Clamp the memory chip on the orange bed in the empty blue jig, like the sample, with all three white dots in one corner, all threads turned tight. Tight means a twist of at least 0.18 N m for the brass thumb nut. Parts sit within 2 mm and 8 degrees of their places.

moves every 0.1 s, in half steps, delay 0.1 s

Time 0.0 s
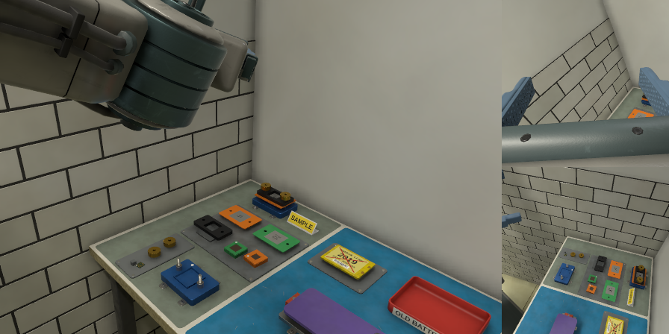C526 R485519376498506600594533500110e429492256

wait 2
R498504504497498495500
R495514508494496487500
R493524512490492478500
R493532514487490468500
R491540520484486460500
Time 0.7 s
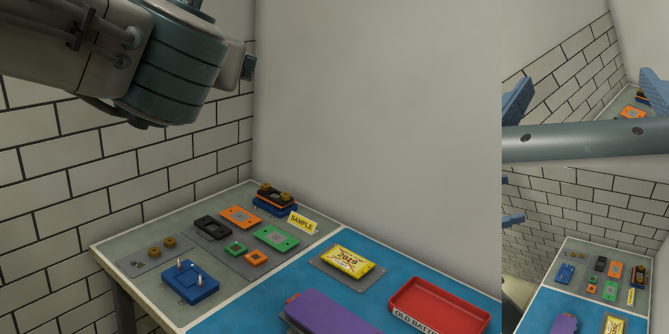C526 R484522378495512599598522503110e430491257

R489550524481480453500
R487560525478474445500
R488568522476470437500
R490574521476464430500
R491580520474456424500
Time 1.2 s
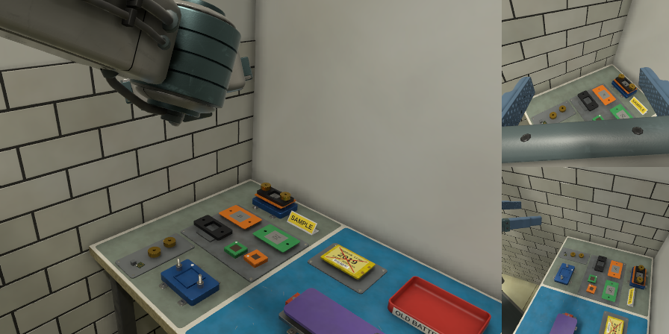C526 R481537384486535593594475524110e435489265

R496586517474448419500
R500590514474440416500
R505592511476432415500
R511592510475422414500
R519592507477416413500
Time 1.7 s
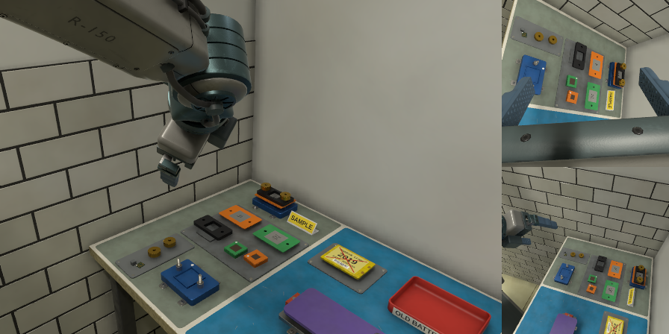C526 R481563388481570569520434573110e447488281

R526590507479408416500
R530586506478402419500
R535580510478396422500
R540574514477390424500
R544570519478388429500
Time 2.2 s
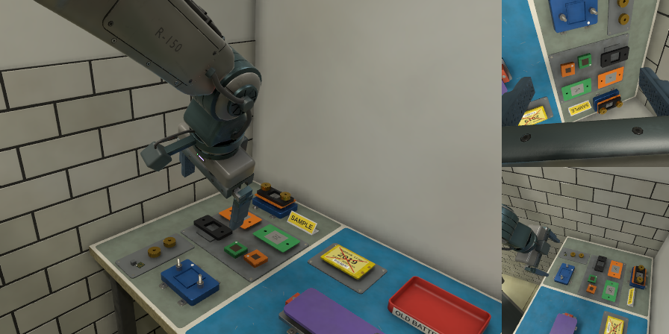C526 R489583391492590543425466557110e456490295

R544566524478386433500
R544560531477384436500
R543556537476386441500
R540552543474388445500
R538546547476392449500
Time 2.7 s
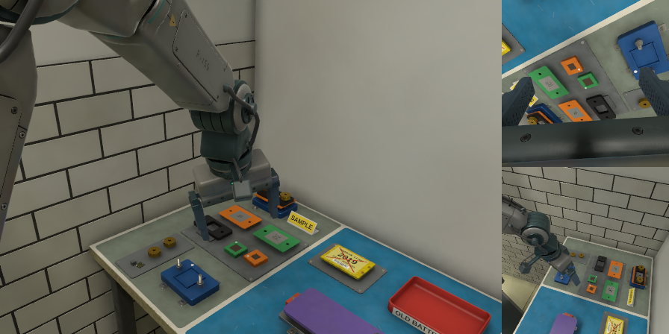C526 R501601400516596524417526451110e466499316

R531542551476396451500e528534551
R527540552476400456500
R522536552476406459500
R517532551478414462500
R511530550482422464500
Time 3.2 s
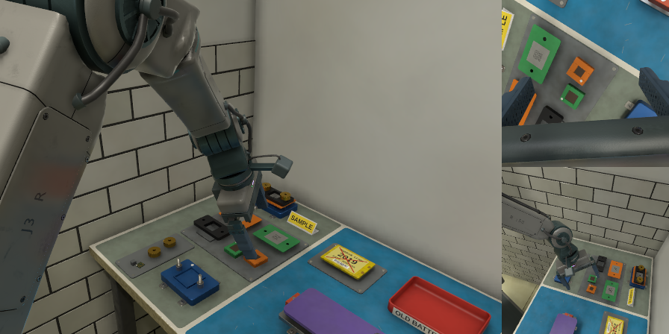C526 R508611414533591525498527404110e473508329

R507528548482430469500
R504524543484438472500e514528529
R503520538486446475500e515524523
R503516531489456479500e510520520
R499514527491466482500
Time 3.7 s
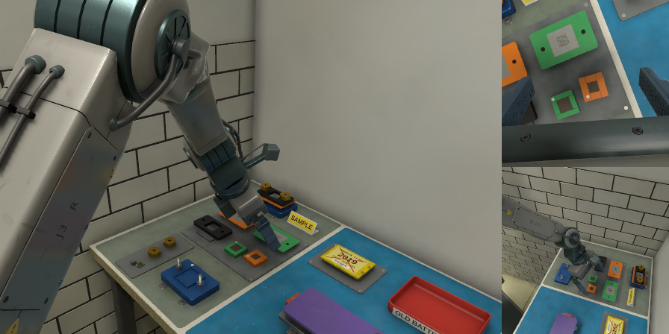C526 R509617424539586531550509414110e475514335

R499510520494474487500
R500506512496484493500
R500502504498492497500
hold
hold
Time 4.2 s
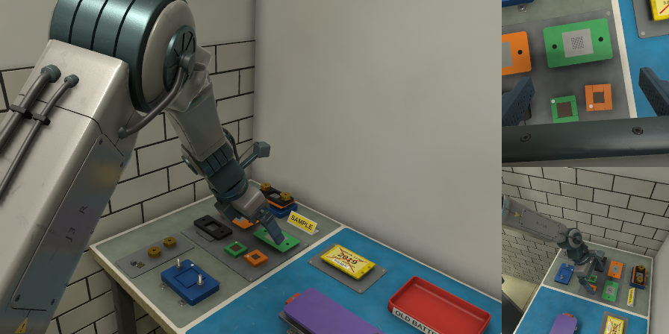C526 R509618428541584534564500423110e476517338

hold
R501508494500502500460
R502516492500502500460
R502524489500500500460
R504526488500500500470
R504526488
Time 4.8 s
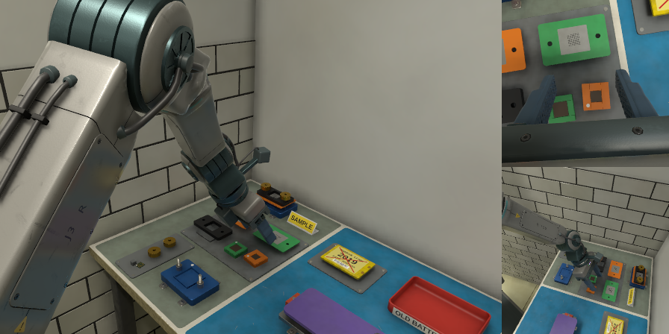C526 R509621427541584534564500423062e476517339

R502526489
R502530489
R505532492
R501528497
R499522498
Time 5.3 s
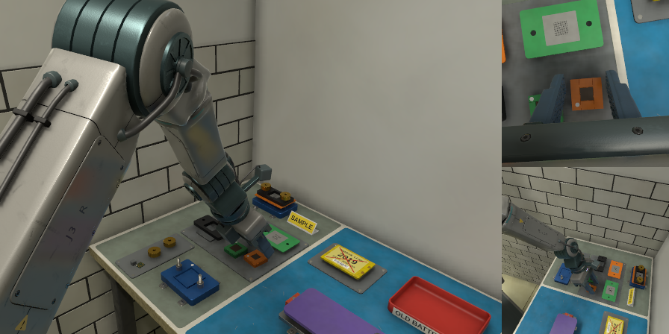C526 R510630424541584534564500423042e475520342

hold
R502502499
hold
R502500499501502502491
R500500500
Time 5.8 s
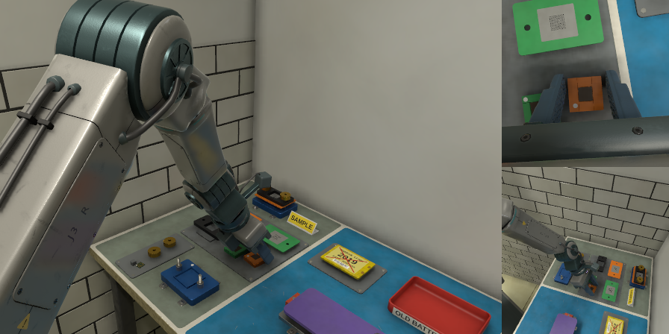C526 R510632424541584534564500423038e475521343

R500500500500500500500
hold
R500500500500500500496
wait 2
R500486500
R499474498500502500500
R493472493500512500500
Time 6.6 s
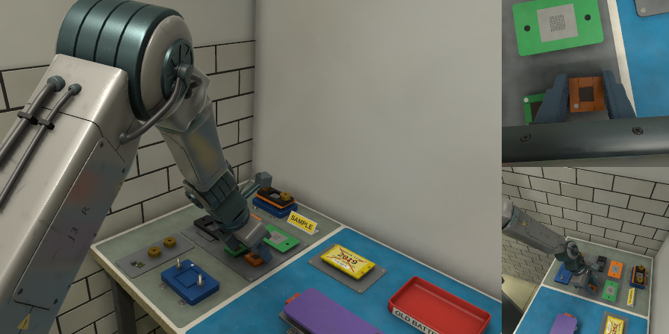C526 R510631424541585534563500422035e475521343

R484482486500524500500
R470486479499542498500
R460482468499558498500
R453480464499568498500
R452480462499572498500
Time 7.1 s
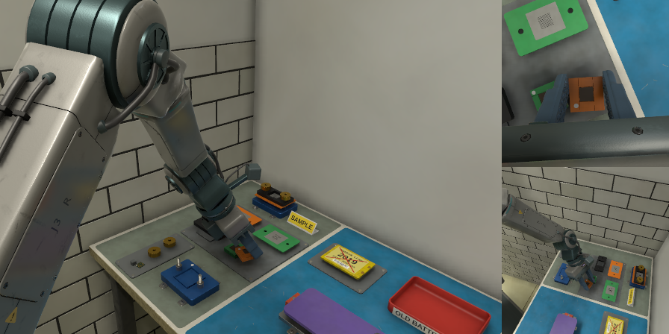C526 R503625419550585518533501406035e466518343

R449480462500572500500
R446480461500572500500
R446480461499572498500
R444482462499572498500
R446482464500568500500
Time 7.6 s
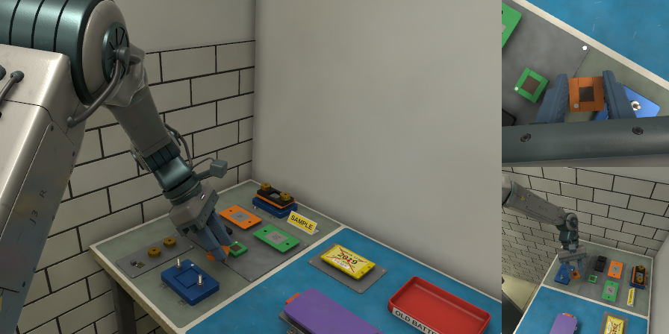C526 R491621410552585487475501403035e459519347

R450484468498562501500
R460492476498550501500
R472504482500536500500
R483516489500520500500
R494524494500508500500
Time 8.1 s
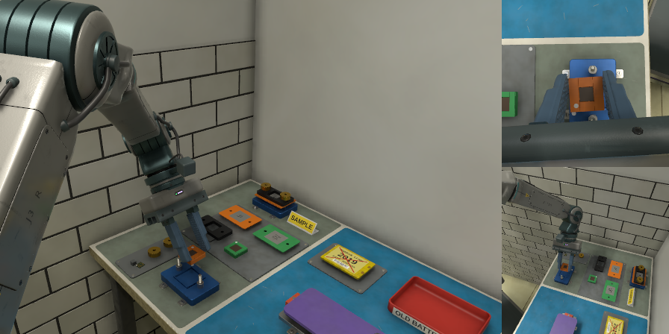C526 R479619402538585463430501429035e456522350

R499518498500502500500
hold
R500500500
hold
R500502500
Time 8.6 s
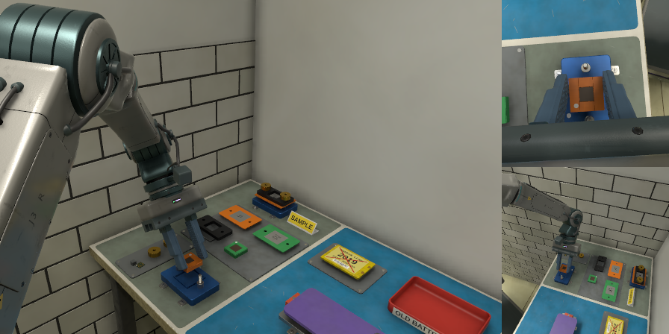C526 R478622401538585462429501430035e456523351

R499514498
R499528498
R500532500
R500526500
R500518500
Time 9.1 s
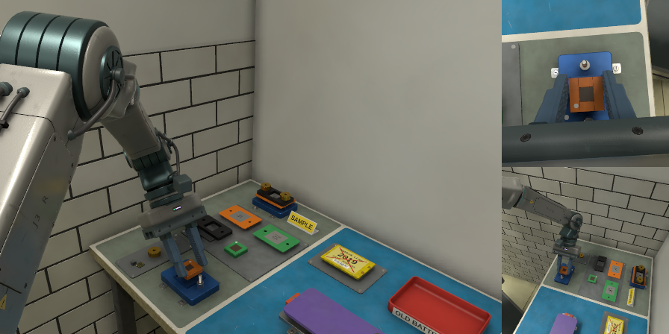C526 R478626401538585462429500430035e456526353

R500512500
R500506500
hold
hold
R500500500501500502511
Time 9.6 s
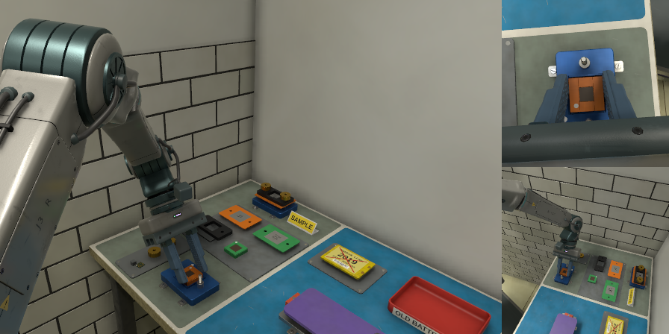C526 R478629402538585462429501430035e456527354

hold
R500500500500500500500
hold
hold
hold
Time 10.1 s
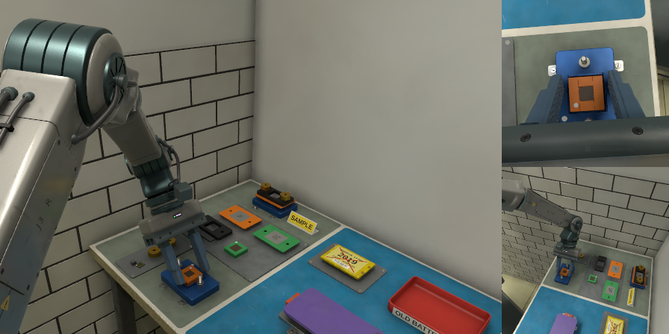C526 R478629402537585463429500430046e456527354

R502482499
R500466500
R496450500501500502500
R491448504502498503474
R479466511508496509500
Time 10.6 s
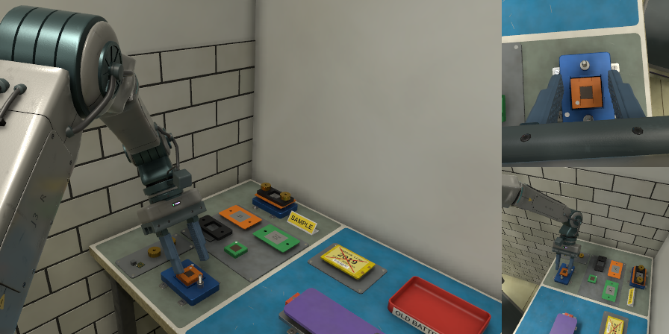C526 R478622402537585463429500430046e456524351

R463492520515494516500
R440514532525490527500
R424524540532486534500
R417526542533486536500
R424526540529486534500
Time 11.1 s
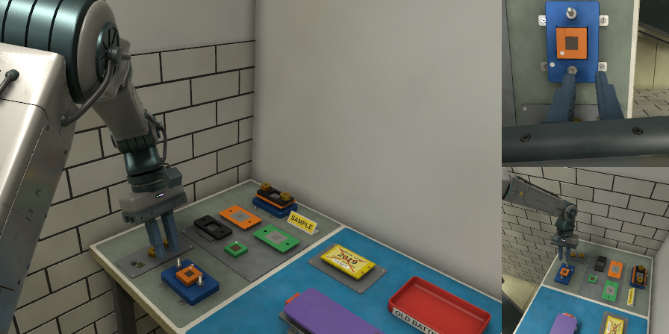C526 R462623410517598486436501423020e458518345

R437522531522488531500
R453518523518492524500
R473518513510496515500
R485518507504498507500
R497514502
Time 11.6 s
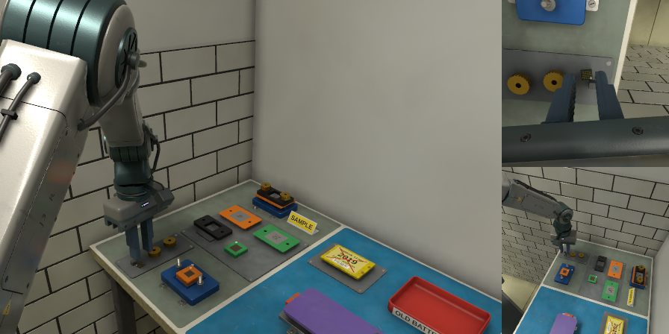C526 R451627416501600500442500419020e462518345

hold
hold
hold
R499510498
R499518498500498500500
R501524497
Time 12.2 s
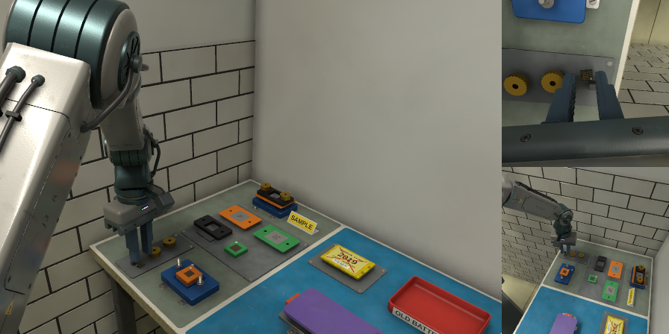C526 R450630416500600500442500419020e462520346

R502522499
R500518500
R499514498
R495508492500506500500
R490502485500510500495
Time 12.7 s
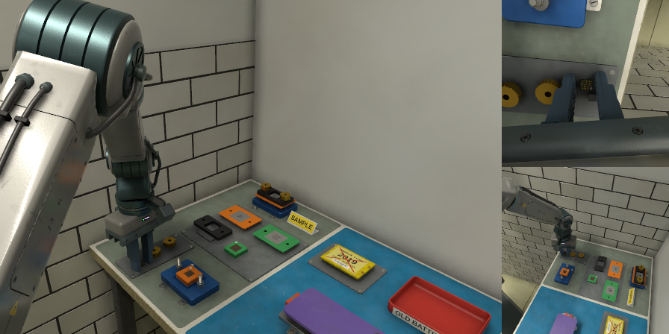C526 R451635415500600500442500418021e462521348

R485502481500516500500
R485502481500520500500
R487502484500520500500
R491500487500516500500
R490500488498510501500
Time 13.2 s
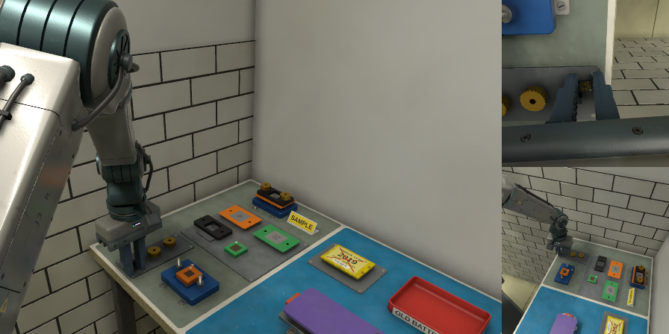C526 R448635412500600501432501427015e460519346

R488500489
R493500493500502500500
hold
R500488500
R500478500500498500505
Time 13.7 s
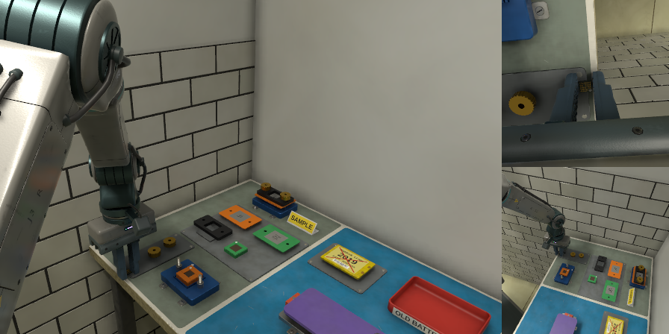C526 R446635409500600501428501431015e458518345

R500478500498492497500
R502488499495482496500
R501496497492464491500
R501498494489448486500
R501498497489434479500
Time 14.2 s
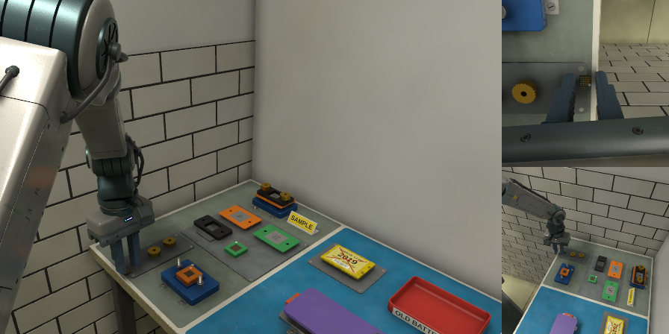C526 R446631409504600498438501421020e458517344

R502500499489426476500
R502500499493422474500
R503498501497422473500
R502498503501422473500
R500498504504424473500
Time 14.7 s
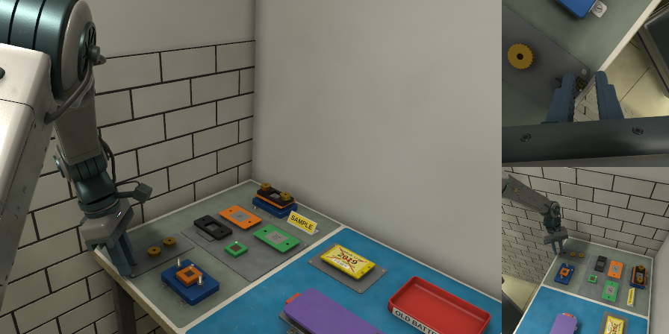C526 R446631409530595503507501400020e450517345

R499498506506428477500
R497496507509434480500
R499498506511446483500
R496498505508458487500
R498500504506470491500
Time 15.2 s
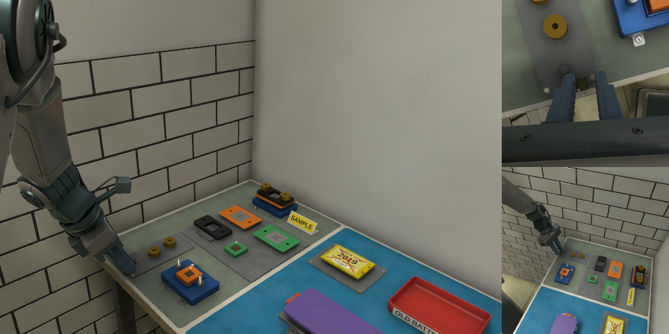C526 R446630411539588528558500418020e444513341

R499498503505482497500
R500500500502492499500
hold
R500500500500500500500
hold
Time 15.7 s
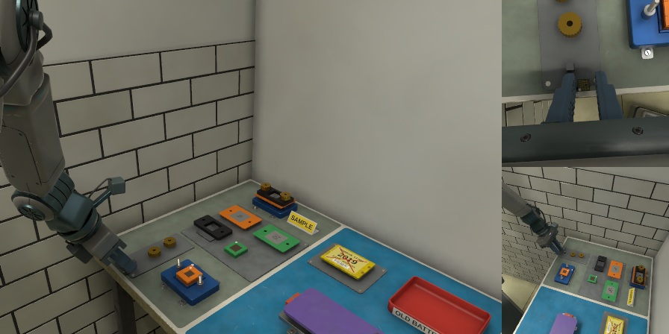C526 R445630411537585536570500428020e443511340

R500500500
R496510500
R494516502
R497518502
R500514500
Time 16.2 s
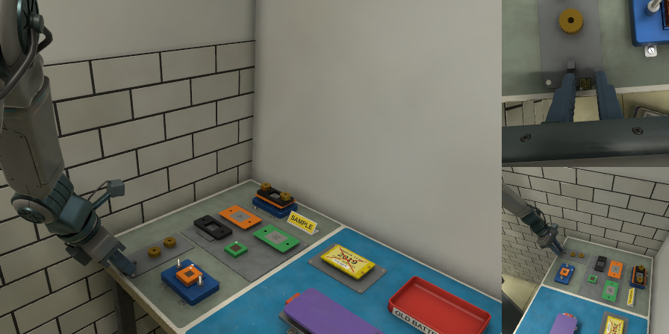C526 R445632411537585536570500428020e442512341

hold
hold
hold
R502500499500500500492
hold
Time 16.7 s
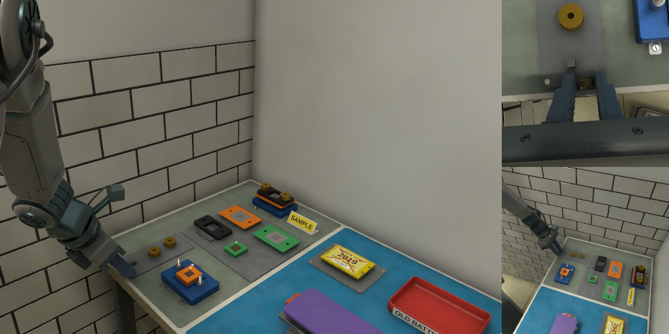C526 R445634411537585536570500428020e442513342

hold
hold
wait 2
R500486500
R501474502500502500500
R507474500502510499500
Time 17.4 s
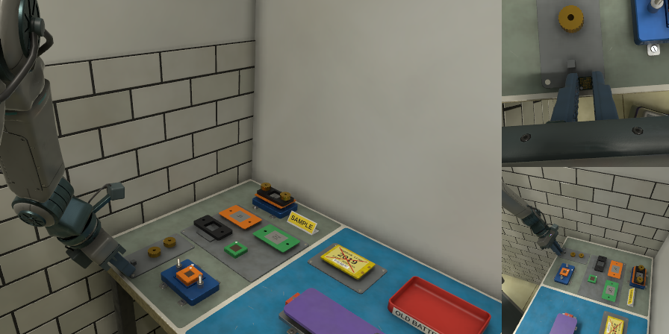C526 R445632411537585536570500428014e442513341

R515482497500522500500
R529486493500538500500
R541484490500552500500
R547482488500562500500
R550482489500566500500
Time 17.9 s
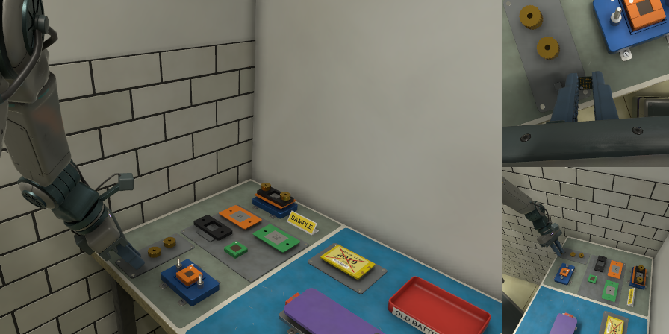C526 R452627410546585523544501410014e443512341

R549482487500568500500
R547482488500568500500
R546482487500568500500
R546482487500568500500
R545482488500566500500
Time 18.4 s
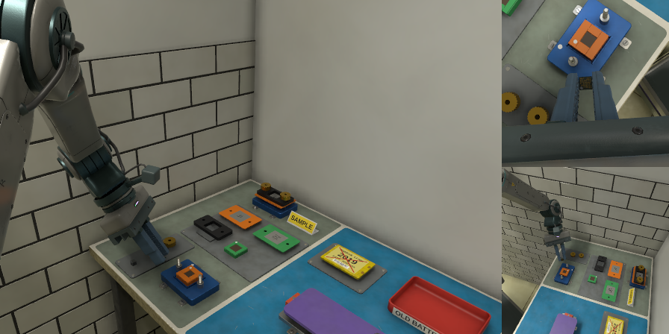C526 R464623407551586492484501401014e447516345

R543482489500564500500
R541484490500560500500
R535488492502554499500
R524508494502542499500
R516526495500528500500
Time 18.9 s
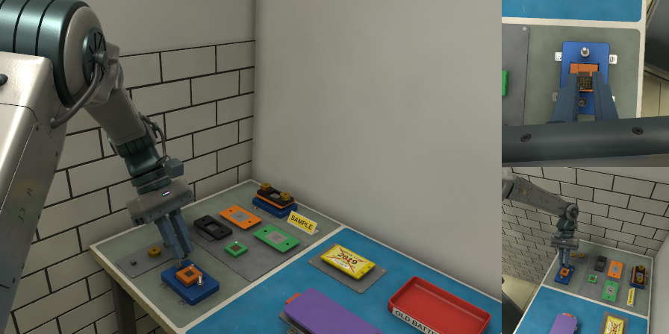C526 R475619404539586468435502424014e453521349

R509534496
R504530500500504500500
R502518499
R500506500
hold
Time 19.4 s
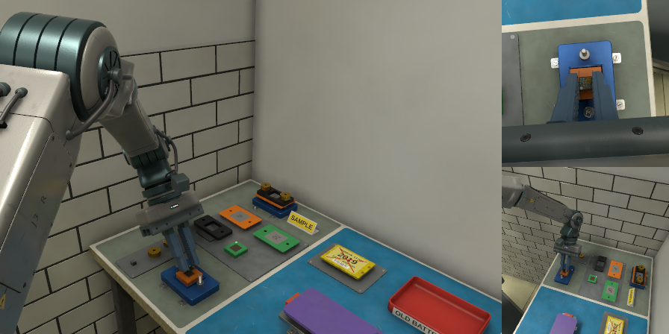C526 R476626404536586464428501430014e455525352

hold
R499502498
R499506498
R500508500
R500510500
R500508500
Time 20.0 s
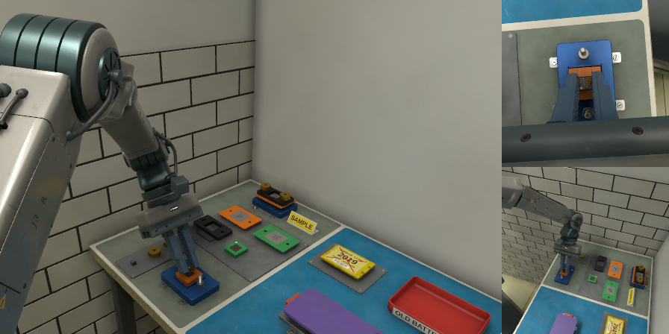C526 R476627404536586465428501430014e455526353

hold
hold
hold
R500500500500500500505
hold
hold
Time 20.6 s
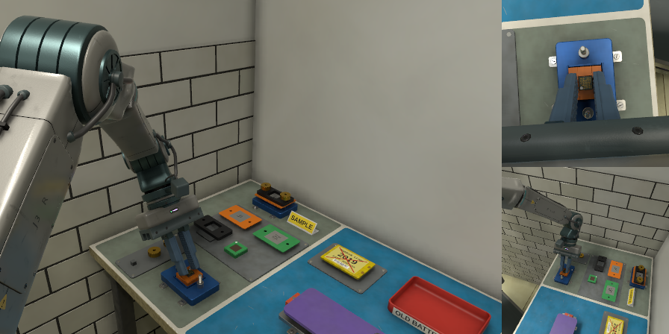C526 R476628404536586465428501430019e455526353

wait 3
R500486500
R501474502500498500540
R506476513502490499540
R513488527500478500540
R524498551497460499540
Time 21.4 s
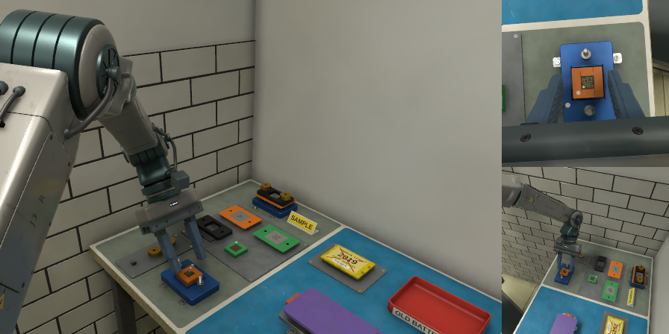C526 R477624405538586467432502427070e455525352

R534500571499444498532
R540502584499434498500
R541500588499430498500
R541500593499428498500
R539500594501426497500
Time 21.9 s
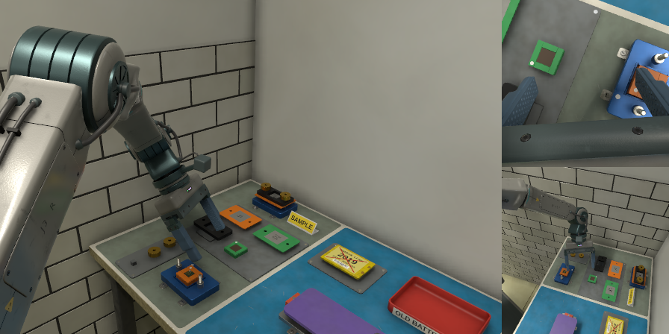C526 R485624423550585486473501404103e457530355

R539500594501426497500
R537500590501428497500
R535500591503430498500
R532500586503432498500
R526500574502440499500
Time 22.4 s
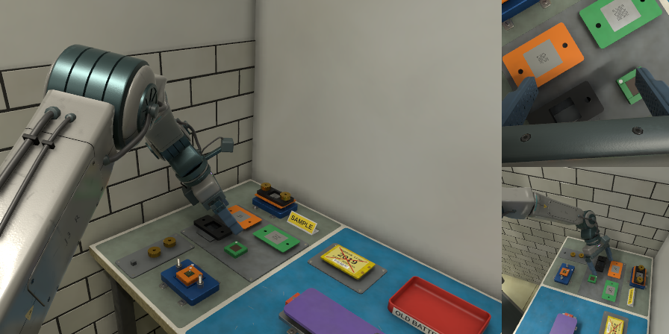C526 R495623447551584520536500407103e464535357

R520498561502452499500
R514498541503466501500
R509500525503480501500
R505500511502490499500
hold
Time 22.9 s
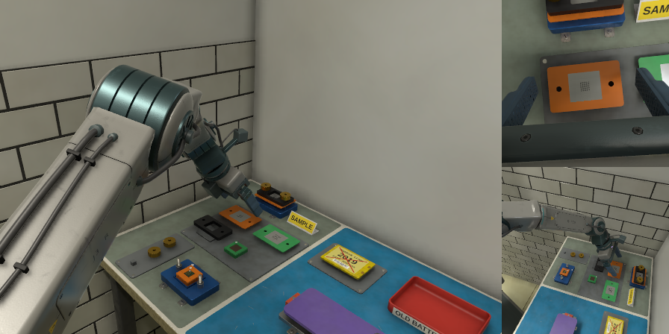C526 R500623460541583538568500427103e473540358

hold
hold
R497508499
R497520499501500502500
R497530499
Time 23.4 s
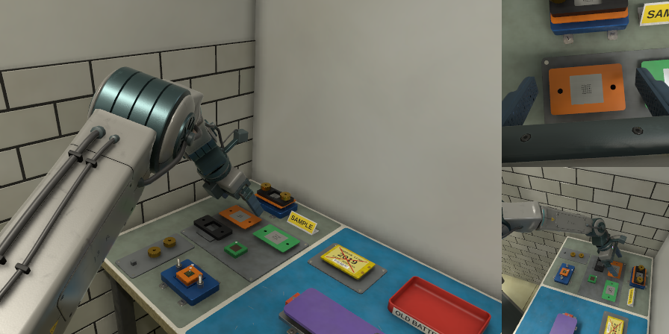C526 R499624461540583539570500428103e473540358

R500532500
R500526500
R500516500
R502506499
hold
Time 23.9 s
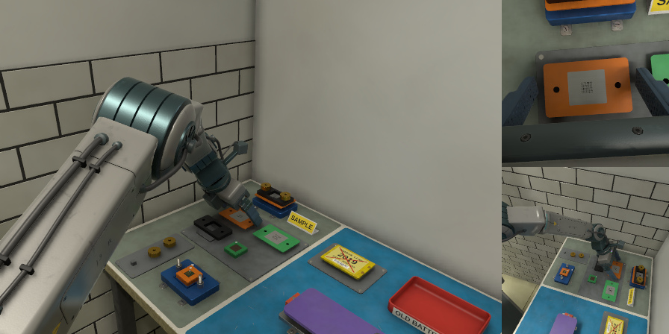C526 R499631461540583539570501428103e473543359

R500500500500500500487
R499500498
hold
hold
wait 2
R500484500
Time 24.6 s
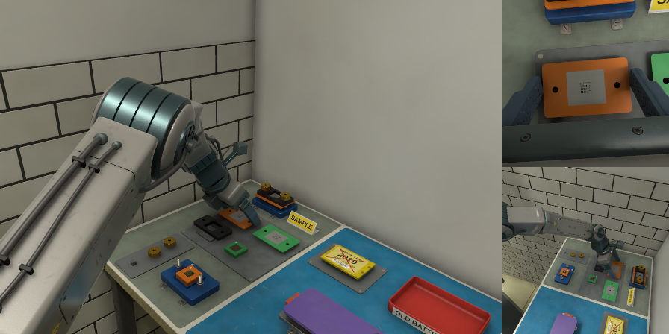C526 R499631461540583539570501428092e473543360

R501468497
R496462483
R486472464
R475482435
R464488411
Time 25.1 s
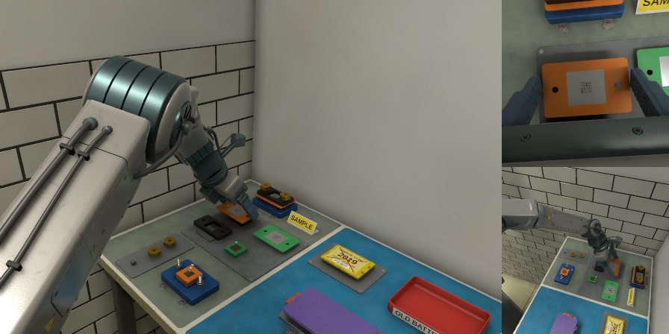C526 R497624456540583539570501428092e472537356

R460488397
R459490396
R459492396
R459492396
R459490396497502499500
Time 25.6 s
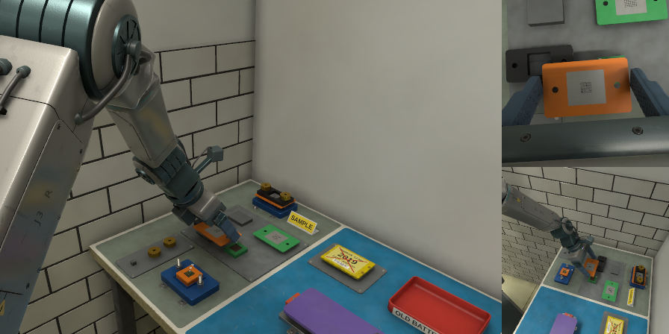C526 R486622427540583540570501428092e461513340

R461492399
R466494410
R471496426
R479506454e475484480
R489516476
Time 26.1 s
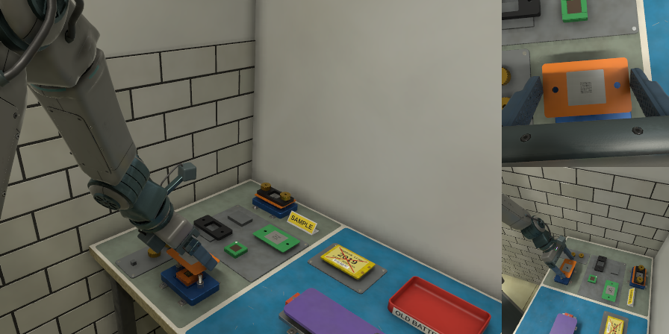C526 R478620407540583539569500428092e454504330

hold
hold
R502500499
hold
hold
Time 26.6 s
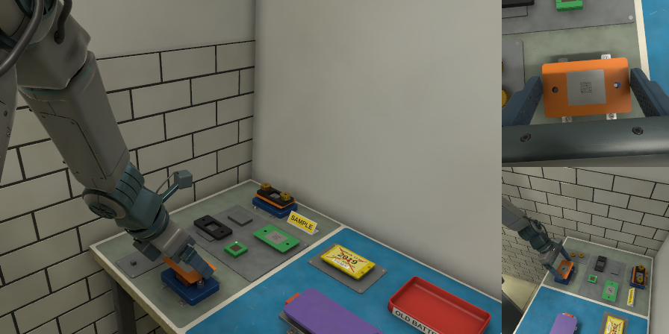C526 R477623405540583539569500428092e452504330

R498504501
R498510501
R498516501
R500520500500498500500
R500520500
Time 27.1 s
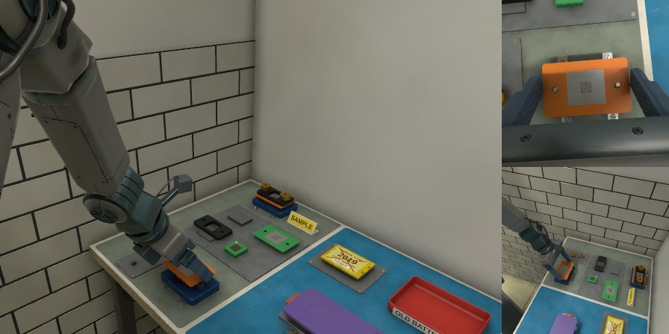C526 R477625405540583539569500428092e451505331

R502516499
R500508500
hold
R500502500
hold
R500502500500500500511
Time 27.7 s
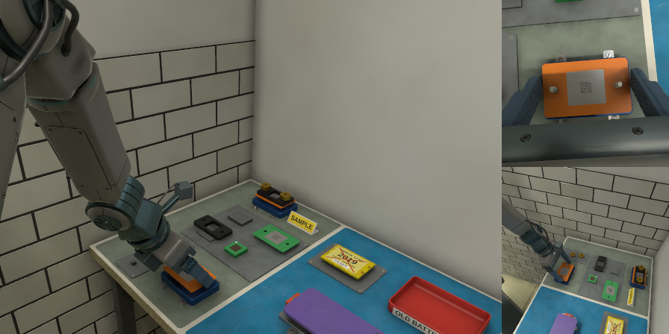C526 R477628405540583539570500428092e451507334

hold
hold
hold
hold
hold
R500482500
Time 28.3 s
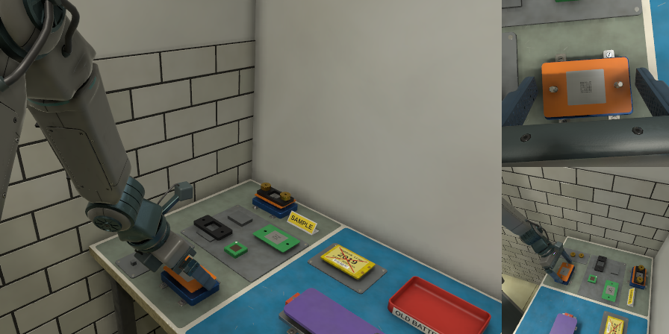C526 R477628405540583539570500428103e451507334

R501466502
R501458509
R504462521498500501497
R508480549
R513498575
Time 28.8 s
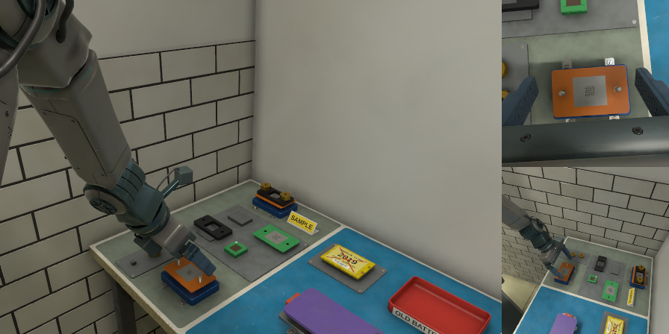C526 R477620409540583539570500428100e454505331

R515512593
R517512599
R518510601
R516510602
R516510595
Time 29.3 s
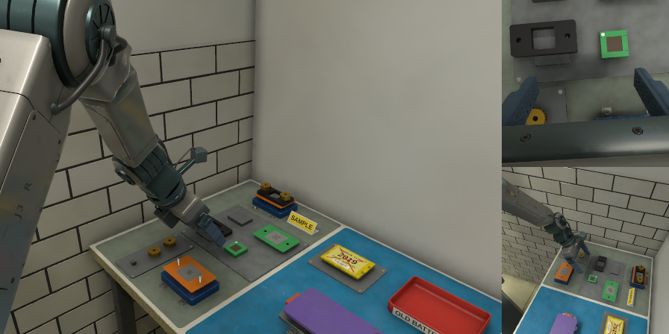C526 R481622431540584538570500428100e459515343

R514510584
R510506560
R507504536
R501500516
hold
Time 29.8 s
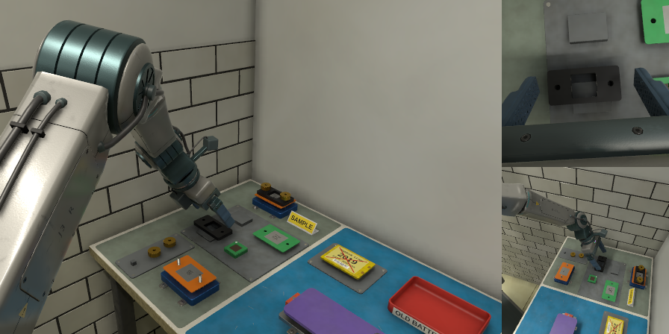C526 R484624449540584538570500428100e464528353

R500500500
hold
hold
R500510500
R500520500501500502500
R499528498
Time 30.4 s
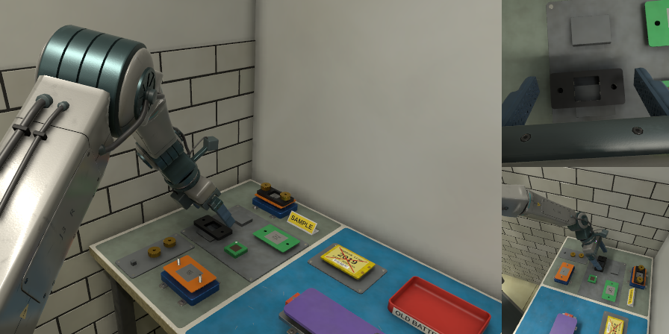C526 R484626450539583539570500428100e464530354

R499530498
R499524498
R502516499
R502508499
hold
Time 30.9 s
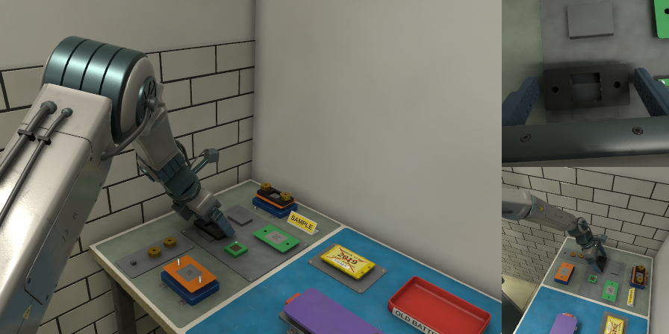C526 R484631450539584539570501428100e463532355

R498500501
R498498501500500500487
hold
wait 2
R502500499500500500496
hold
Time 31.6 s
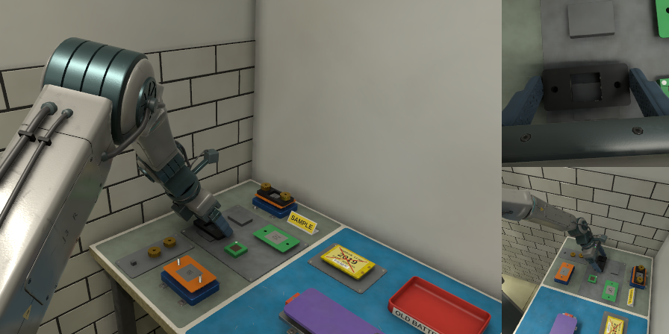C526 R484631450539584539570501428090e463532356

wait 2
R500482500
R499468498
R497462485
R496470464
R490476437
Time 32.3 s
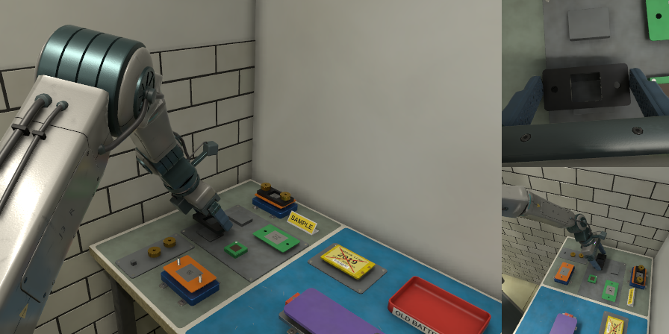C526 R484626448539583539570501428090e463529353

R486482412
R483484397
R484486394
R484486394497502499500
R483486397
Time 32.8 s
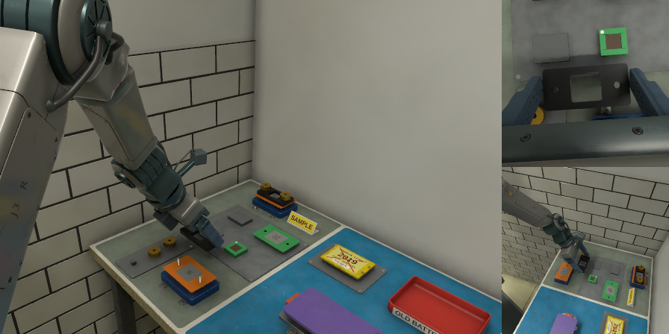C526 R480622424539583539570501428090e458513340

R484488410
R488494427
R492506455
R496514479
R498512494
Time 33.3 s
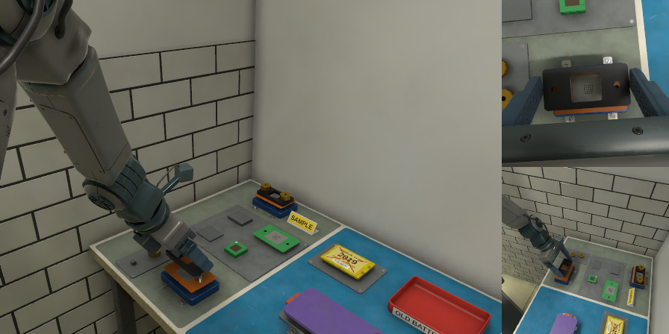C526 R477621406539584538569500428090e453503329

hold
hold
hold
R501504502
R503510501500498500500
R502514499
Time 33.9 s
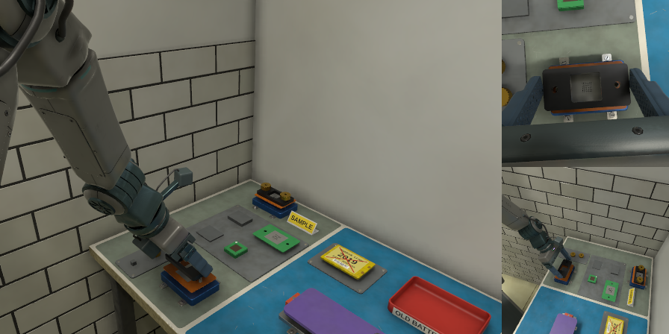C526 R477622405539584538569500428090e452504329

R500518500
R500516500
R500514500
R501508497
R500504500
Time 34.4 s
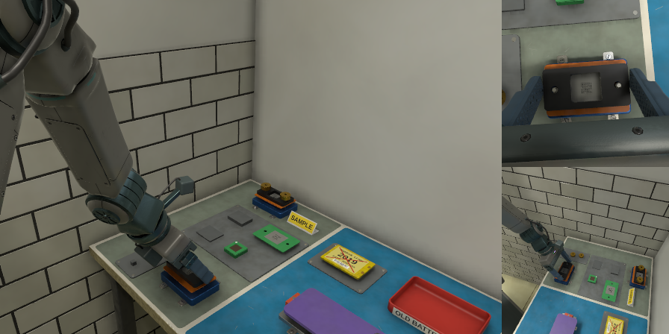C526 R477627405539584538570500428090e452506333

R500500500
R500500500
hold
hold
R500500500500500500510
hold
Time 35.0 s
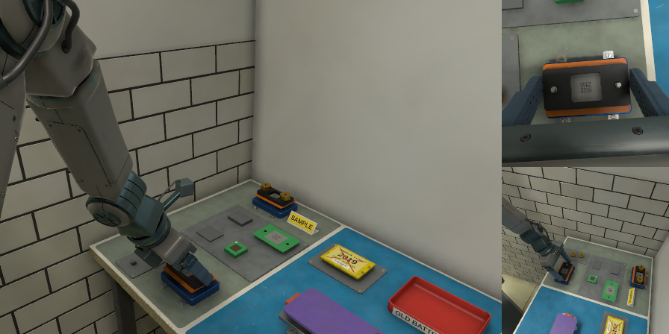C526 R477627405539584538570500429090e452506333

hold
hold
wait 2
R500484500
R500468500
R499458503499498503500
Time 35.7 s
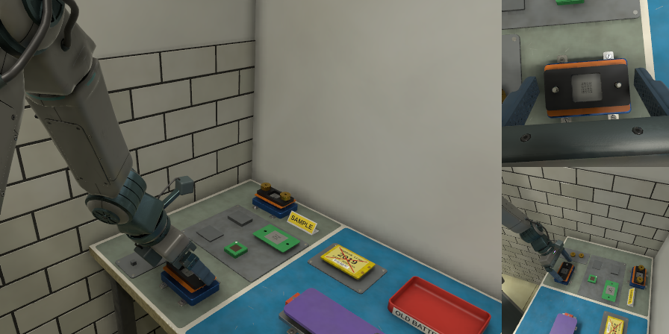C526 R477625406539584538570500429100e452506332

R495462508498494504460
R488478522491484508460
R480496535484474513460
R473510551478462517468
R465516561471452519500
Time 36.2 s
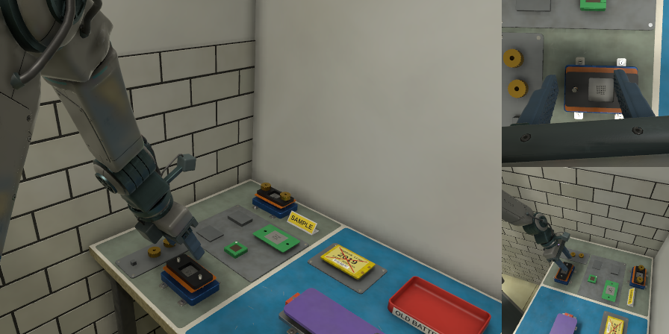C526 R474619411528589536579500439043e458504328

R461516568467446519500
R459514569464444518500
R462512563467448515500
R468512554469454508500
R477510541474464505500
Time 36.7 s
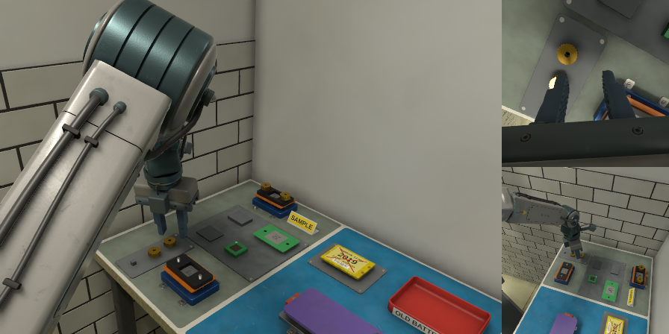C526 R464622428503599514598500480035e480522342

R484510530481472503500
R492512517489482502500
R494516509496492500500
R499514503499498498500
hold
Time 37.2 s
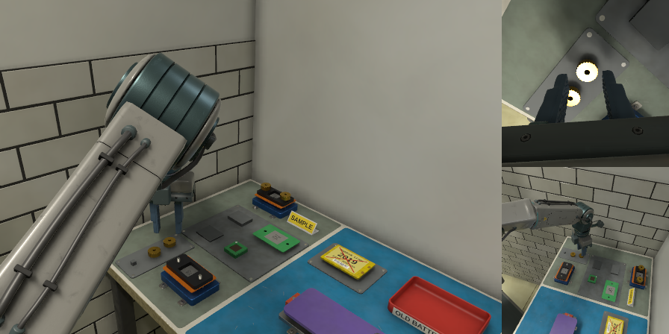C526 R461626433500600501600500498035e480536353

hold
hold
R502516499
R502530499
R501534497
R501526497
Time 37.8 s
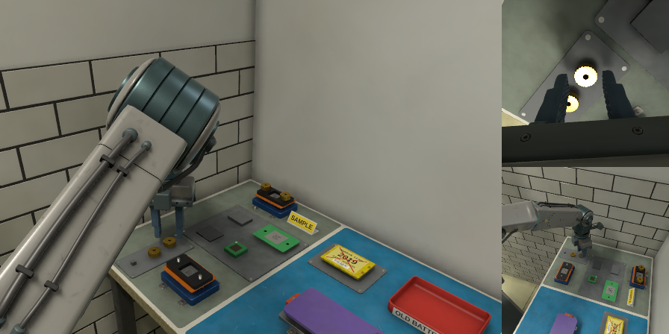C526 R461629433500600501600500498035e480538354

R502514499
hold
R500500500
R499500498500500500486
hold
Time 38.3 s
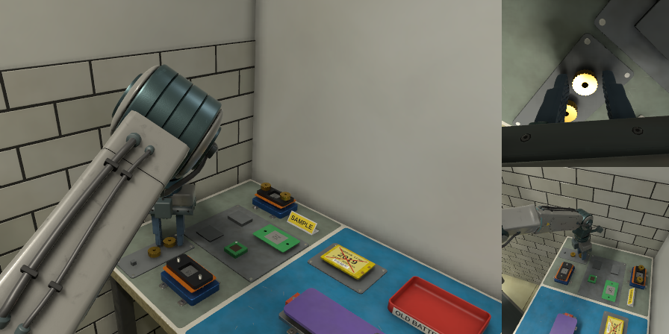C526 R462633433500600501600500498032e480539354

R500500500
hold
R500500500500500500492
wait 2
R500482500
R502464499
R506452491
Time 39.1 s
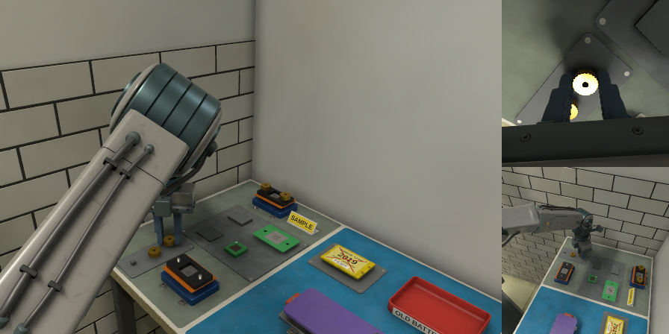C526 R462630433500600501600500498026e480538353

R512454478
R526464452500502500500
R540474429
R550478415501504502500
R552480411499504503500
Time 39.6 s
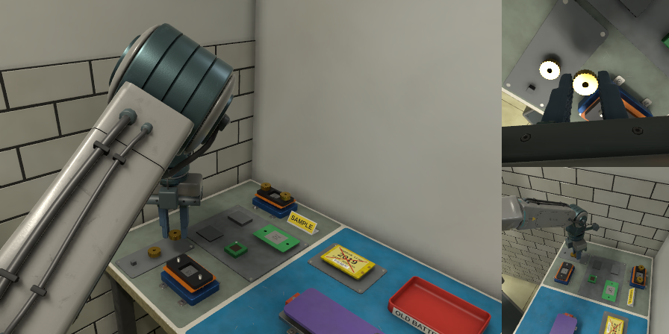C526 R468622422501600502600499497026e484528345

R549480411498504501500
R547482415
R538492430500504500500
R530504447
R518516469e517498482
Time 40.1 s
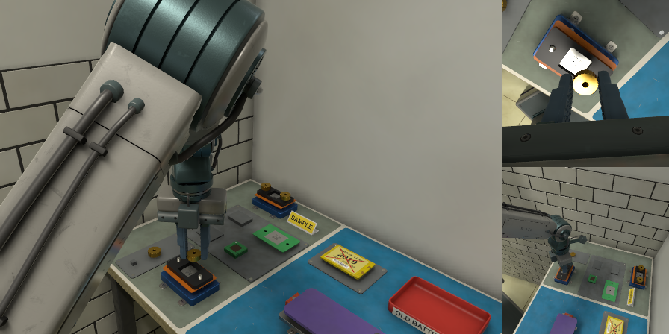C526 R480619400500600502600500494026e491514325

R507520486e519510497
R502516496
R500506500
hold
hold
R502504499
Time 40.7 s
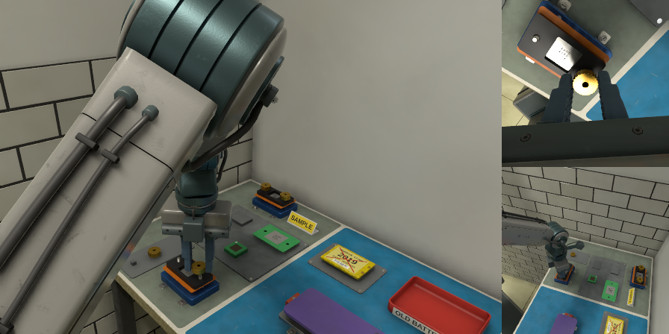C526 R481622398500600502600500494026e493516324

R503508501
R503510501
R500508500499500498500
R499508498
R500506500
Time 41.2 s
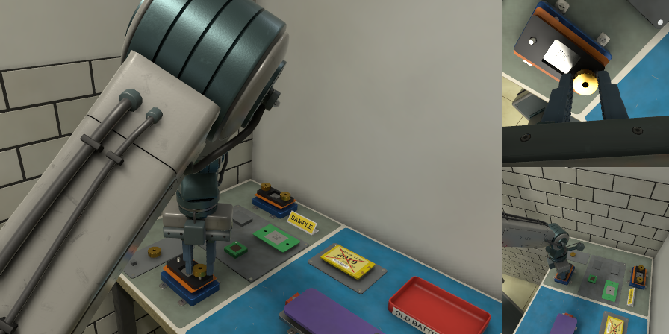C526 R482624398501600501600499494026e493517326

R500504500
hold
hold
R500502500501544502500
R500502500501588502500
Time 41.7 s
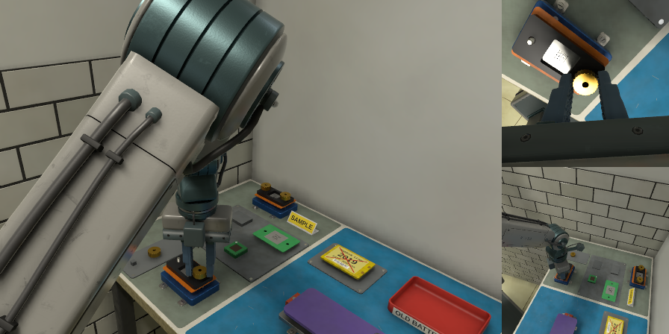C526 R482624398501600501600499491026e494517326

R500502500500608500500
R500502500498608501500
R500502500498608501500
R500502500500608500500
R500502500500610500500
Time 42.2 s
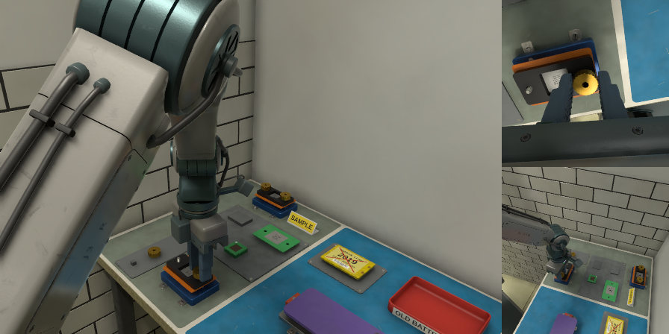C526 R482624398500600501550501413026e485513328

R500502500500610500500
R500502500500608500500
R500502500499608498500
R501502502499608498500
R501502502500608500500
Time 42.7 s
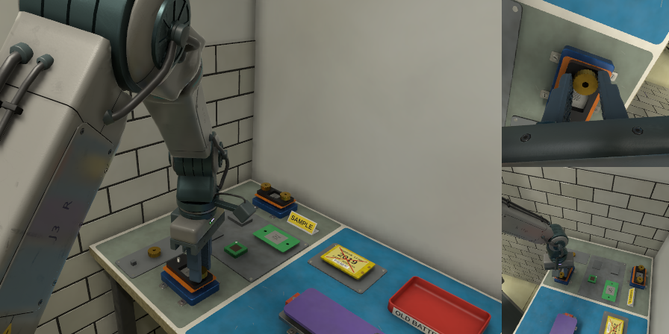C526 R482624398501600501455501411026e476510330

R501502502500608500500
R501502502500608500500
R501502502500608500500
R502502503500610500500
R502502503500610500500
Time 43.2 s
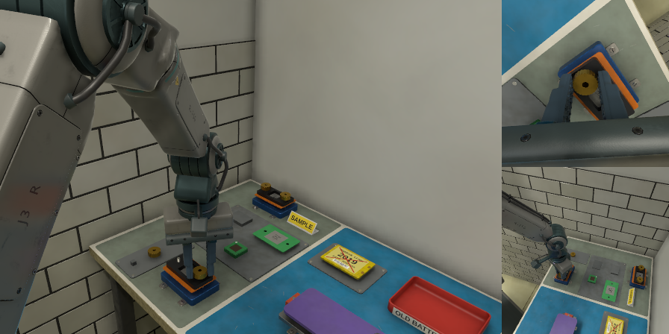C526 R482624398500600501401500487026e468509332

R502502503502608499500
R502502503502608499500e461502513
R504502502502608499500
R504502502502608499500
R504502502500608500500
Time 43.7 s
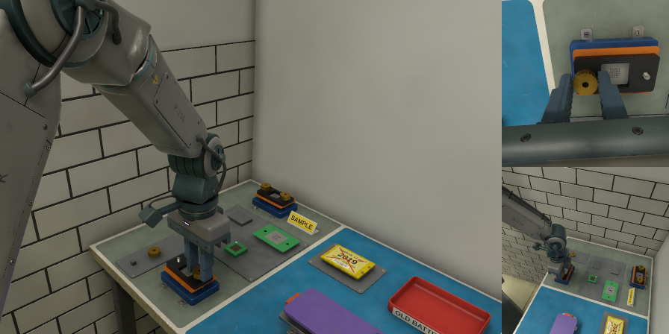C526 R481624398500600501442499581026e457509336

R504502502499610498500
R504502502501610497500
R506502501501608497500
R506502501502608499500
R506502501502608499500
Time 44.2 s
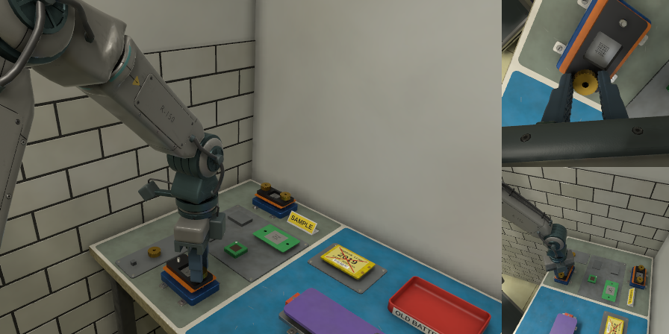C526 R481624398500600501526499597026e450510338

R506502501502602499500
R506502501501566497500
hold
hold
hold
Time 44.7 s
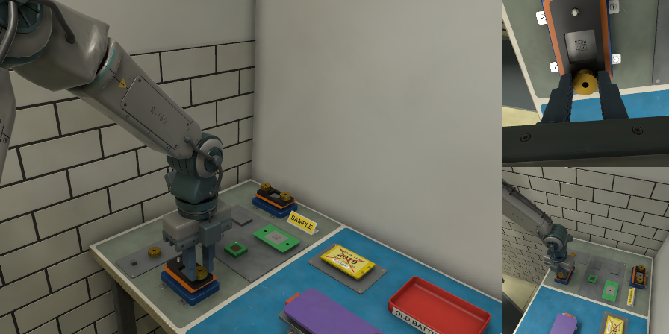C526 R481625398500600501575499566026e444511340

R503500501500494500514
R500500500500482500500
R500500500502444499500
R499500498500406500500
R500500500500388500500
R500500500500384500500
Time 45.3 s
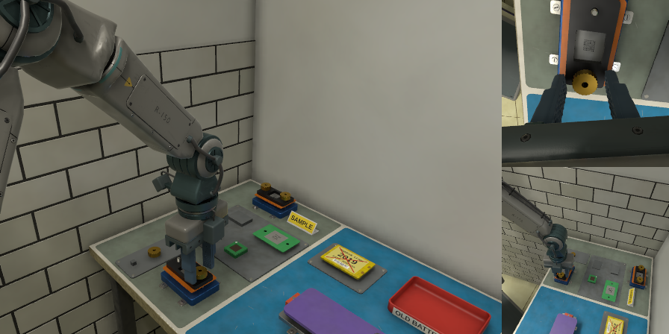C526 R481624398500600501546499589040e448510339

R500500500500384500500e530494490
R502500499500384500500
R500500500500384500500
R499500498500384500500
R499500498500386500500
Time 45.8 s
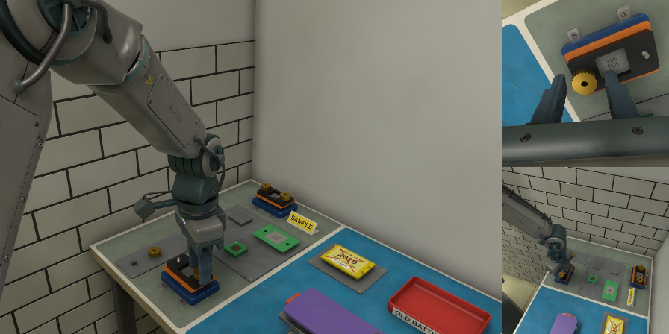C526 R481625398500600501446499584040e457509336

R500500500500386500500
R503500501500384500500
R500500500500384500500
R500500500500384500500
R500500500500384500500
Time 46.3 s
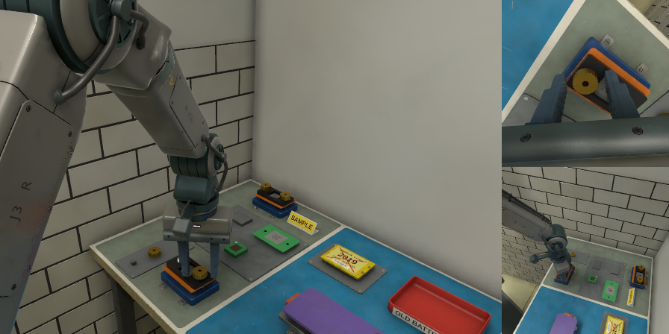C526 R482625398500600502400500495040e466509333

R500500500500386500500e529506493
R500500500500386500500
R500500500500384500500
R502500499500384500500
R502500499500384500500
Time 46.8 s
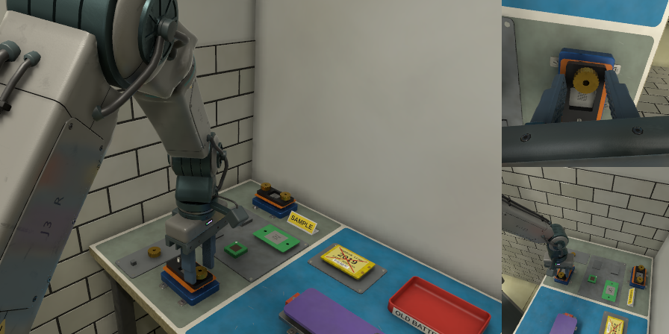C526 R482624398500600501454501411040e475510331

R499500498500384500500
R500500500500386500500
R500500500500386500500
R500500500500384500500
R500500500500392500500
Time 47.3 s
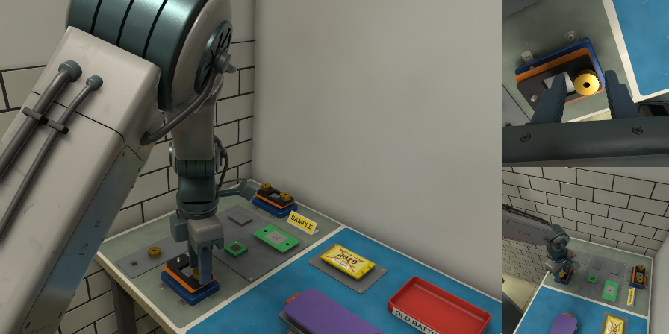C526 R482625398501600501554500416040e485513328

R500500500501432502500
R500500500501474502500e503500498
hold
hold
R502500499500506500481
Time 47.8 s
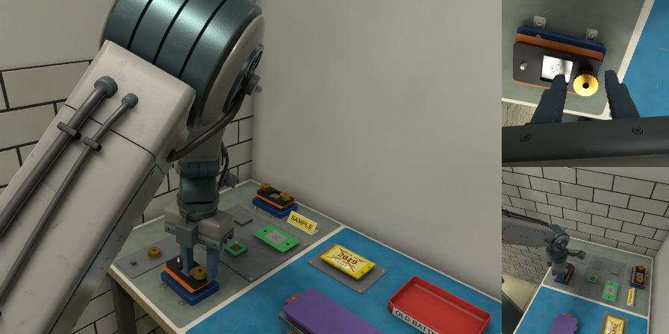C526 R482625398500600501589500454040e490515327

R502500499500518500500
R500500500500552500500
R499500498500586500500
R497500499499604498500
R497500499499606498494
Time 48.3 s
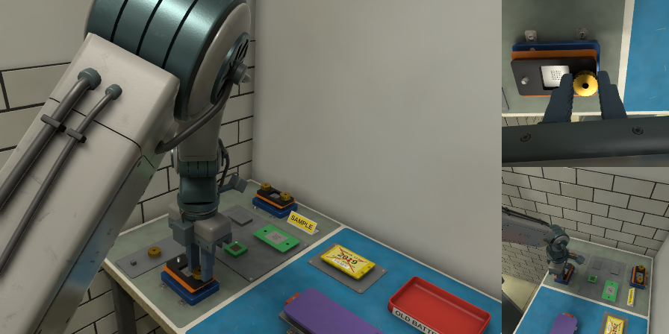C526 R482625398500600502560501420025e484513328

R497500499500606500500
R498500501500606500500
R498500501500608500500
R498500501500608500500
R498500501500606500500
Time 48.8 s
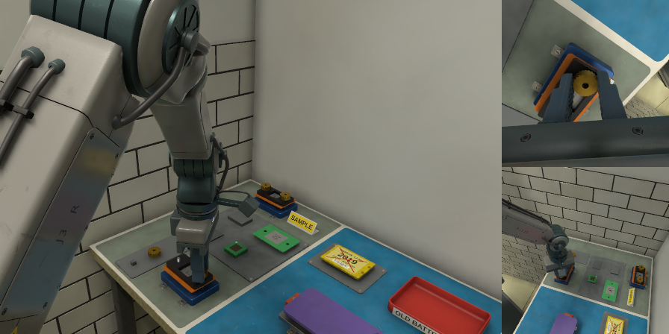C526 R482625398501600501477501403024e477510330

R497500502500606500500
R498500504500606500500
R498500504500608500500
R498500504500608500500
R499500503502606499500
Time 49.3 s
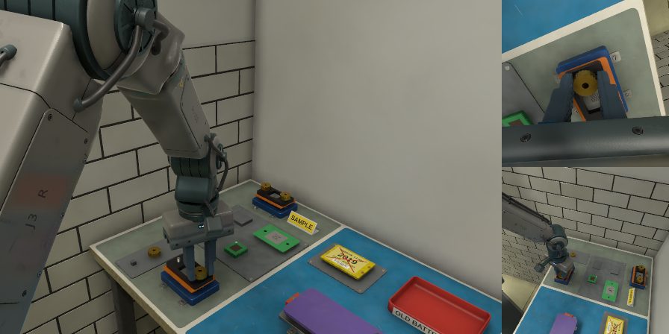C526 R482625398501600501404501473024e467509333

R499500503502606499500
R499500503502606499500
R500500504502606499500
R500500504502608499500
R500500504502608499500
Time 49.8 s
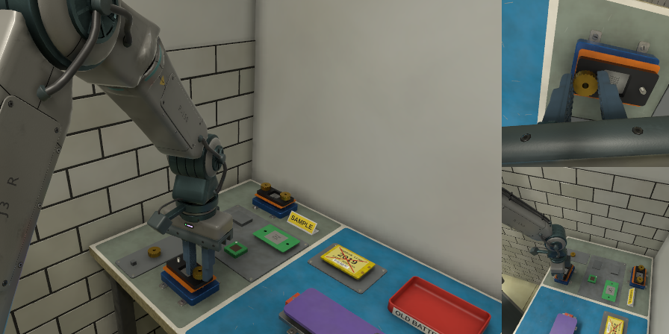C526 R481625398500600501417500556024e461509335

R500500504502606499500
R501500502502606499500e460506512
R501500502502606499500
R501500502502608499500
R501500502502608499500
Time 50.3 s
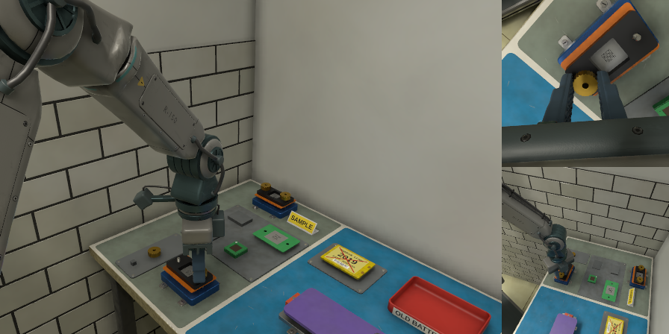C526 R481625398500600501499499600024e451510338

R501500502502606499500
R501498502502600499500
R500498500502564499500
hold
R500498500500504500500
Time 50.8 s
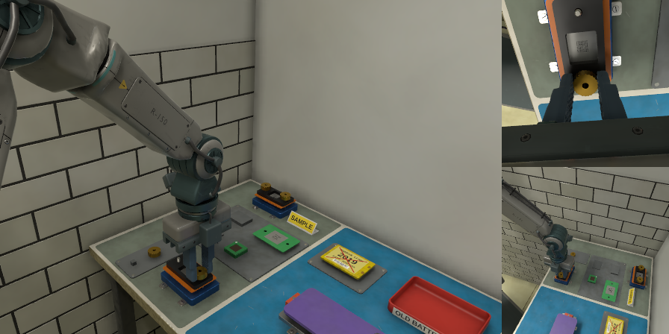C526 R481625398500600501574499567024e444512340

hold
hold
R500498500499494498516
R502498499499480498500
R500498500500444500500
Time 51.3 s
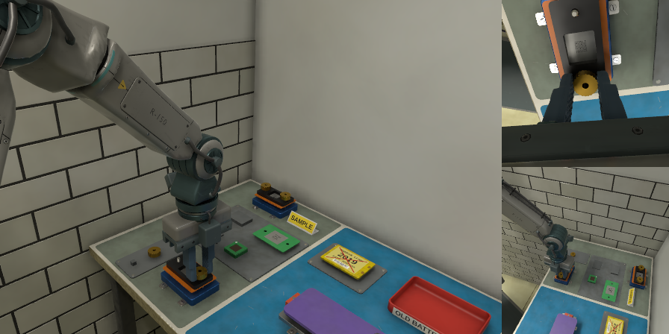C526 R481625398500600501575499566036e444512340

R502500499500408500500
R501500497500388500500
R499502498498384501500
R500500500498384501500
R500500500500386500500
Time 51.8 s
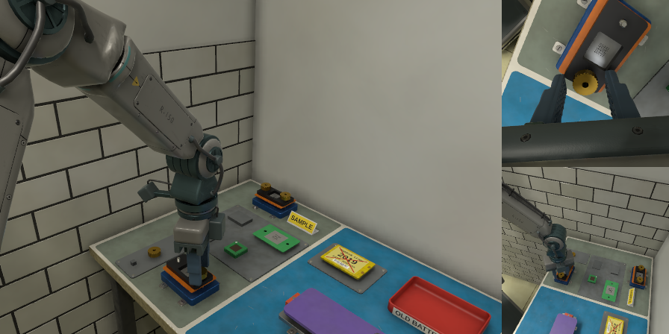C526 R481625398501600501506499600040e451510338

R500500500500384500500
R500500500500384500500
R500500500498384501500e529498493
R501500497498386501500
R500500500500386500500
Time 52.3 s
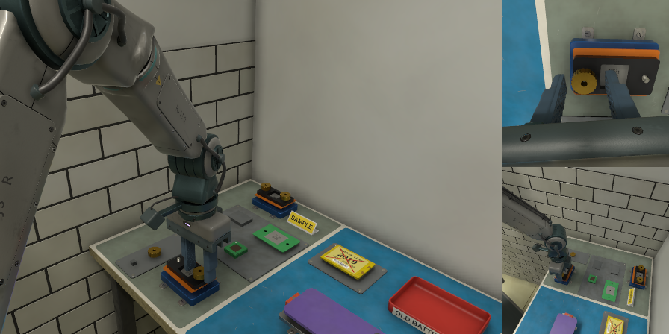C526 R481625398501600501411500546040e462509335

R502500499500384500500
R500500500500384500500
R500500500500384500500
R500500500500384500500
R500500500500386500500
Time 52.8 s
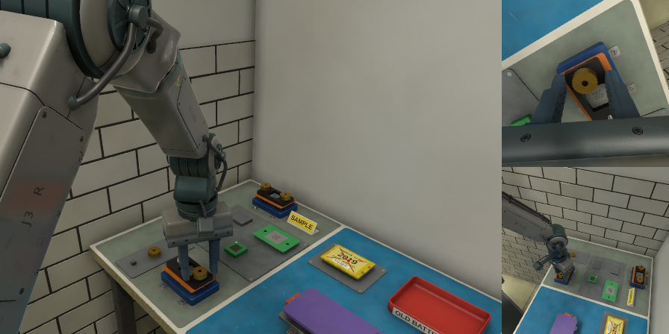C526 R482625398501600501416501446040e471509332

R500500500500386500500
R502500499500384500500
R502500499500384500500e532508491
R500500500498384501500
R498500501500384500500
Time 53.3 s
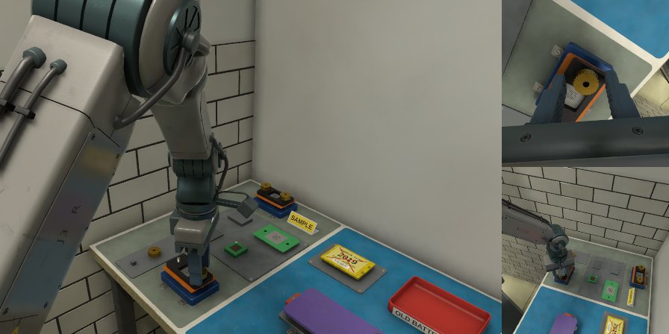C526 R482625398501600501494501400040e479511329

R500500500501386502500
R499500498500386500500
R500498500500384500500
R500500500500384500500
R502500499500392500500
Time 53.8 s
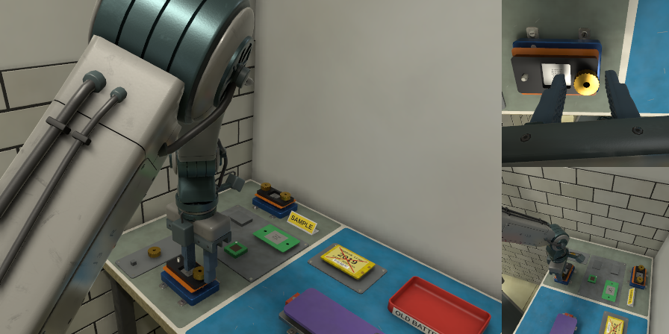C526 R482625398501600501583500445040e489515327

R500500500500432500500
R500500500500474500500
R500500500
hold
R500500500501502502480
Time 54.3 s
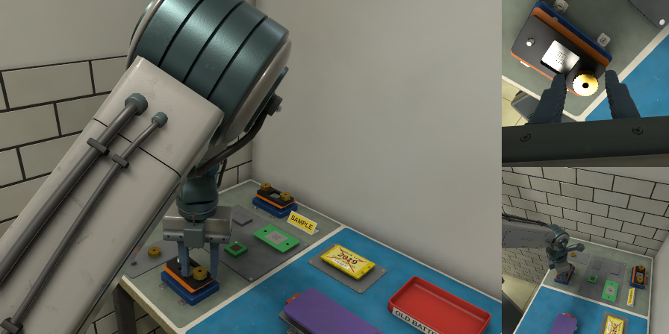C526 R482625398501600501600499493040e494518326

R500500500501506502500
R500500500500518500500
R499500498500552500500
R499500498500586500500
R499500498498604501494
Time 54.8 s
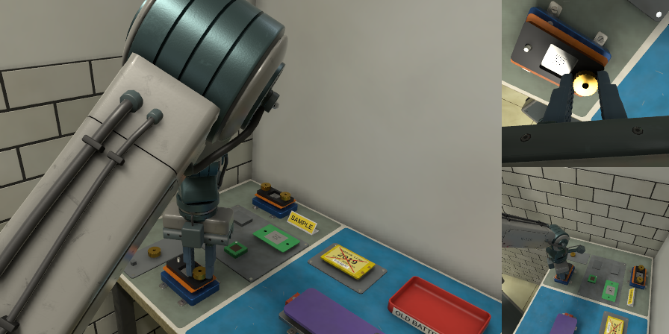C526 R482625398500600502597500476025e493517326

R499500498498608501500
R499500498498608501500e455482512
R497500499499606498500
R497500499499606498500
R497500499500608500500
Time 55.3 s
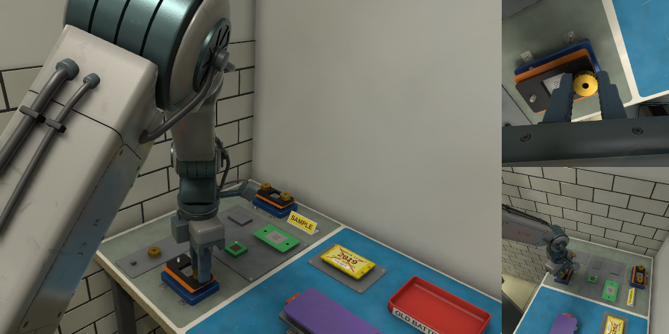C526 R482625398500600501536501407024e483512328

R498500501498608501500
R497500502498606501500
R497500502500606500500
R497500502500608500500
R498500504500608500500
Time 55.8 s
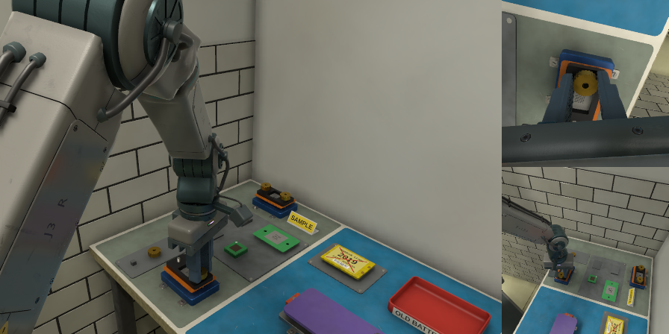C526 R482625398501600501444501417024e474510331

R498500504500608500500
R498500504502606499500
R498500504502606499500
R498500504502608499500
R499500506502608499500
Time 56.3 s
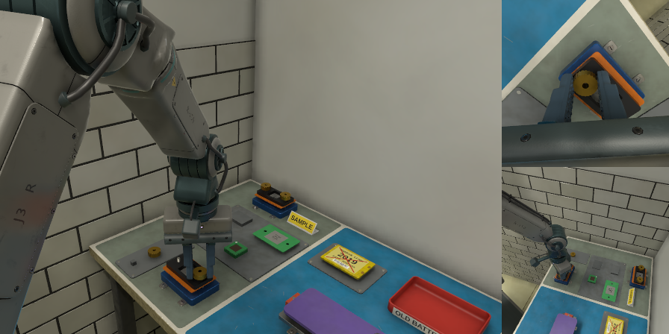C526 R482625398500600501400500500024e465509333

R500500504502608499500
R500500504502606499500
R500500504502606499500
R500500504502608499500
R502500503502608499500
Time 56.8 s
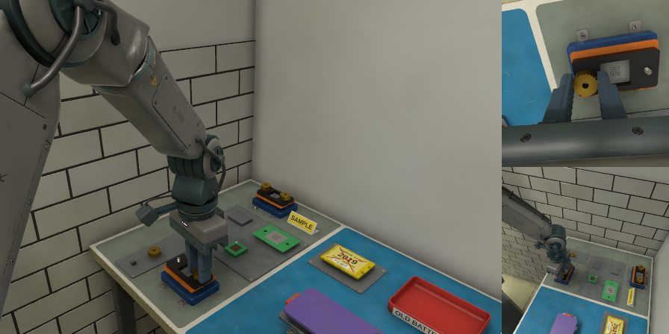C526 R481625398500600501452499588024e455509336

R502500503502608499500
R501500502502608499500e459508514
R501500502502606499500
R501500502502606499500
R501500502502600499500
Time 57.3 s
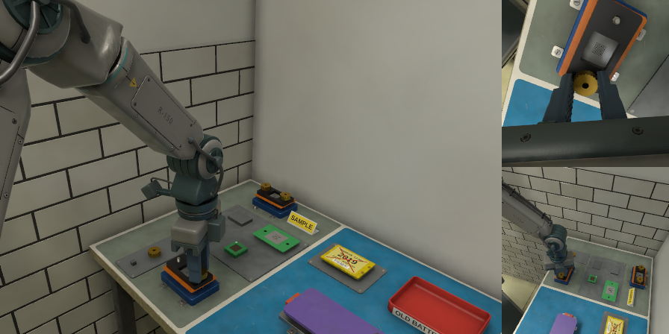C526 R481625398500600501537499593024e448510339

R500500500500564500500
R500500500500524500500
hold
hold
R500498500499494498516
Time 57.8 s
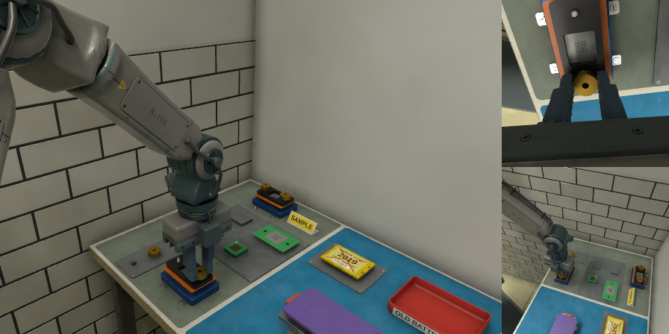C526 R481625398500600501575499566024e444512341

R500498500499482498500
R502498499500446500500
R502500499500408500500
R502500499500388500500
R500500500500384500500
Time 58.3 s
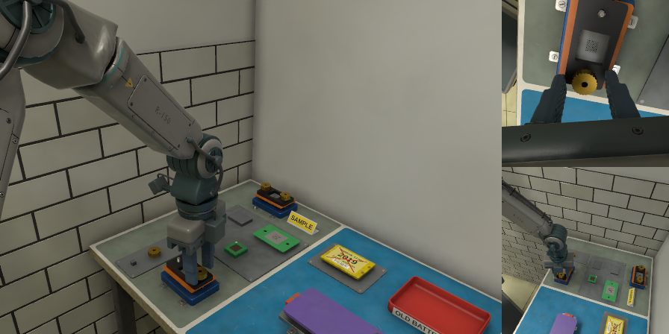C526 R481625398501600501527499596040e449510339

R500500500500384500500
R500500500498384501500
R499500498498384501500
R502500499500384500500
R502500499500386500500
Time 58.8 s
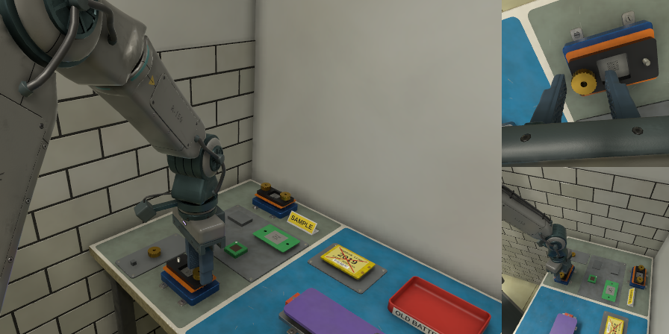C526 R481625398501600501438500578040e457509336

R500500500500386500500e528500491
R498500501498384501500
R499500498498384501500
R502500499500384500500
R500500500500384500500
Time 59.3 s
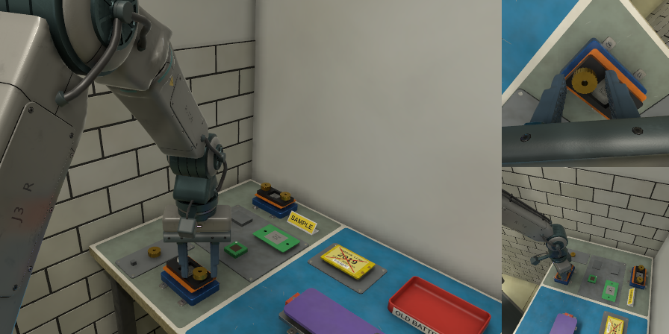C526 R482625398501600501403501475040e467509333

R500500500500386500500
R500500500500386500500
R502500499500384500500
R500500500500384500500
R500500500500384500500
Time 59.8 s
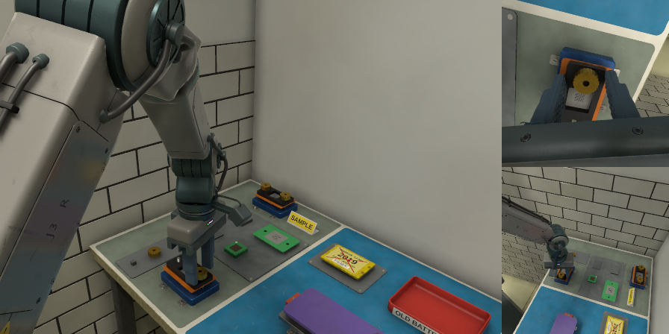C526 R482625398501600501463501407040e475510331

R500500500500384500500e532510491
R500500500500386500500
R500500500500386500500
R500500500500384500500
R502500499498384501500
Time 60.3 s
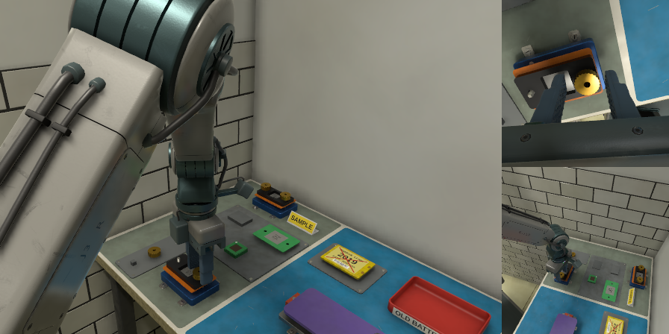C526 R482625398501600501570500429040e487514328

R500500500498384501500
R500500500501392502500
R500500500501432502500
R501498497500474500500
hold
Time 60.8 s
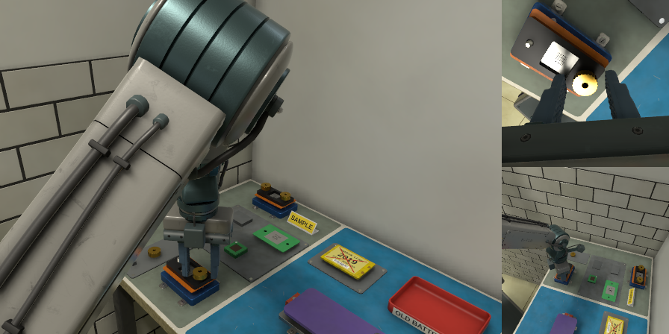C526 R482625398500600501600500493040e495518326

hold
R500500500500506500480
R498500501500518500500
R498500501500552500500
R500500500500586500500
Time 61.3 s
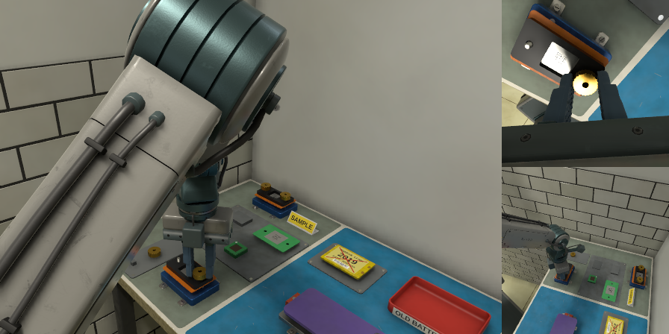C526 R482625398501600501599500484025e494518326

R500500500500604500500
R500500500500608500494
R498502501500608500500
R498502501500608500500e455484512
R498502501500608500500
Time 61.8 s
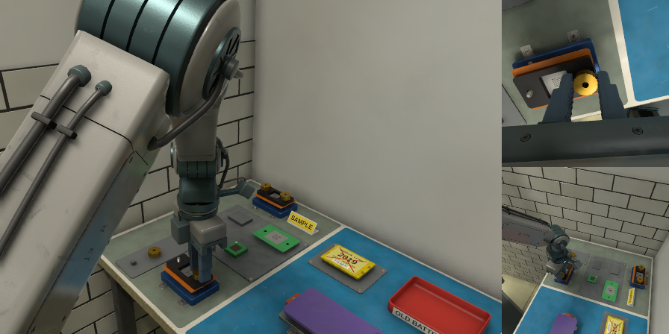C526 R482625398500600501545501411024e486513328

R498502501500608500500
R498502501500608500500
R498502501500608500500
R497502502500608500500
R497502502500606500500
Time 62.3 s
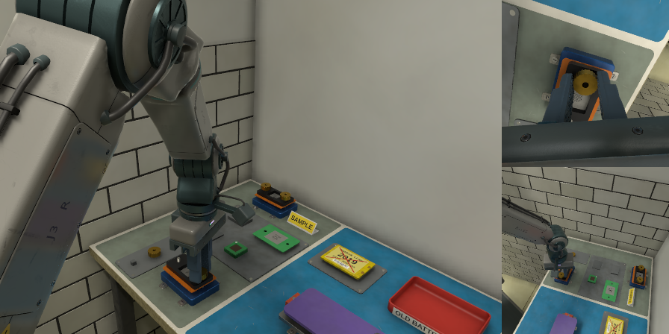C526 R482625398500600501451501413024e476510330

R498502504500606500500
R498502504500608500500
R498502504500608500500
R498502504500608500500
R499502503500608500500
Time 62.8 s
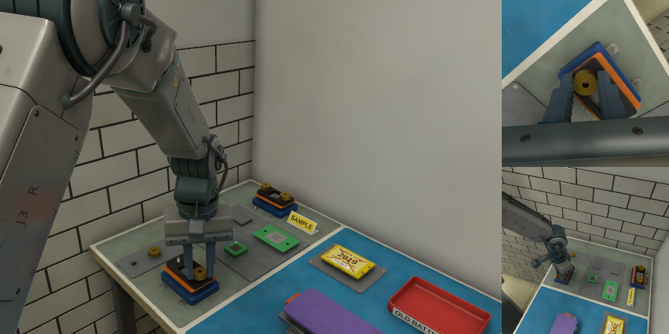C526 R482625398500600501400501491024e467509333

R499502503500608500500
R499502503500606500500
R499502503502606499500
R499502503502608499500
R499502503500608500500
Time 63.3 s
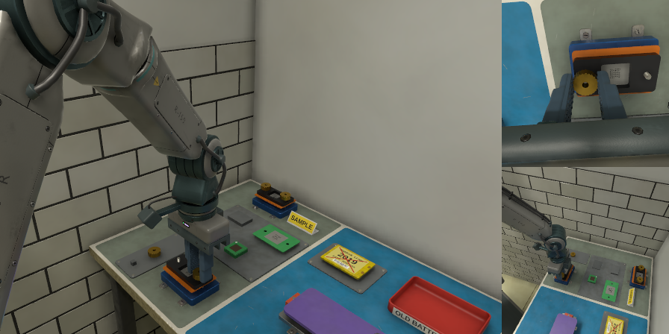C526 R481625398500600501436499577024e459509335

R499502503500608500500
R499502503500608500500
R501500502500608500500e459508514
R501500502500606500500
R501500502502606499500
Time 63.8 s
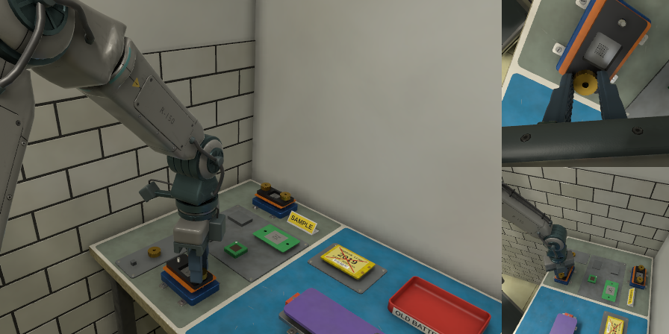C526 R481625398500600501537499593024e448511339

R501500502501600497500
R500500500499566498500
hold
R500500500
hold
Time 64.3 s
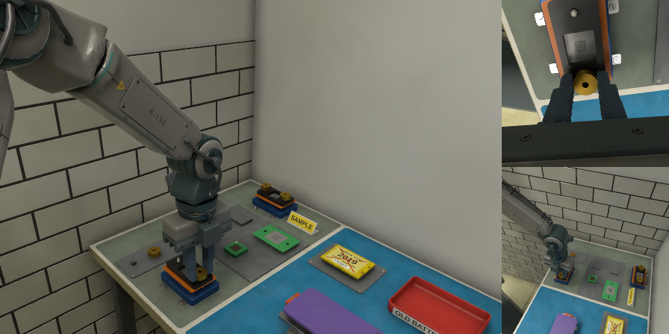C526 R481625398500600501576499565024e443512341

R500500500502498499516
R500500500502494499500
R500500500500482500500
R500500500498448501500
R500500500500414500500
R502500499500398500500
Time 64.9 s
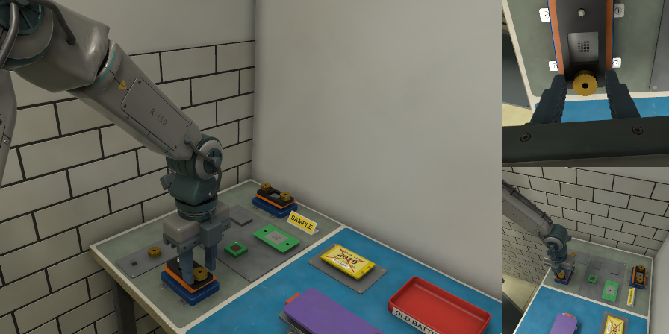C526 R481625398500600501564499577040e445512340

R501500497500394500500
R500500500500392500500
R500500500498392501500
R500500500498394501500
R502500499500394500500
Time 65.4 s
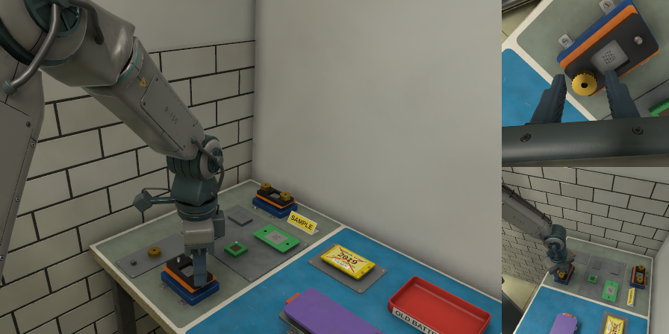C526 R481625398501600501474499596040e454510337

R502500499500394500500
R500500500500392500500
R500502500500392500500
R499500498500394500500e526500493
R500500500500394500500
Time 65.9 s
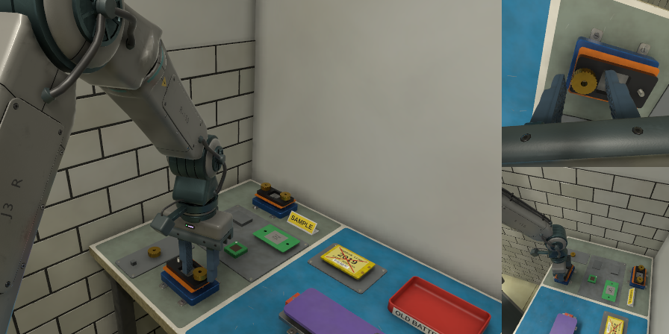C526 R481625398501600501406500533040e463509334

R500500500500394500500
R502500499498392501500
R502500499498392501500
R500500500500394500500
R500500500500394500500
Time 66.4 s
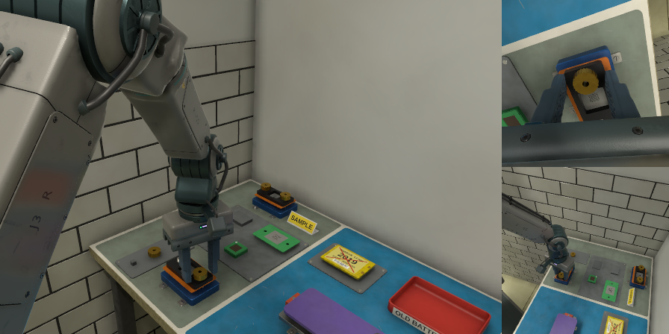C526 R482625398500600501426501433040e473510332

R499498498500392500500
R500500500501392502500
R500500500501394502500e531508492
R500500500500394500500
R500500500500394500500
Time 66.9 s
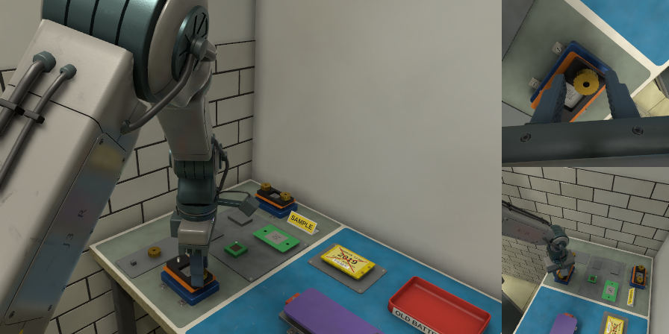C526 R482625398500600501513501401040e481512329

R502500499500400500500
R502500499500436500500
hold
R498500501500496500500
R500500500
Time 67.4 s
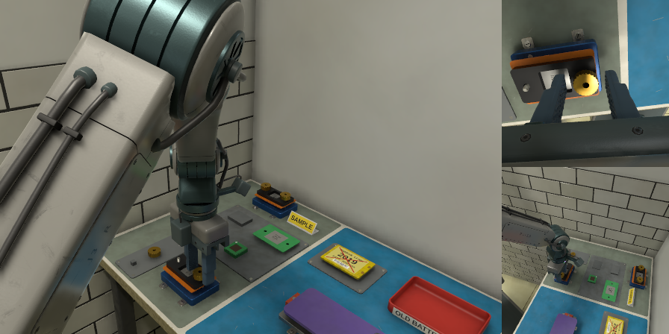C526 R482625398501600501565500424040e486514328

hold
R500500500501502502479
R500500500
hold
hold
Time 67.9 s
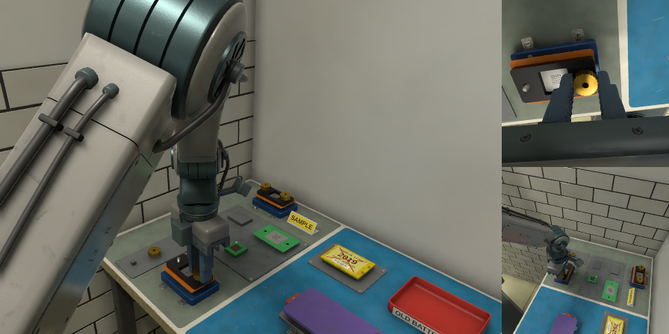C526 R482625398500600501565501424024e487514328

R498500501500506500492
R498500501500542500500
R498500501500584500500
R498500501499604498500
R498500501499608498500
R498500501500610500500
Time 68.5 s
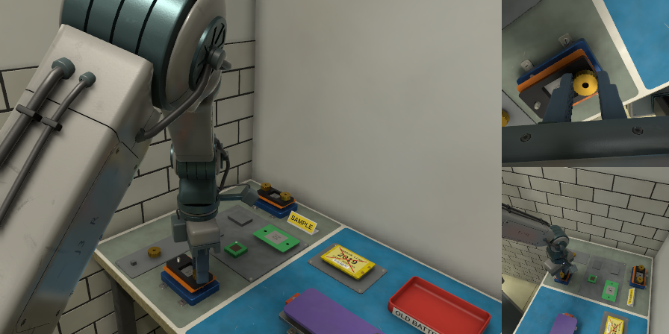C526 R482625398500600501522501402024e482512329

R498500501500610500500
R498500501500610500500
R498500501500610500500
R499500503500610500500
R499500503500610500500
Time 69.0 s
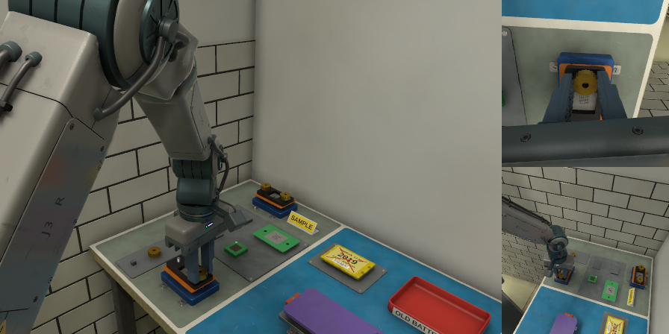C526 R482625398500600501431501427024e473510331

R499500503500610500500
R499500503500610500500
R499500503500610500500
R499500503500610500500
R499500503500610500500e459502514
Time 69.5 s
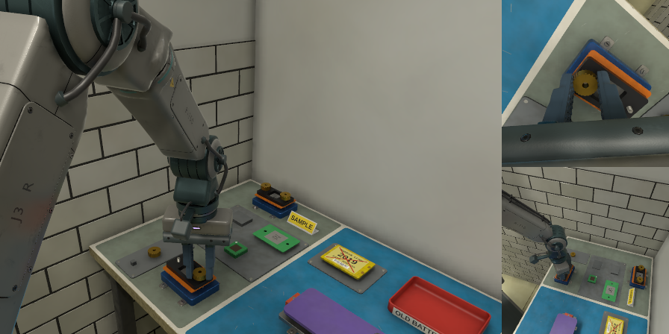C526 R482625398500600501401500517024e465509334

R499500503500606500500
R499500503500594500500
R499500503500582500500
R499500503499576498500
R501500502499570498500
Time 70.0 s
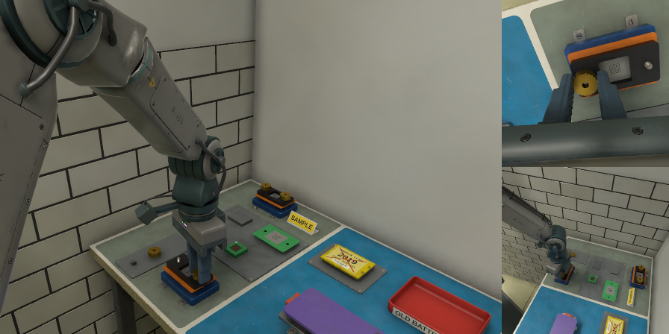C526 R481625398500600501449499586024e456509336

R501500502502548499500
hold
hold
hold
R499500503500504500511
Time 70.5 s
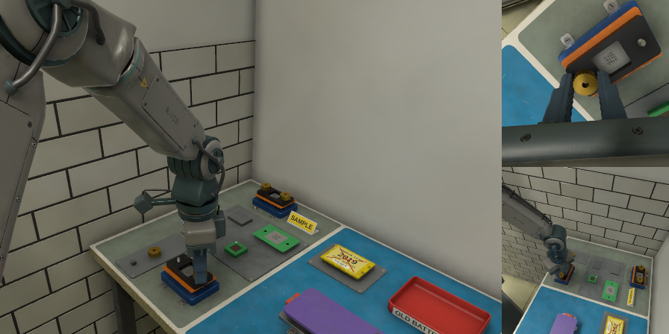C526 R481625398500600501479499598024e453510337

hold
hold
hold
hold
hold
R502484499
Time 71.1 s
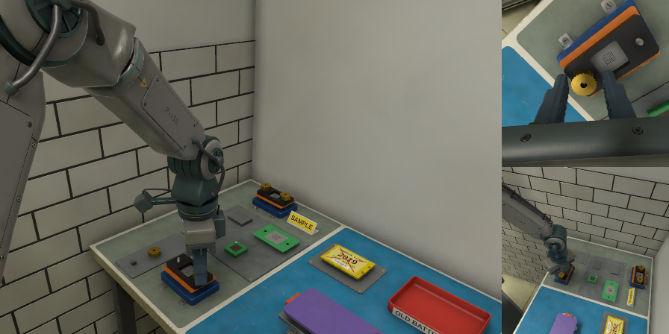C526 R481625398500600501480499598035e453510338

R500468500
R497466502500494500500
R493476504500484500500
R487490513500466500500
R481500519500448500500
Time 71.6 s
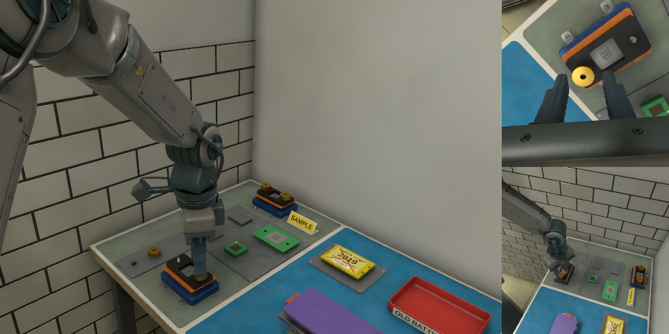C526 R481620399500600501476499597035e453508335

R472506527498428501500
R469506532498414501500
R466506536501406502500
R464508536501402502500
R462508537500402500500
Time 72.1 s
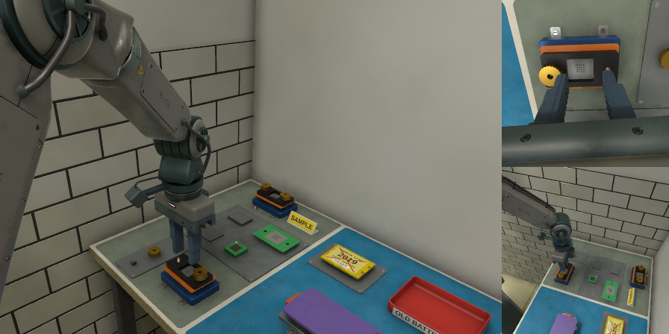C526 R474620406500600501421500561035e456510338

R463508538500402500500
R463508538500400500500
R466508536500402500500e510522522
R465508535500404500500e507522522
R464508533500408500500e509524521
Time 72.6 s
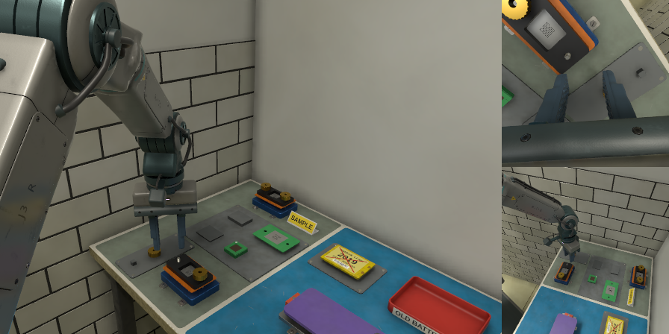C526 R463623417501600500405501468035e459517344

R472506530501420502500e509522518
R476504525501434502500e508520516
R480504520500448500500e508516512
R485506514500460500500
R492512510502476499500
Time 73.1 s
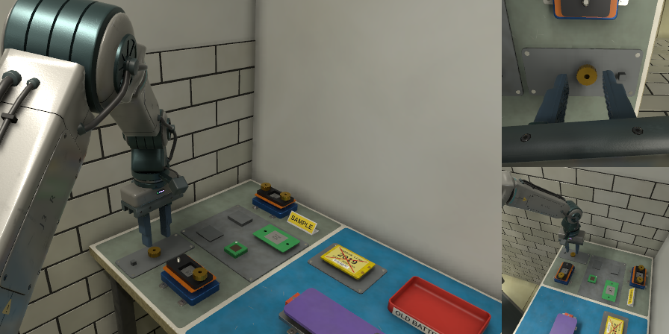C526 R457624423500600501439501421035e461521348

R497518502500490500500
hold
R500504500501500502500
hold
hold
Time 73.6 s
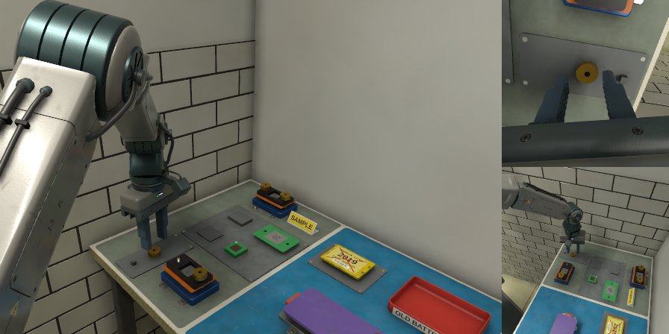C526 R455627424500600501448501414035e462523349

R499516498
R498530497499500498500
R499534498
R498526501
R500514500
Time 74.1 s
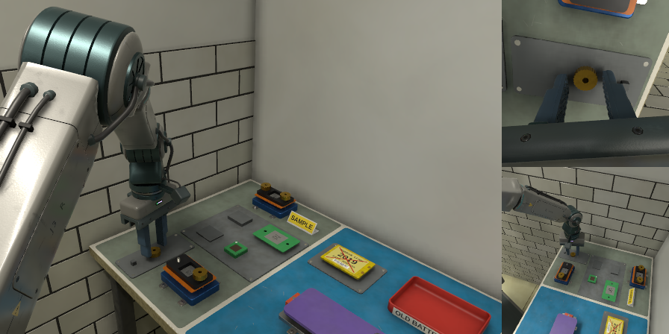C526 R455632424501600501448501414035e462525351

hold
hold
R500500500500500500485
hold
hold
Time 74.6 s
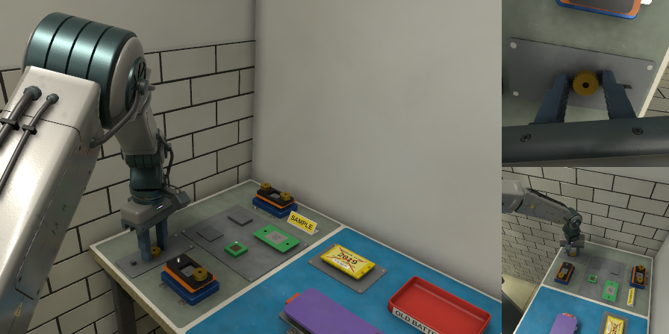C526 R455633424501600501448501414030e462526352

hold
hold
R499498498500500500493
R499498498500500500504
hold
R500500500
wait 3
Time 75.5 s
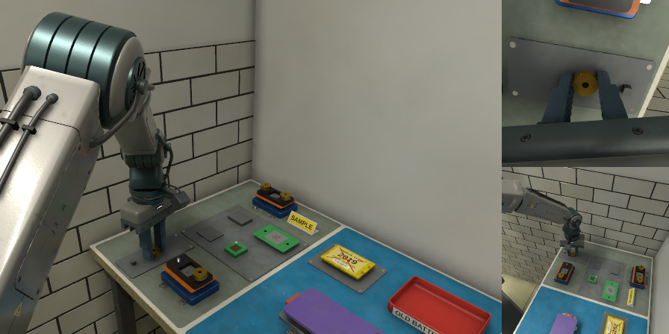C526 R455633424501600501448501414025e462526352

R500486500
R502474499500498500500
R505474497501492502500
R509480492501480502500
R518482484500464500500
R524478478500446500500
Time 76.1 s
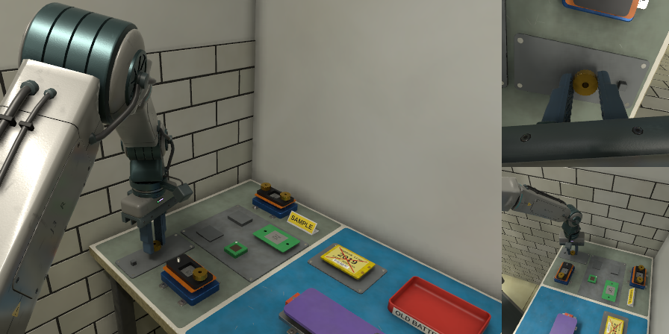C526 R456629424500600501454501411025e463523349

R533472469500428500500
R538470463500416500500
R538468463500416500500
R536470467500422500500
R530476473498432501500
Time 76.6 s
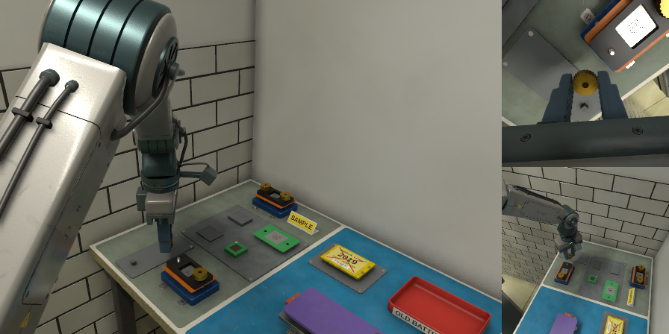C526 R465621415501600502523501403025e475517339

R525482476498444501500
R517494482500458500500
R513504487500470500500
R507516493500484500500
R503522498500494500500
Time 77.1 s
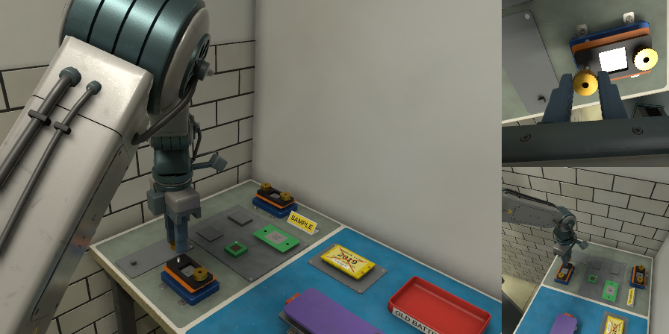C526 R470619410500600501559501419025e480516335

R500516500
hold
hold
hold
R499504498
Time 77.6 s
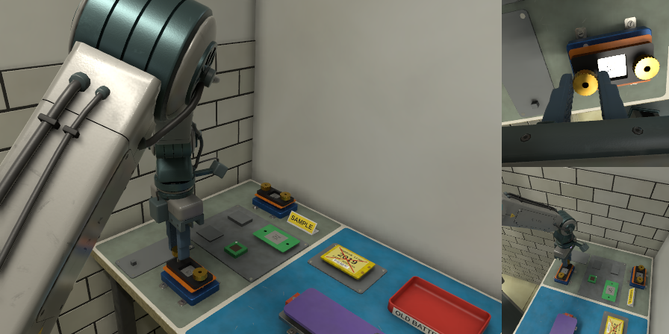C526 R471622410500600501561501421025e481517336

R497510499500498500500
R497512499
R500508500
R502506499
R500506500
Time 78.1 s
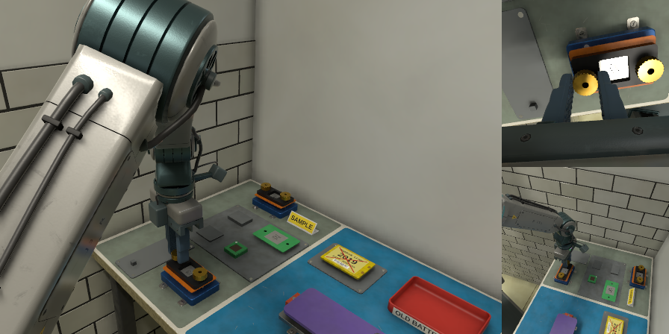C526 R470624410500600501562501421025e481518336

hold
hold
R500502500500544500500
R502502499500588500500
R502502499500608500500
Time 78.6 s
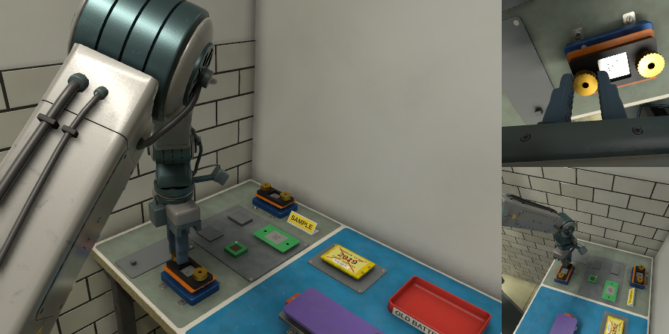C526 R470624410500600501536501407024e478517337

R502502499500610500500
R500504500500610500500e456488509
R500504500500608500500
R500504500500608500500
R502504499500608500500
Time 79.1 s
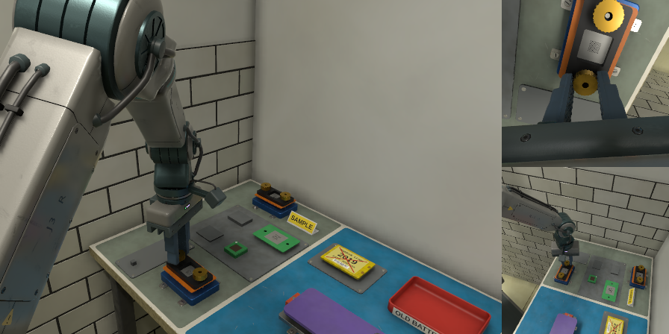C526 R470624410500600501451501413024e470514338

R502504499500610500500
R503504501500610500500
R503504501500608500500
R503504501500608500500
R503504501500610500500
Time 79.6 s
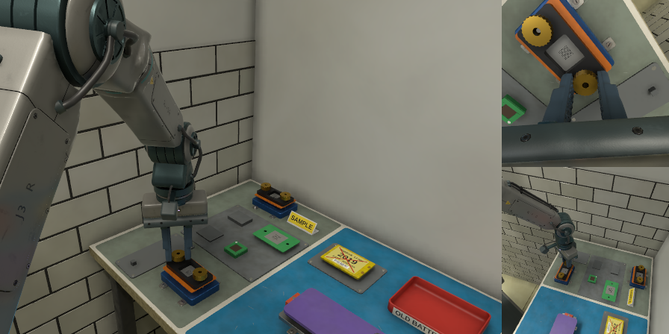C526 R470624410500600501400500503024e459513340

R503504501500610500500
R503502501500608500500
R503502501500608500500
R503502501500610500500
R504502500500610500500
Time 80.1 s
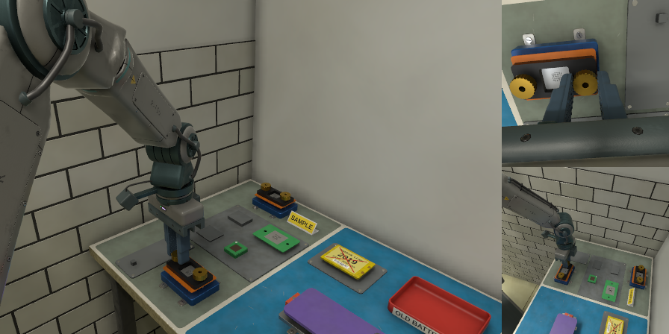C526 R470625410500600501439499579024e452513342

R504502500502608499500
R504502500501608497500
R504502500500610500500
R504502500500610500500e459512510
R504502500501608497500
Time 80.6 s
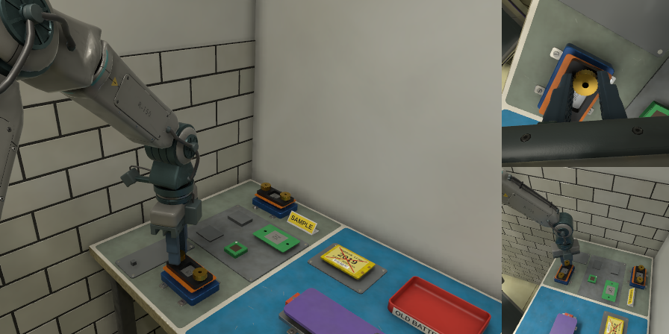C526 R470625410500600501532499595024e444514343

R504502500501608497500
R504502500500608500500
R504502500502610499500
R504502500502610499500
R504502500500602500500
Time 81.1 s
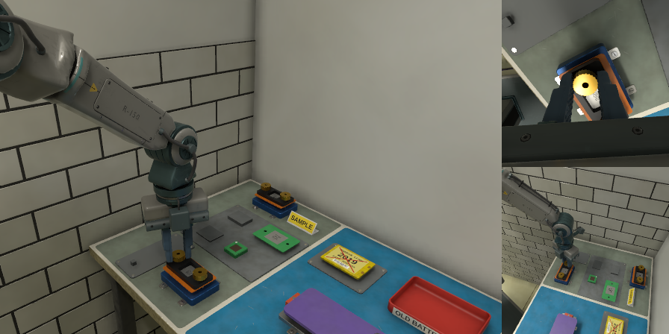C526 R470625410500600501597500526024e434518346

R504500500499564498500
R504500500499526498500
hold
hold
R503500501502492499516
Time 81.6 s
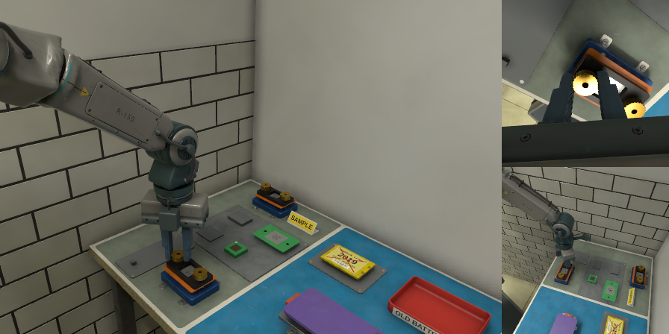C526 R470625410500600501599500487024e429520347

R502498499500480500500
R499500498499444498500
R499500498499408498500
R499500498500388500500
R502500499498384501500
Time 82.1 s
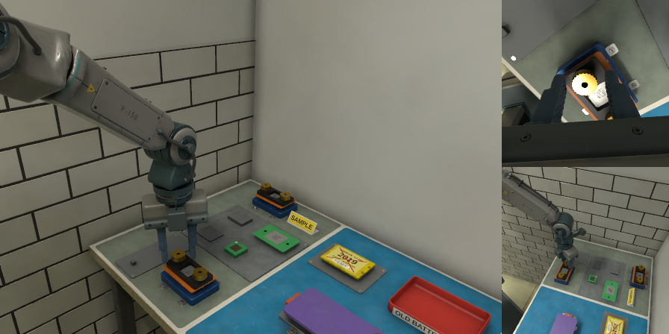C526 R470625410501600501590499544040e435517345

R500500500498384501500
R500500500500384500500e532490494
R500500500500384500500
R499500498500384500500
R502500499500384500500
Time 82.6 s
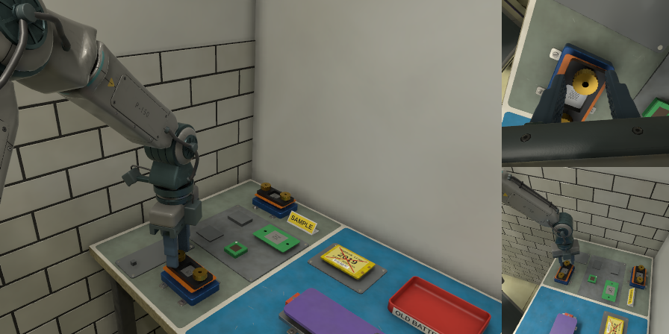C526 R470625410501600501517499599040e442515344

R502500499500384500500
R500500500499386498500
R500500500499386498500
R500500500498384501500
R500500500498384501500
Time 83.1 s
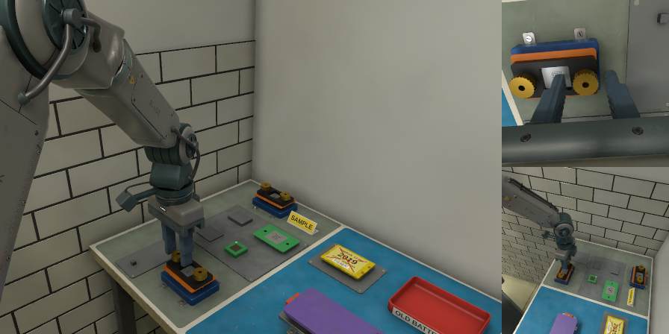C526 R470625410501600501417500555040e454513341

R500500500498386501500
R499500498500384500500
R502500499500384500500e532502494
R500500500500384500500
R500500500500386500500
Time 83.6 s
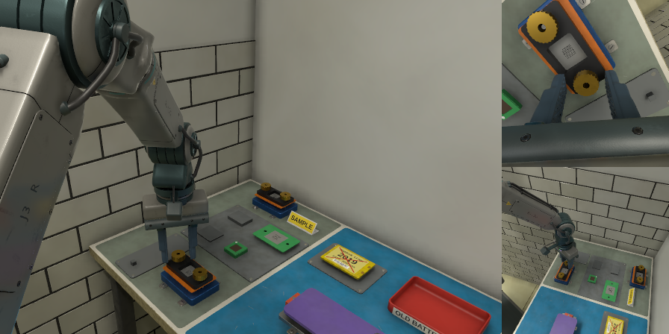C526 R470625410501600501406501465040e462513340

R502500499500386500500
R502500499500384500500
R500500500500384500500
R500500500500384500500
R500500500500384500500
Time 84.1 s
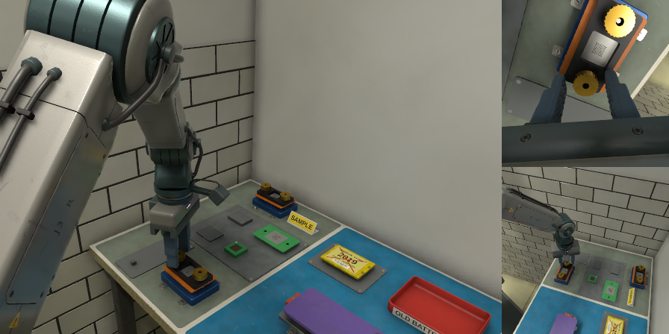C526 R470625410501600501483502401040e472515338

R500500500500384500500e533510495
R499498498500392500500
R499500498500432500500
R500500500500474500500
hold
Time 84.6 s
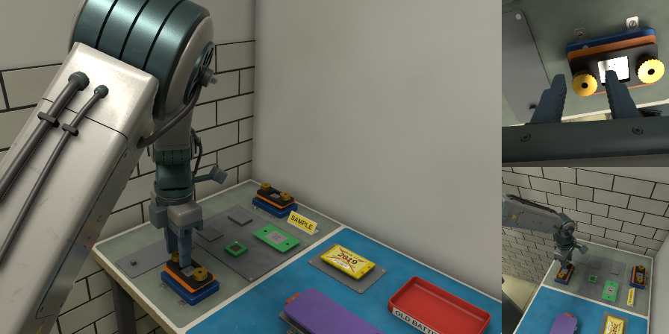C526 R470625410501600501562501421040e480518337

hold
R502500499500508500480
R502500499500518500500
R500500500500552500500
R499500498500586500500
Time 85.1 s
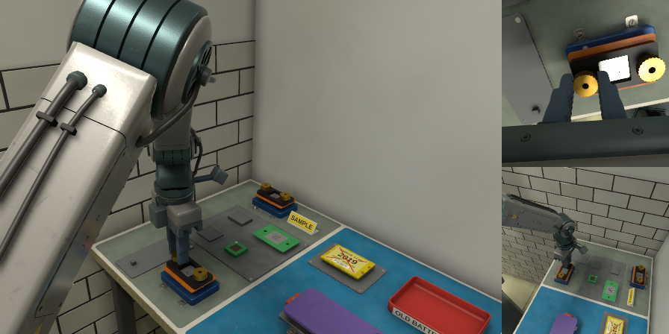C526 R470625410501600501554501416025e480517337

R499500498500604500500
R499500498500608500494
R499500498500608500500
R500500500500608500500
R500500500500606500500
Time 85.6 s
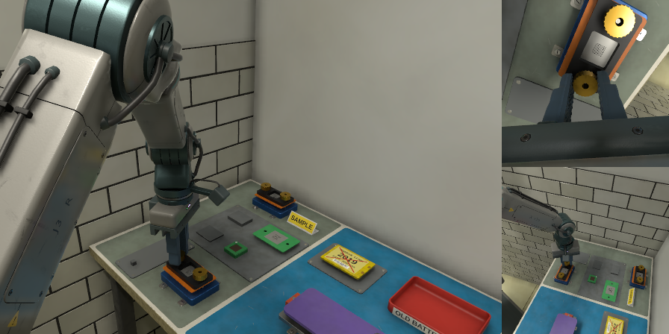C526 R470625410501600501464502407024e471515338

R500500500500606500500
R500500500500608500500
R500500500500608500500
R501500502500608500500
R501500502500608500500
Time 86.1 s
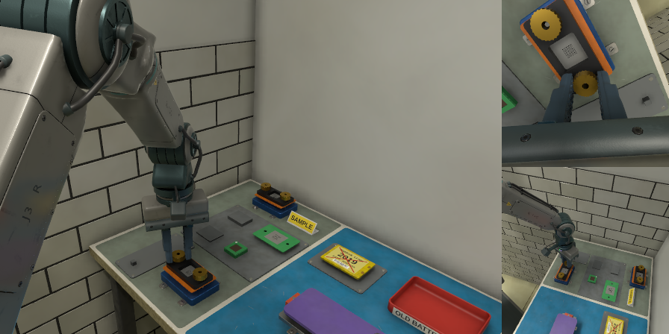C526 R470625410500600501401501487024e461513340

R501500502502608499500
R501500502502606499500
R501500502502606499500
R503500501502608499500e459504507
R503500501502608499500
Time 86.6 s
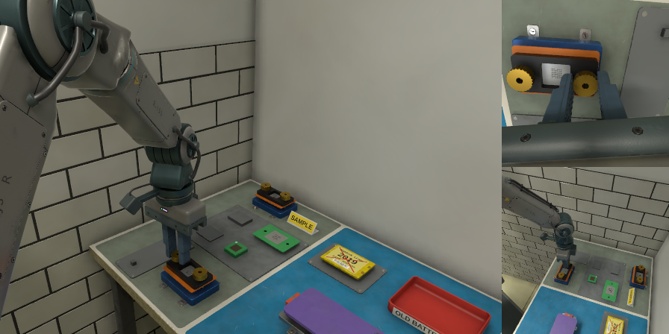C526 R470625410500600501426500567024e454513341

R503500501502608499500
R503500501502608499500
R503500501502608499500
R503500501502606499500
R504500500502606499500
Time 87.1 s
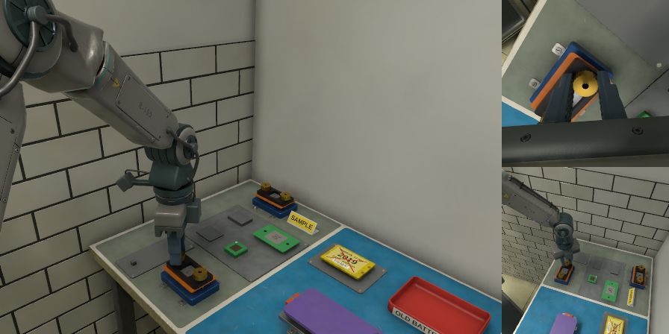C526 R470625410500600501515499599024e445515343

R504500500502608499500
R504498500502608499500
R503498498501608497500
R503498498501608497500
R503498498502606499500
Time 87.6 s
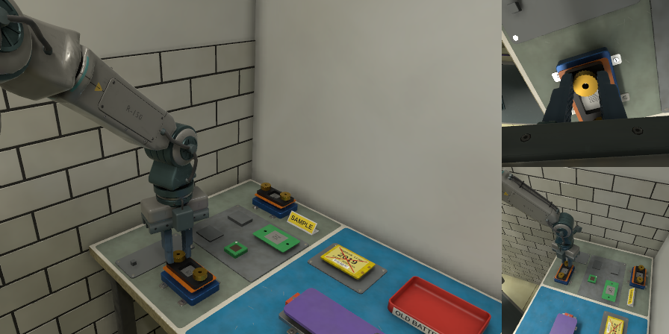C526 R470625410500600501590500544024e436517345

R503498498502600499500e459516510
R502498499499564498500
R502498499499524498500
hold
hold
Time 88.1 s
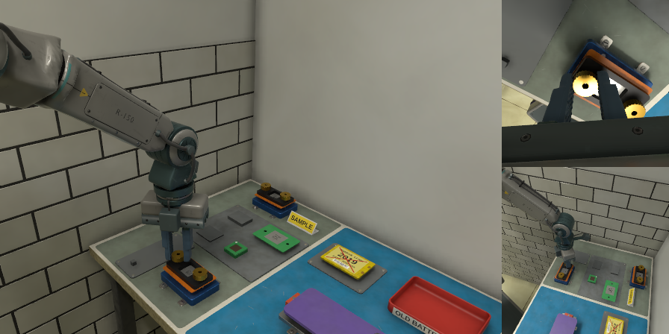C526 R470625410500600501599500488024e429520347

R502498499500494500516
R502498499500482500500
R501498497499444498500
R499500498499408498500
R499500498500388500500
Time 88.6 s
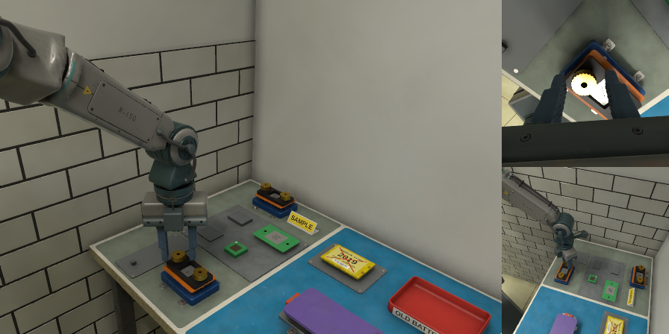C526 R470625410501600501597499525040e432518346

R502500499500384500500
R500500500500384500500
R500500500498384501500
R500500500498386501500
R500500500500386500500
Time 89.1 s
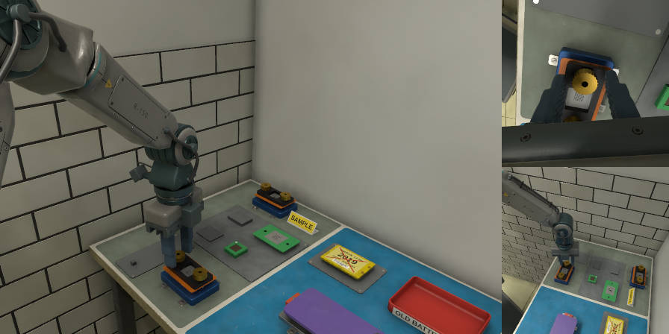C526 R470625410500600501537499593040e441515344

R500500500500384500500
R499500498500384500500
R502500499500384500500
R502500499500384500500e529498493
R500500500499384498500
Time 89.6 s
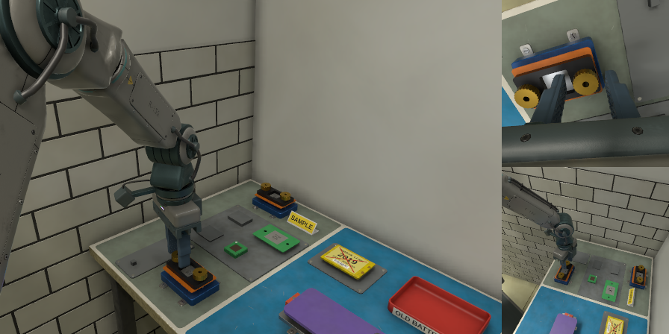C526 R470625410500600502438499578040e451513342

R498500501497386499500
R500500500498386501500
R502500499498384501500
R499500498500384500500
R500500500500384500500
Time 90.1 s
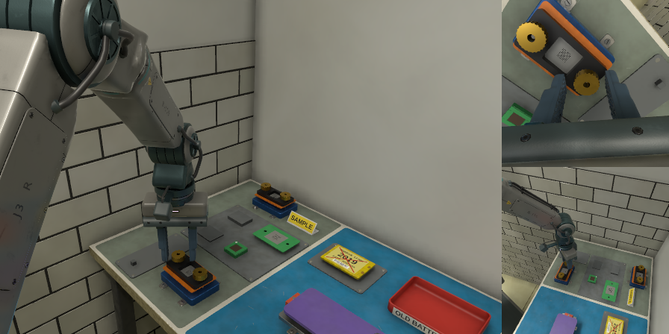C526 R470625410501600501401501485040e460513341

R502500499500386500500
R502500499500386500500
R499500498500384500500
R500500500500384500500
R500500500498384501500
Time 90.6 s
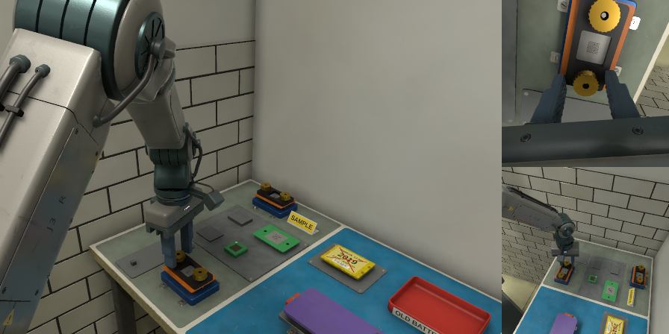C526 R470625410501600501473502404040e472515338

R500500500498384501500
R500500500500384500500e533510495
R500500500501392502500
R500500500500432500500
R502500499500474500500
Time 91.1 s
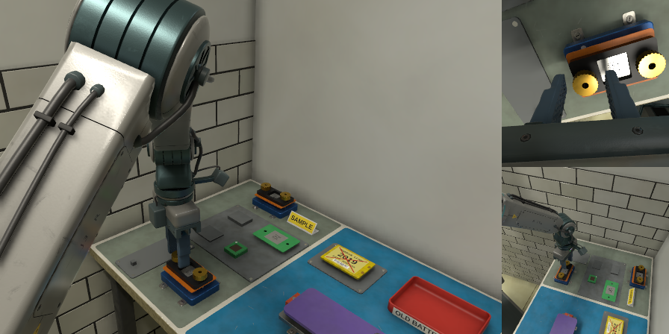C526 R470625410500600501558501418040e479517337

hold
hold
R500500500500508500480
R500500500500518500500
R502498499500552500500
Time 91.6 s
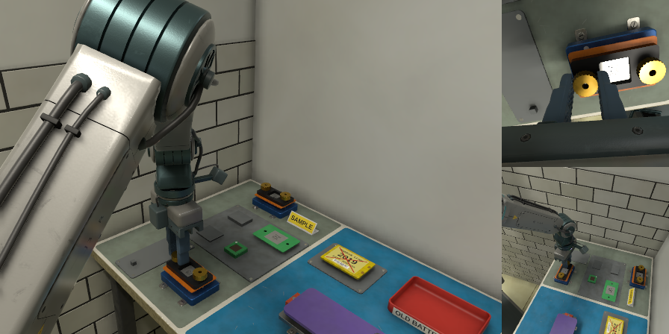C526 R470625410501600501559501419025e480518337

R500500500500586500500
R500500500500604500494
R500500500500608500500
R500500500500608500500
R500500500500608500500
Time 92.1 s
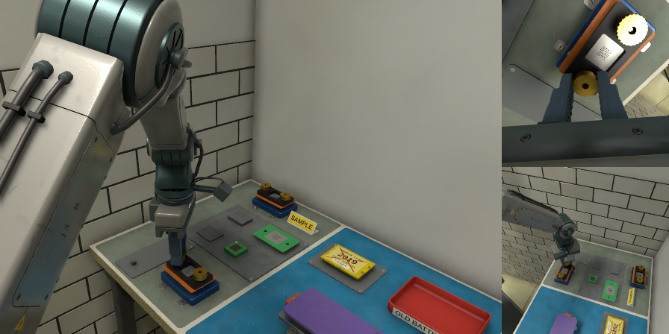C526 R470625410500600501483501402024e474516338

R500500500499608498500
R500500500499608498500
R501500502500608500500
R501500502502608499500
R501500502502606499500
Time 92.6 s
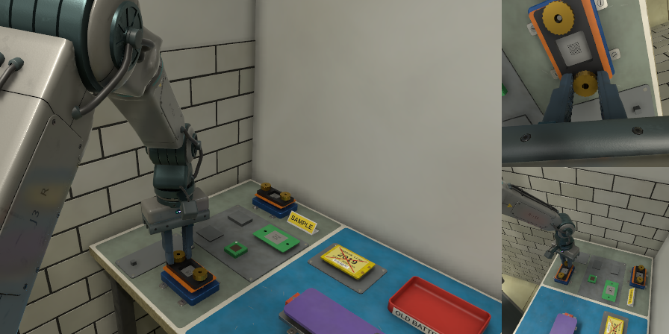C526 R470625410500600501409501459024e465514340

R501500502502606499500
R501500502500608500500
R501500502500608500500e458502508
R504500502502608499500
R504500502502608499500
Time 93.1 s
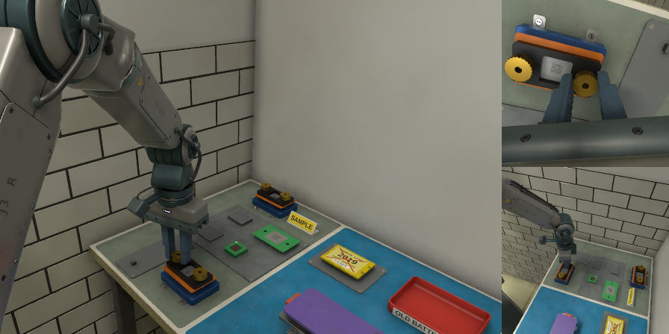C526 R470625410500600501415499552024e455513341

R504500502502608499500
R504500502502608499500
R504498502501608497500
R503498501501608497500
R503498501502608499500
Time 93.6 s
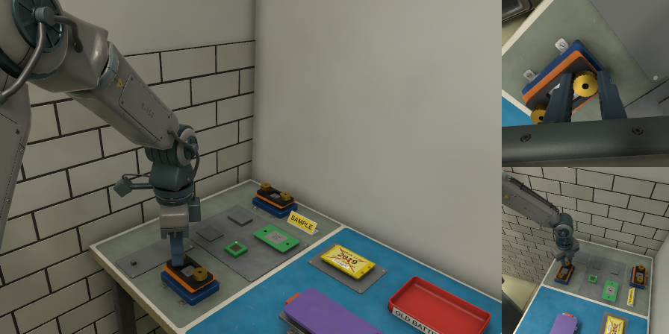C526 R470625410500600501505499600024e444515344

R504498500502606499500
R504498500502606499500
R504498500502608499500
R504498500502608499500
R504498500502608499500
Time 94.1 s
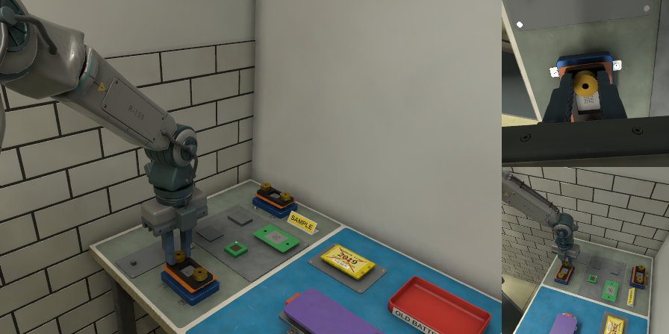C526 R470626410500600501585499552024e436517346

R504498500502608499500
R502498499502600499500
R502498499499564498500
R502498499499526498500
hold
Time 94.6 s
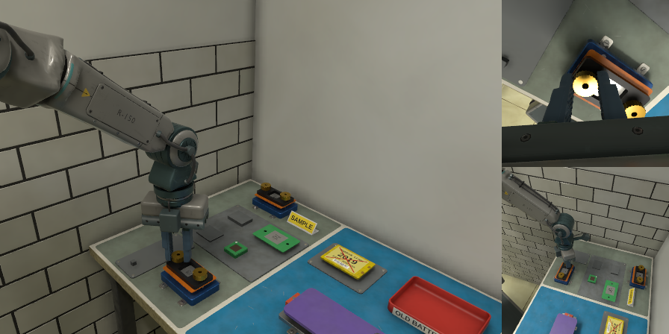C526 R470626410500600501599500487024e430520347

hold
R503496501500492500516
R501496502500480500500
R501496502499444498500e509492496
R499500498499408498500
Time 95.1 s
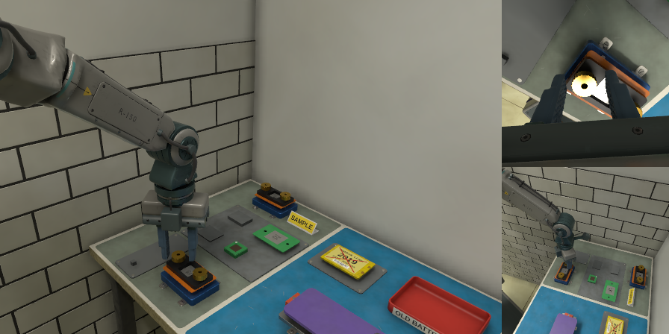C526 R470625410500600501600500504040e431520347

R499500498500388500500
R502500499500384500500
R502500499500384500500
R500500500498384501500
R499500498498384501500
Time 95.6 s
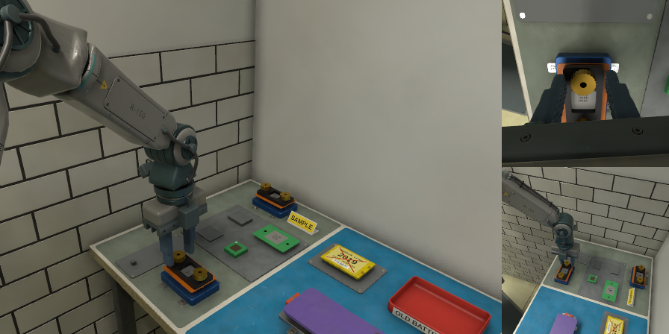C526 R470625410501600502556498583040e439516345

R500500500500384500500
R500500500500384500500e531494492
R501500497500386500500
R499500498500386500500
R502500499500384500500
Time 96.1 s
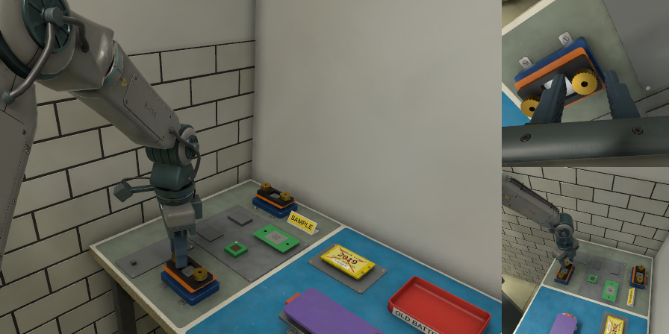C526 R470625410500600502448499585040e450514342

R500500500497384499500
R500500500497384499500
R500500500500384500500
R502500499501386502500
R500500500500386500500
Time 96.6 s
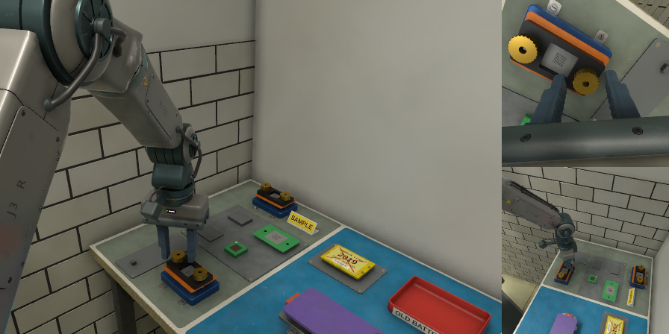C526 R470625410500600502400500497040e460513340

R499500498500384500500
R500500500500384500500
R502500499500384500500e530504495
R500500500500384500500
R499500498500384500500
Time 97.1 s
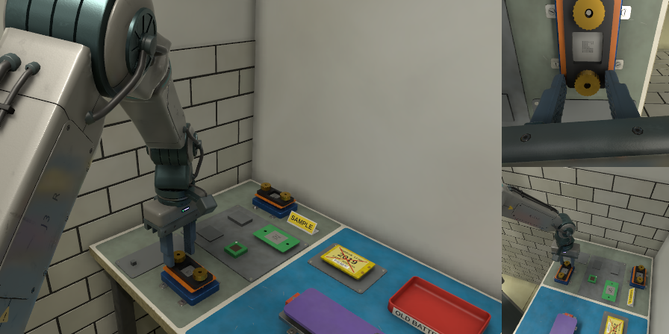C526 R470625410500600502444502417040e468514339

R502500499500386500500
R500500500500386500500
R498500501500384500500
R500500500500392500500
R502500499500432500500
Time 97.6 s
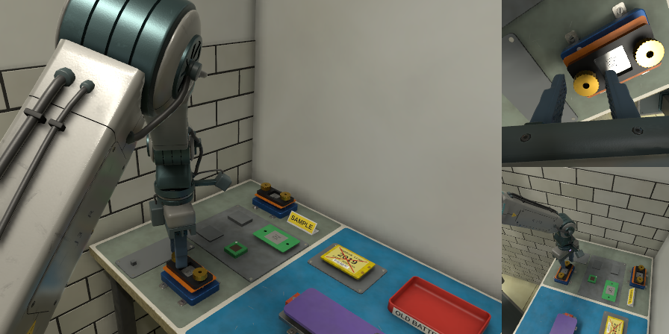C526 R470625410500600501543501410040e477517338

R502498499500474500500
hold
hold
R500500500500506500480
R500500500500518500500
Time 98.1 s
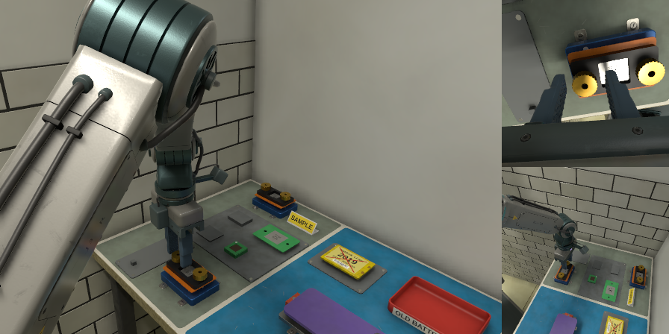C526 R471625410500600501561501420040e481518337

R500500500500556500500
R500500500500594500500
R500500500500612500500
R500500500500614500494
R500500500500616500500
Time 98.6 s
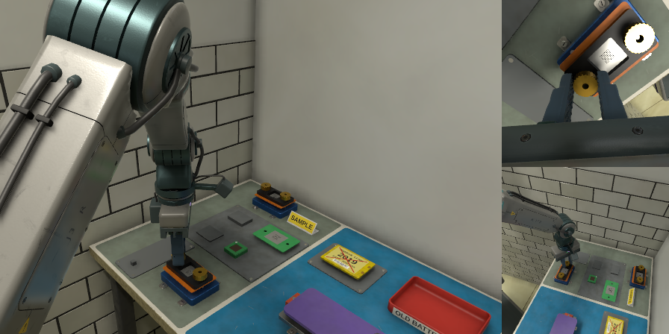C526 R471625410500600501497501400025e475516338

R498500501499616498500
R499500503499616498500
R499500503500616500500
R499500503502616499500e458494508
R500500504502616499500
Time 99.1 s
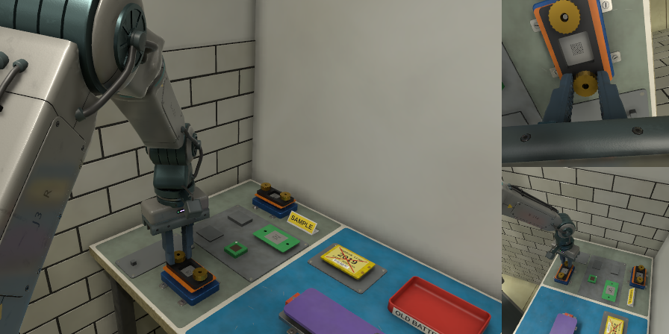C526 R470625409500600501407501462024e463514340

R500500504502616499500
R502500503502616499500
R502500503502616499500
R503500505502616499500
R503500505502616499500
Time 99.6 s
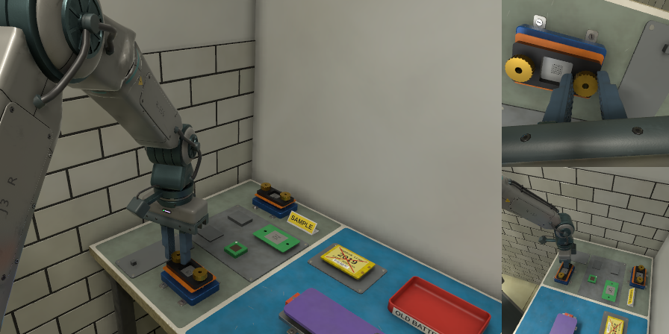C526 R470625409500600501415499553024e456513341

R503500505501614497500
R505500504501614497500
R505500504502616499500e454508511
R504500502502616499500
R504500502501616497500
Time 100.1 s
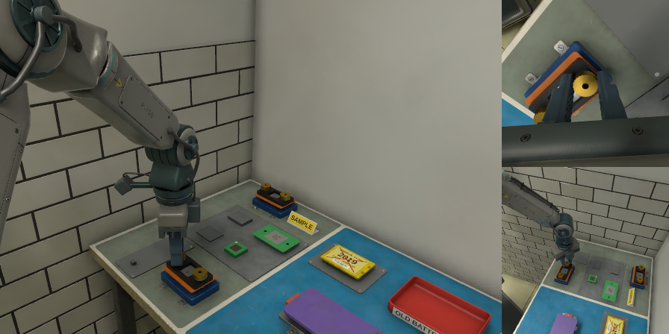C526 R469625410500600501503499600024e446514343

R504500502501616497500
R504500502501616497500
R504500502502616499500
R503500501502616499500
R503498501501616497500
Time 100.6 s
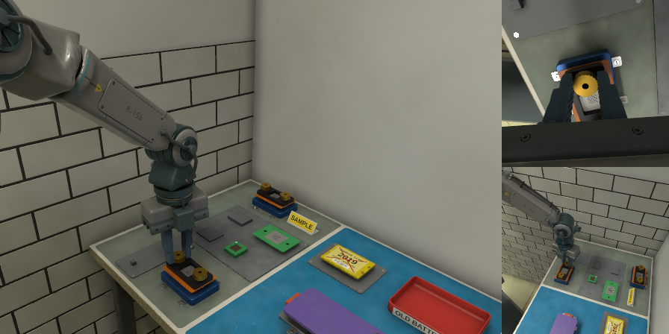C526 R470625410500600501588500547024e436517346

R503498501501608497500
R503498501501570497500
hold
hold
hold
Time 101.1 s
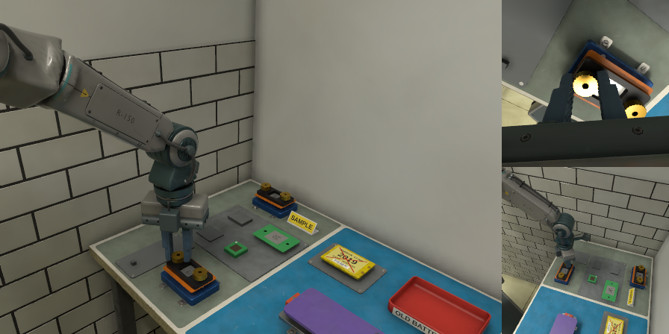C526 R470626410500600501599500487024e429521348

R502498499502494499516
R502498499500482500500
R500500500499448498500
R500502500499412498500
R500500500500396500500
R502498499500392500500
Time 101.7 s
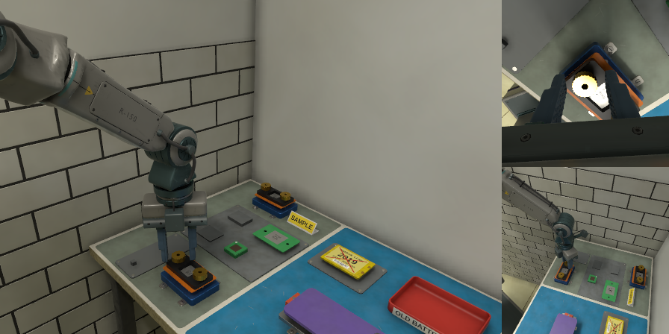C526 R470625410501600501595499531040e434518346

R499500498500392500500
R499500498498394501500
R501500497497394499500e529494493
R502500499500394500500
R500500500500394500500
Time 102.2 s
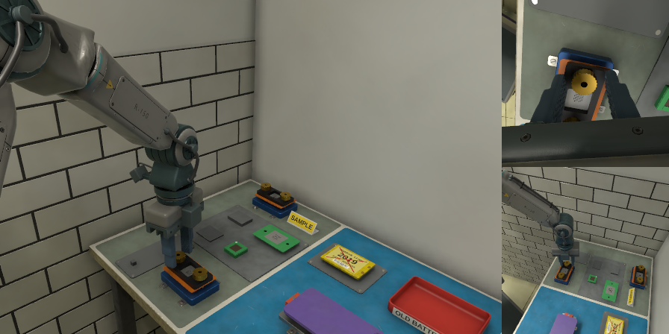C526 R470625410501600501537499593040e441516344

R502500499500394500500
R500500500498392501500
R500500500498392501500
R500500500500394500500
R500500500500394500500
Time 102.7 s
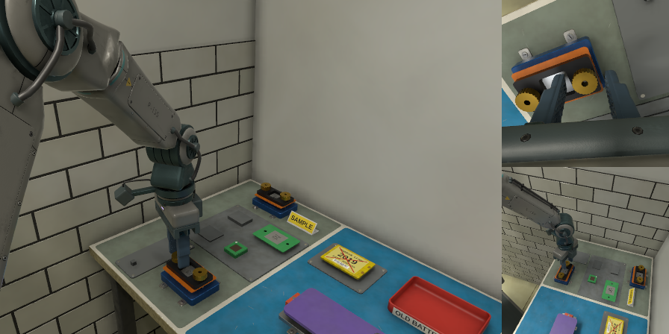C526 R470625410500600501444499583040e451514342

R500500500500394500500
R500500500500394500500e528498496
R499500498500394500500
R499500498500392500500
R502500499498392501500
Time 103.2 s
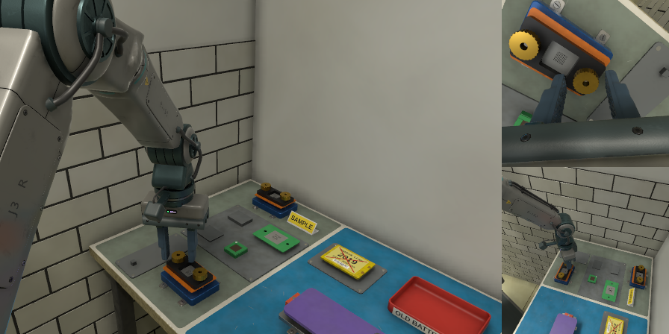C526 R470625410501600502400501492040e461513340

R502500499500400500500
R500500500500436500500
hold
hold
hold
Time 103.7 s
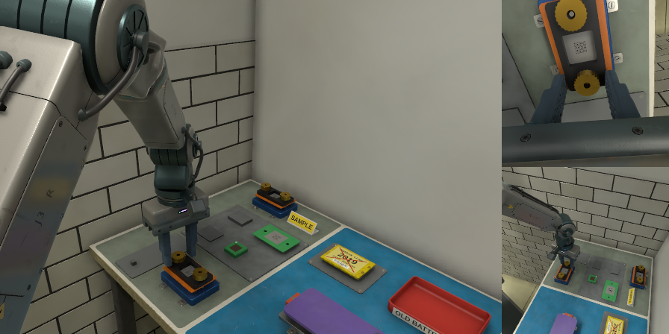C526 R470625410500600501421501439040e466514340

R500498500500500500479
hold
hold
R503500501
R503500501500508500500
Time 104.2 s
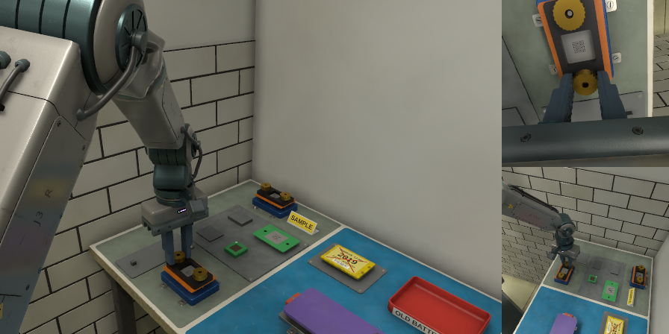C526 R470625410500600501421501439024e466514340

R503500501500548500492
R503500501502590499500
R503500501502612499500
R503500501502616499500
R503500501500616500500
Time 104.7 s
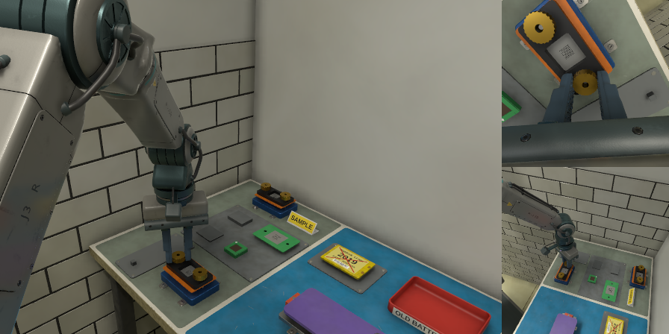C526 R470625410500600501401500487024e461514341

R501500502500614500500
R501500502502614499500e455502508
R501500502502616499500
R501500502501616497500
R501500502501616497500
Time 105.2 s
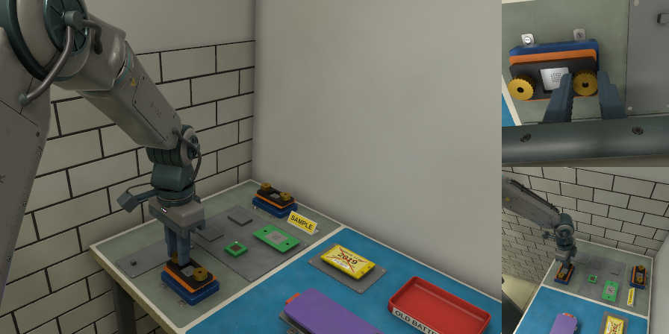C526 R470625410500600501439499579024e451514342

R501500502502614499500
R501500502502612499500
R501500502502598499500
R502498503502582499500
R502498503502574499500
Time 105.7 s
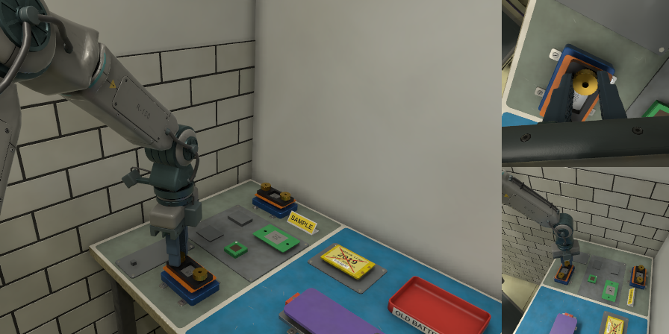C526 R470626410500600501539499592024e441516345

R502498503502568499500
R502498503502546499500
hold
hold
hold
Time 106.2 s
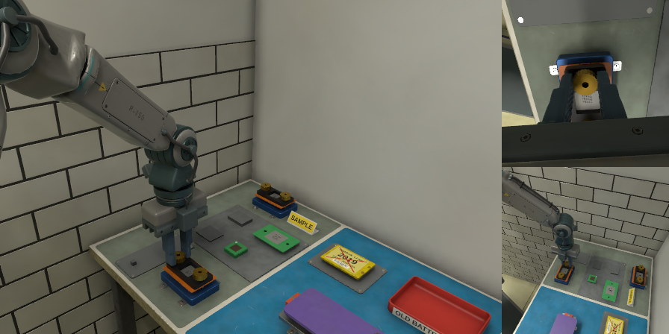C526 R470626410500600501571499571024e438517345

R500500500500500500500
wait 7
R500500500500500500511
hold
hold
hold
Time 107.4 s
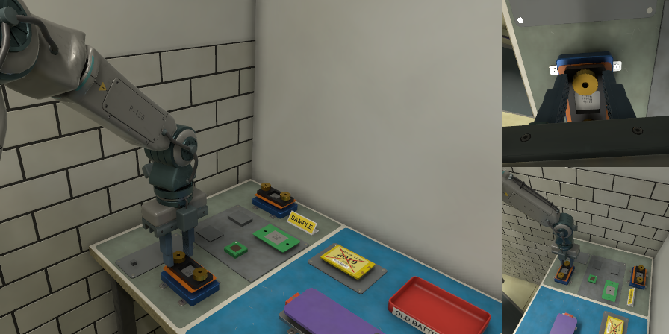C526 R470626410500600501571499571035e438517345

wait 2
R501482502502502499500
R501458502502502499535
R501428497
R497408492
R497404488
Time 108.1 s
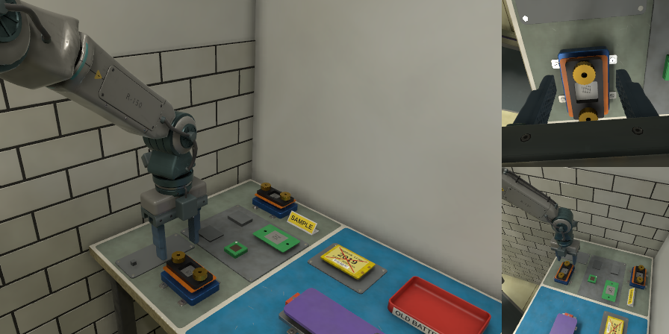C526 R470615410501600501571498570070e437511339

R496414483
R497438485
R499462491
R501484497
R500494500
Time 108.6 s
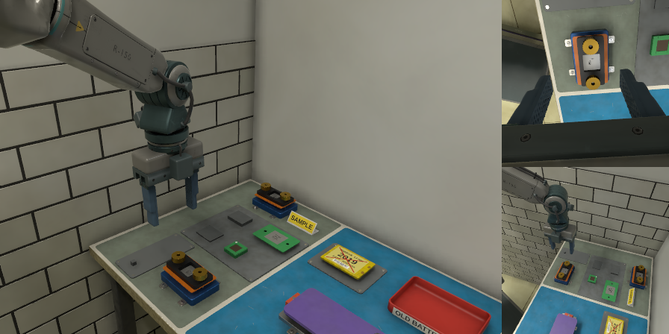C526 R469598406501600501571498570070e437505332

hold
hold
hold
hold
hold
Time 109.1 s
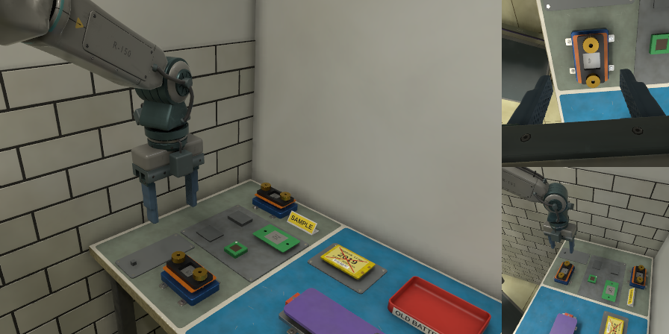C526 R469598406501600501571498570070e437505332

hold
hold
hold
hold
hold
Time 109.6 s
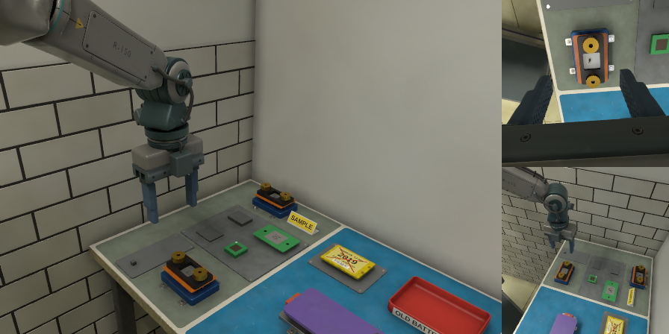C526 R469598406501600501571498570070e437505332

done
